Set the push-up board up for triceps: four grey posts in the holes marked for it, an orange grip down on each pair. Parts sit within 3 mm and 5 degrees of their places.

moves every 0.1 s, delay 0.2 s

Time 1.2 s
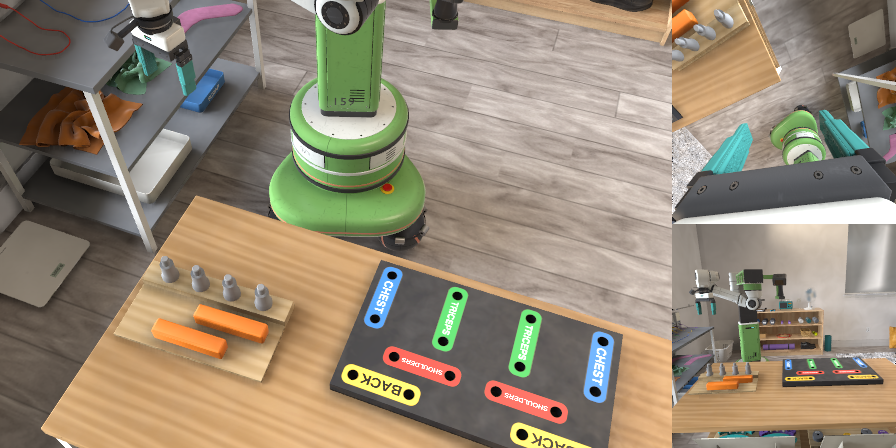C552 R418716506500600500419500558094e424675590

hold
R500498500
R500492500e500492500
R500484500e500484500
R500478500e500479500
R500474500e500478499
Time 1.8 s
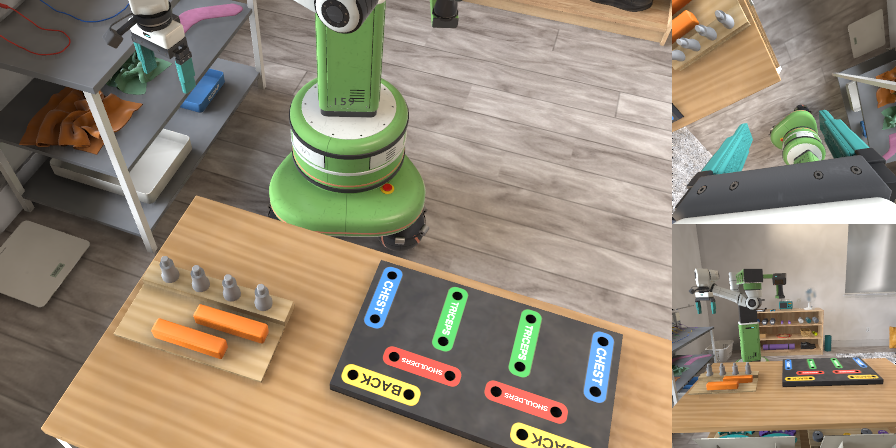C552 R418712506500600500419500558094e424672590

R500474500e500477499
R500477500e500477500
R500478500e500477500
R501478500e500478500
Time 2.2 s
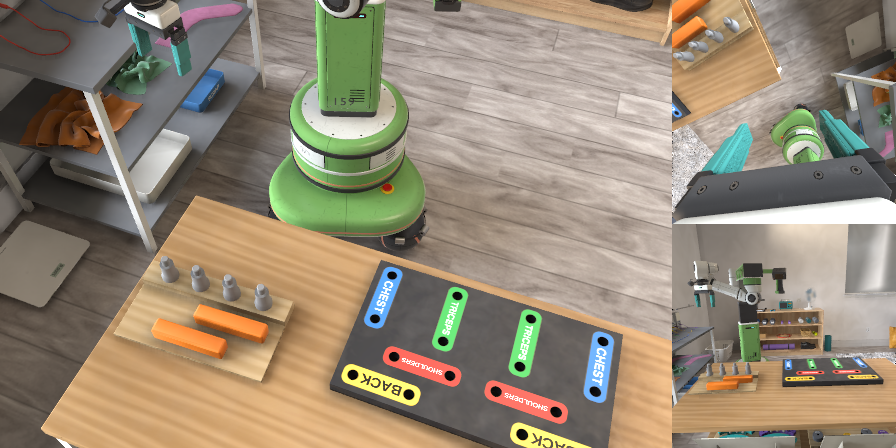C552 R418702506500600500419500558094e424662590

R501478500e500479500
R500480501e500480500
R500480501e500480500
R500481500e500480500
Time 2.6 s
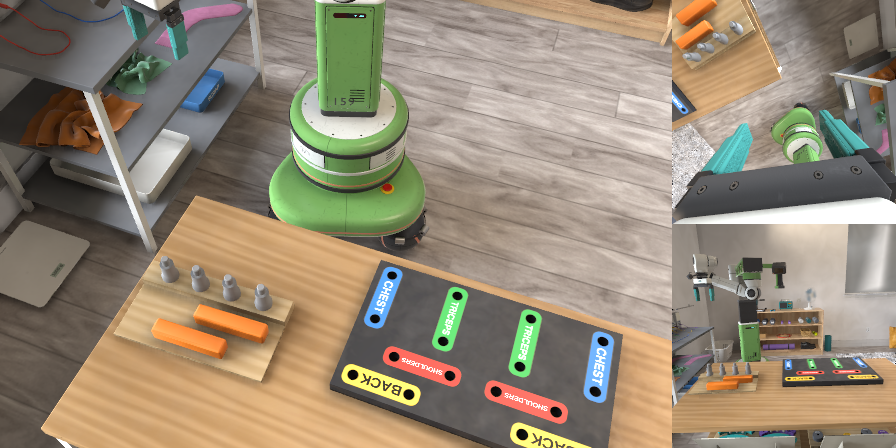C552 R418692506500600500419500558094e424653590

R500486500e499483501
Re499491501
hold
hold
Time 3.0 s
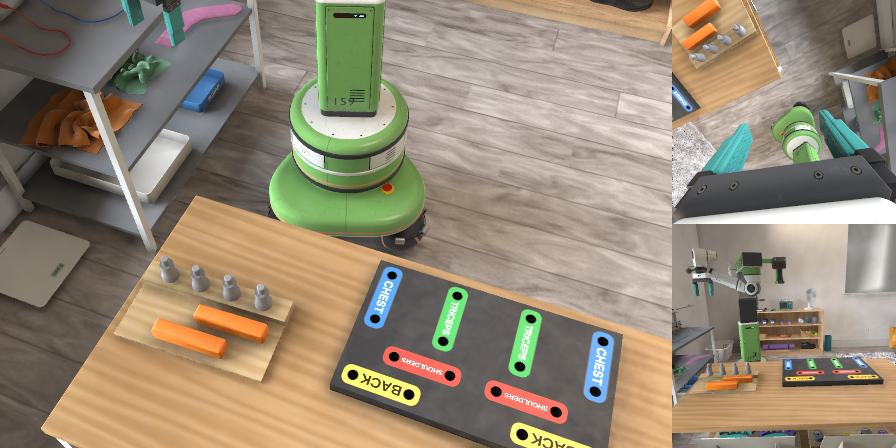C552 R418687506500600500419500558094e424646590

hold
hold
B501501499
B505505490
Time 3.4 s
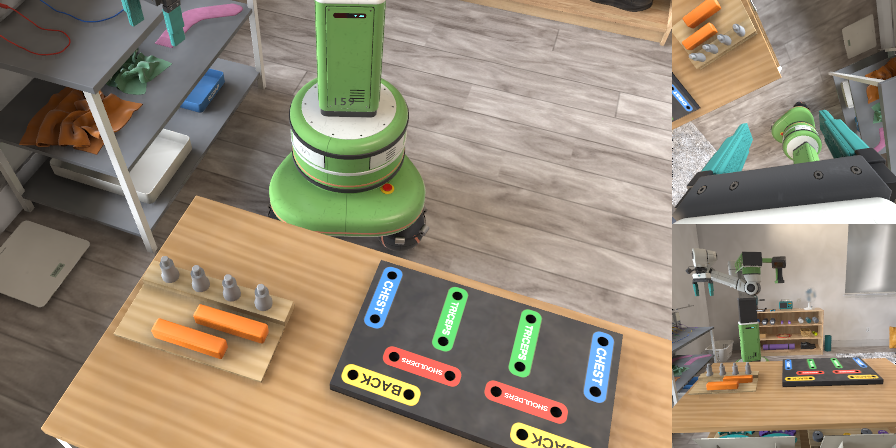C552 R418687506500600500419500558094e424646590

B512513475
B520521459
B526526447
B530529441
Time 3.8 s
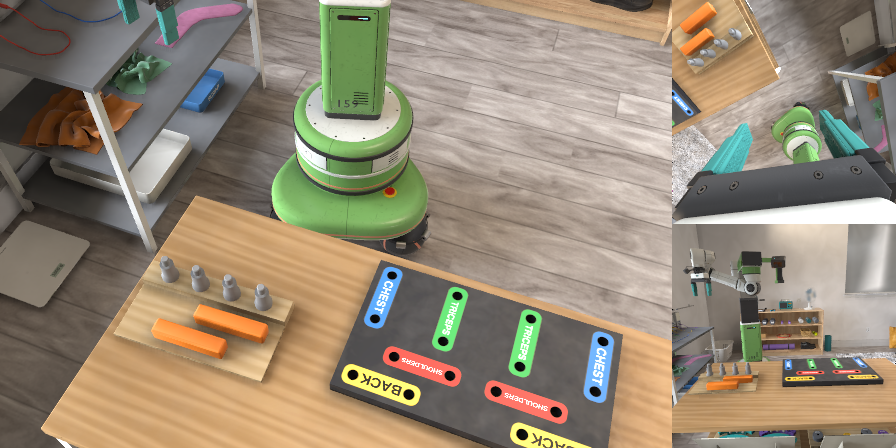C552 R413687508500600500423500564094e426646591

B530530440
B527527444
B522522455
B514515471
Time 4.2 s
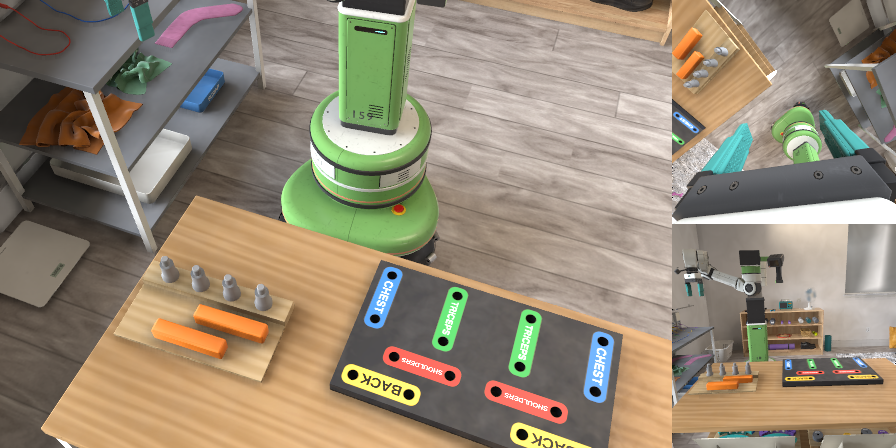C552 R403687514500600500436500577094e430646594

B506507487
hold
hold
hold
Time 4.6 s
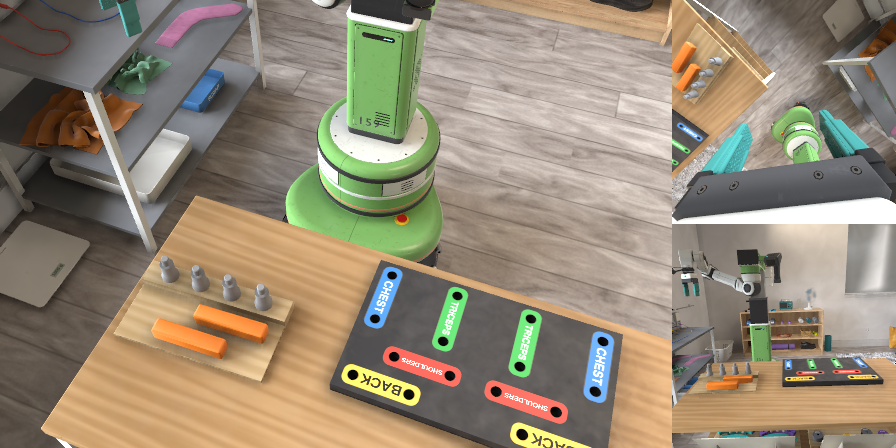C552 R399687516500600500440500580094e431646594

hold
B500500500
R500500500
R498502499
R494506499500501501500
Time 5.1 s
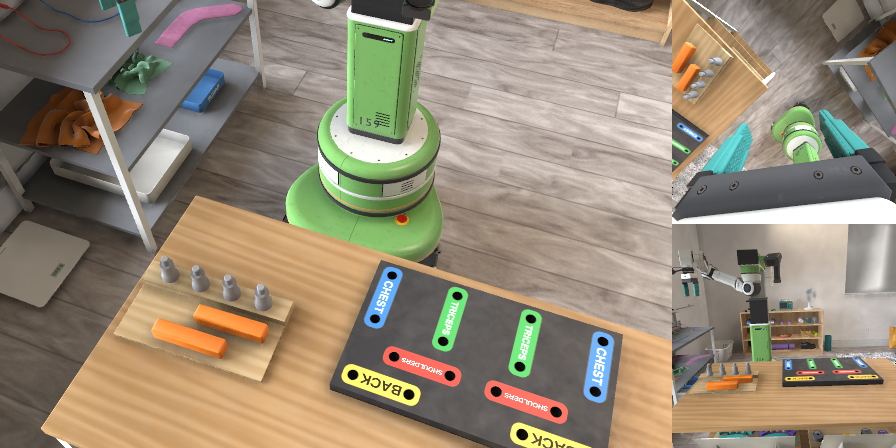C552 R400687516500600500440500580094e431646594

R491510498500501502500
R489515497500502503500e493513498
R485519496500502504500e491517497
R483523495501502505500e490520496
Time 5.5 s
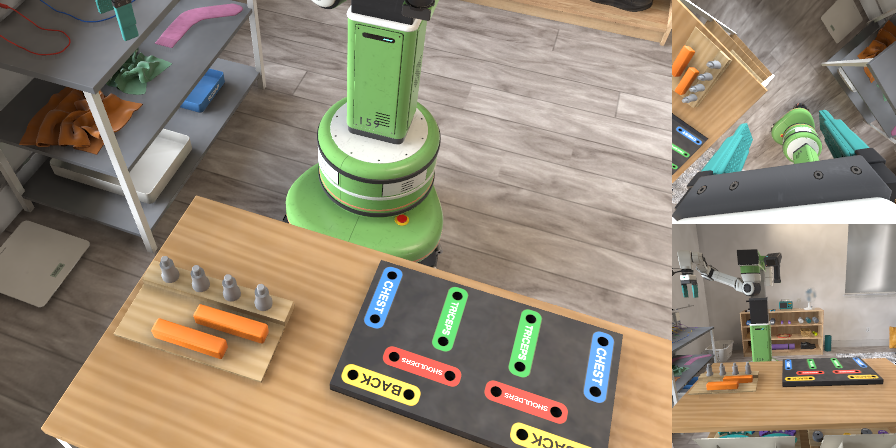C552 R397690515498600500441499581094e429649593

R481527493501502506500e489522494
R480531491500502507500e488527493
R480535488500502507500e488528492
R482538485500501508500e488530490
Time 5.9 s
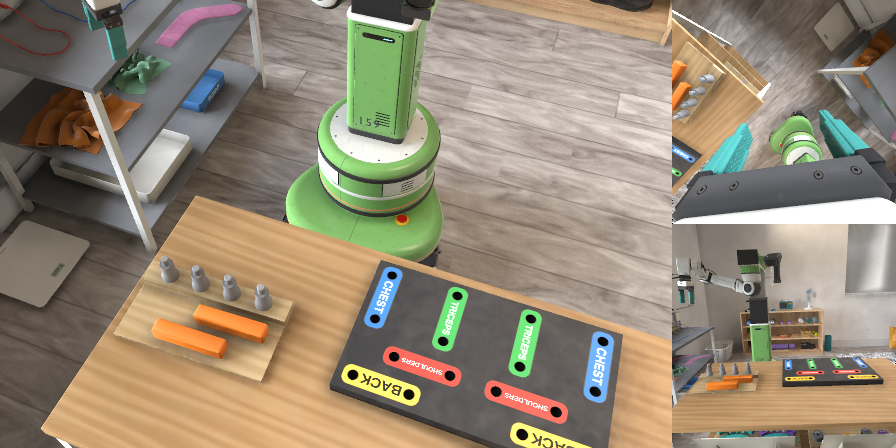C552 R389701512490600501444494583094e424659591

R484541482500500509500e488534488
R486543479499500510500e489538487
R490545475499499510500
R495546471499498510500
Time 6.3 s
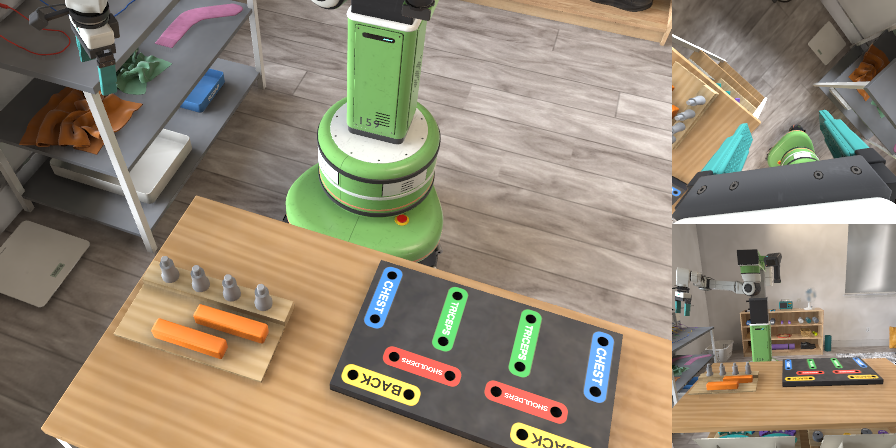C552 R381718506479598501446487583094e419673586

R500546467498496510500e493544481
R507546464496495511500e496549480
R514544461495494511500e499547479
R521541458495492510500e501545478
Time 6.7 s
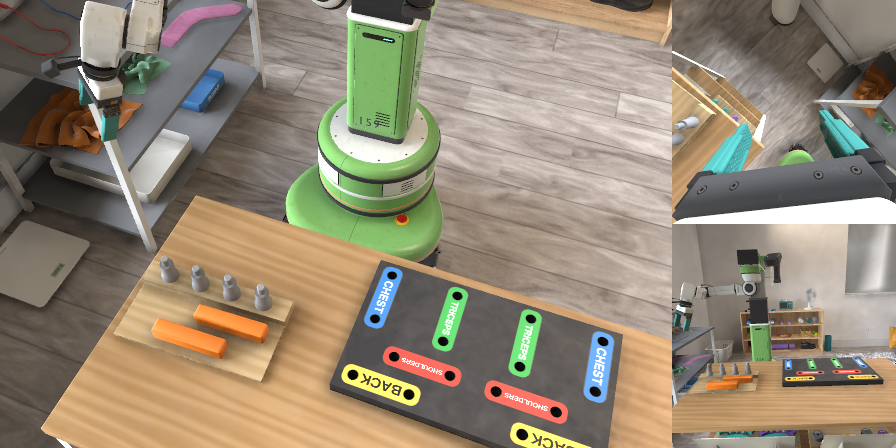C552 R380738493465594498445482582094e416691577

R528539456494491510500e503544476
R536536455492490509500e506542477
R543531455491490508500e509541477
R548527456490489507500e511539477
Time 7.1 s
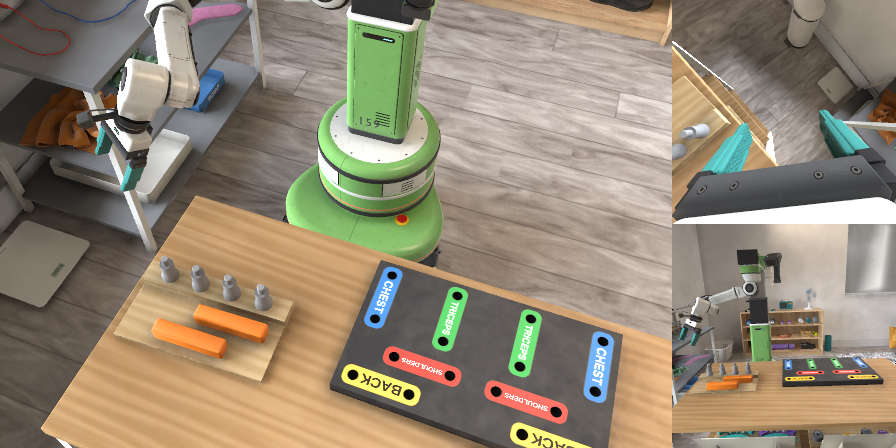C552 R390755475453587486439479576094e417709567

R552522459490489507500e512536479
R556517462489489506500e514534480
R559512465489489504500e516532481
R559509470489489503500e516529483
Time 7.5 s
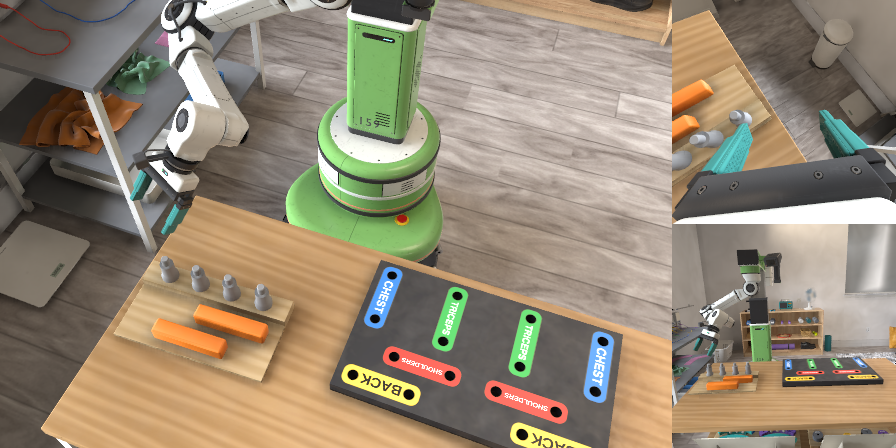C552 R411766456448578466429483568094e422725557

R558505474489490502500e516526485
R556501478489490502500e516523487
R553498482489491501500e515520489
R549497486490492500500e514517490
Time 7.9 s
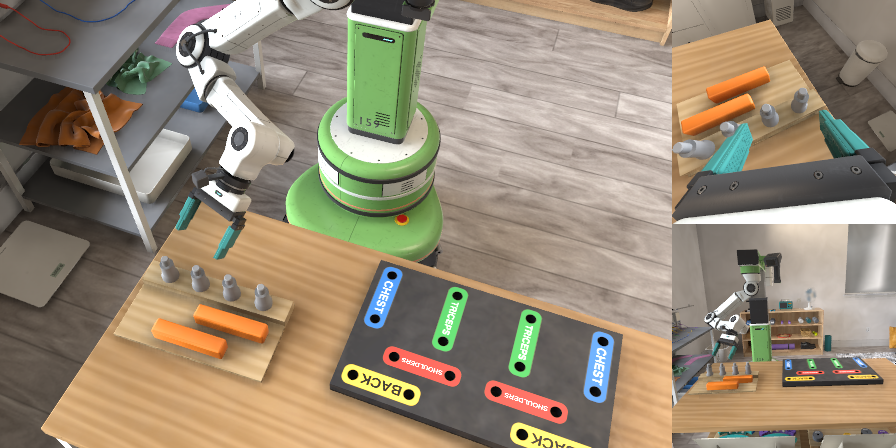C552 R436769444452569446420490559094e429737550

R542496490492493500500e513514492
R536495492493494500500e511511493
R529496495495495500500e508509495
R521497497496496499500e506506496
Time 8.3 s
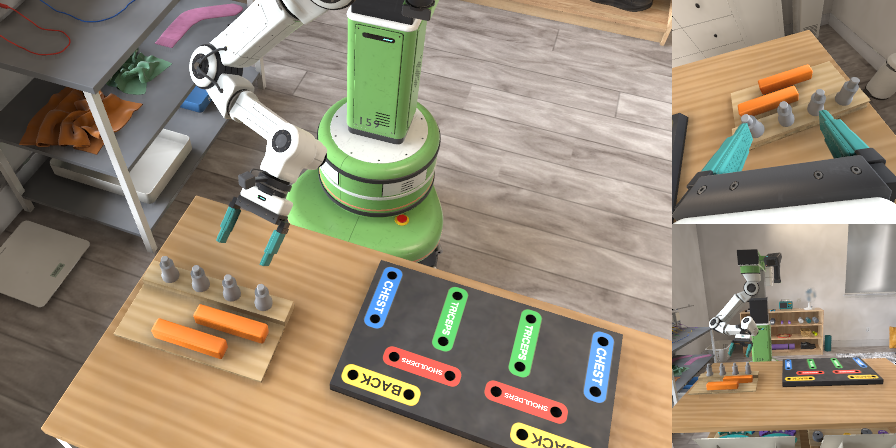C552 R456768438458560432414497550094e435743546

R513498498497498499500e504504498
R506498499e502502499
hold
hold
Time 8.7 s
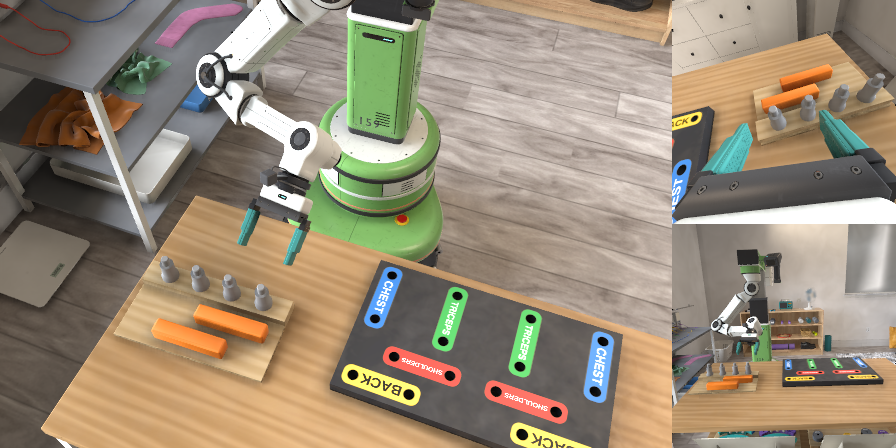C552 R464767437462557427412500547094e436745545

R500501498500500500460
R501503489500500500460
R501507479500500500460
R499516474
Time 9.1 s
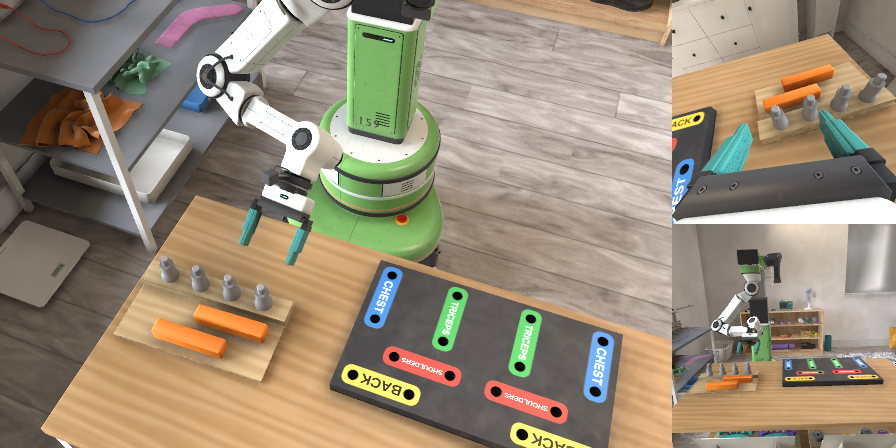C552 R465767436462557427412500547094e437746544

R495524474500500501500e508507486
R493527478500500501460e508507491
R492526483500499500467e505504495
R494519489e503502497
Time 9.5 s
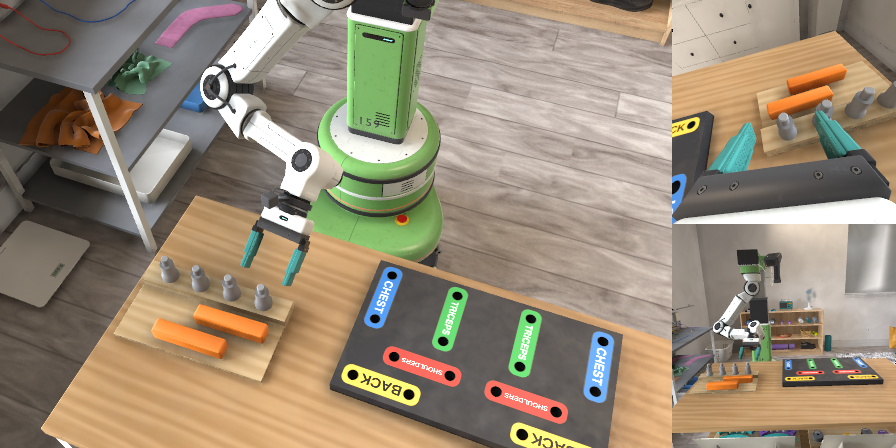C552 R464775425461557427412499547075e440749537

R496512494499500500460e502501498
R498506497499500500460e501501499
R499503498500500500460
R499501499500500500466
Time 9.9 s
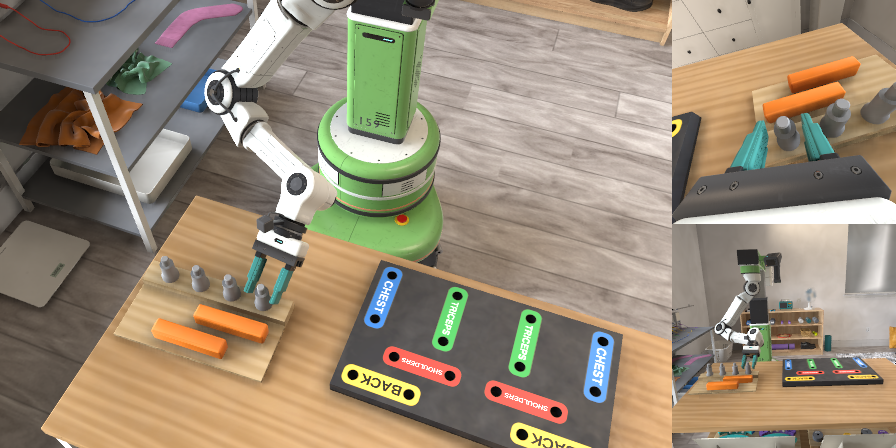C552 R461783421462556427411500546039e441750536

hold
hold
R500490500
R501478500
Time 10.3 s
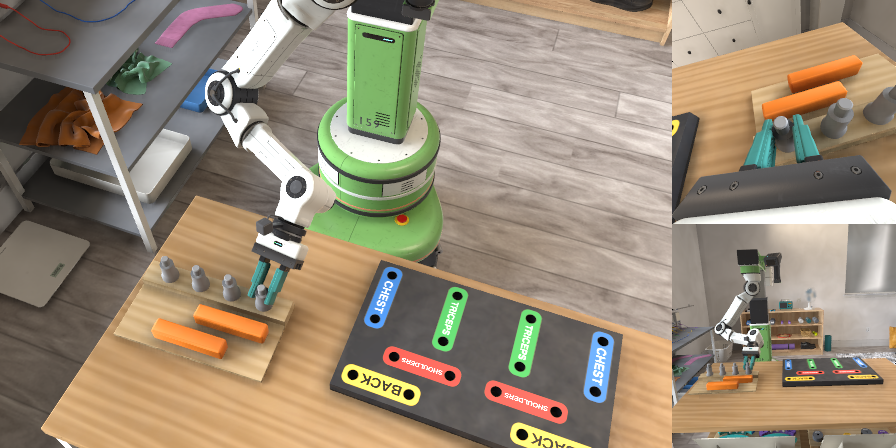C552 R461783420462556427411500546027e441750536

R509466498
R520463494500499500500
R535473490500496500500e509505475
R547488486500493500500e516508472
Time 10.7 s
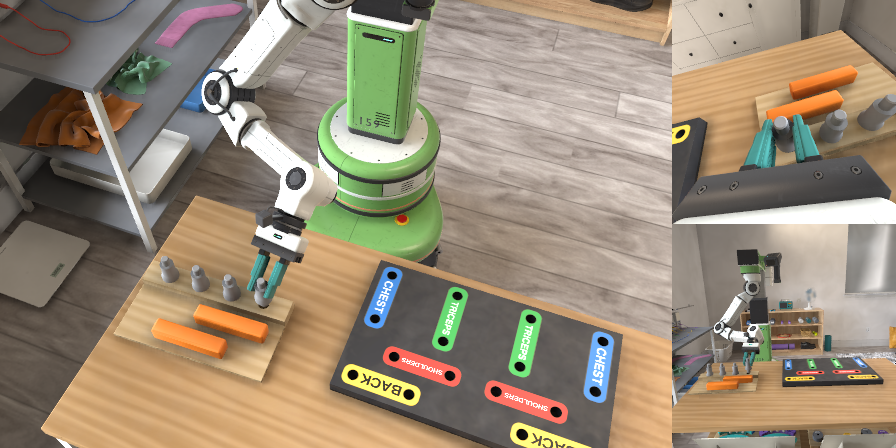C552 R464772420462556427411500546027e440748531

R553496484500491500500e518508471
R553499484500490500500e518506472
R553500485500489500500e518505473
R553500485500489500500
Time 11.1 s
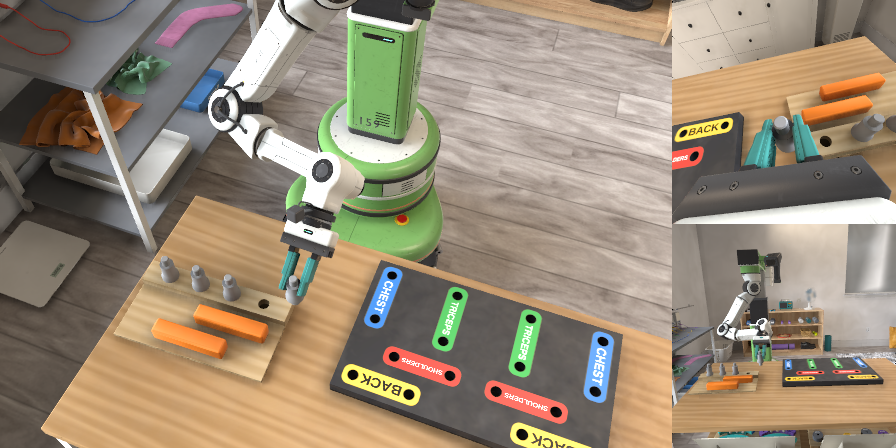C552 R484767414470557423407500536027e448751518

R553499484499490500500
R553499484499490500500
R554499485500489499500
R554499485500489499500
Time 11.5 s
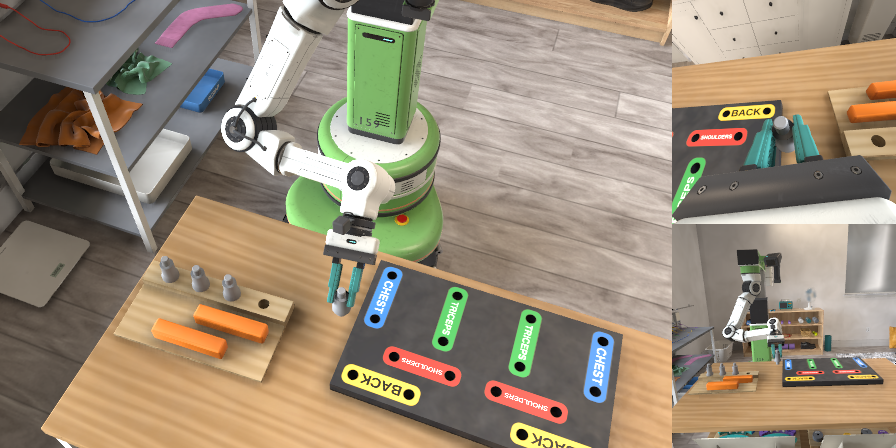C552 R507767407482557420402499522027e456752505

R553499485500489500500
R553499485499490500500
R553499485499490500500
R554500485500489500500
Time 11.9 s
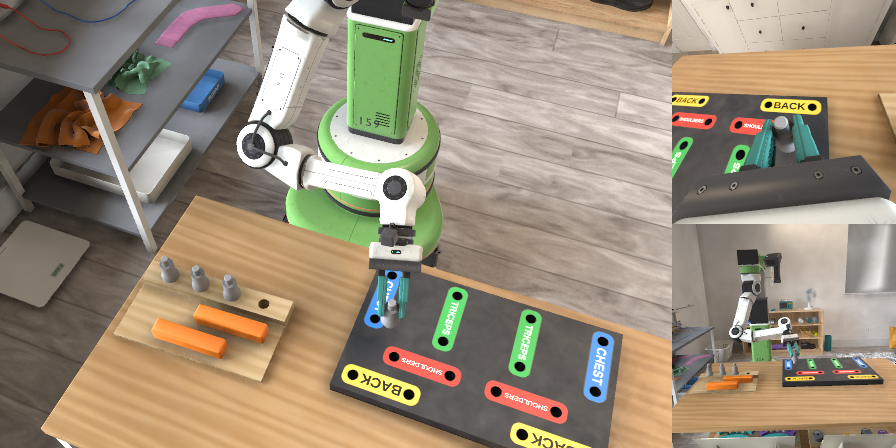C552 R530767400495557418400499506027e466750492

R553499485500489499500
R553499485500490499500
R553499485500490500500
R553499485500490500500
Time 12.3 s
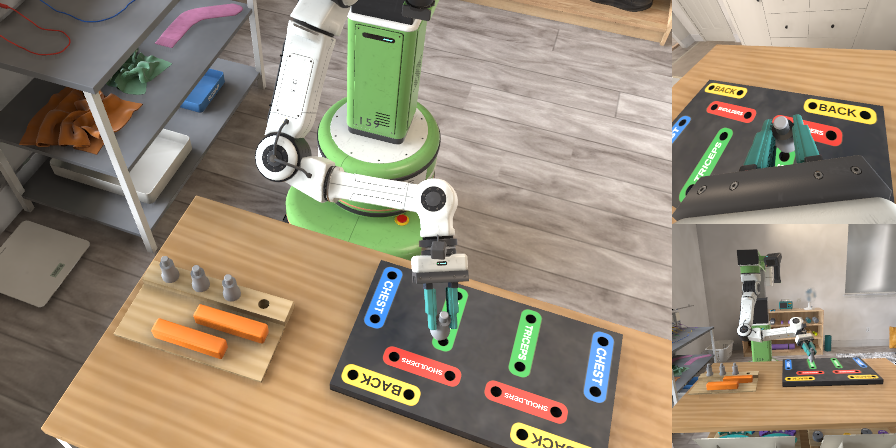C552 R553768394507557418400500491027e477745480

R552499485499493499500
R549501486499496499500
R541509488500498500500
R530516491
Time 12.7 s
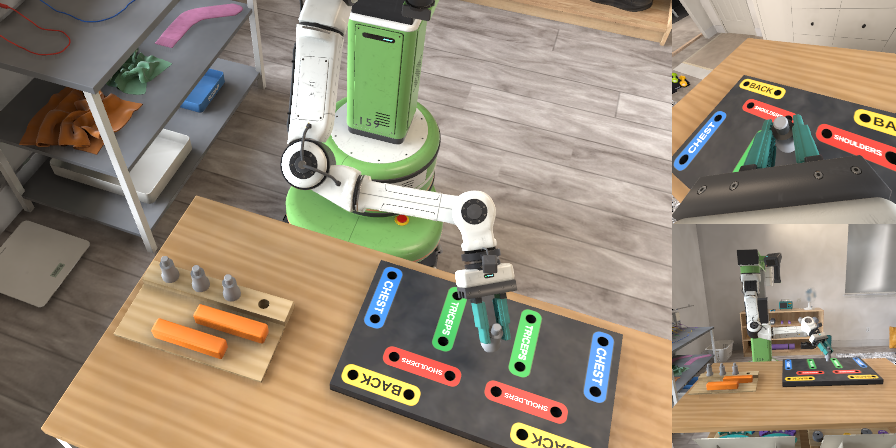C552 R576768387517557419402500480027e493739470

R516518495
R504513497
R499508499
R500505500
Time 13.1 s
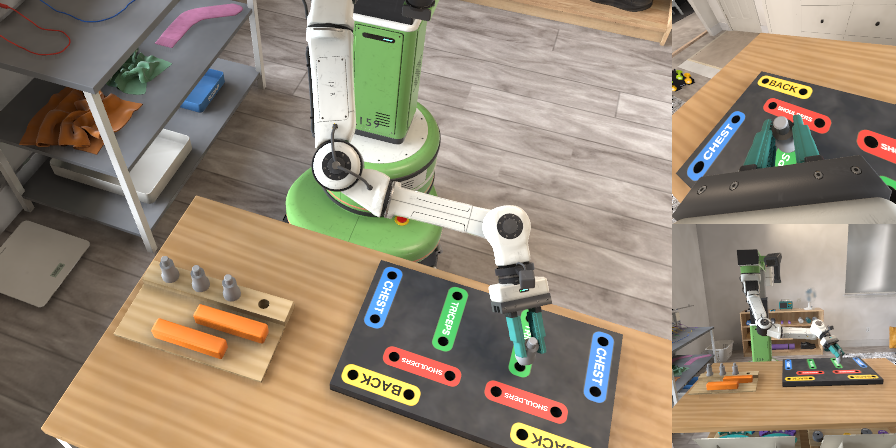C552 R587774384517557420402500479027e501738469

hold
hold
hold
R499501501
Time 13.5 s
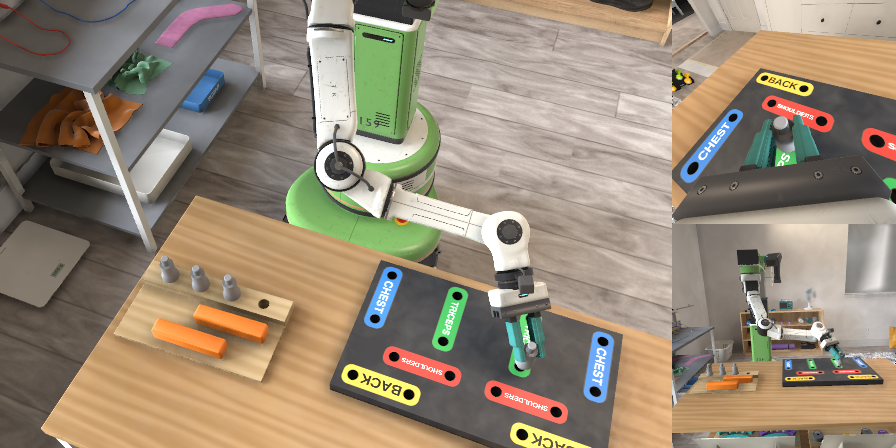C552 R587776384517557420402500479027e502738469

R498502501
R498504501499500499500
R498505500
R499505500
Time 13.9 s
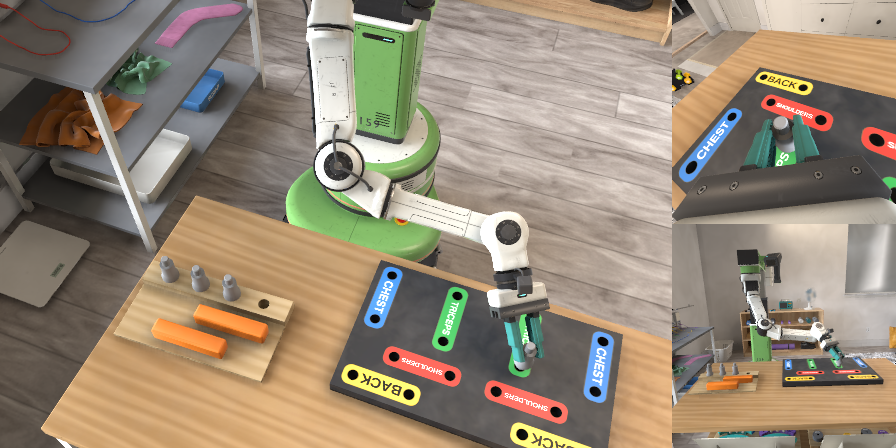C552 R586777384518557420402500479027e501739470

R500505500
R500505500
R500505500
R500505501
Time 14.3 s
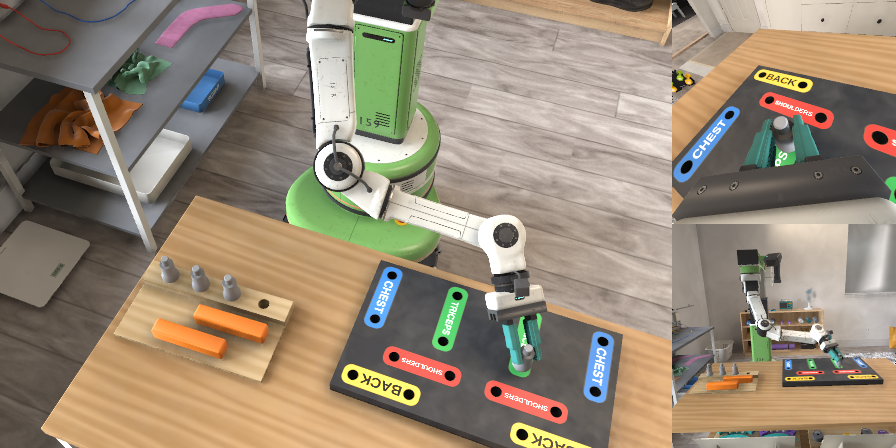C552 R586780384518556419402500479027e501740471

R500505501
R500505500
R500506500
R500505501500500500519
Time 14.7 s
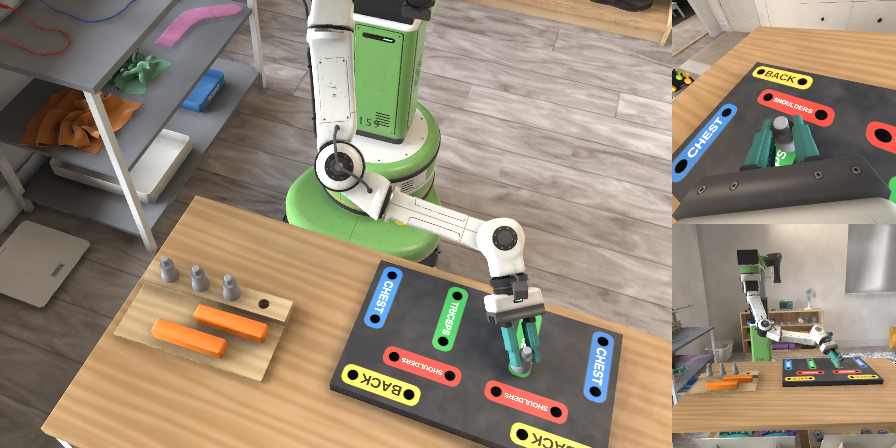C552 R586782384518556419402500479027e502741471

R500503501
hold
hold
hold
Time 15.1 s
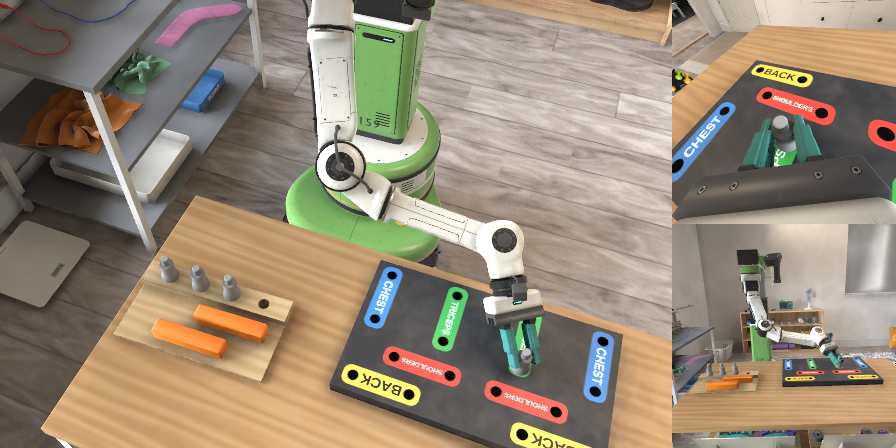C552 R586784384518556419402500479038e502741472

hold
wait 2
R499487503
R497474507
R491463512
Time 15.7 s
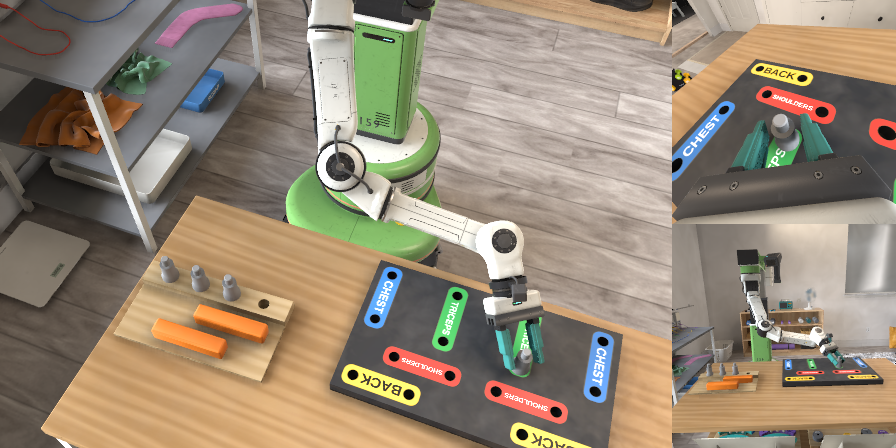C552 R586783385518556419402500479046e501741471

R483460515500501501500
R469468518500503501500
R457481519500505500500
R450491519500507500500
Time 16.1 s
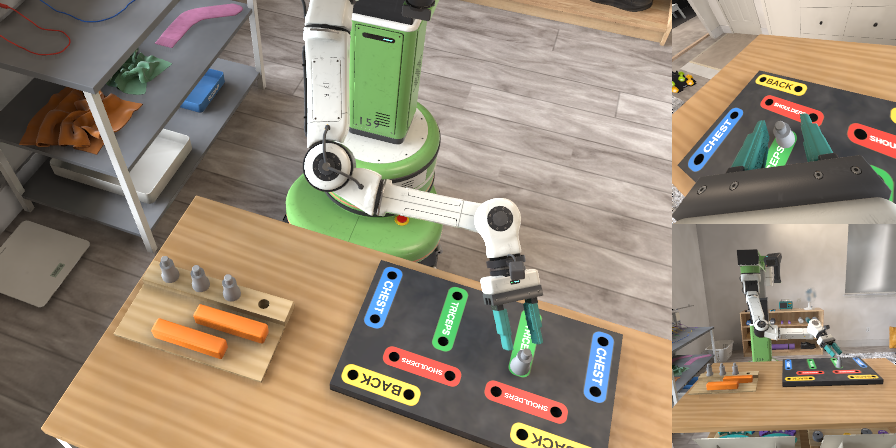C552 R581768390517556419402500479046e492741472

R448497519500508500500
R447499519500509500500
R446500518501509500500
R447500518501509501500
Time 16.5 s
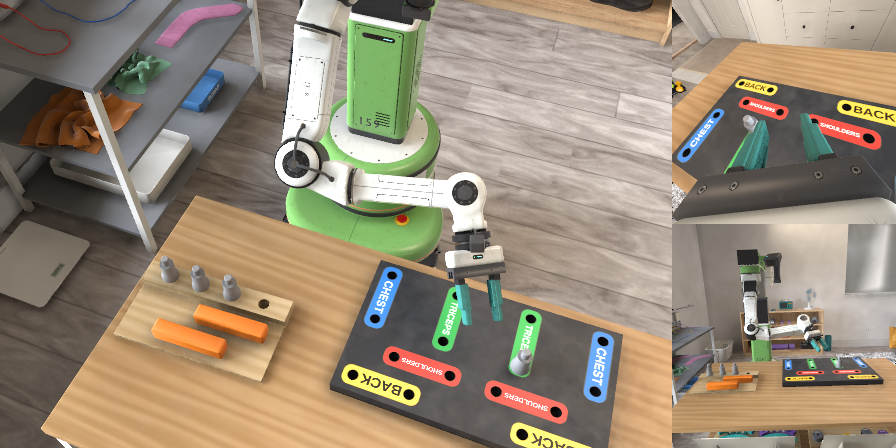C552 R559764399509556418401500489046e477748483

R447500518500509501500
R447500519500509500500
R447500519500509500500
R447500519501509501500
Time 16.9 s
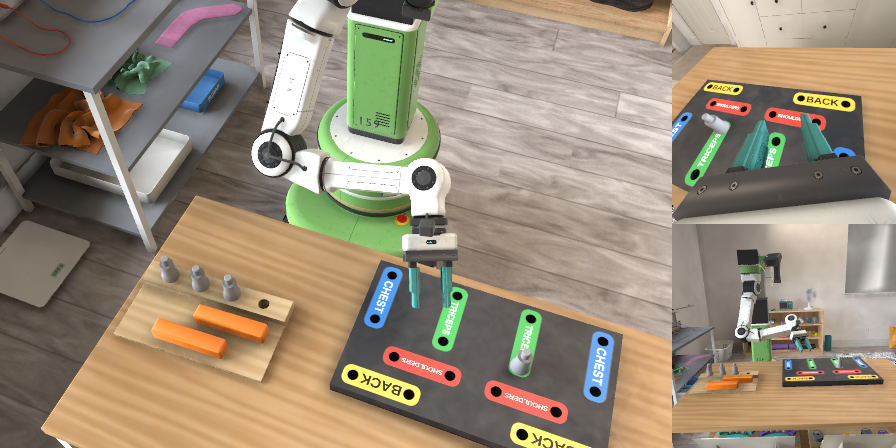C552 R537764406499557418400500502046e465753497

R447500519501509501500
R446499519500509500500
R446499519500509500500
R446500519501509501500
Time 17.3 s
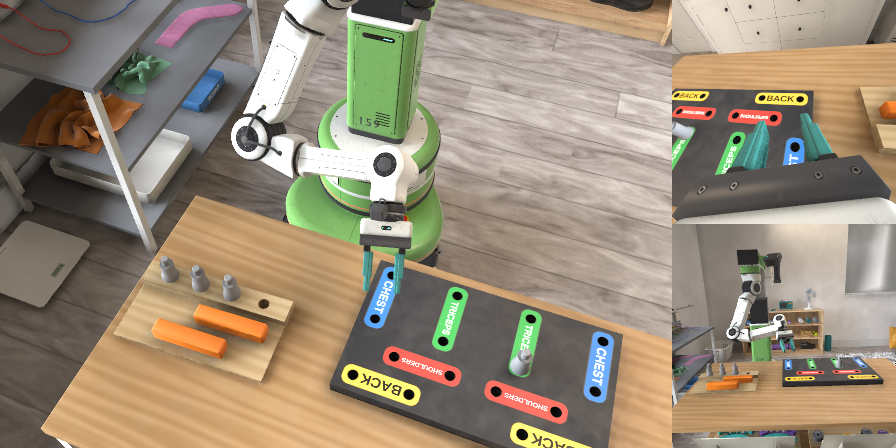C552 R514764415488557419401500514046e453753511

R447500519501509501500
R447500519500509500500e476489535
R447500519500509500500e478489537
R447499519501508500500e478486536
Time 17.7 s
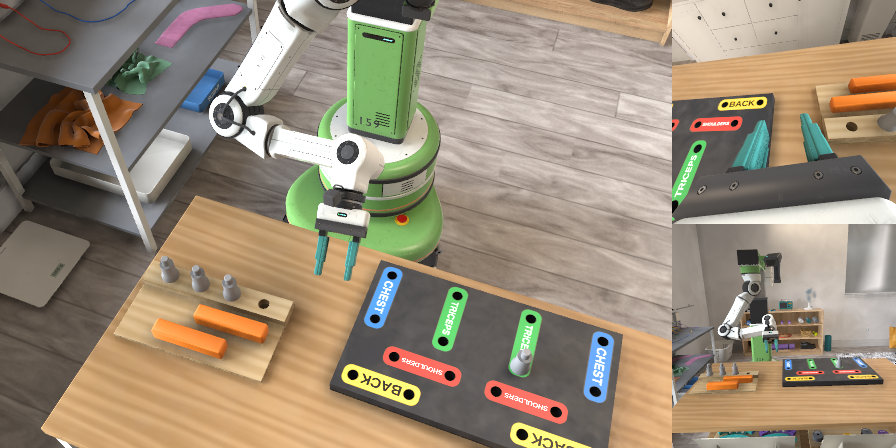C552 R491763423478557421404500527046e442748525

R447499519501507500500e478483537
R448499519500505500500e478479539
R450500518e479476540
R455503515e484477536
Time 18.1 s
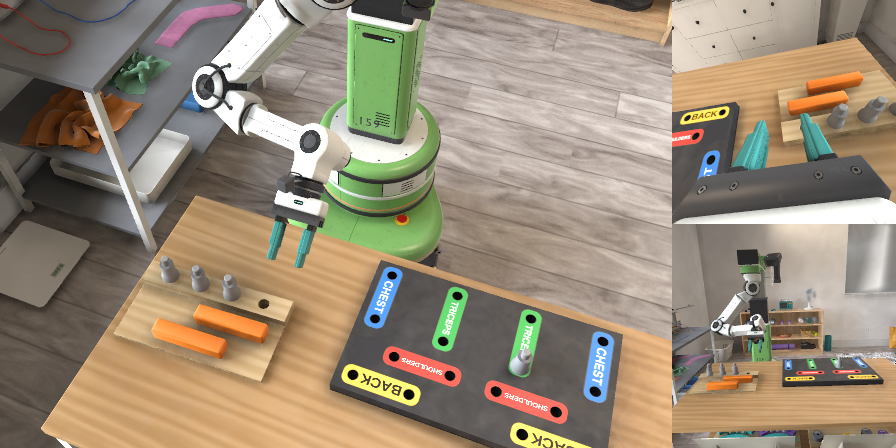C552 R469763431470557424407500537046e432741541

R462507510e490482530
R475509503e496490515
R488509498
R496507497
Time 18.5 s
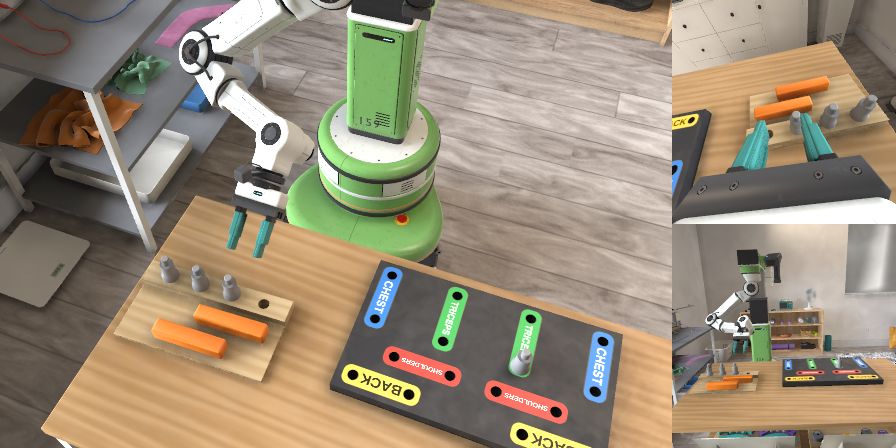C552 R451765436469557424407500538046e427733554

R499504498
R500502499
hold
hold
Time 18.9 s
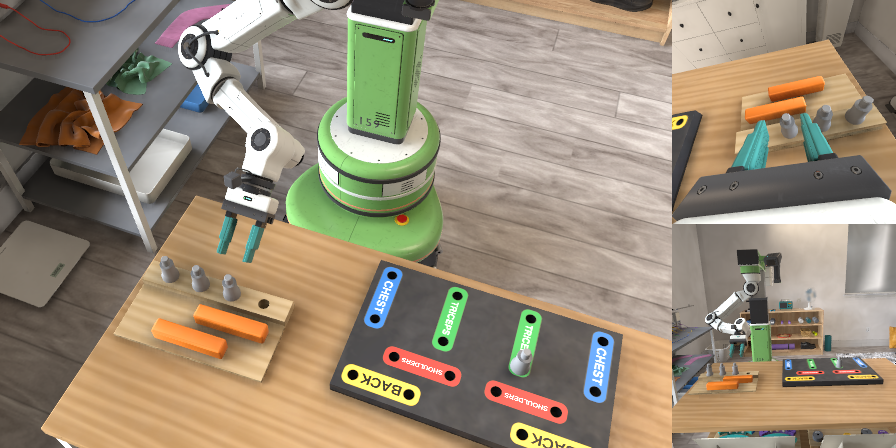C552 R449768435469557424407500538046e427734554

R497510494
R494521487
R492528483
R492529483
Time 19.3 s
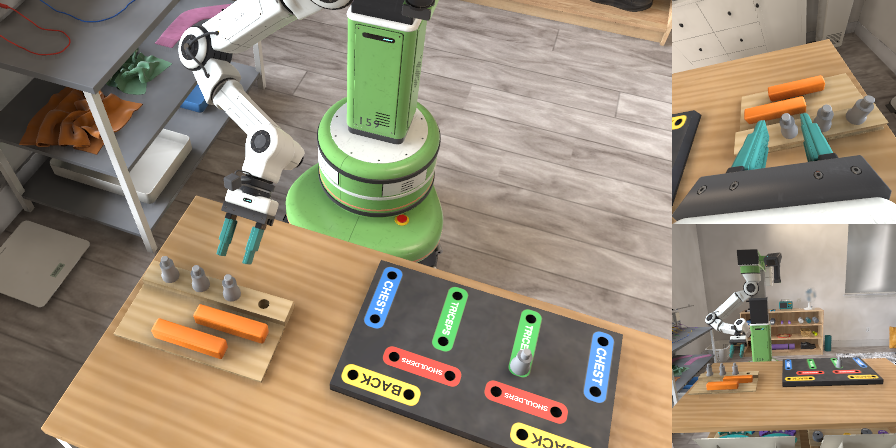C552 R448771434469557424407500538046e428735552

R494523487e508511491
R496514491500500500460
R498507495500501500460
R499504497500500500460
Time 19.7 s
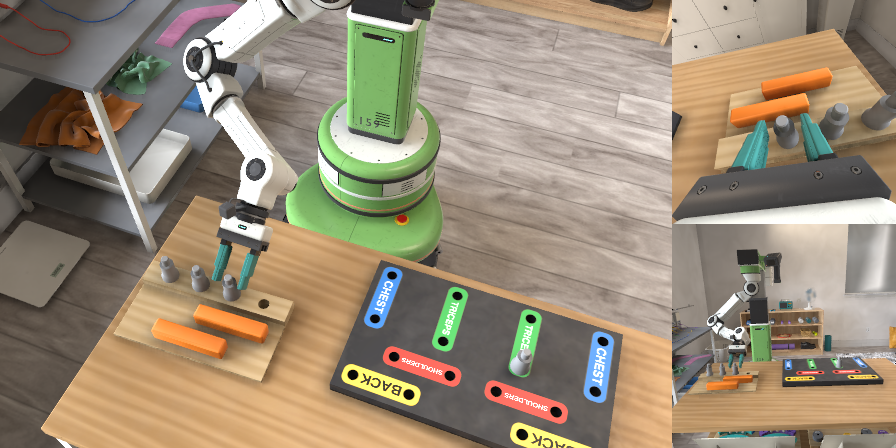C552 R445782427469557424408500538046e431739548

hold
hold
R500499501500500500461
hold
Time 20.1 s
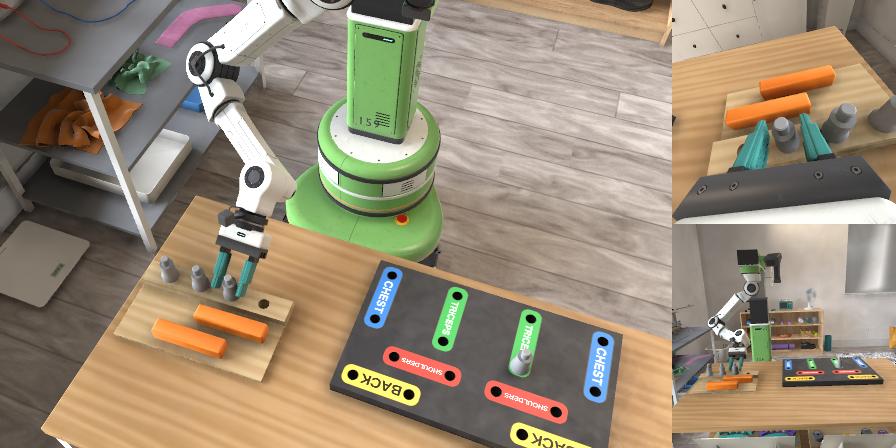C552 R444783426469557424408500538035e431740547

R500500500
hold
hold
R500488500
R502475500
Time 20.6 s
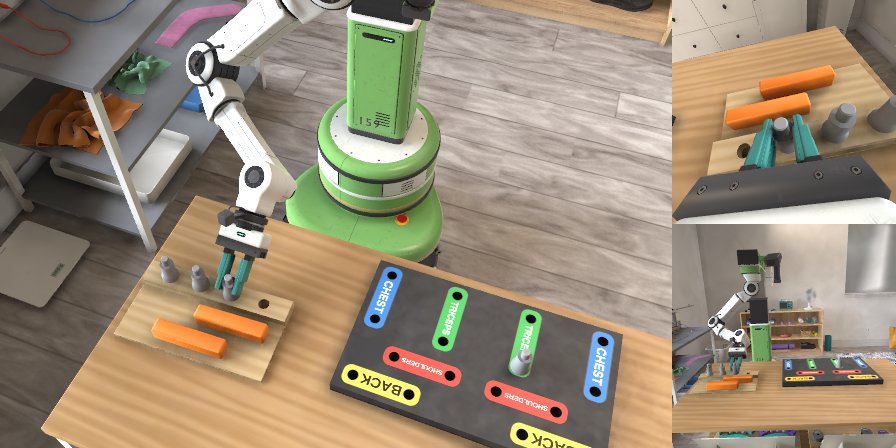C552 R444783426469557424408500538027e431740547

R512465499
R525463497500499500500e496496485
R540475495500497500500e504506480
R551490494500494500500e510512476
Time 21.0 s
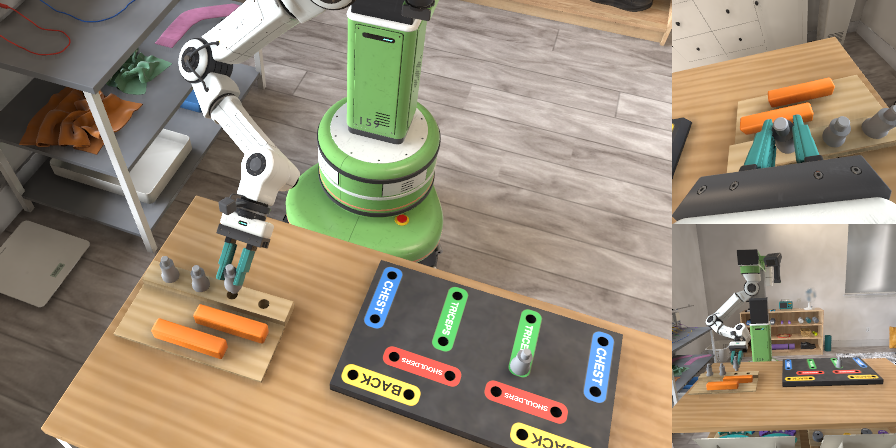C552 R450770425469557424407500537027e428736544

R557498493500492500500e513514474
R559499493500491500500e515514473
R559499493500491500500e516514472
R558499494500491500500e518513472
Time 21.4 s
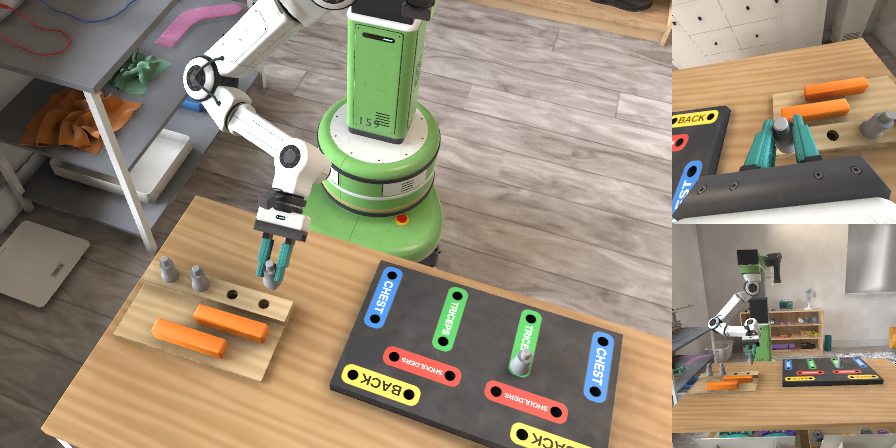C552 R473768423477558421404500527027e433742533

R558500494499491500500e520513472
R558500493499490500500e522512471
R558499493500490500500e525512471
R558499494500491500500e527512472
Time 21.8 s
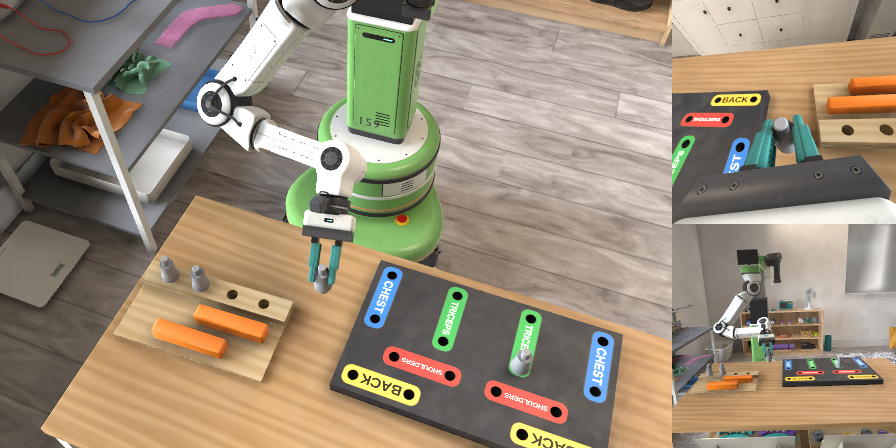C552 R498768420488557419401500514027e442747520

R558500494500491500500e529511473
R558500494500490500500e530509473
R558500494500490499500
R558500495499491499500
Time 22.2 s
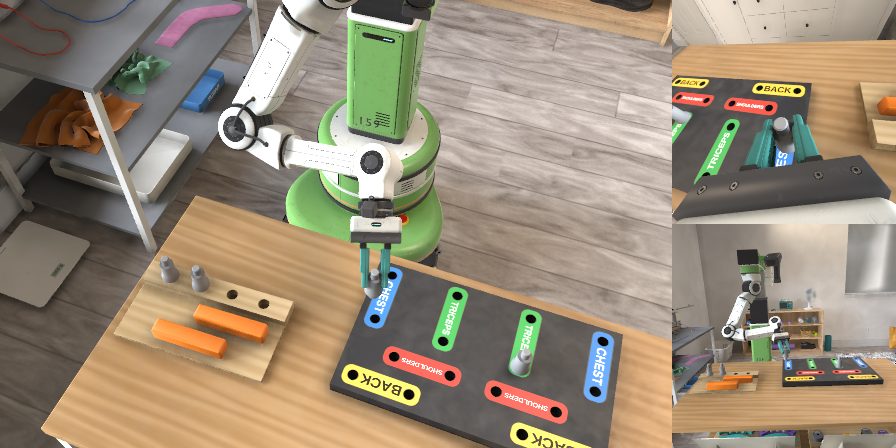C552 R523768417499558418400499500027e454752508

R558499495499491500500
R559499494500490500500
R558499494500490499500
R558499494499490499500
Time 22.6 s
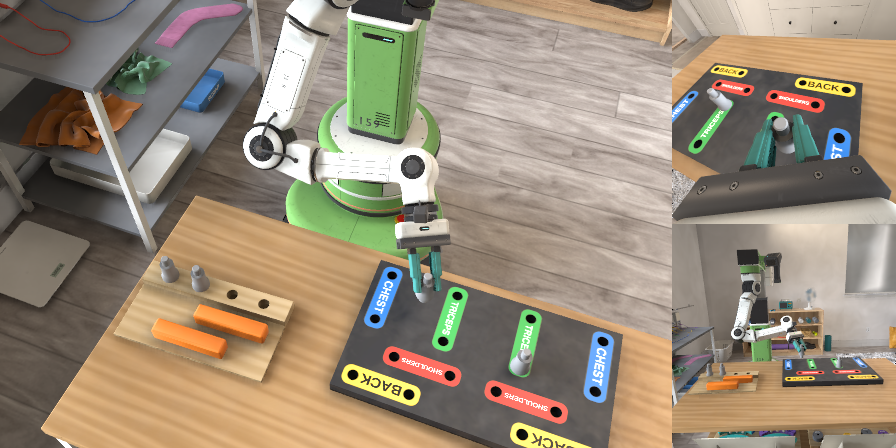C552 R549768414511558419401499487027e468753496

R558498494499491500500
R558498494500492500500
R557499494500494499500
R555500494499496499500
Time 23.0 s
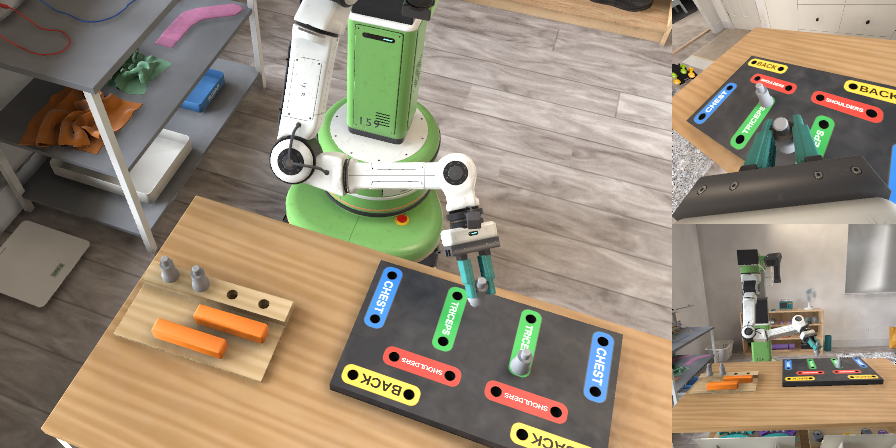C552 R574768412521558421403499474027e483750484

R548507495
R538515495500499500500
R522517497
R508515498
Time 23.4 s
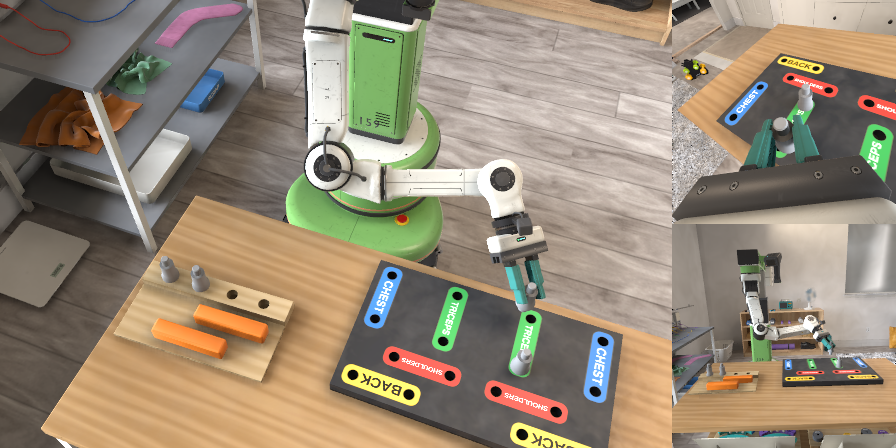C552 R595771410524557422404500471027e500746477

R501510499
R500506499
hold
hold
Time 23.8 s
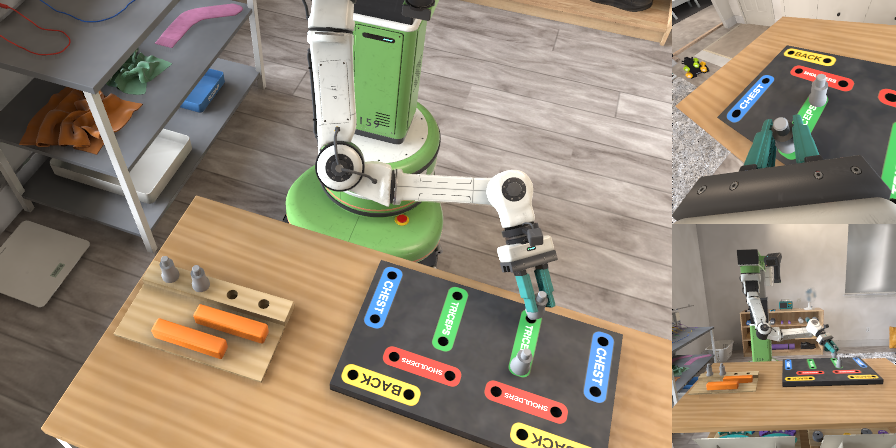C552 R597776410524557422405500470027e502747478

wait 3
R499501500
R499503500
R499504500
R499505500
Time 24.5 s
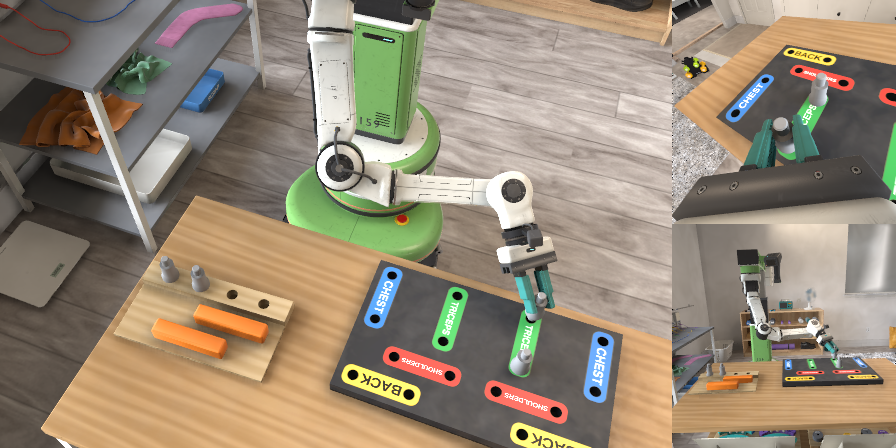C552 R597777409524557422405500470027e502747478

R500505501
R500505501
R500506500
R500506500
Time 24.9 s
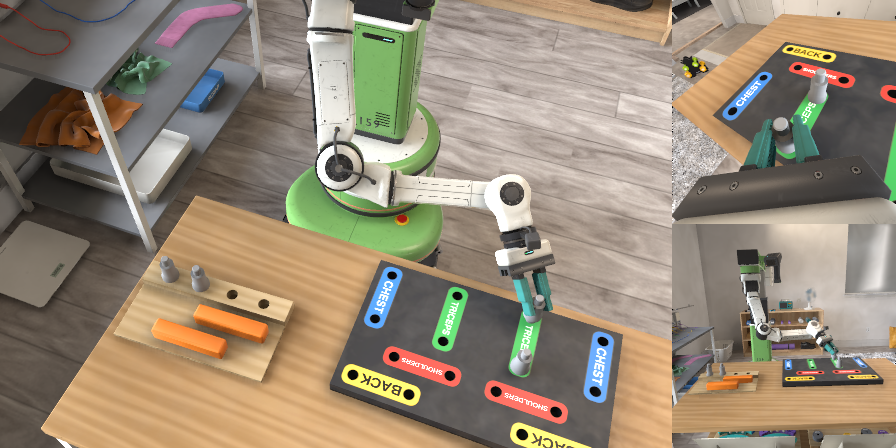C552 R597779410524557422405500470027e502748479

R500505500
R500505500
R500505500
R500504501500500500519
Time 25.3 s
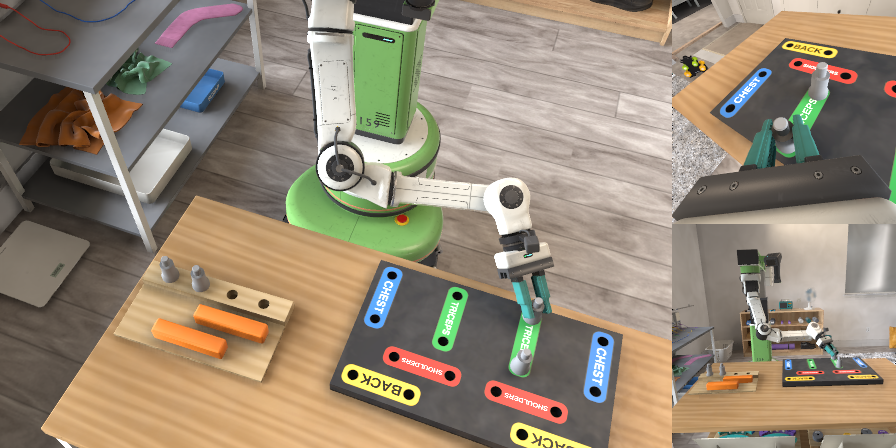C552 R596782409524557422404500470027e502748479

R500502501
hold
hold
R500500500
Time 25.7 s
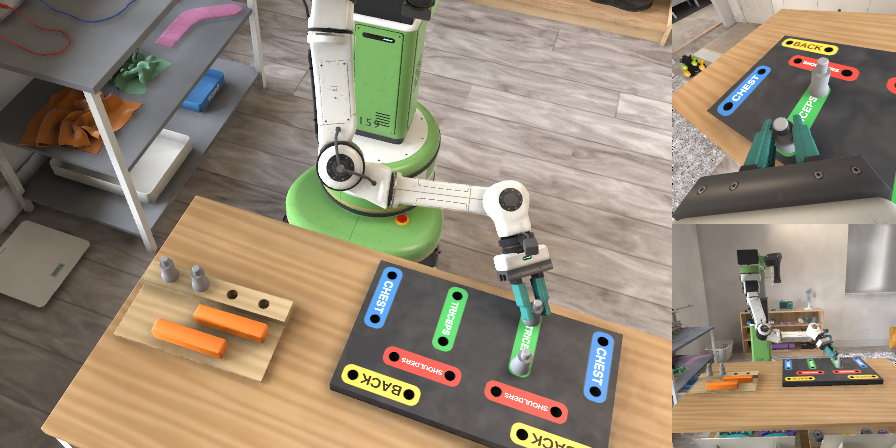C552 R597783410524557422404500470027e502749480

hold
R500500500
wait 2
R499487504
R496473507
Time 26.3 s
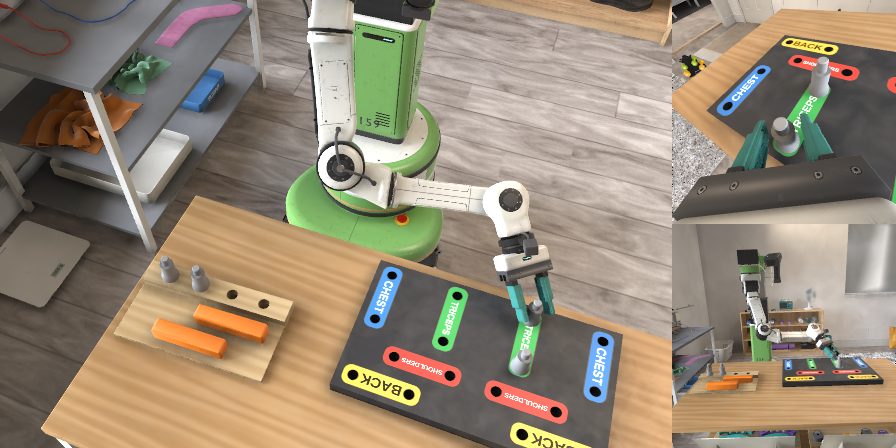C552 R597783409524557422404500470046e502749480

R488462510
R479459513500501500500
R464469514500504500500
R452483512500506500500
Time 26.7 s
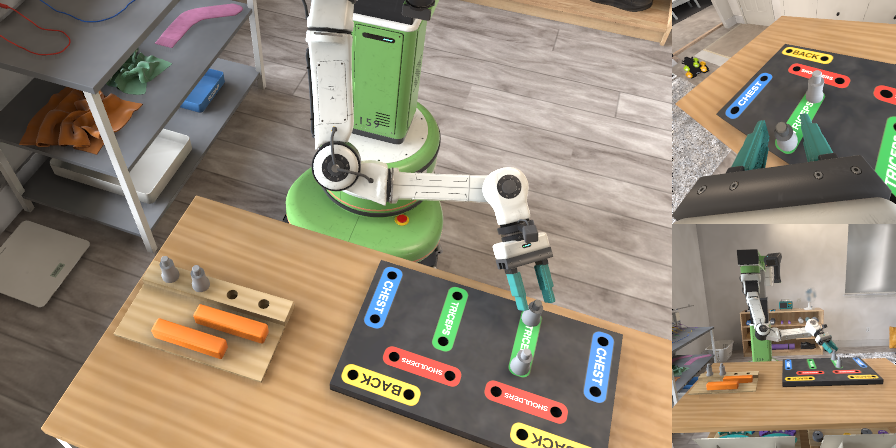C552 R593771413524557422404500470046e497748479

R445493510500509500500
R443497510500511501500
R443499510500511501500
R442500510500511500500
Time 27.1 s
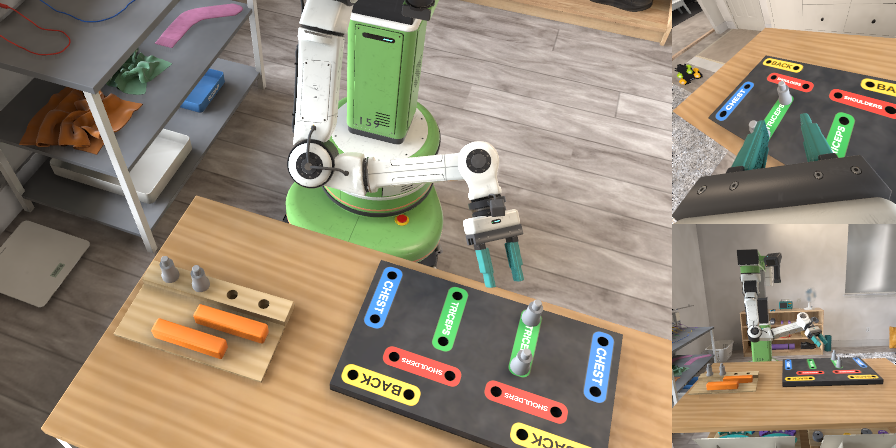C552 R572764418517557420402500480046e483754489

R442500510500512500500
R442500510500512500500
R442500509501512501500
R442500509501511501500
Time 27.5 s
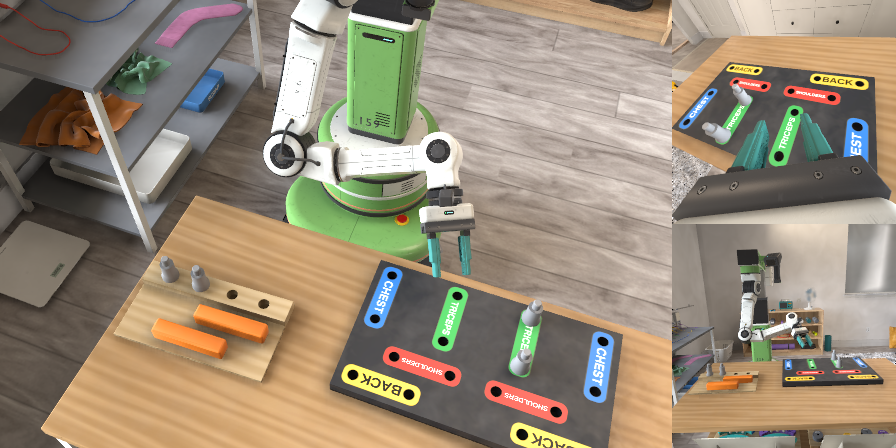C552 R548764423504557418400501496046e470757501

R442500510500511501500e468496526
R441500511500512500500e469494527
R442500510501512500500e469492526
R442500510501512500500e470489526
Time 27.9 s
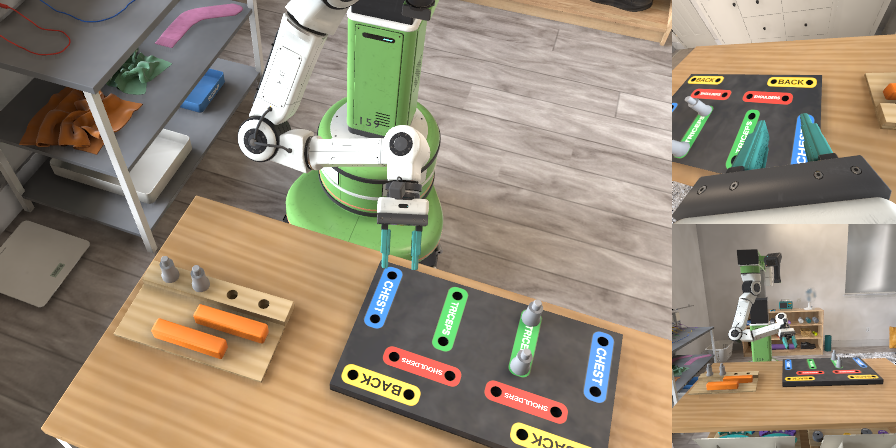C552 R523764427490557419401500512046e456755512

R442501511500512501500e471488528
R442500511500511501500e472487529
R442500511501511500500e474486529
R443499511501511500500e477486530
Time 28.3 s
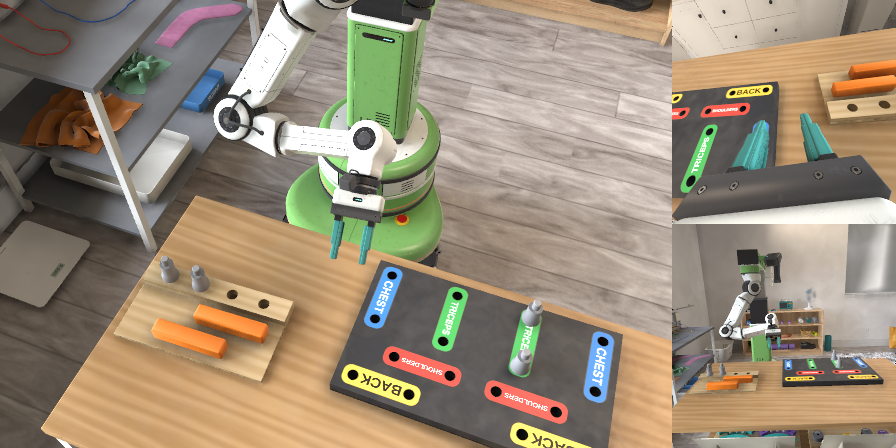C552 R498764431477557421404500529046e443749524

R443499511500511500500e480485530
R443499511500511500500e482485530
R444500511500510500500e484484531
R444499511500509500500e485482531
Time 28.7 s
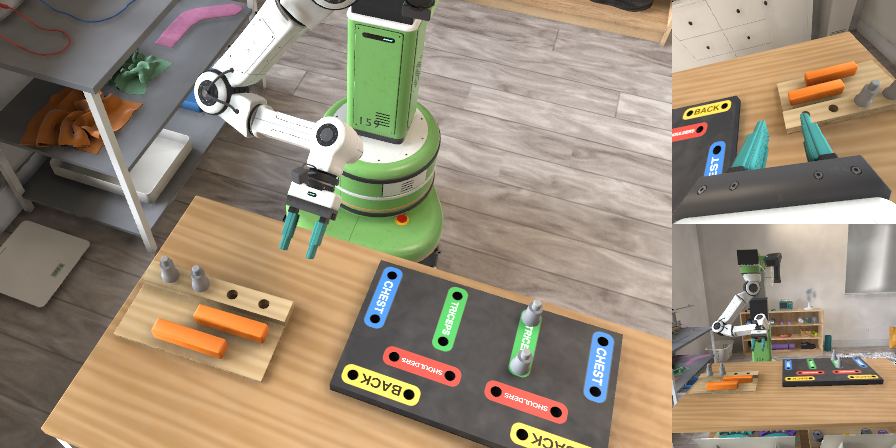C552 R473763436465558426410500544046e434743538

R444499511500506500500e484478533
R445499510500503500500e484475534
R450503507e487476530
R457506504e492481523
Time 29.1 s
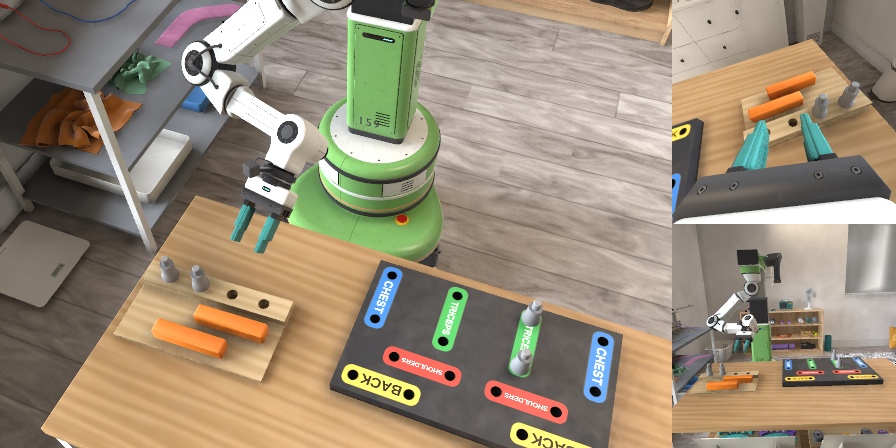C552 R449763440457558431415500553046e427734552

R472509500e496490512
R486510498
R494507497
R498504498
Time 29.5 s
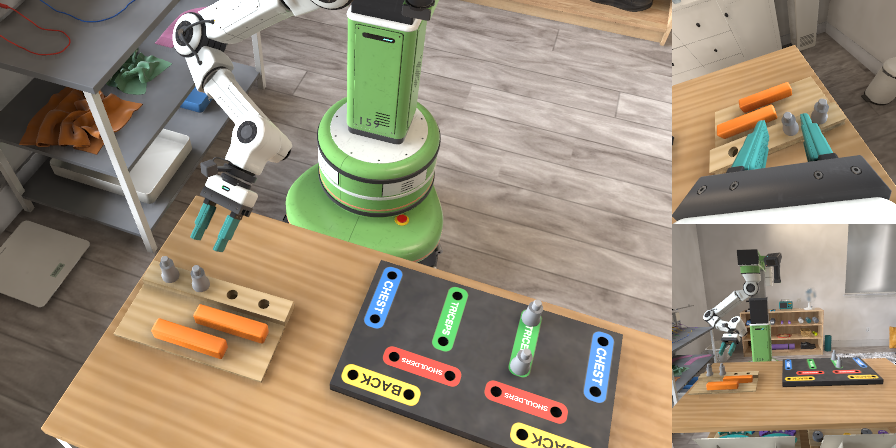C552 R434766441457558431415500553046e424729558

hold
hold
hold
hold
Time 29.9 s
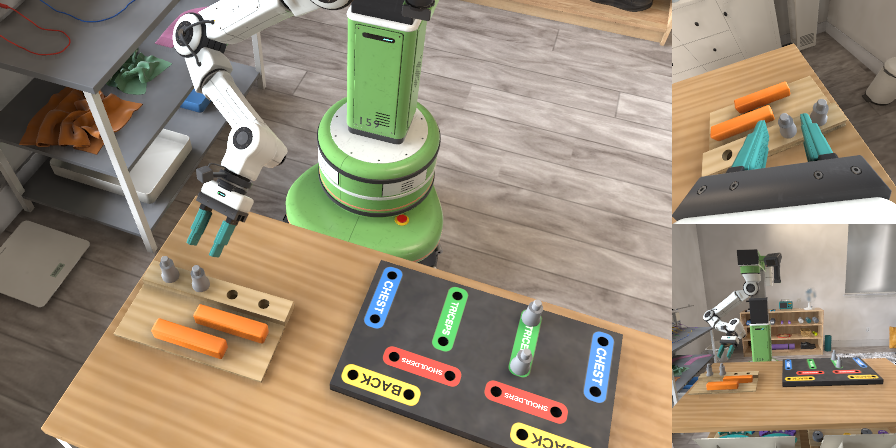C552 R433768441457558431416500554046e424729558

R496510494
R493521487500501501500
R491527484
R491528484500500500500
R492522488
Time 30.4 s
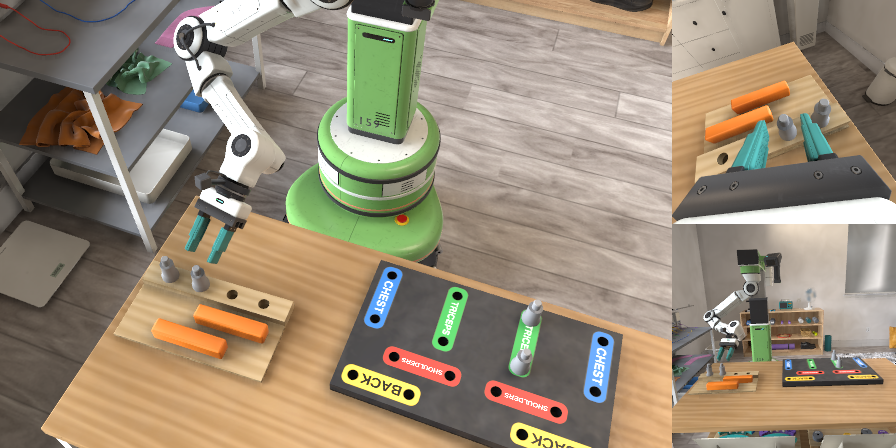C552 R431774437456558431416500554046e426732554

R495514493500500500460
R498507496500500500460
R499504497500500500460
hold
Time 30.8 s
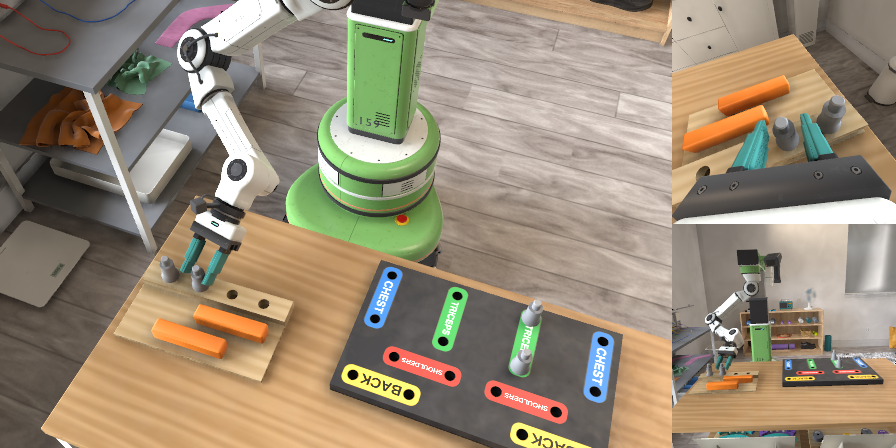C552 R428782432456558431416500554046e427735551

hold
R500500501500500500460
hold
hold
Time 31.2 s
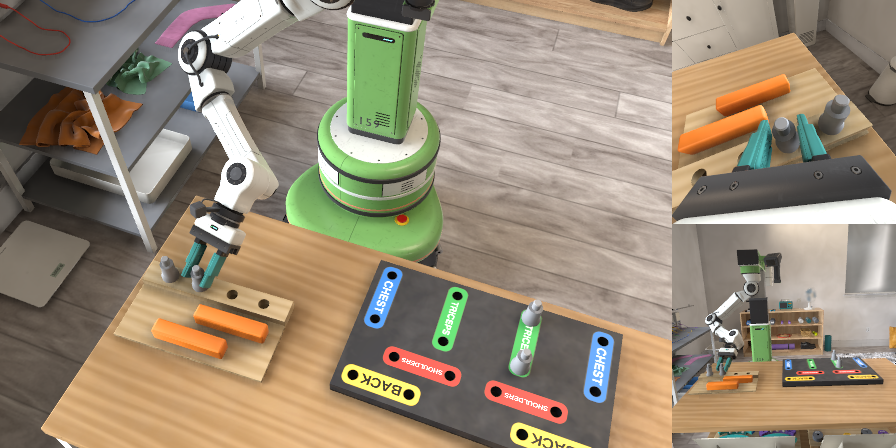C552 R427783432456558431416500554028e427735551

R500500500
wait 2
R500488500e498497501
R502475500e494492500
R512465497500499500500e491489494
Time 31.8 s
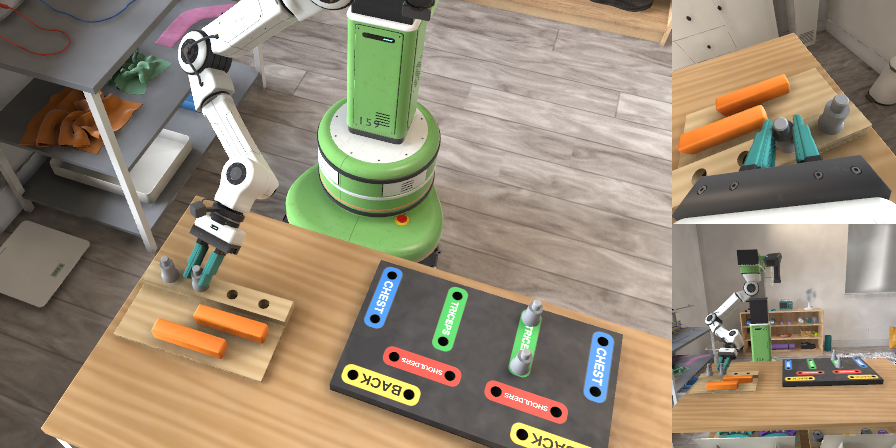C552 R427783432456558432416500554027e427734551

R524464493500498500500e492492486
R539475488500495500500e498500479
R550489485500493500500e504508473
R556497484500491500500e508512471
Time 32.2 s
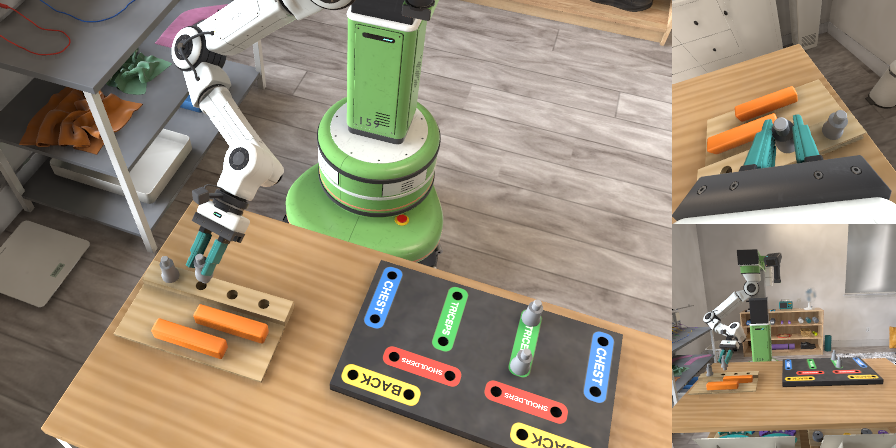C552 R435769430457558430415500552027e424731546

R557500484500490500500e510513470
R557500484500490500500e512512469
R556500484500490500500
R556499484499490500500
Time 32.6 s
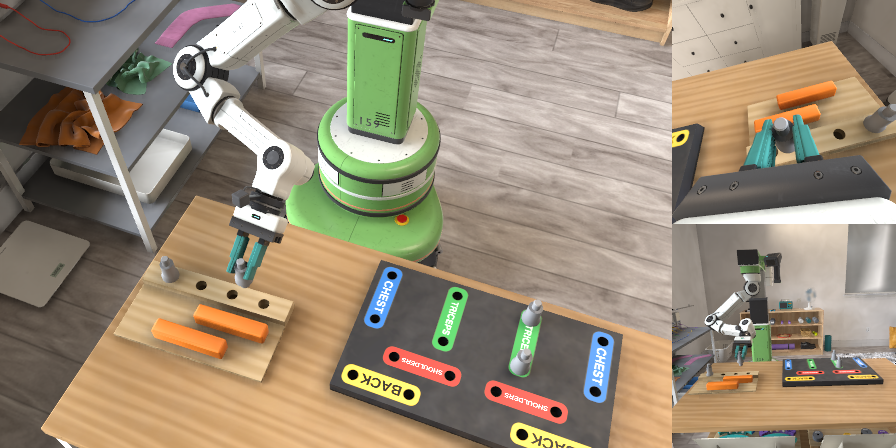C552 R459768423467558425408500540027e428737532

R556499484499491500500
R557500484500491500500e521512466
R556500485500490500500e522511467
R556499485500490499500e523509467
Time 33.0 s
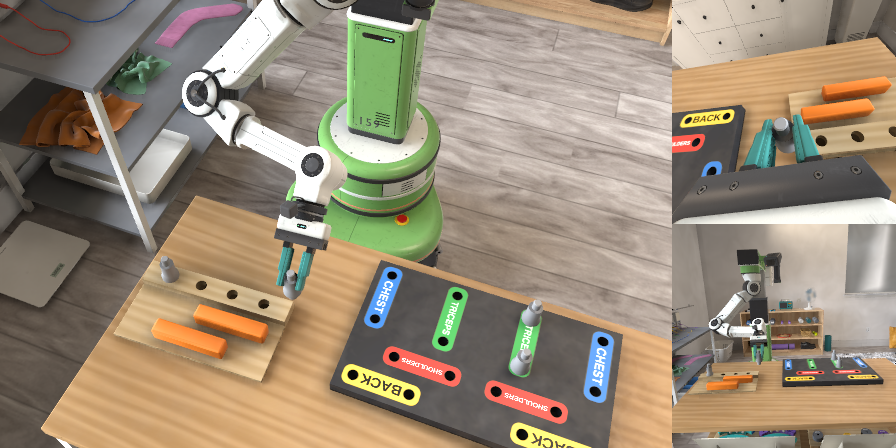C552 R483767416478557421404500527027e436741517

R556500485500490499500e525506466
R557500485500490500500e526504467
R557499485500490500500e527503467
R556499485500490500500
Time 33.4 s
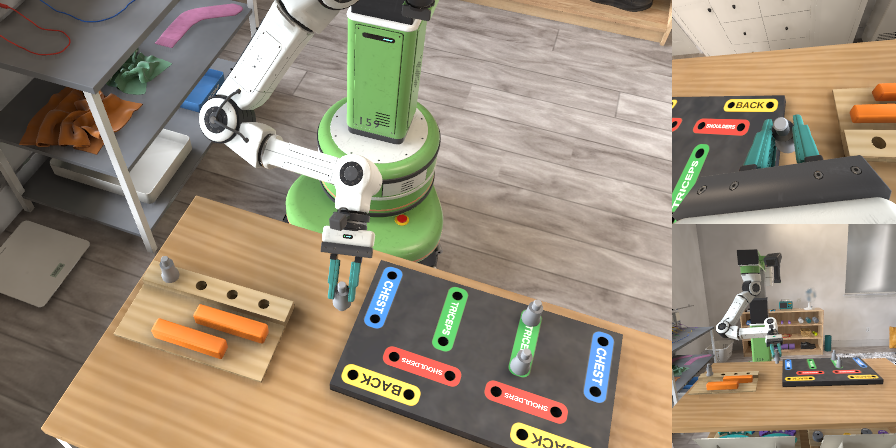C552 R507768409490558419401500513027e447744503

R556499485499490500500
R556499485499492499500
R554501485500495499500
R547508487
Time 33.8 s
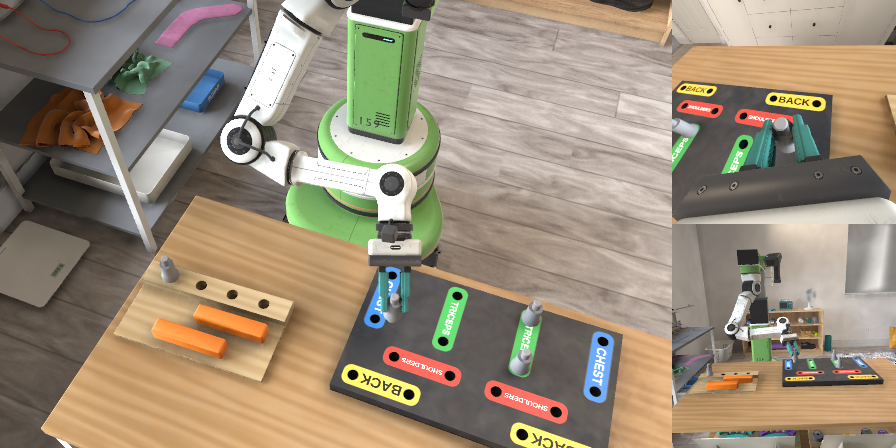C552 R532768403501558418400499499027e460744489

R537515490
R521517494
R507515498
R500510499
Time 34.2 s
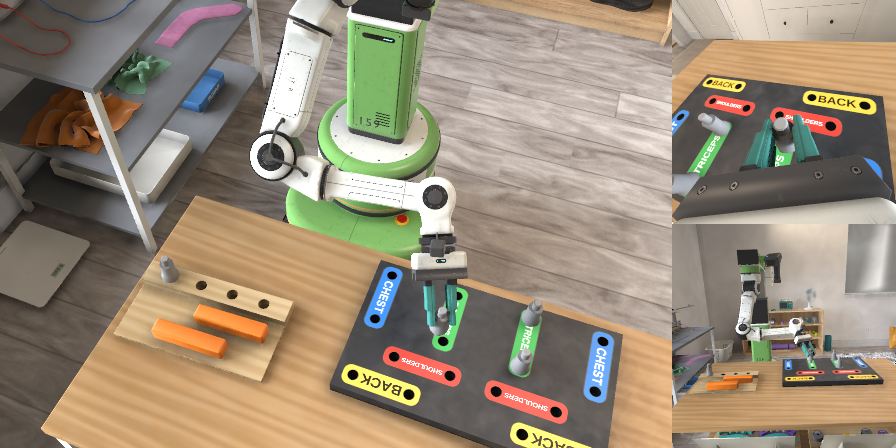C552 R550772398504558419400500496027e473745481

R499506500
hold
R500500500
hold
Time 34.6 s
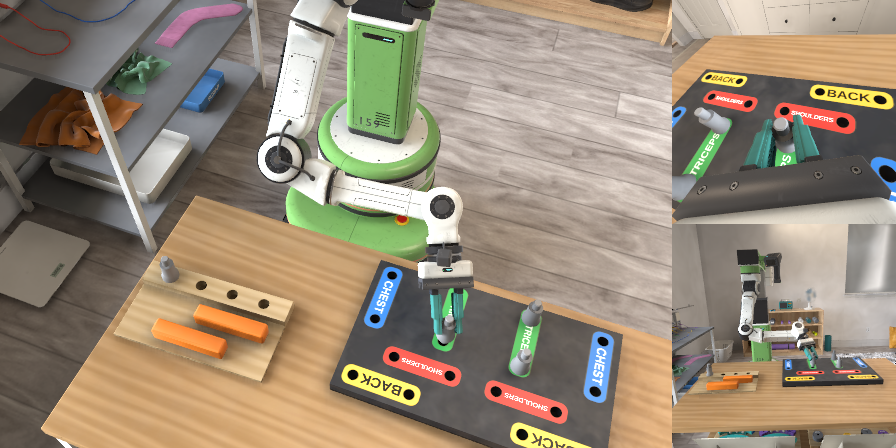C552 R551776398504558419400500496027e473746482

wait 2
R499501500
R499503500500500501500
R500504500
R500505500
R500506501
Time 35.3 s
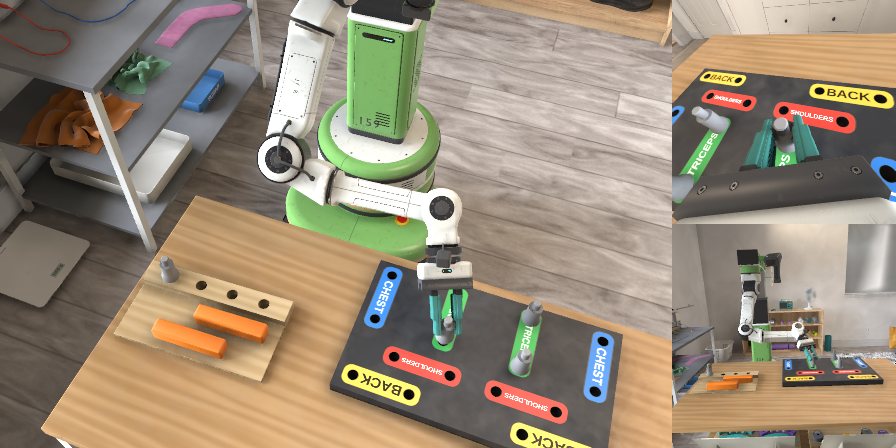C552 R551777397503558419400499496027e474746482

R500506501
R500506500
R500505500
R500505501
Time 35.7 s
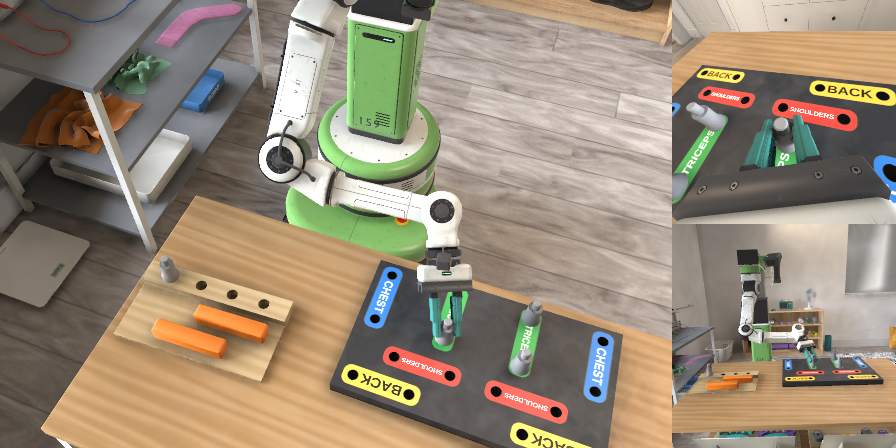C552 R551780397503558419400499496027e474746483

R500505500
R500505500
R500505500499500500519
hold
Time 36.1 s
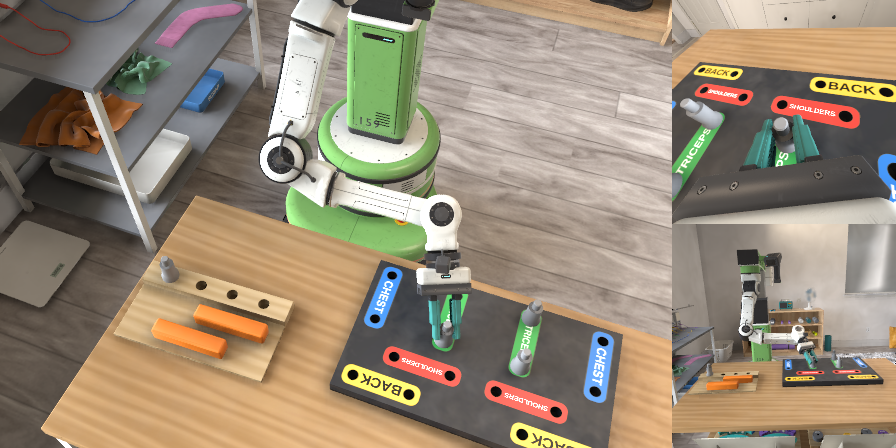C552 R551782397503558419400499496027e474747483

R500501500500500500500
hold
hold
hold
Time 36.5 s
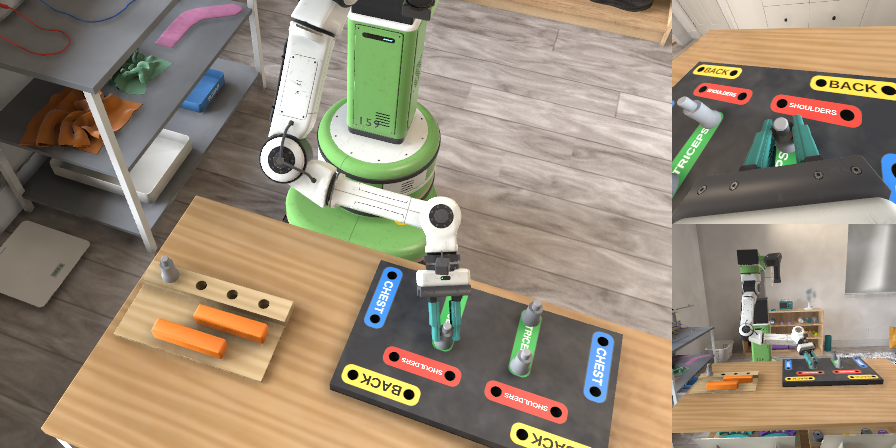C552 R551783397503558418400500496028e474747484

hold
hold
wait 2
R499487504
R498473508
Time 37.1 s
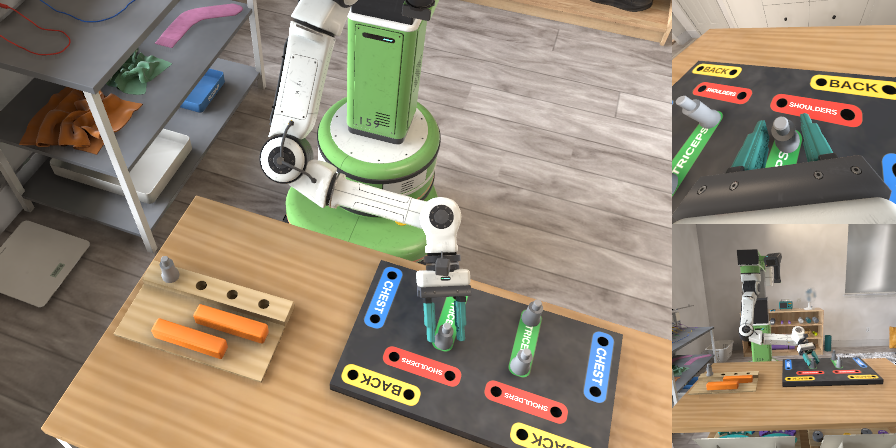C552 R551783397503558418400499496046e474747484

R491461513
R481459517500501500500
R466469519500504500500
R454483520500507500500
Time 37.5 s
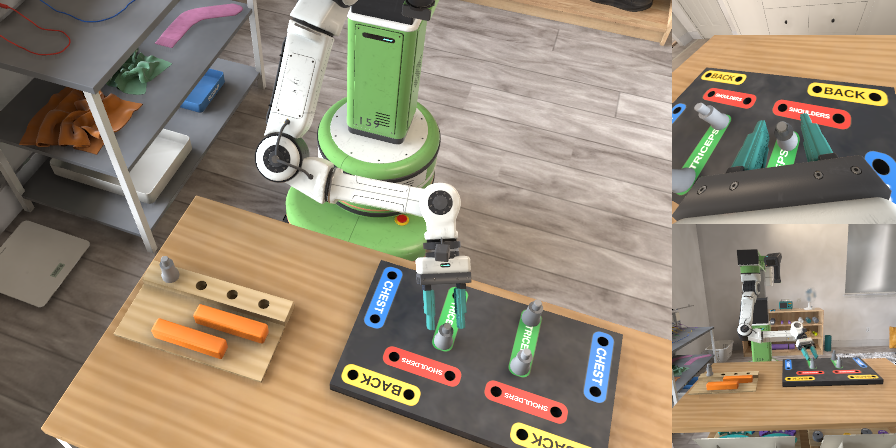C552 R548771402503558418400500496046e469745484

R447493520500510500500
R445497519501511500500
R444499518501511500500
R443500519500510500500
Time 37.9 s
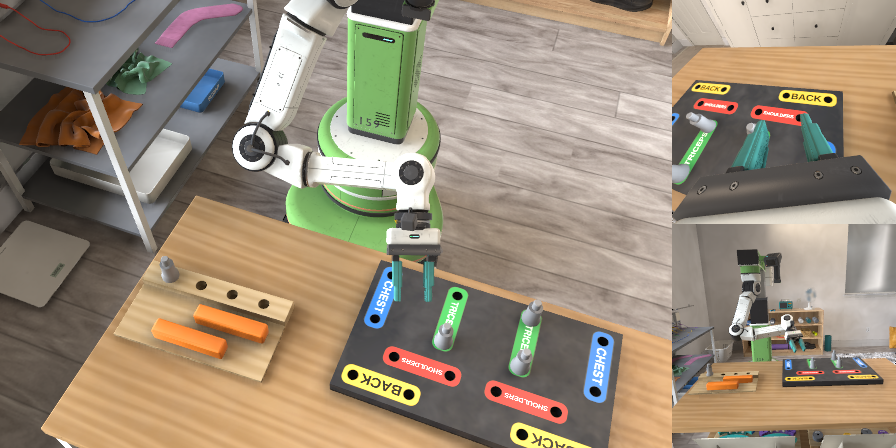C552 R528764410495558418400500507046e456747496

R444500519500510500500e473499536
R444500519501511500500
R444500519501511500500
R444500519500511500500
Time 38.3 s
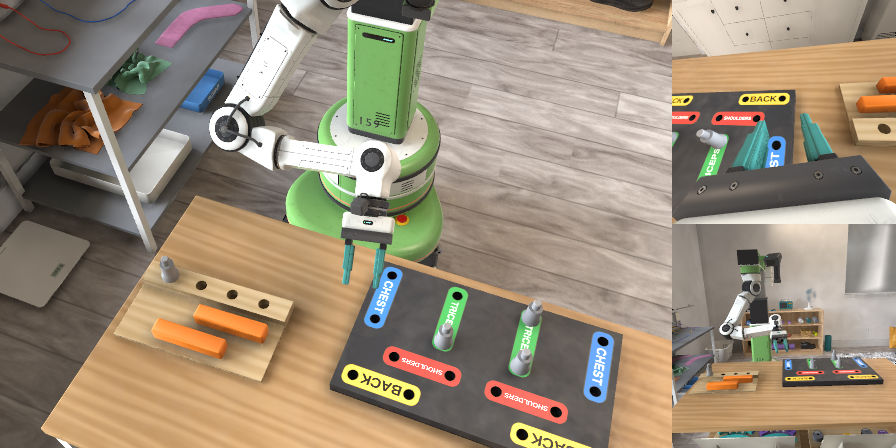C552 R505764418483558420402500521046e444746511

R444499519500511501500e478490537
R445499520500511500500e480489538
R445499520501510500500e481488537
R445500519501510500500e483487537
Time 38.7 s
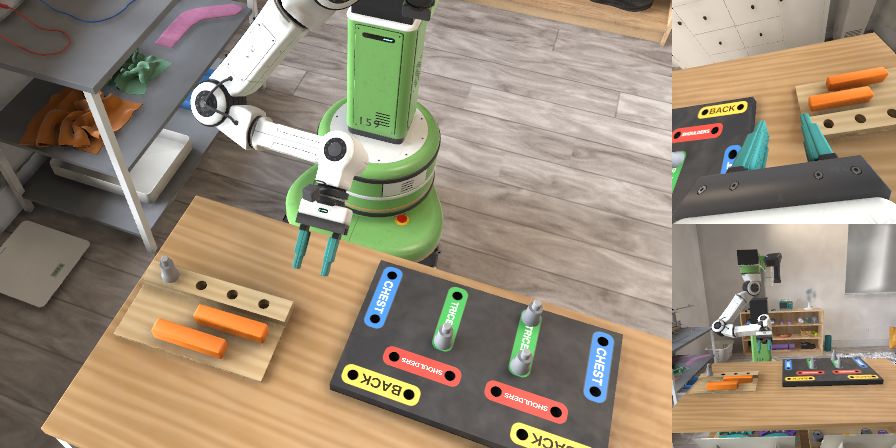C552 R480764426470558424407500536046e433741527

R445500519500511500500e486486536
R445499520500511500500e488485536
R445499520501510500500e490485535
R445499520500509500500e492484535
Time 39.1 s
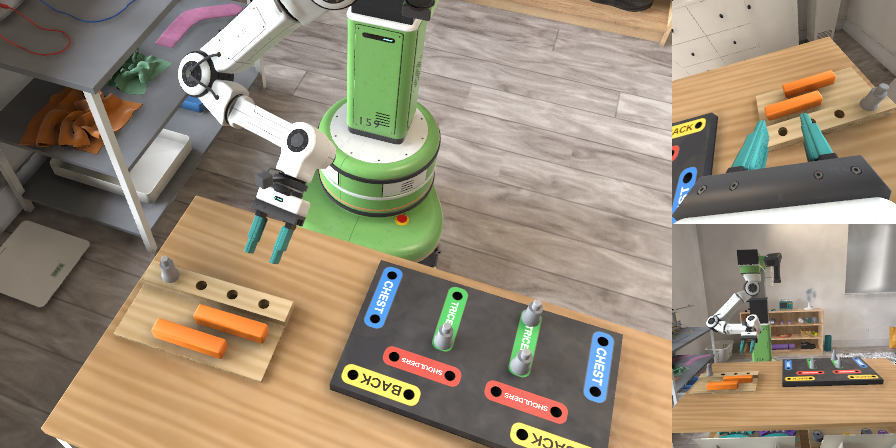C552 R457764435459558430414500550046e427735543

R446499520500507500500e492481536
R447499519500504500500e492477535
R451502515500502500500e494479531
R458506511e497484524
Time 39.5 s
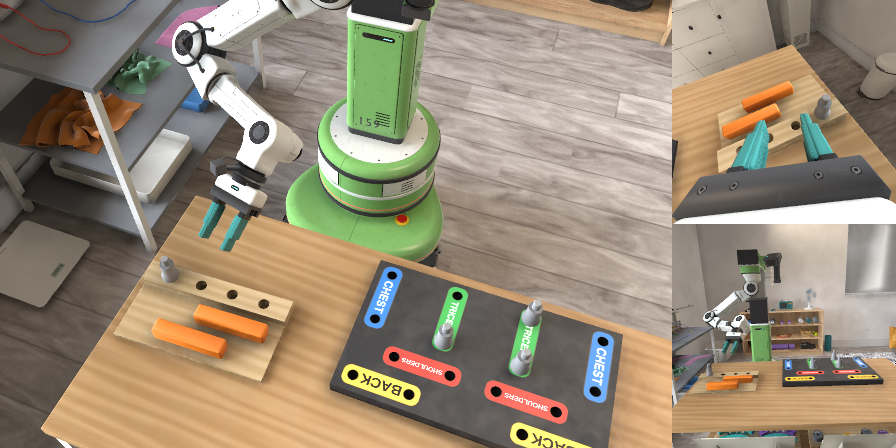C552 R433763443452559435420500560046e423727558

R472509504e499492512
R485509499e501499502
R494508497
R498505498
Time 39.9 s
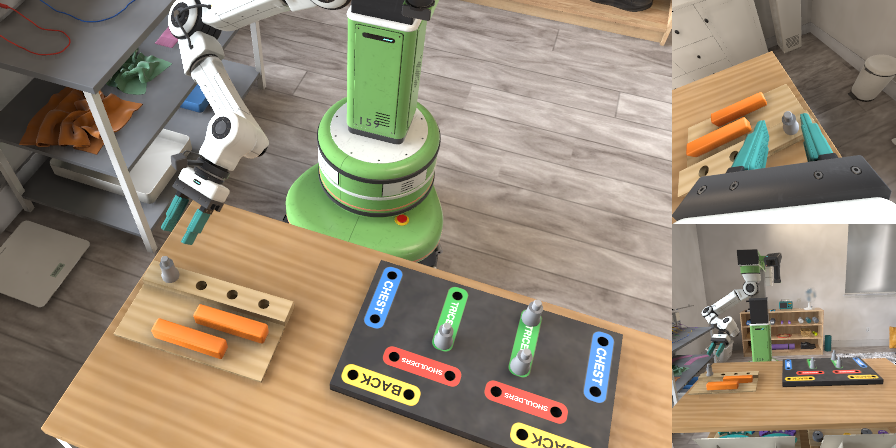C552 R418766447451559436421500561046e422723565

hold
hold
hold
R496510495
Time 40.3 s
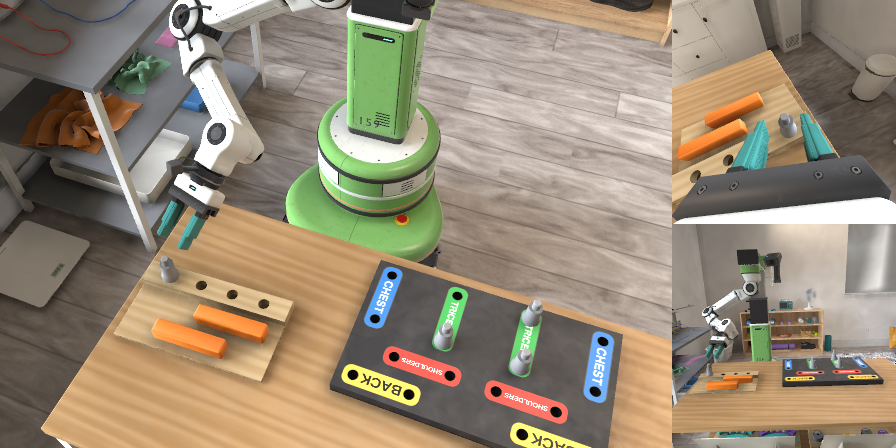C552 R417768446451559436421500561046e423723564

R492521489
R490528485501500501500
R489528485
R492522488500500500500
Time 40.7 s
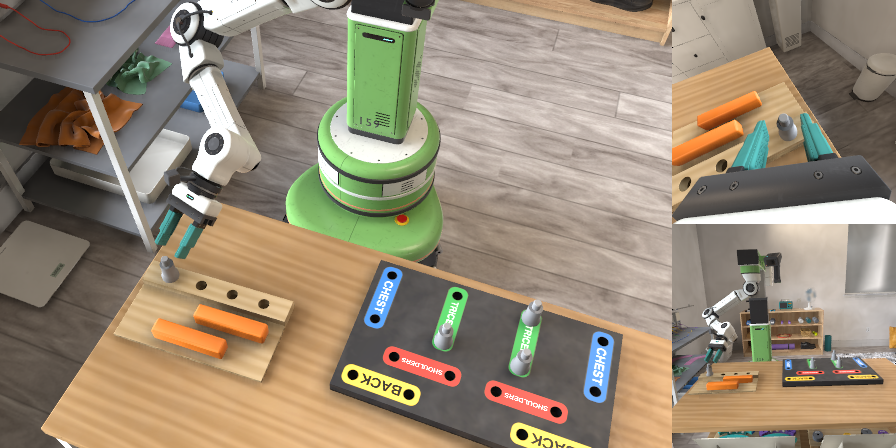C552 R414776442451559436421500561046e424727560

R495514493499500500460
R497507496500500500460
R499504498500500500460
hold
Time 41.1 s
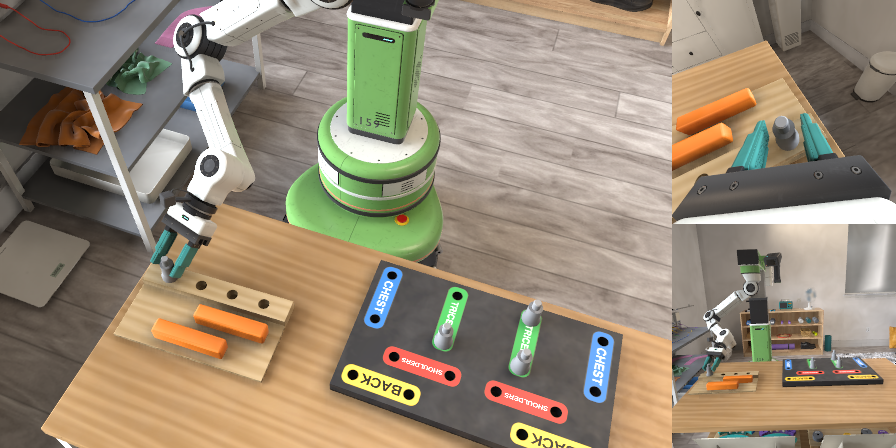C552 R411783438450559436421499561046e425730556

R500500500500500500461
hold
hold
hold
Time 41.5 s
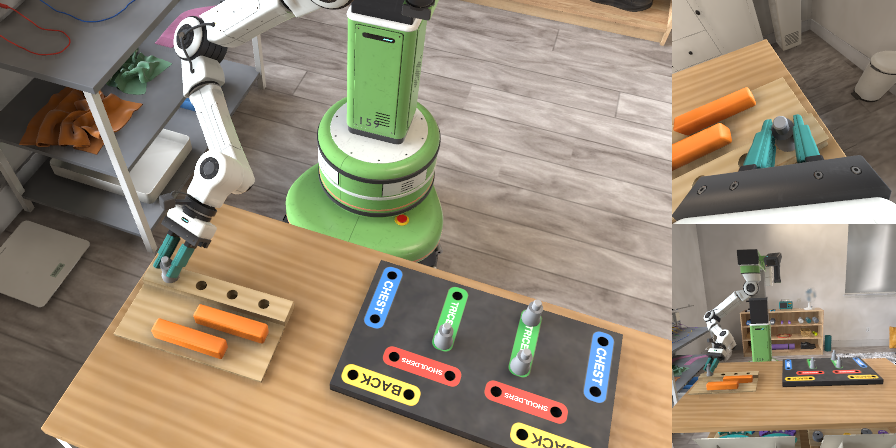C552 R411783438450559436421499561027e425730556

hold
R500489501
R502476500e493490502
R511466499e492489500
R523463497500499500500
R539474496500496500500
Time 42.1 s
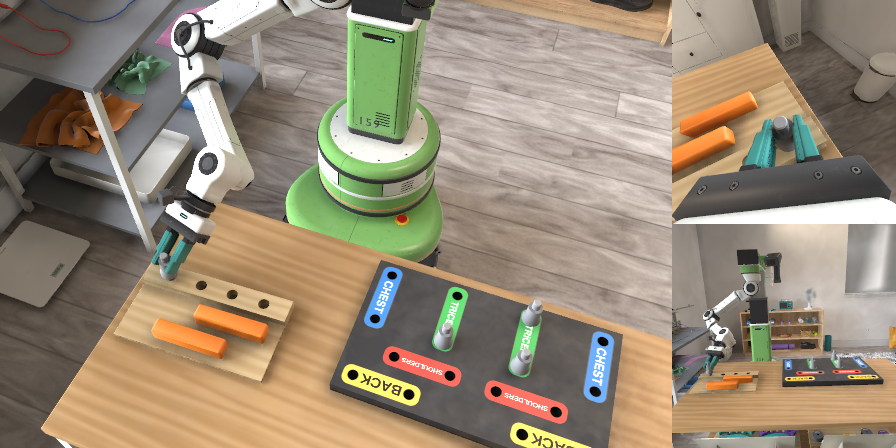C552 R412777438450559436421499561027e423727556

R551489494500493500500
R556498494500491500500
R557499494500490500500e506513485
R558500494500490500500e507514483
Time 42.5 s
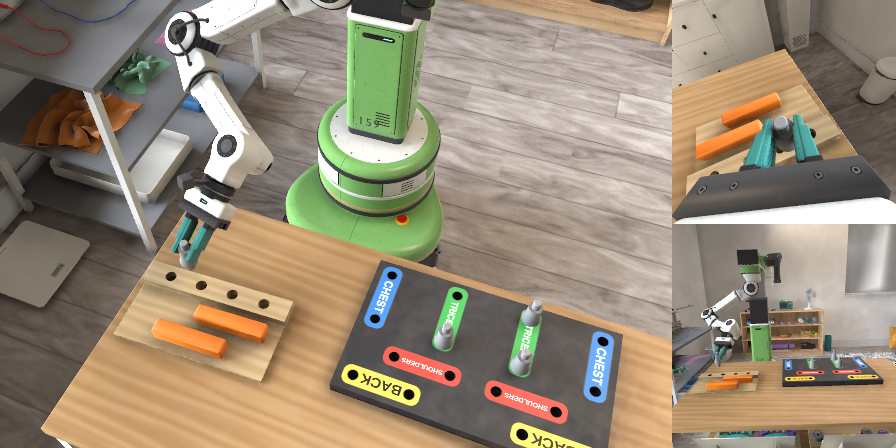C552 R430768436455559433416499555027e422727551

R558500493500489500500e507513480
R557500493500489500500e508513478
R557500494500490499500
R558500494500490499500
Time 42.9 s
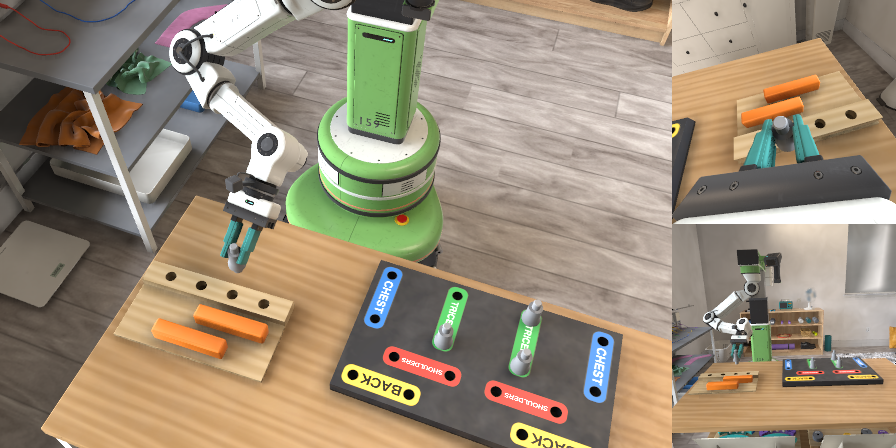C552 R454768433466559426409499541027e425733543

R558500494500489500500e513515472
R558499494500489500500e516516472
R557499495500489500500e518515471
R557500495500489500500e520515470
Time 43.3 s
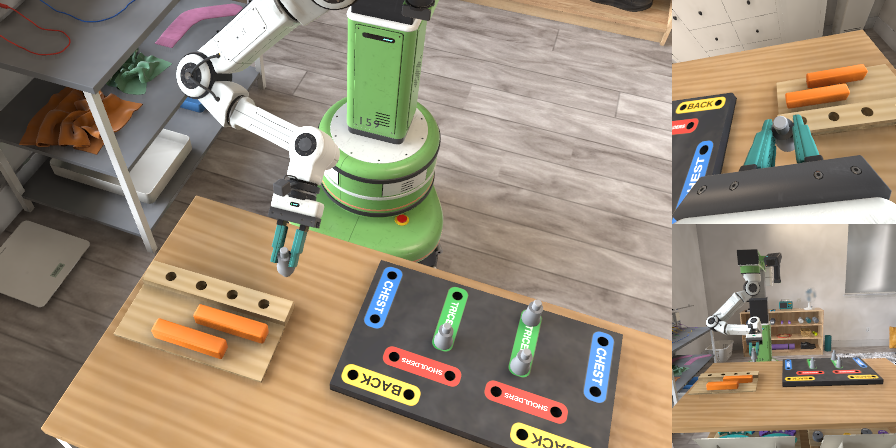C552 R479768431478559422404500527027e431739531

R557500494499490500500e523515470
R558500494499489499500e527514470
R558500495500489499500e527514472
R558499496500489500500e529513472
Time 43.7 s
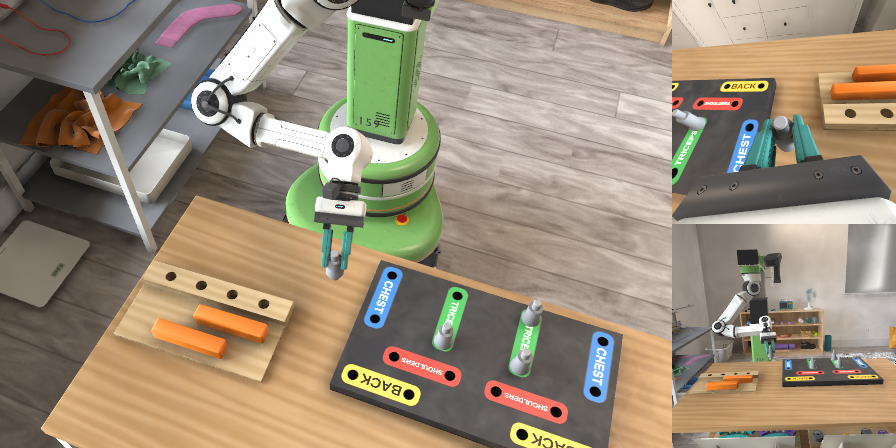C552 R504768428491559419401500511027e441746518

R557499495500489500500e532512473
R557499495500490500500
R557500495500491499500
R557499496499493499500
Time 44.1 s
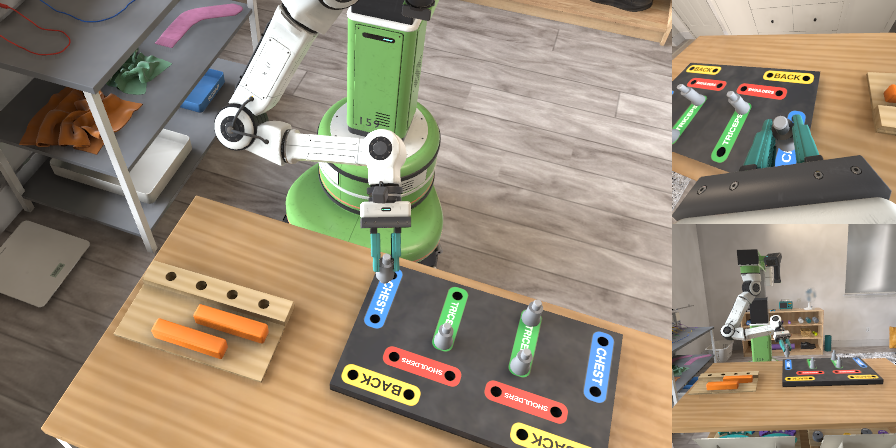C552 R529768426504559419400500495027e455752506

R555501496
R547508496e542510487
R537516497500499500500e533508494
R521518498
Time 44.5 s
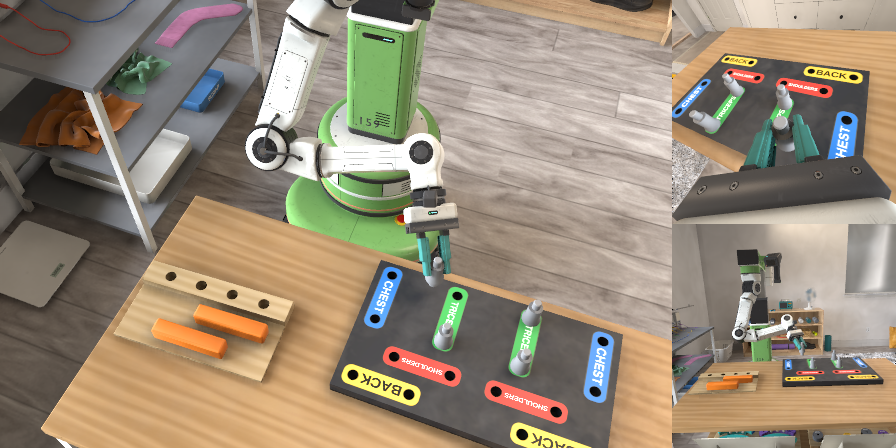C552 R553769424510559420401500488027e473756497

R507515499
R500509499
R500505500
R500503500
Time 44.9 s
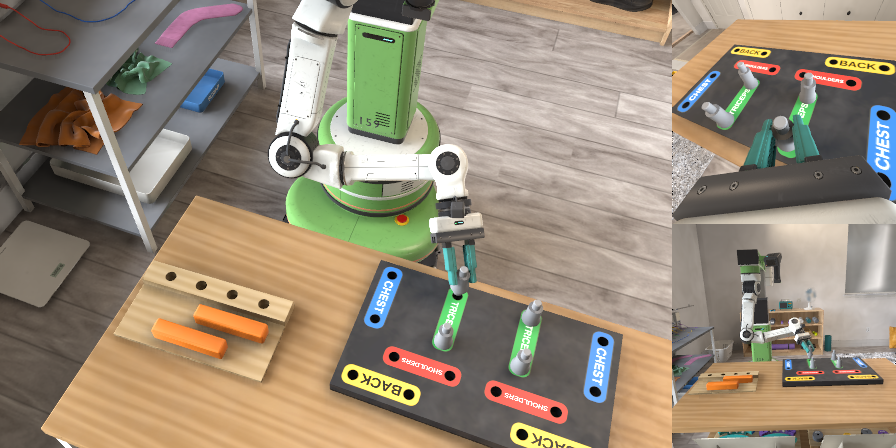C552 R561775424511559420401500487027e477757497

hold
hold
hold
R500500500
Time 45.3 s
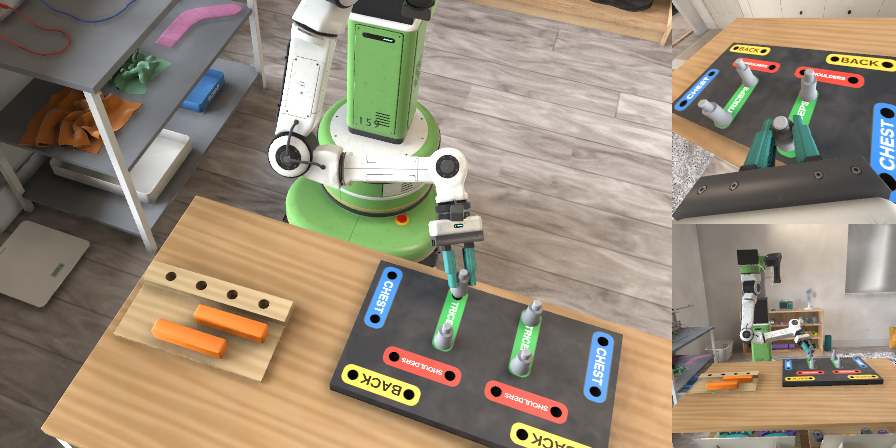C552 R561777424511559420401500487027e477757498

R500502500
R500504500
R500505500
R500506500
R500506500
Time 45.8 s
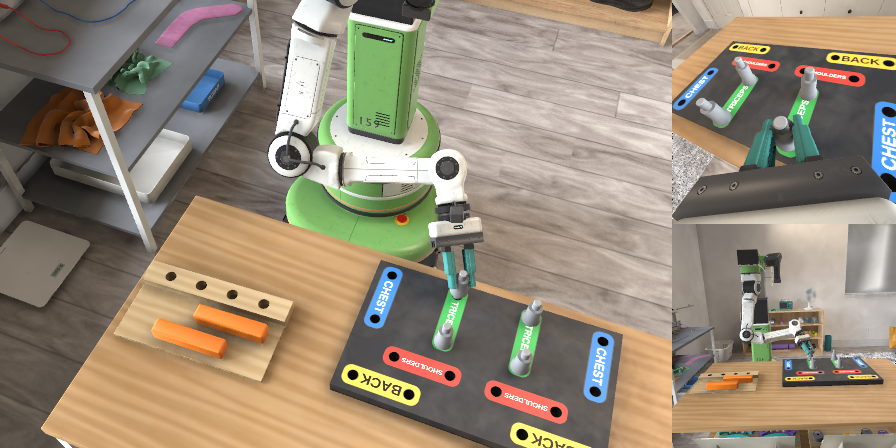C552 R561778423511559420401500487027e477757498

R500505500
R500505500
R500505501
R500505501
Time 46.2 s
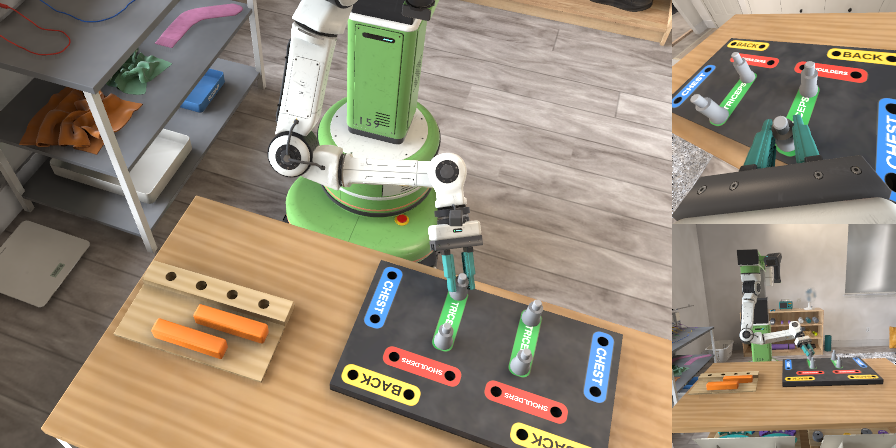C552 R561781423511559420401500487027e477758499

R500506500
R499506500500501500519
hold
R500502500
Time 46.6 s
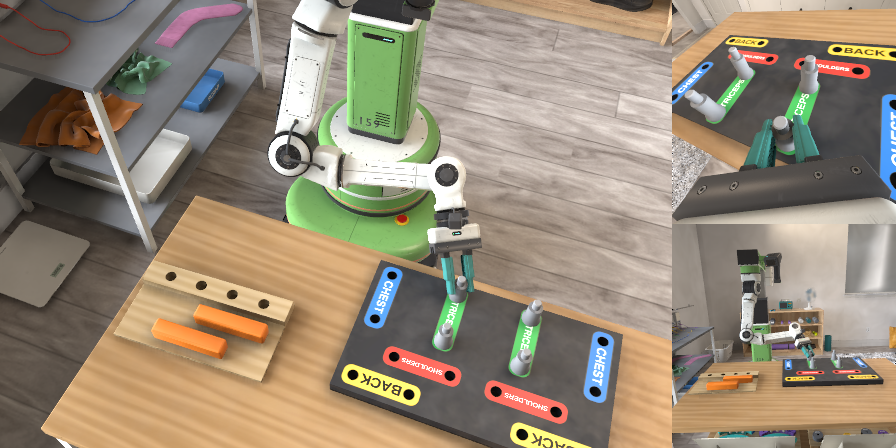C552 R561783424510559420401500487027e477758499

hold
hold
hold
hold
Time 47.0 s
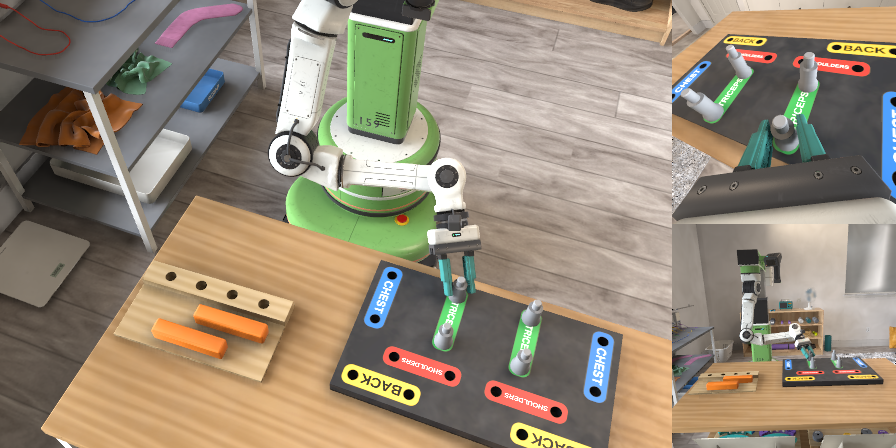C552 R561784423510559420401500488044e477758499

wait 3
R500487504
R498473507500500500503
R490463508500503500500
R481460506500508500500
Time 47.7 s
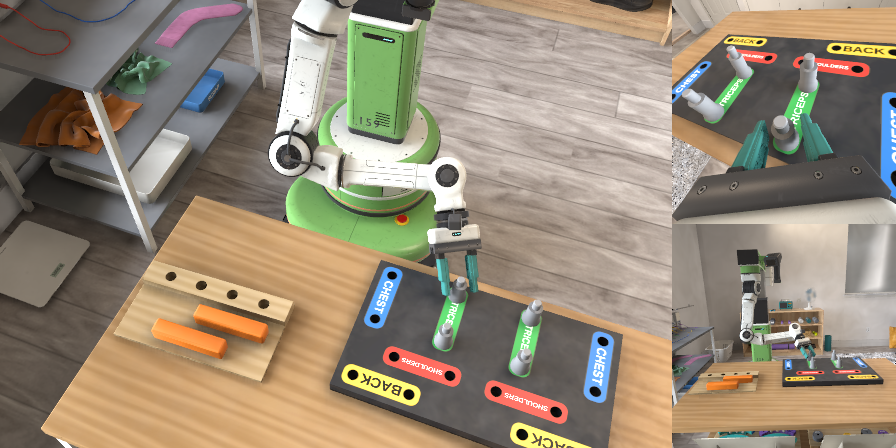C552 R561780425510559420401500487046e477758499

R474470502500513500500
R469484497500517500500
R467493494499519500500e509506508
R468498494499520501500
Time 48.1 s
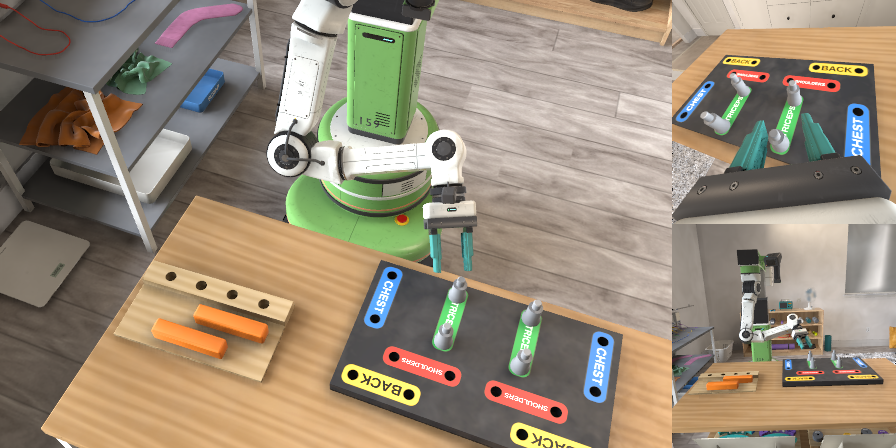C552 R552766426500559419400501501049e477758499

R468500494499520501500
R468501494500519500500
R468501495500519500500
R469500494499519501500e512504504
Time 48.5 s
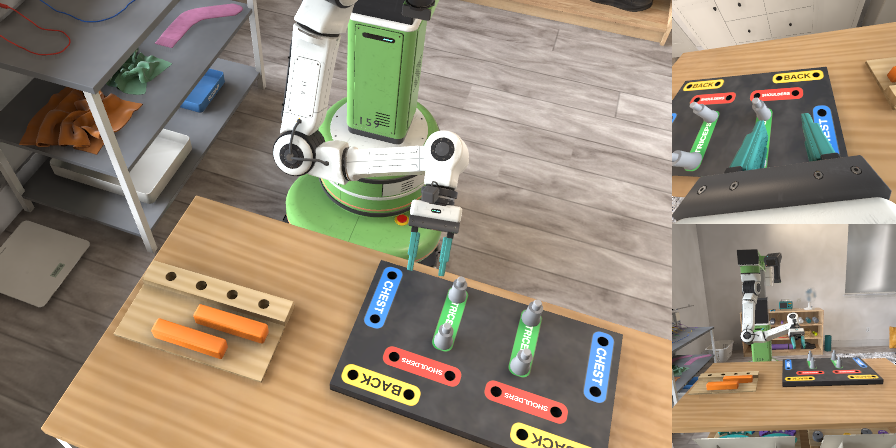C552 R538765423476558422404500529049e481760502

R470500494499519501500e518508509
R469500495500519500500e521508510
R469500496500519500500e519506507
R469500496499519501500e517503502
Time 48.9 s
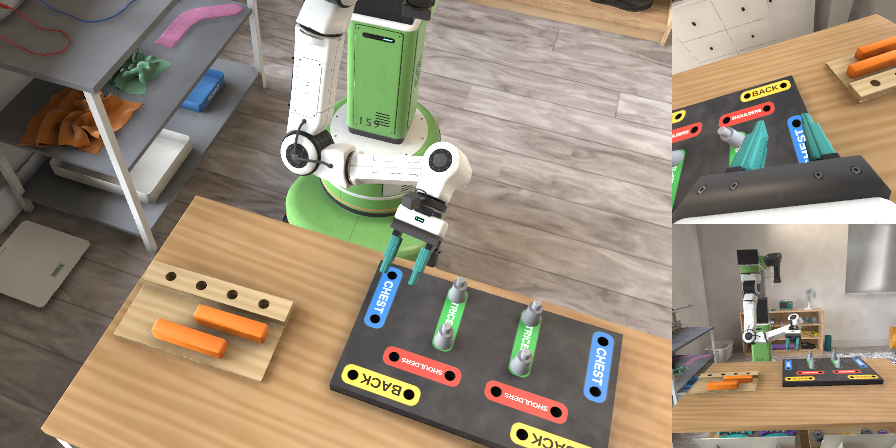C552 R525766421455558432416500555049e487763504

R470501496499519501500e514501498
R470500496500519500500e512499495
R470500496500519500500e511497493
R470500496500519501500e510496491
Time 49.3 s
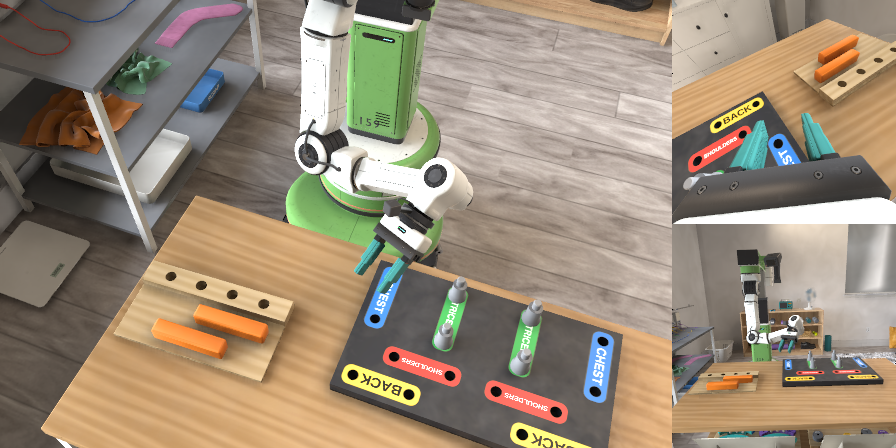C552 R511766419438557447435500576049e494763504

R471500497500519501500e512496491
R471500496499519501500e516497492
R471500496499519501500e519497492
R471500497500519500500e519495490
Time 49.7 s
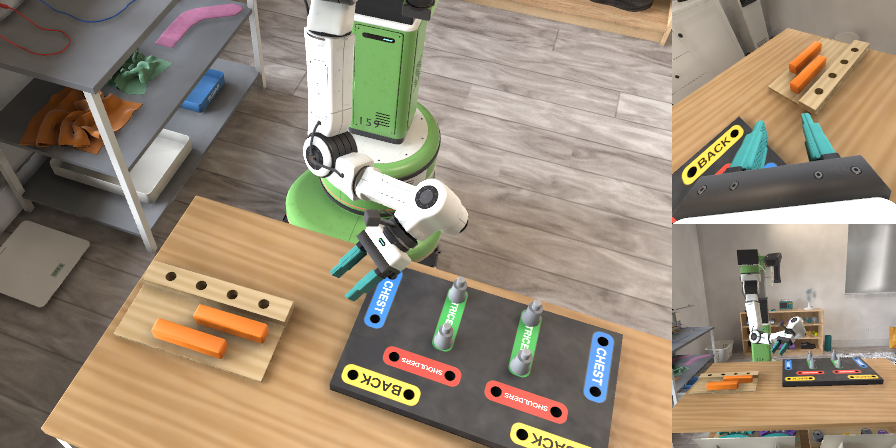C552 R498766417425557467460500592049e499762500

R471500497500519500500e517493487
R471500497500519501500e515491485
R472500497500518501500e514489483
R472500497500518500500e512487481
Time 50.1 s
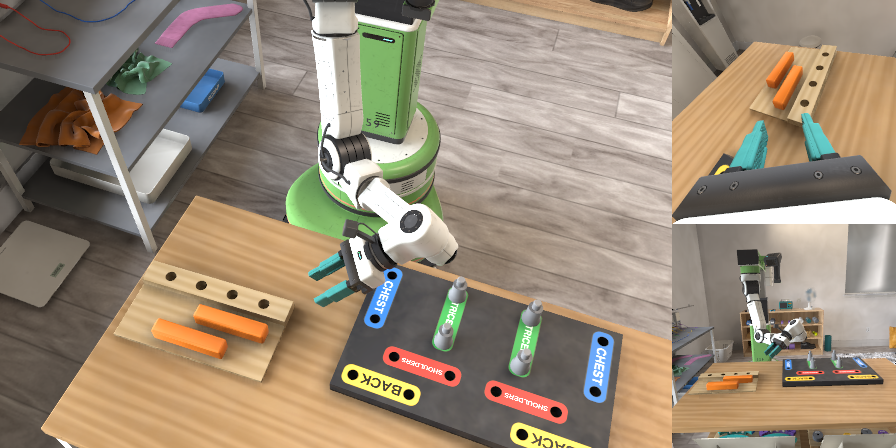C552 R486767416418556489487500599049e507759495

R472500497500519500500e509485478
R471500497500519501500e506483476
R466500495500517501500e504481475
R460501493500514500500e501480475
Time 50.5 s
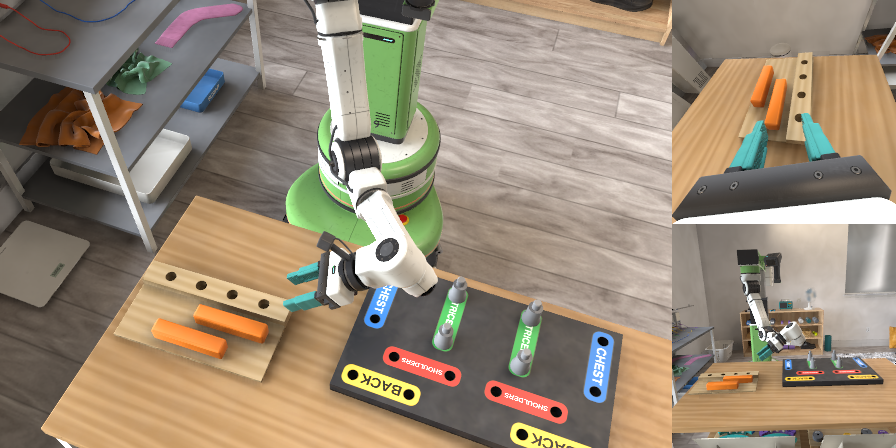C552 R474767414418556513515500599049e511752485

R459505492500508500500e496485481
R462508493e490492490
R473510497499500500500
R484509499
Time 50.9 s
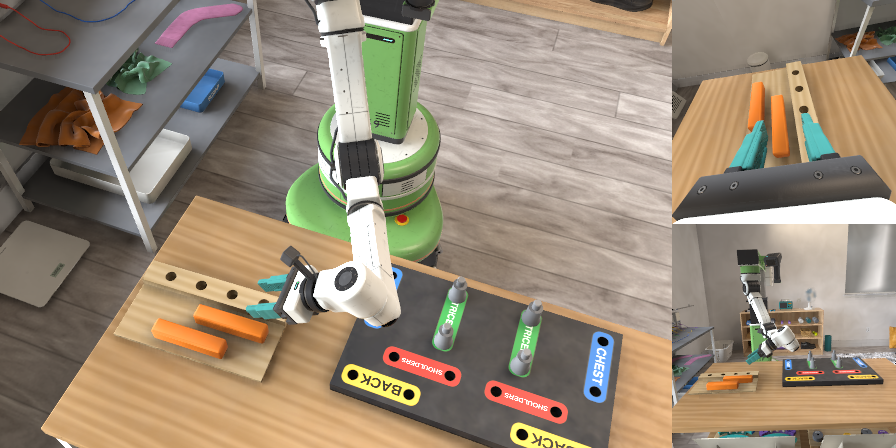C552 R457769411421555527532499595049e509746477

R493507500
R497504501
hold
hold
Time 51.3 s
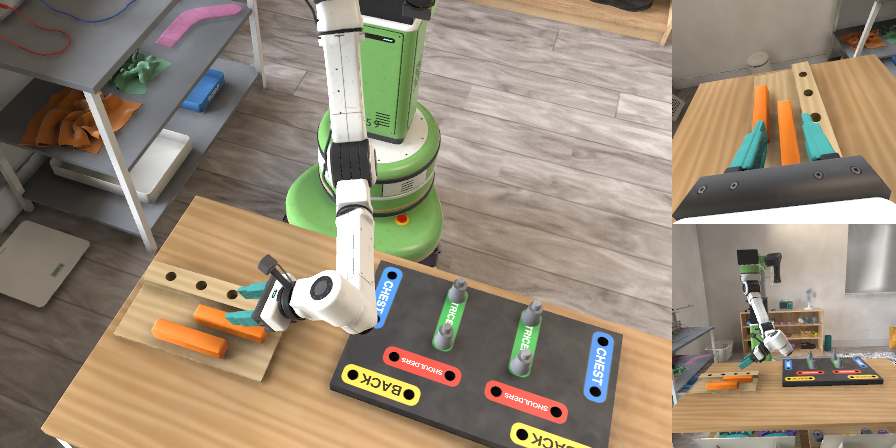C552 R451772411421556527532500595049e507746477

hold
R494510501
R489521503
R486528505501501500500
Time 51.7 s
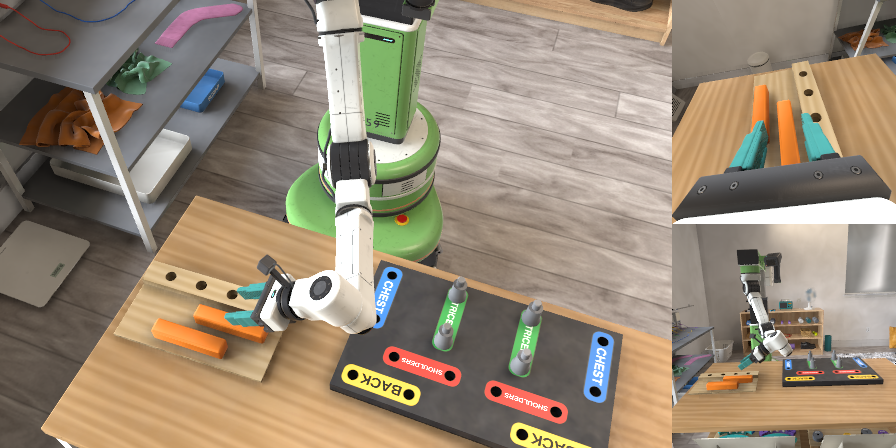C552 R450774411421556526532500595049e507746478

R487528505
R489522504
R493514502500499500460
R497507501499499500460
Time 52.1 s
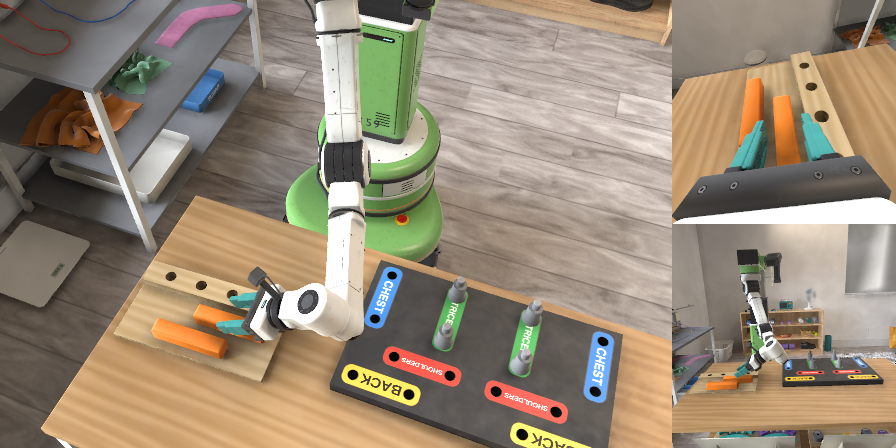C552 R445785413421555528533499594049e504747478

R498504501500500500460
hold
hold
R500499500499500500460
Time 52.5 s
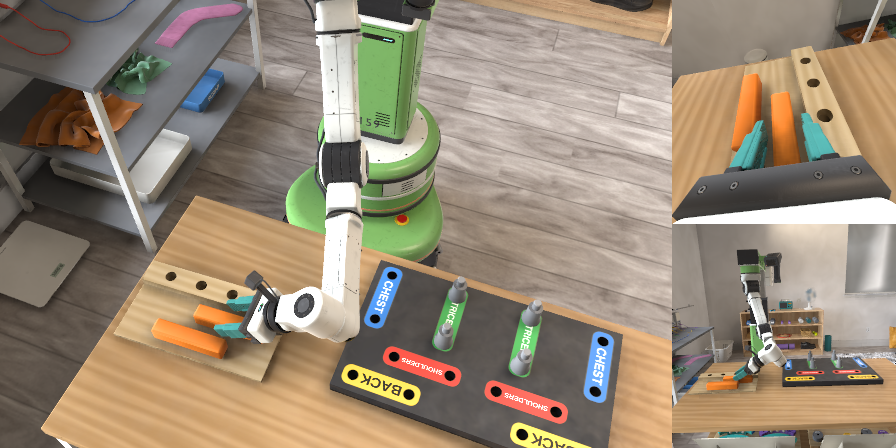C552 R444788413421555528533499595044e503747479

R500499500499500500466
R500500500500500500500
hold
hold
hold
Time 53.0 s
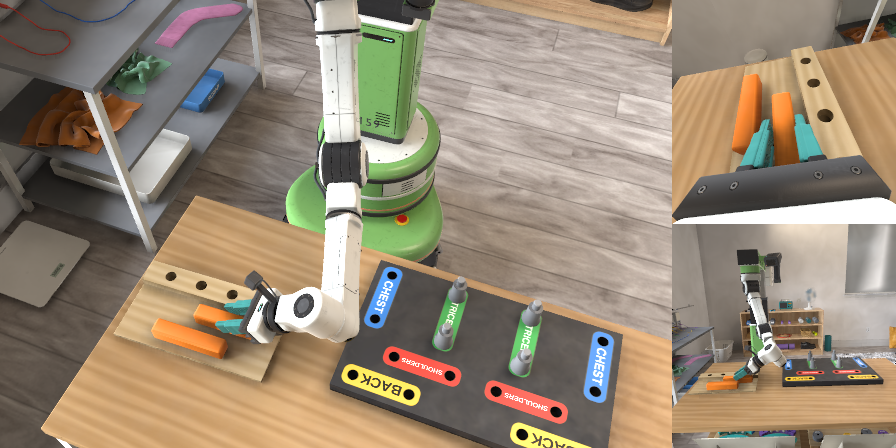C552 R444787413421555527533500595032e503747479

R500488500
R501476500
R504462500
R508453499500498500500
R517450497500494500500
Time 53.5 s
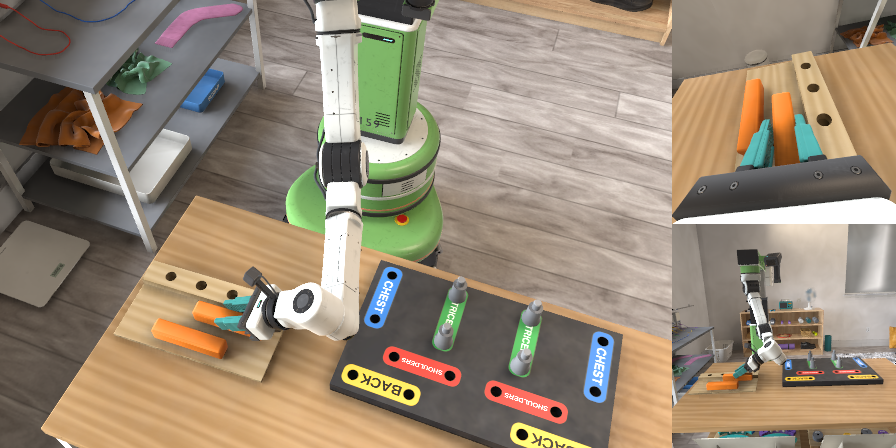C552 R444781413421556527533500595032e504748479

R527455496500489501500
R537466495501485501500
R545477494501483501500
R550487493500482500500
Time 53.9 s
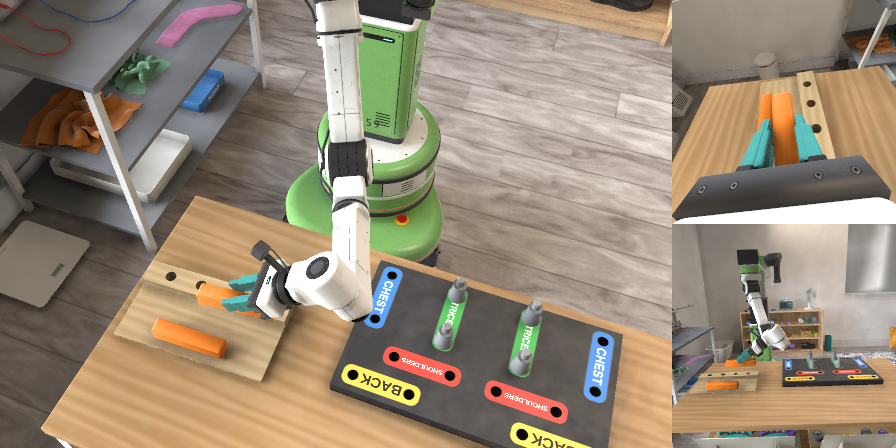C552 R453761412419556517521500598032e509750482

R552494493500481500500e519510518
R553498493500481500500
R553499493500481500500
R553499493500481500500
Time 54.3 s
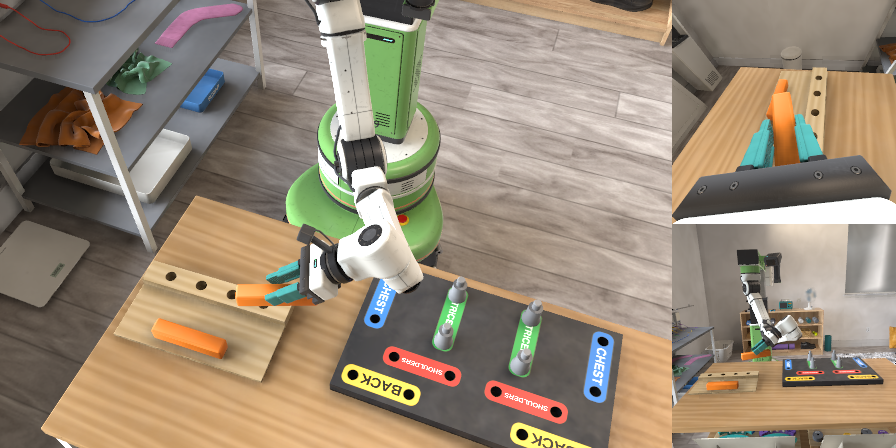C552 R475756409417555494493500600032e516754490

R554499493500482500500
R555500493500482500500
R555500493500481500500
R554500493500481500500
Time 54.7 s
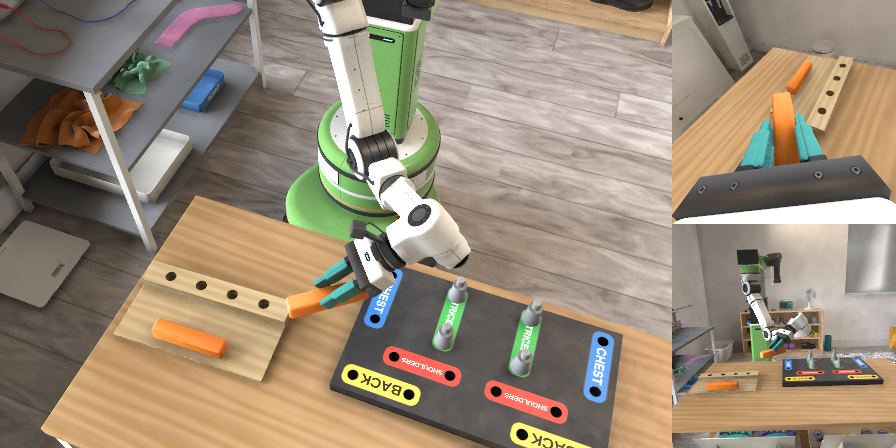C552 R498756406422555472466500594032e521756496

R555499493500481500500
R556500493500481499500
R556499494500481499500
R555499494500481500500
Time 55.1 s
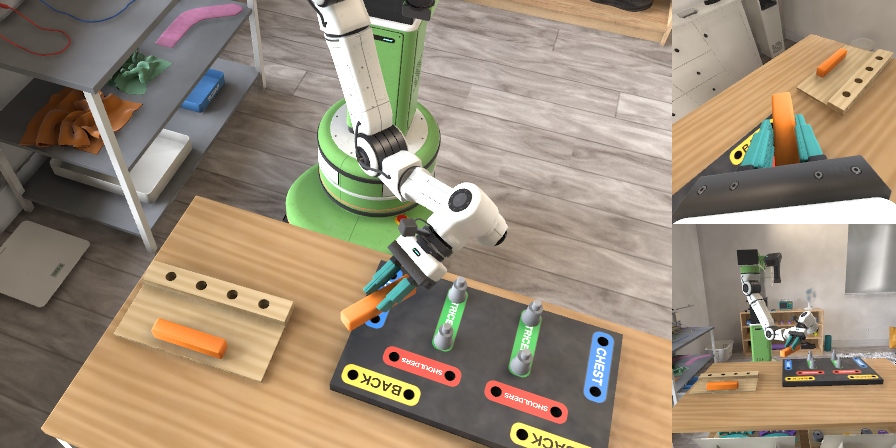C552 R522756403433555451441500580032e525757499

R556499494500481500500e513498505
R556500494500481500500
R557499495500481500500
R556499495500482499500
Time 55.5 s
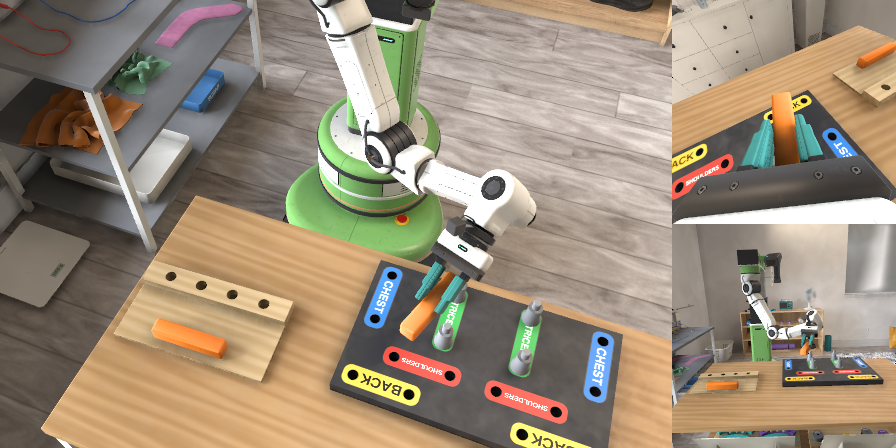C552 R546756400449556434421500561032e531756500

R557499495500484499500
R556500496500489500500
R554501497500494500500
R546508497
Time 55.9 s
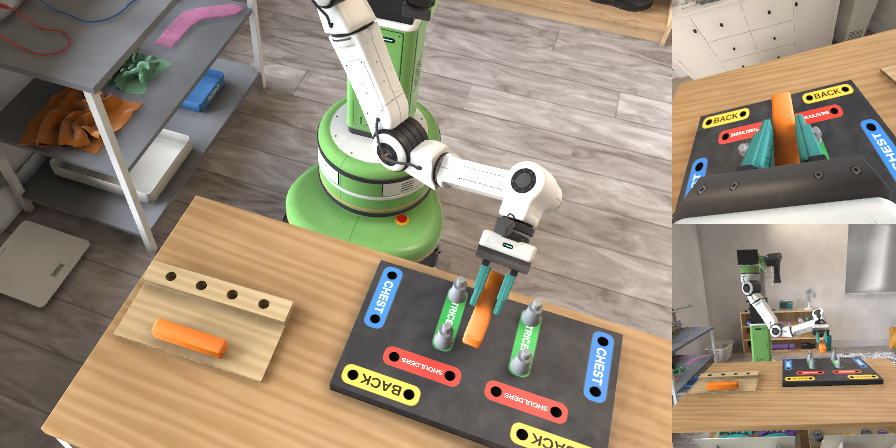C552 R571756398467556424408500540032e538752498

R535516498
R519519499
R507515500
R501510500
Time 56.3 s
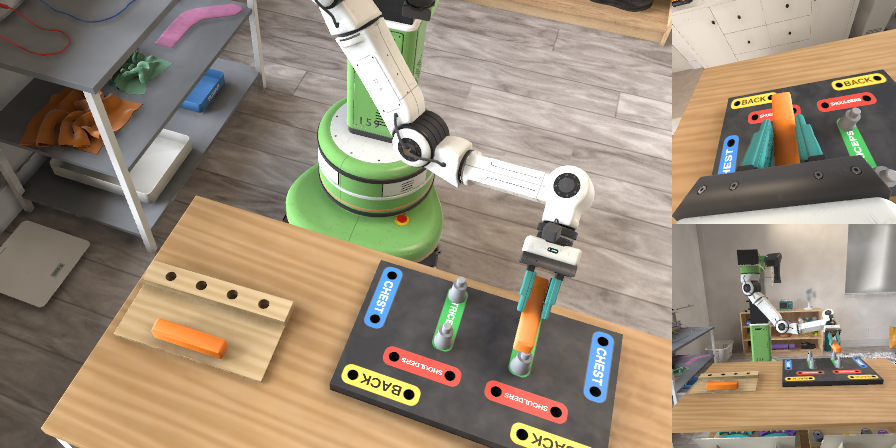C552 R589761397469556423407500537032e545745495

R500505500
hold
hold
hold
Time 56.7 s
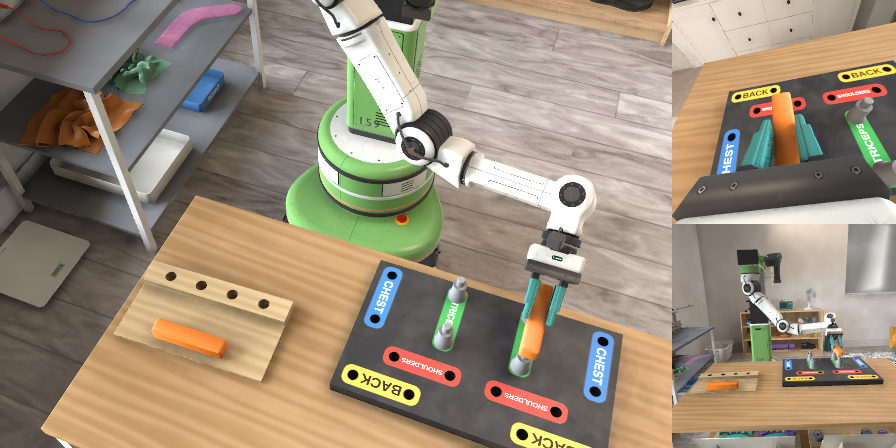C552 R590765397470556423407500536032e545746496

hold
R500500500
R500502500
R500503500
R499504500
R499505500
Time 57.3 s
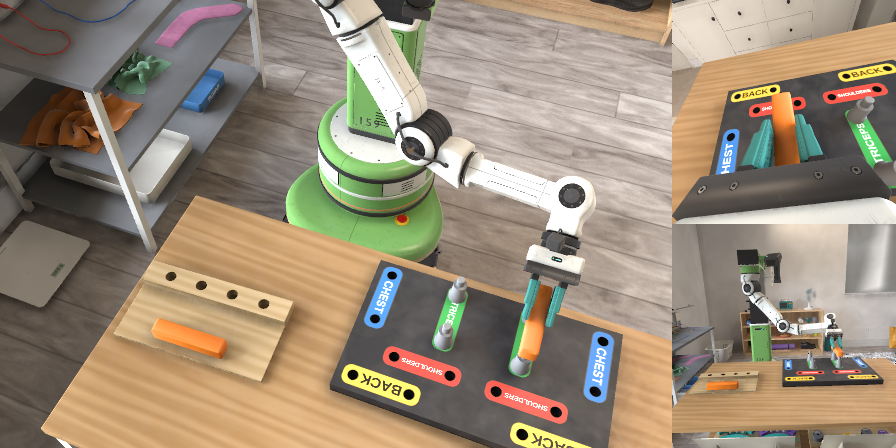C552 R590766397470556423407500537032e545746496

R500505500
R500505501
R500505501
R500505500
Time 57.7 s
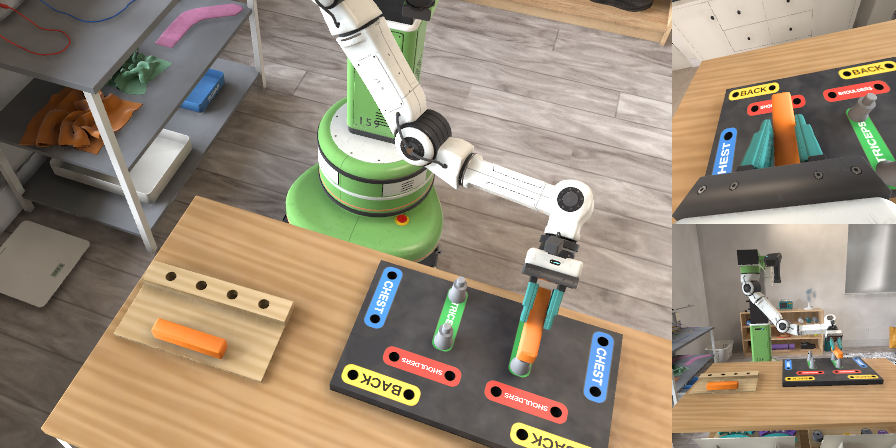C552 R589768397470556423407500537032e545746496

R500505500
R500505500
R500505501500500500517
R500503501
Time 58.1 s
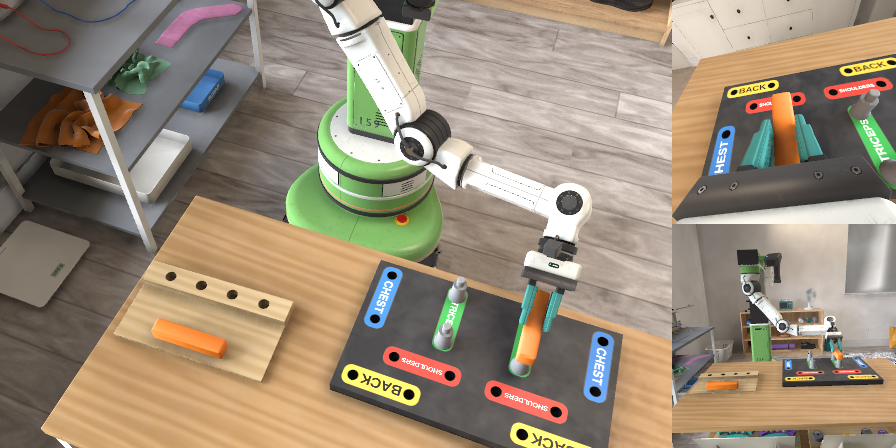C552 R589771397470556423407500537032e545746496

R500502501
R500502500
hold
hold
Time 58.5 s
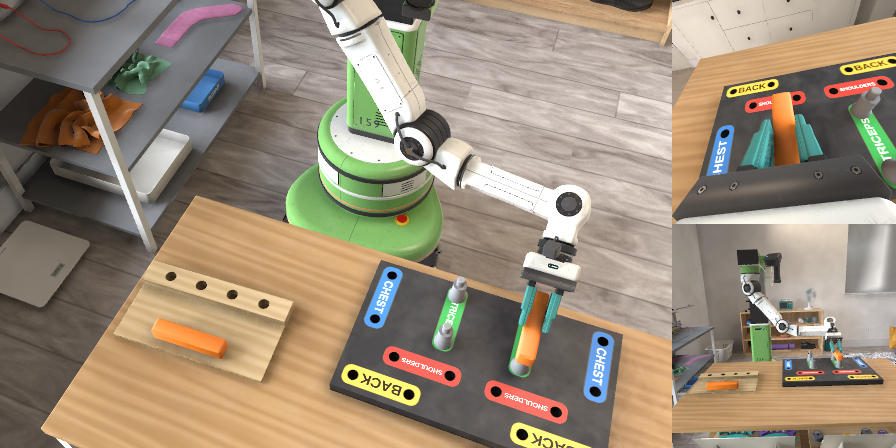C552 R589772397469556423407500537038e545747496

hold
hold
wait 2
R501487504
R501475509
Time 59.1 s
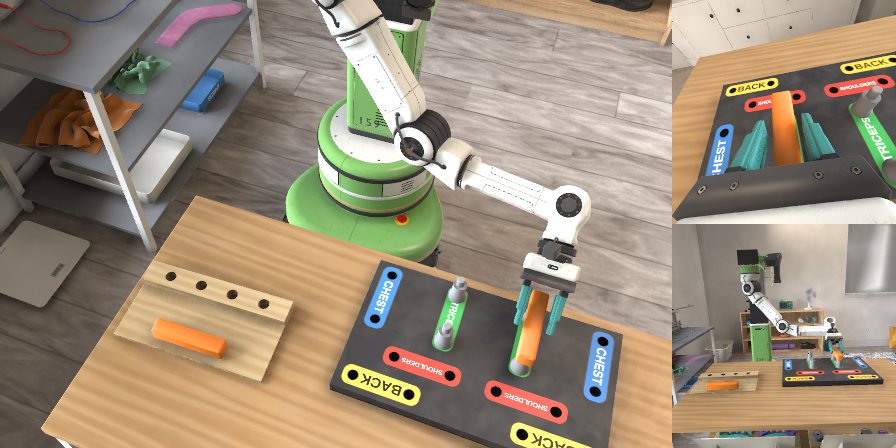C552 R589772397470556423407500537049e545746496

R489469511e496507507
R473472510501502500500
R458484505500507500500
R448497500500511500500
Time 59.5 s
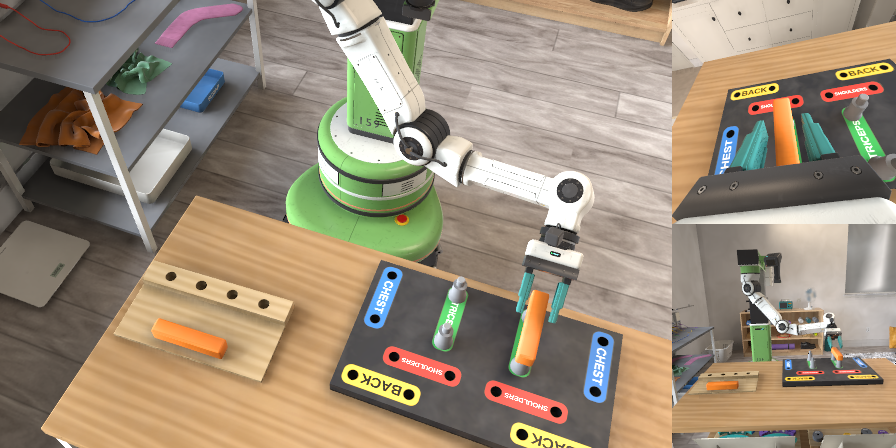C552 R586762400470556423407500537049e542749499

R443504499500516500500
R443504499500518500500
R444504500500519501500
R444504500500520501500
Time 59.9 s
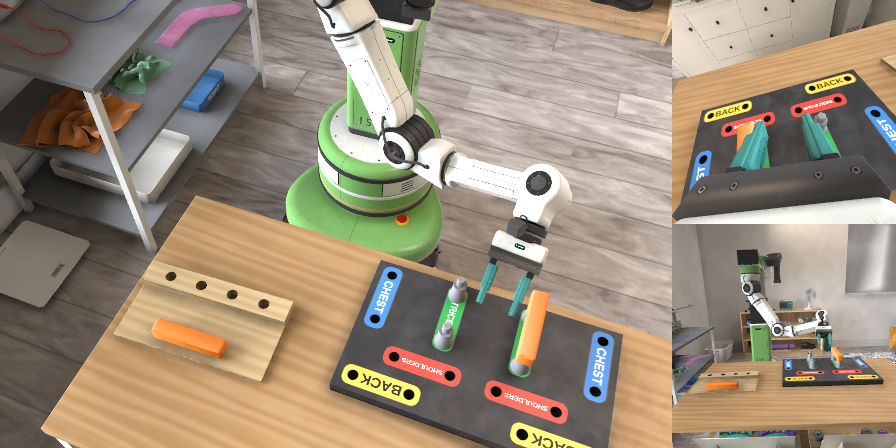C552 R564760401457557430415500553049e535753499

R445504501500520500500
R445504501500520500500
R445504501500519500500
R445504501500519500500e492499493
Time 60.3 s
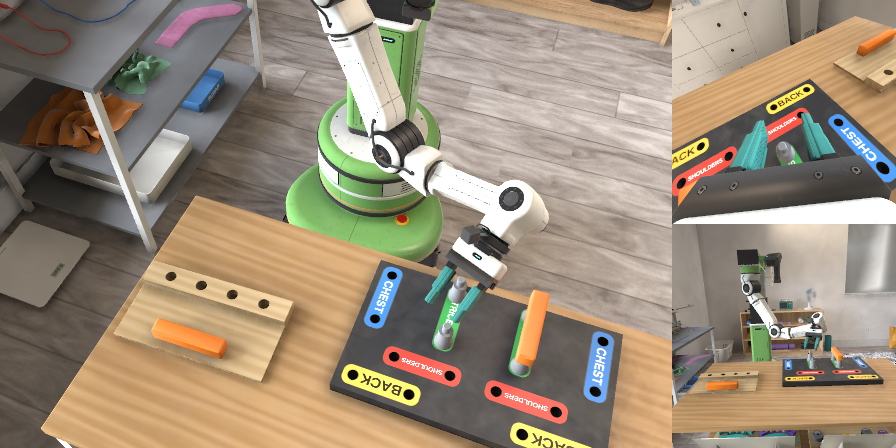C552 R540762401438557445434500575049e530754497

R445504501500519500500
R447503501500519500500
R447504502500519500500
R447504502500519500500
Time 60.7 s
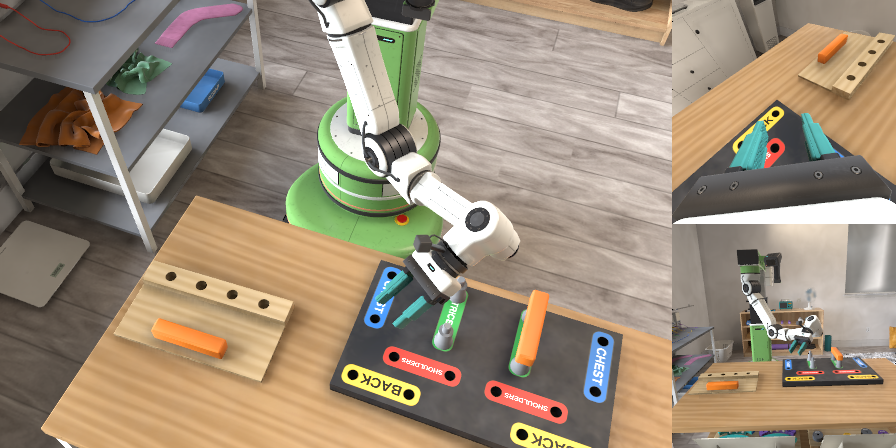C552 R517764401426557465457500590049e526754493

R447504501500519500500
R447504501500519500500
R447504502500519500500
R448503502500519500500
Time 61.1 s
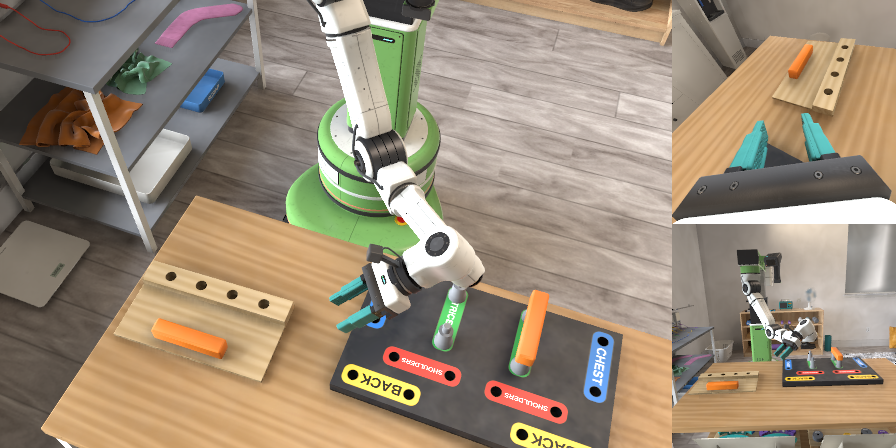C552 R494766402419557487485500599049e521751486

R449503502500519500500
R449504501500518500500
R448504501500517500500
R447504501500515500500
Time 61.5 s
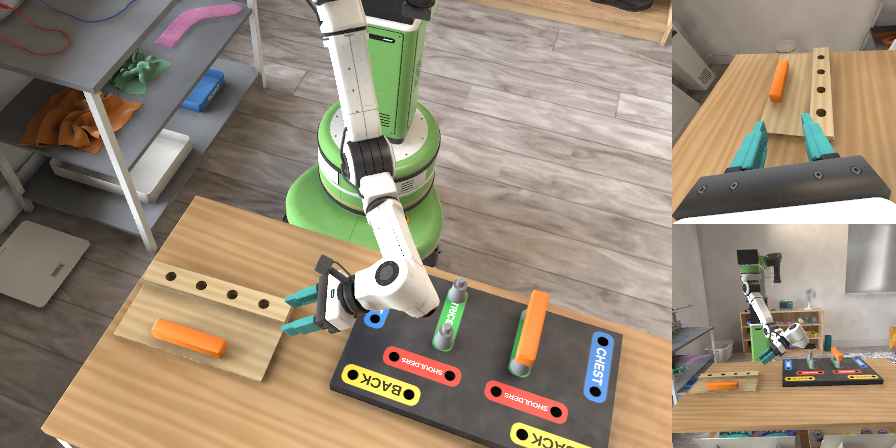C552 R471768402418557511513500599049e513744477

R446504500500511500500
R447504499500506500500
R452507499
R459510500
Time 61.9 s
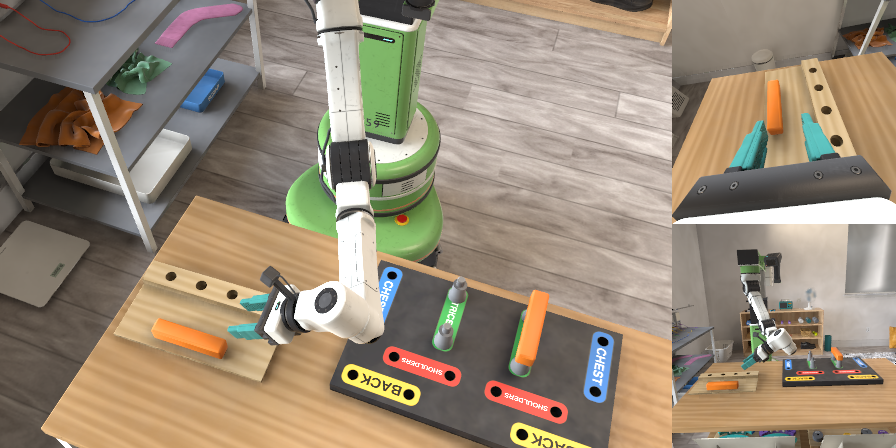C552 R448770402422557527533500594049e502737468

R472511501
R485510501
R494507501
R497504501
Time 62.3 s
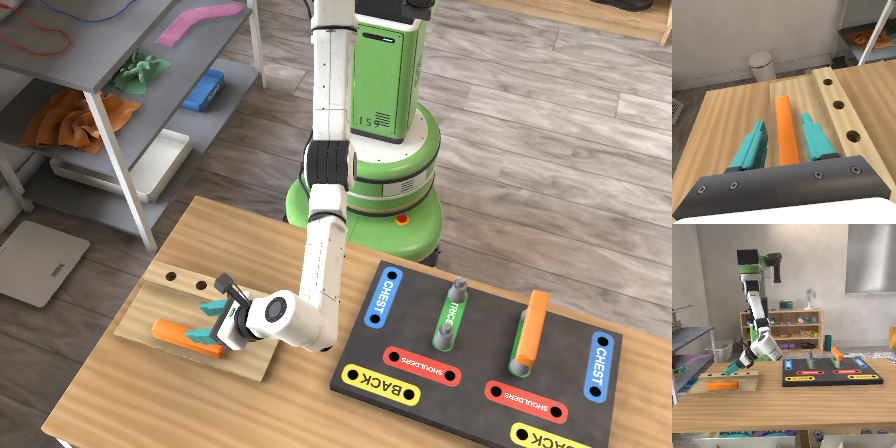C552 R433774403423557528534500594049e496735467

hold
hold
R501500500
hold
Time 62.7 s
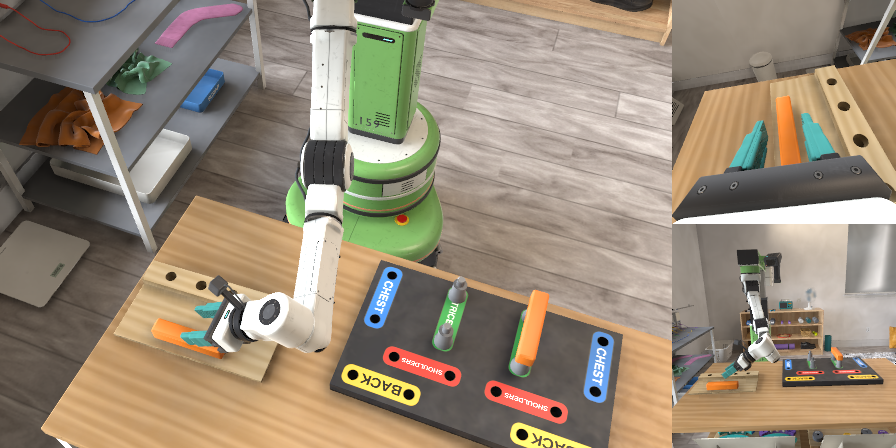C552 R431776403422557528533500594049e495736467

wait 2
R495510502
R489521503
R486527505
R486527505
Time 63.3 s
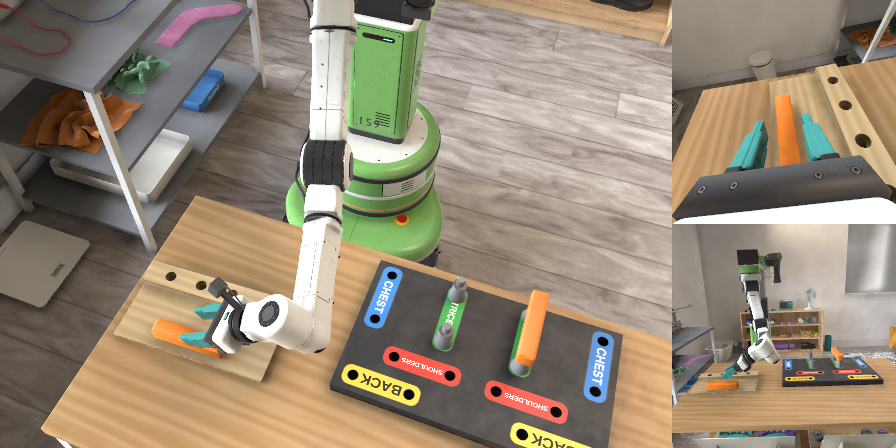C552 R429780404422557528533500594049e494735467

R490522504
R493513502500500500460
R497507501500500500460
R498504500499500500460
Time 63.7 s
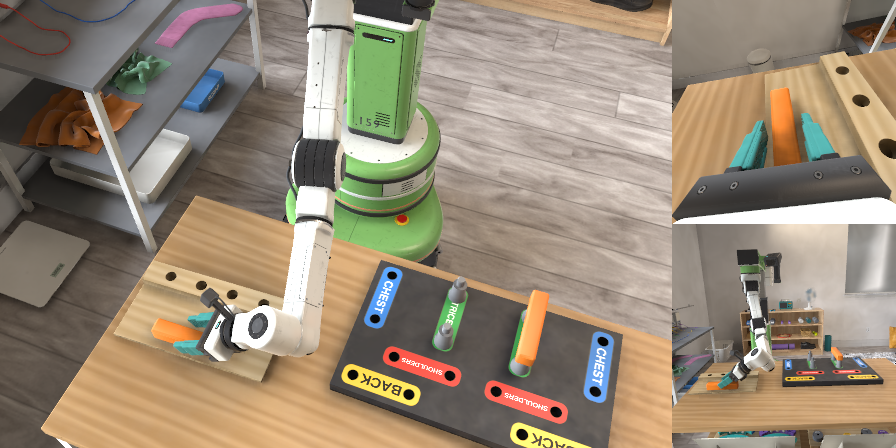C552 R425789405422556528534500594049e491733466

hold
R500500500500500500460
R500500500500500500490
R500500500500500500490
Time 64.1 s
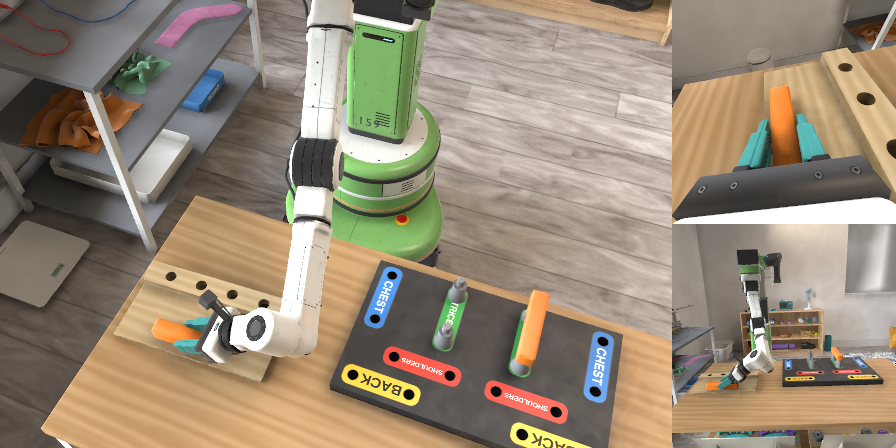C552 R424790405422557528534500594036e490733465

R500500501500500500490
hold
hold
hold
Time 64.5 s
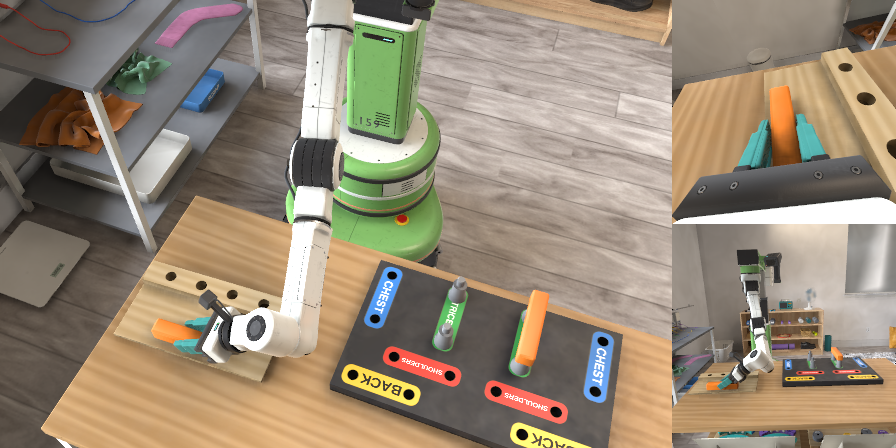C552 R424790405422557527534500594036e490733466

hold
R500489500
R501476500
R503462500500499500500e510512508
R507453500500497500500
R515452501500493501500
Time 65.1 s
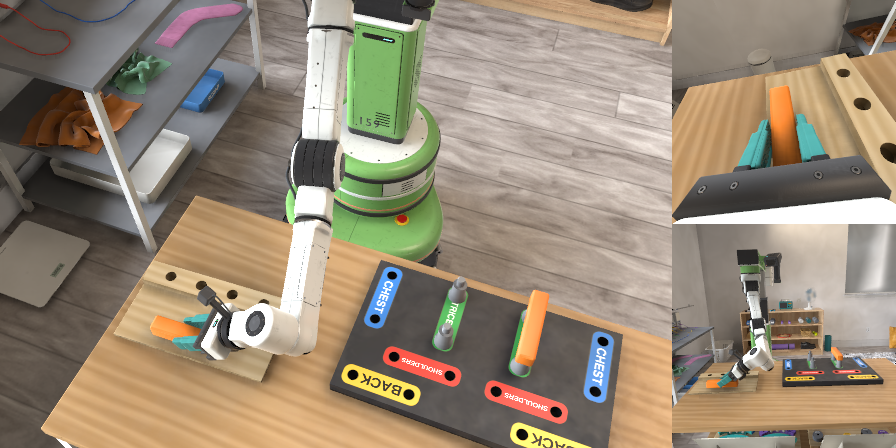C552 R424784405422557527533500594036e493737468

R524456501501488501500
R533466500501484501500
R539475500500483501500
R543485501500482500500
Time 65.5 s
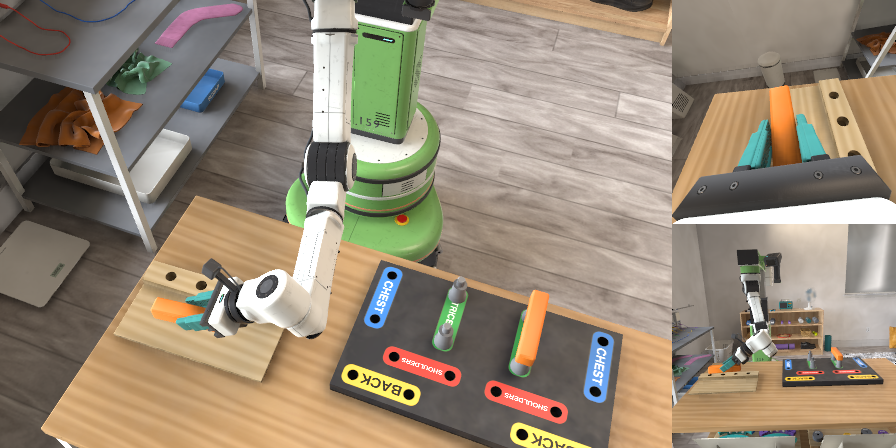C552 R432765405419557516520500598036e500746477

R546492501501482500500
R547497501501482501500
R548499501500482500500
R547500501500482500500
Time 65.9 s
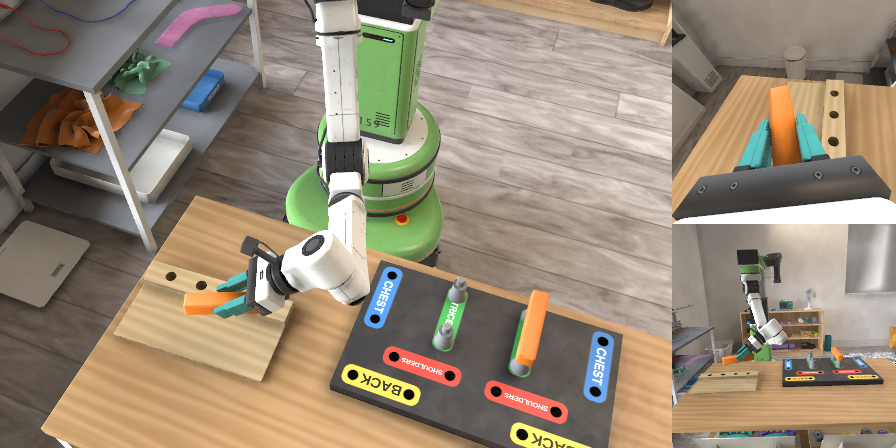C552 R451759406418557494493500600036e507755488

R548500501500482500500
R548500501500482500500
R548499502500482500500
R548500502500482500500
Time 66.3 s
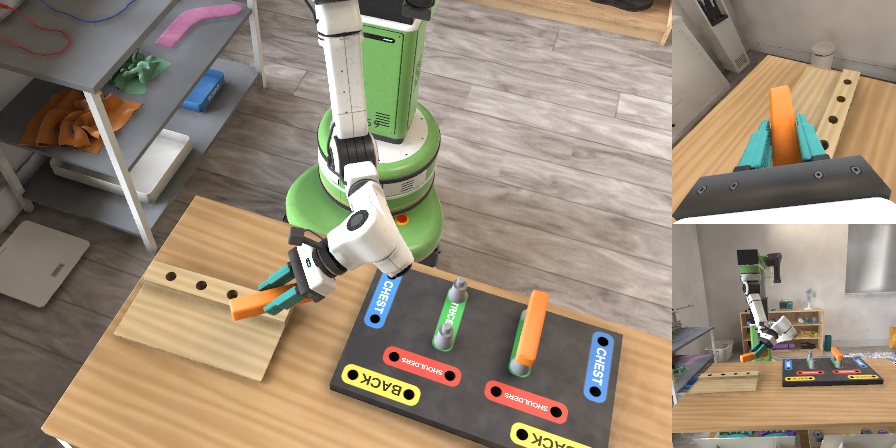C552 R472759406423557472466500594036e510760499

R549500501500481500500
R549500501500481500500
R549499502500482500500
R550499502500482500500
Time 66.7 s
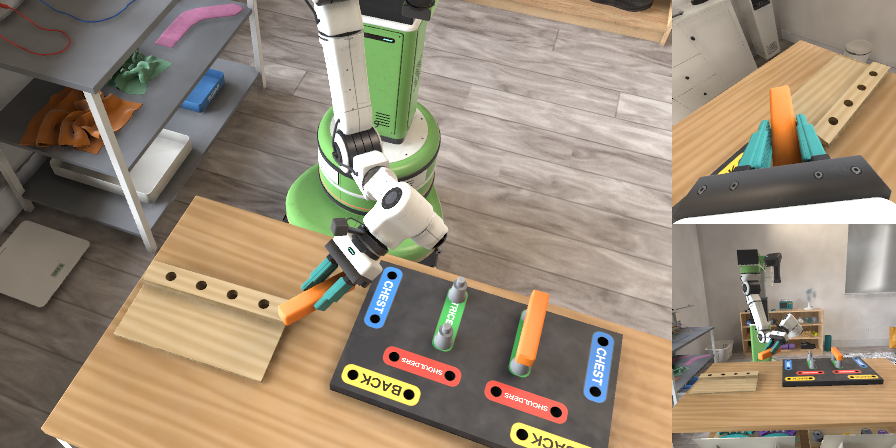C552 R493759407433557451441500581036e512764507

R550499502500482500500
R549500503500481500500
R550500503500481500500
R551499503500482500500
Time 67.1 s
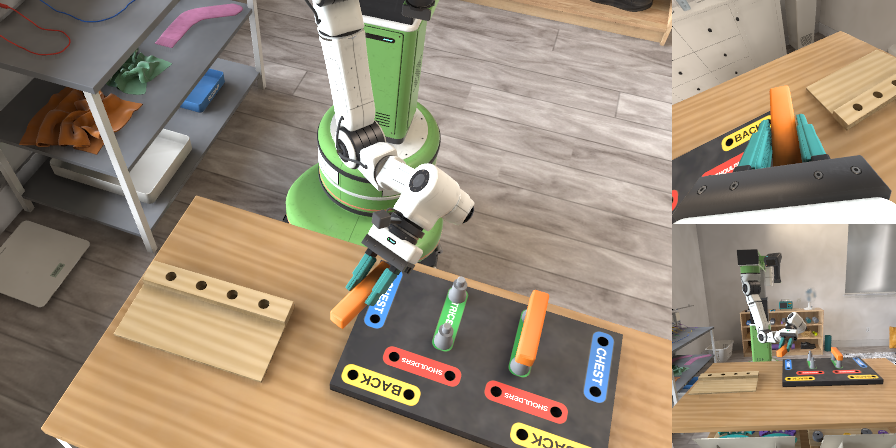C552 R515759408449556435421500562036e514765512

R553500504500484500500
R554500505500489500500
R552501505500494500500
R543509504500497499500
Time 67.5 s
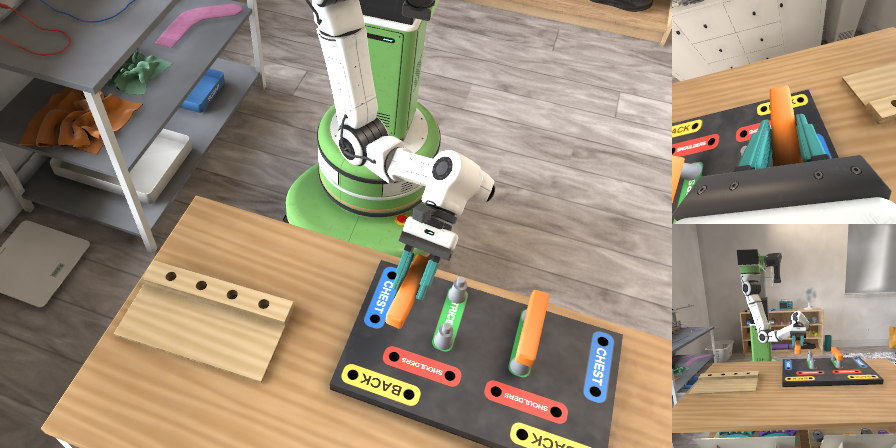C552 R537759409466556425408499540036e517765514

R532517503
R518518502
R507514501
R500509500
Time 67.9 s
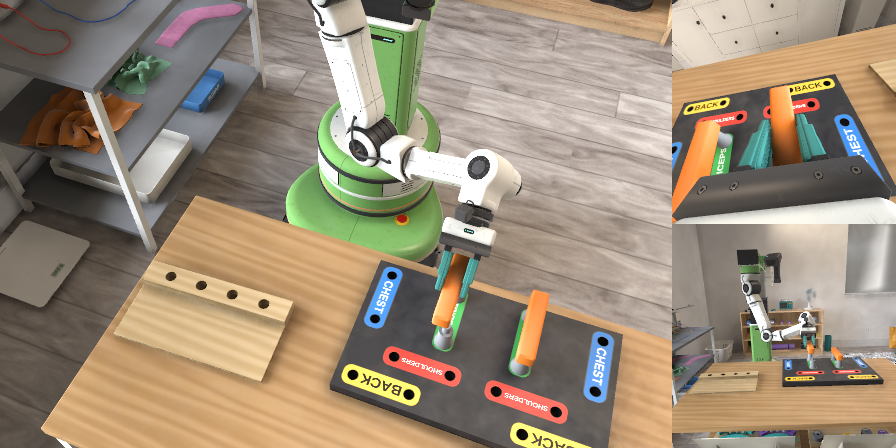C552 R554764411469557423407500537036e520764512

R499505500
hold
hold
hold
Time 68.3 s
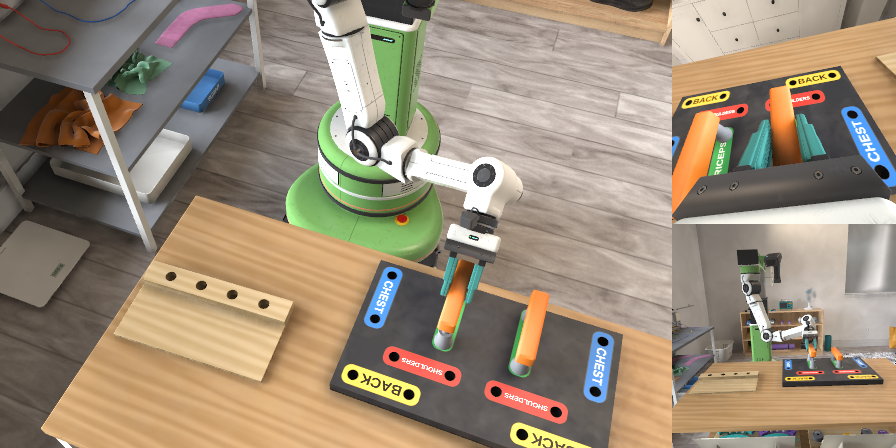C552 R555768411470557423407500537036e520764513

hold
R500500500
R500501500
R500503500501499500500
R500505500
R500505500
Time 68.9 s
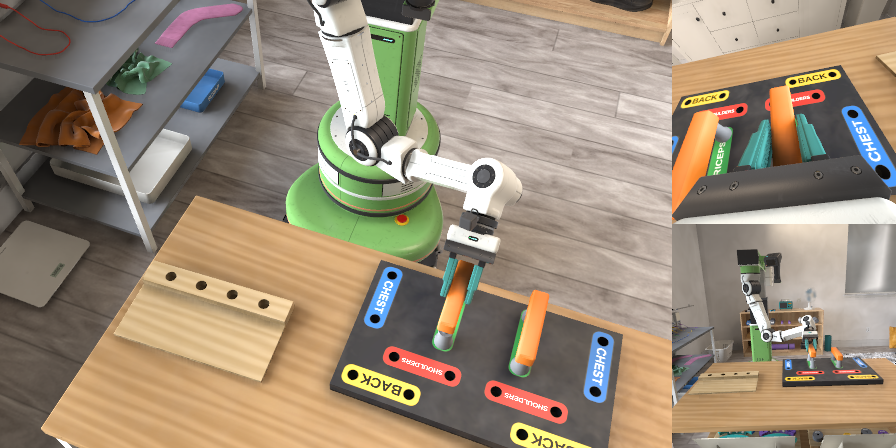C552 R555769411470557424407500536036e520764513

R500505501
R500505501
R500506501
R500506500
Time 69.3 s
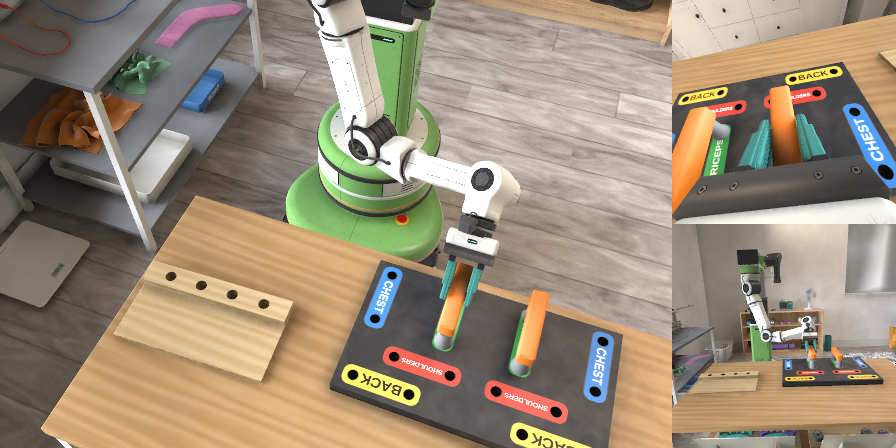C552 R555771411470557424407500536036e519765514

R500505500
R500505500
R500505501500500500512
R500503501
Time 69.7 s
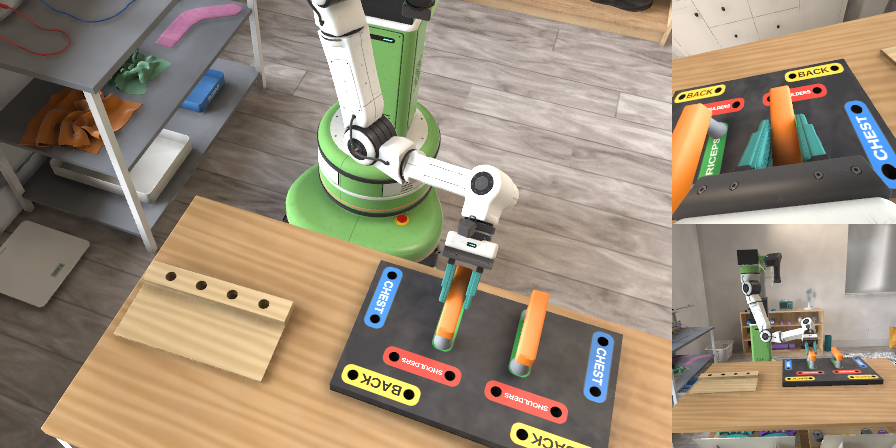C552 R555774411470557424407500536036e519765514

R500502501
hold
hold
hold
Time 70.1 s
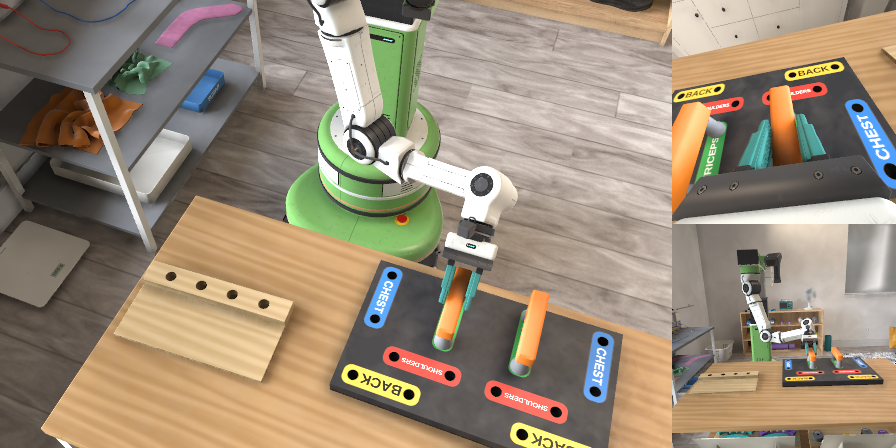C552 R555775411470557424407500536040e519765515

hold
hold
R502487504500500500540
R503473508500500500540e507498499
R505459513500500500538
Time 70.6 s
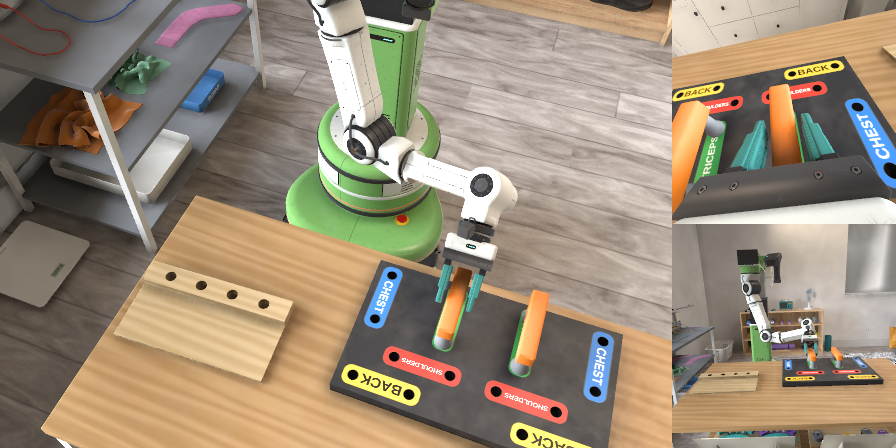C552 R555774411470557424407500536052e519765514

R506453517
R507454518
R507461516
R504474511
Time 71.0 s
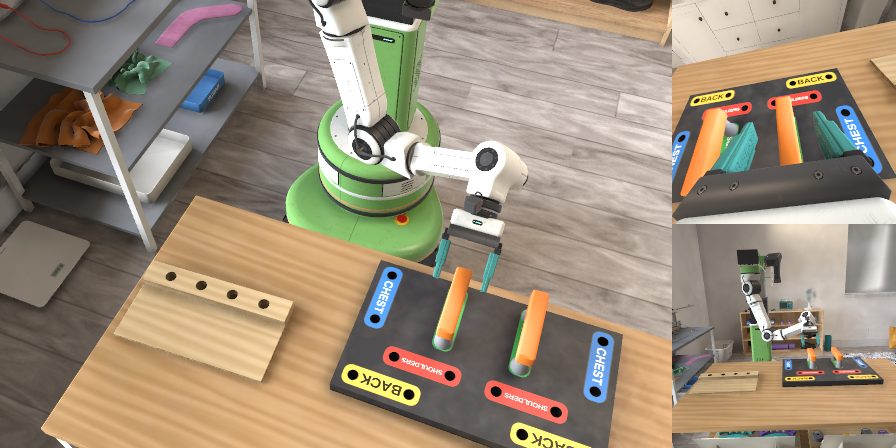C552 R557757417471557424407500536088e523763512

R502486506
hold
hold
R500500500
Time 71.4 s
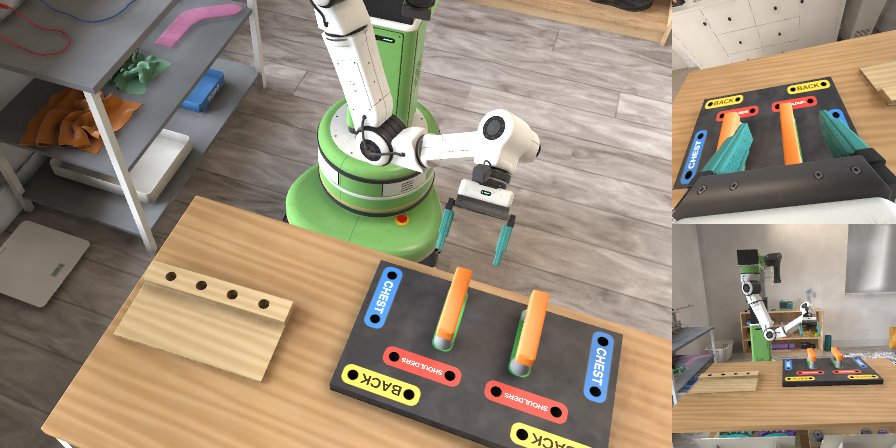C552 R559747421470557424407500536094e526762511

hold
hold
hold
hold
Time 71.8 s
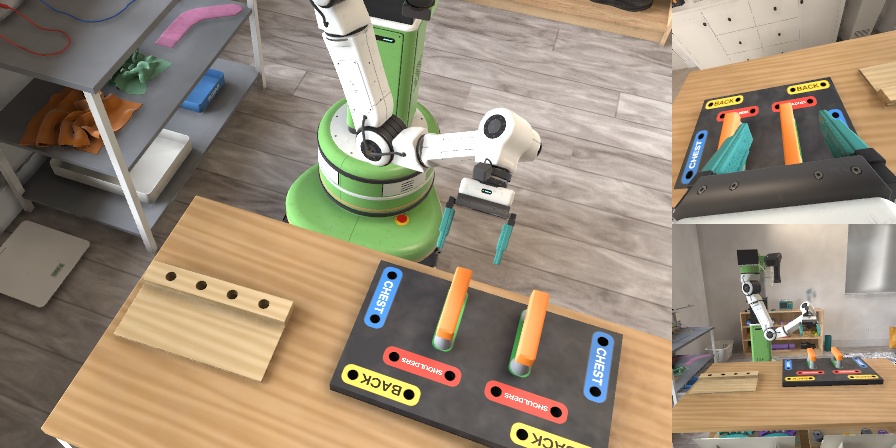C552 R559747421470557424407500536094e526762511

hold
hold
hold
hold
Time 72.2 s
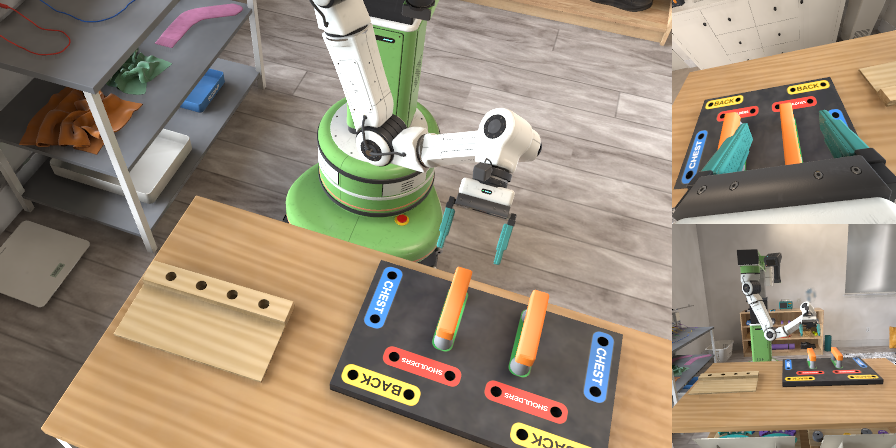C552 R559747421470557424407500536094e526762511

done
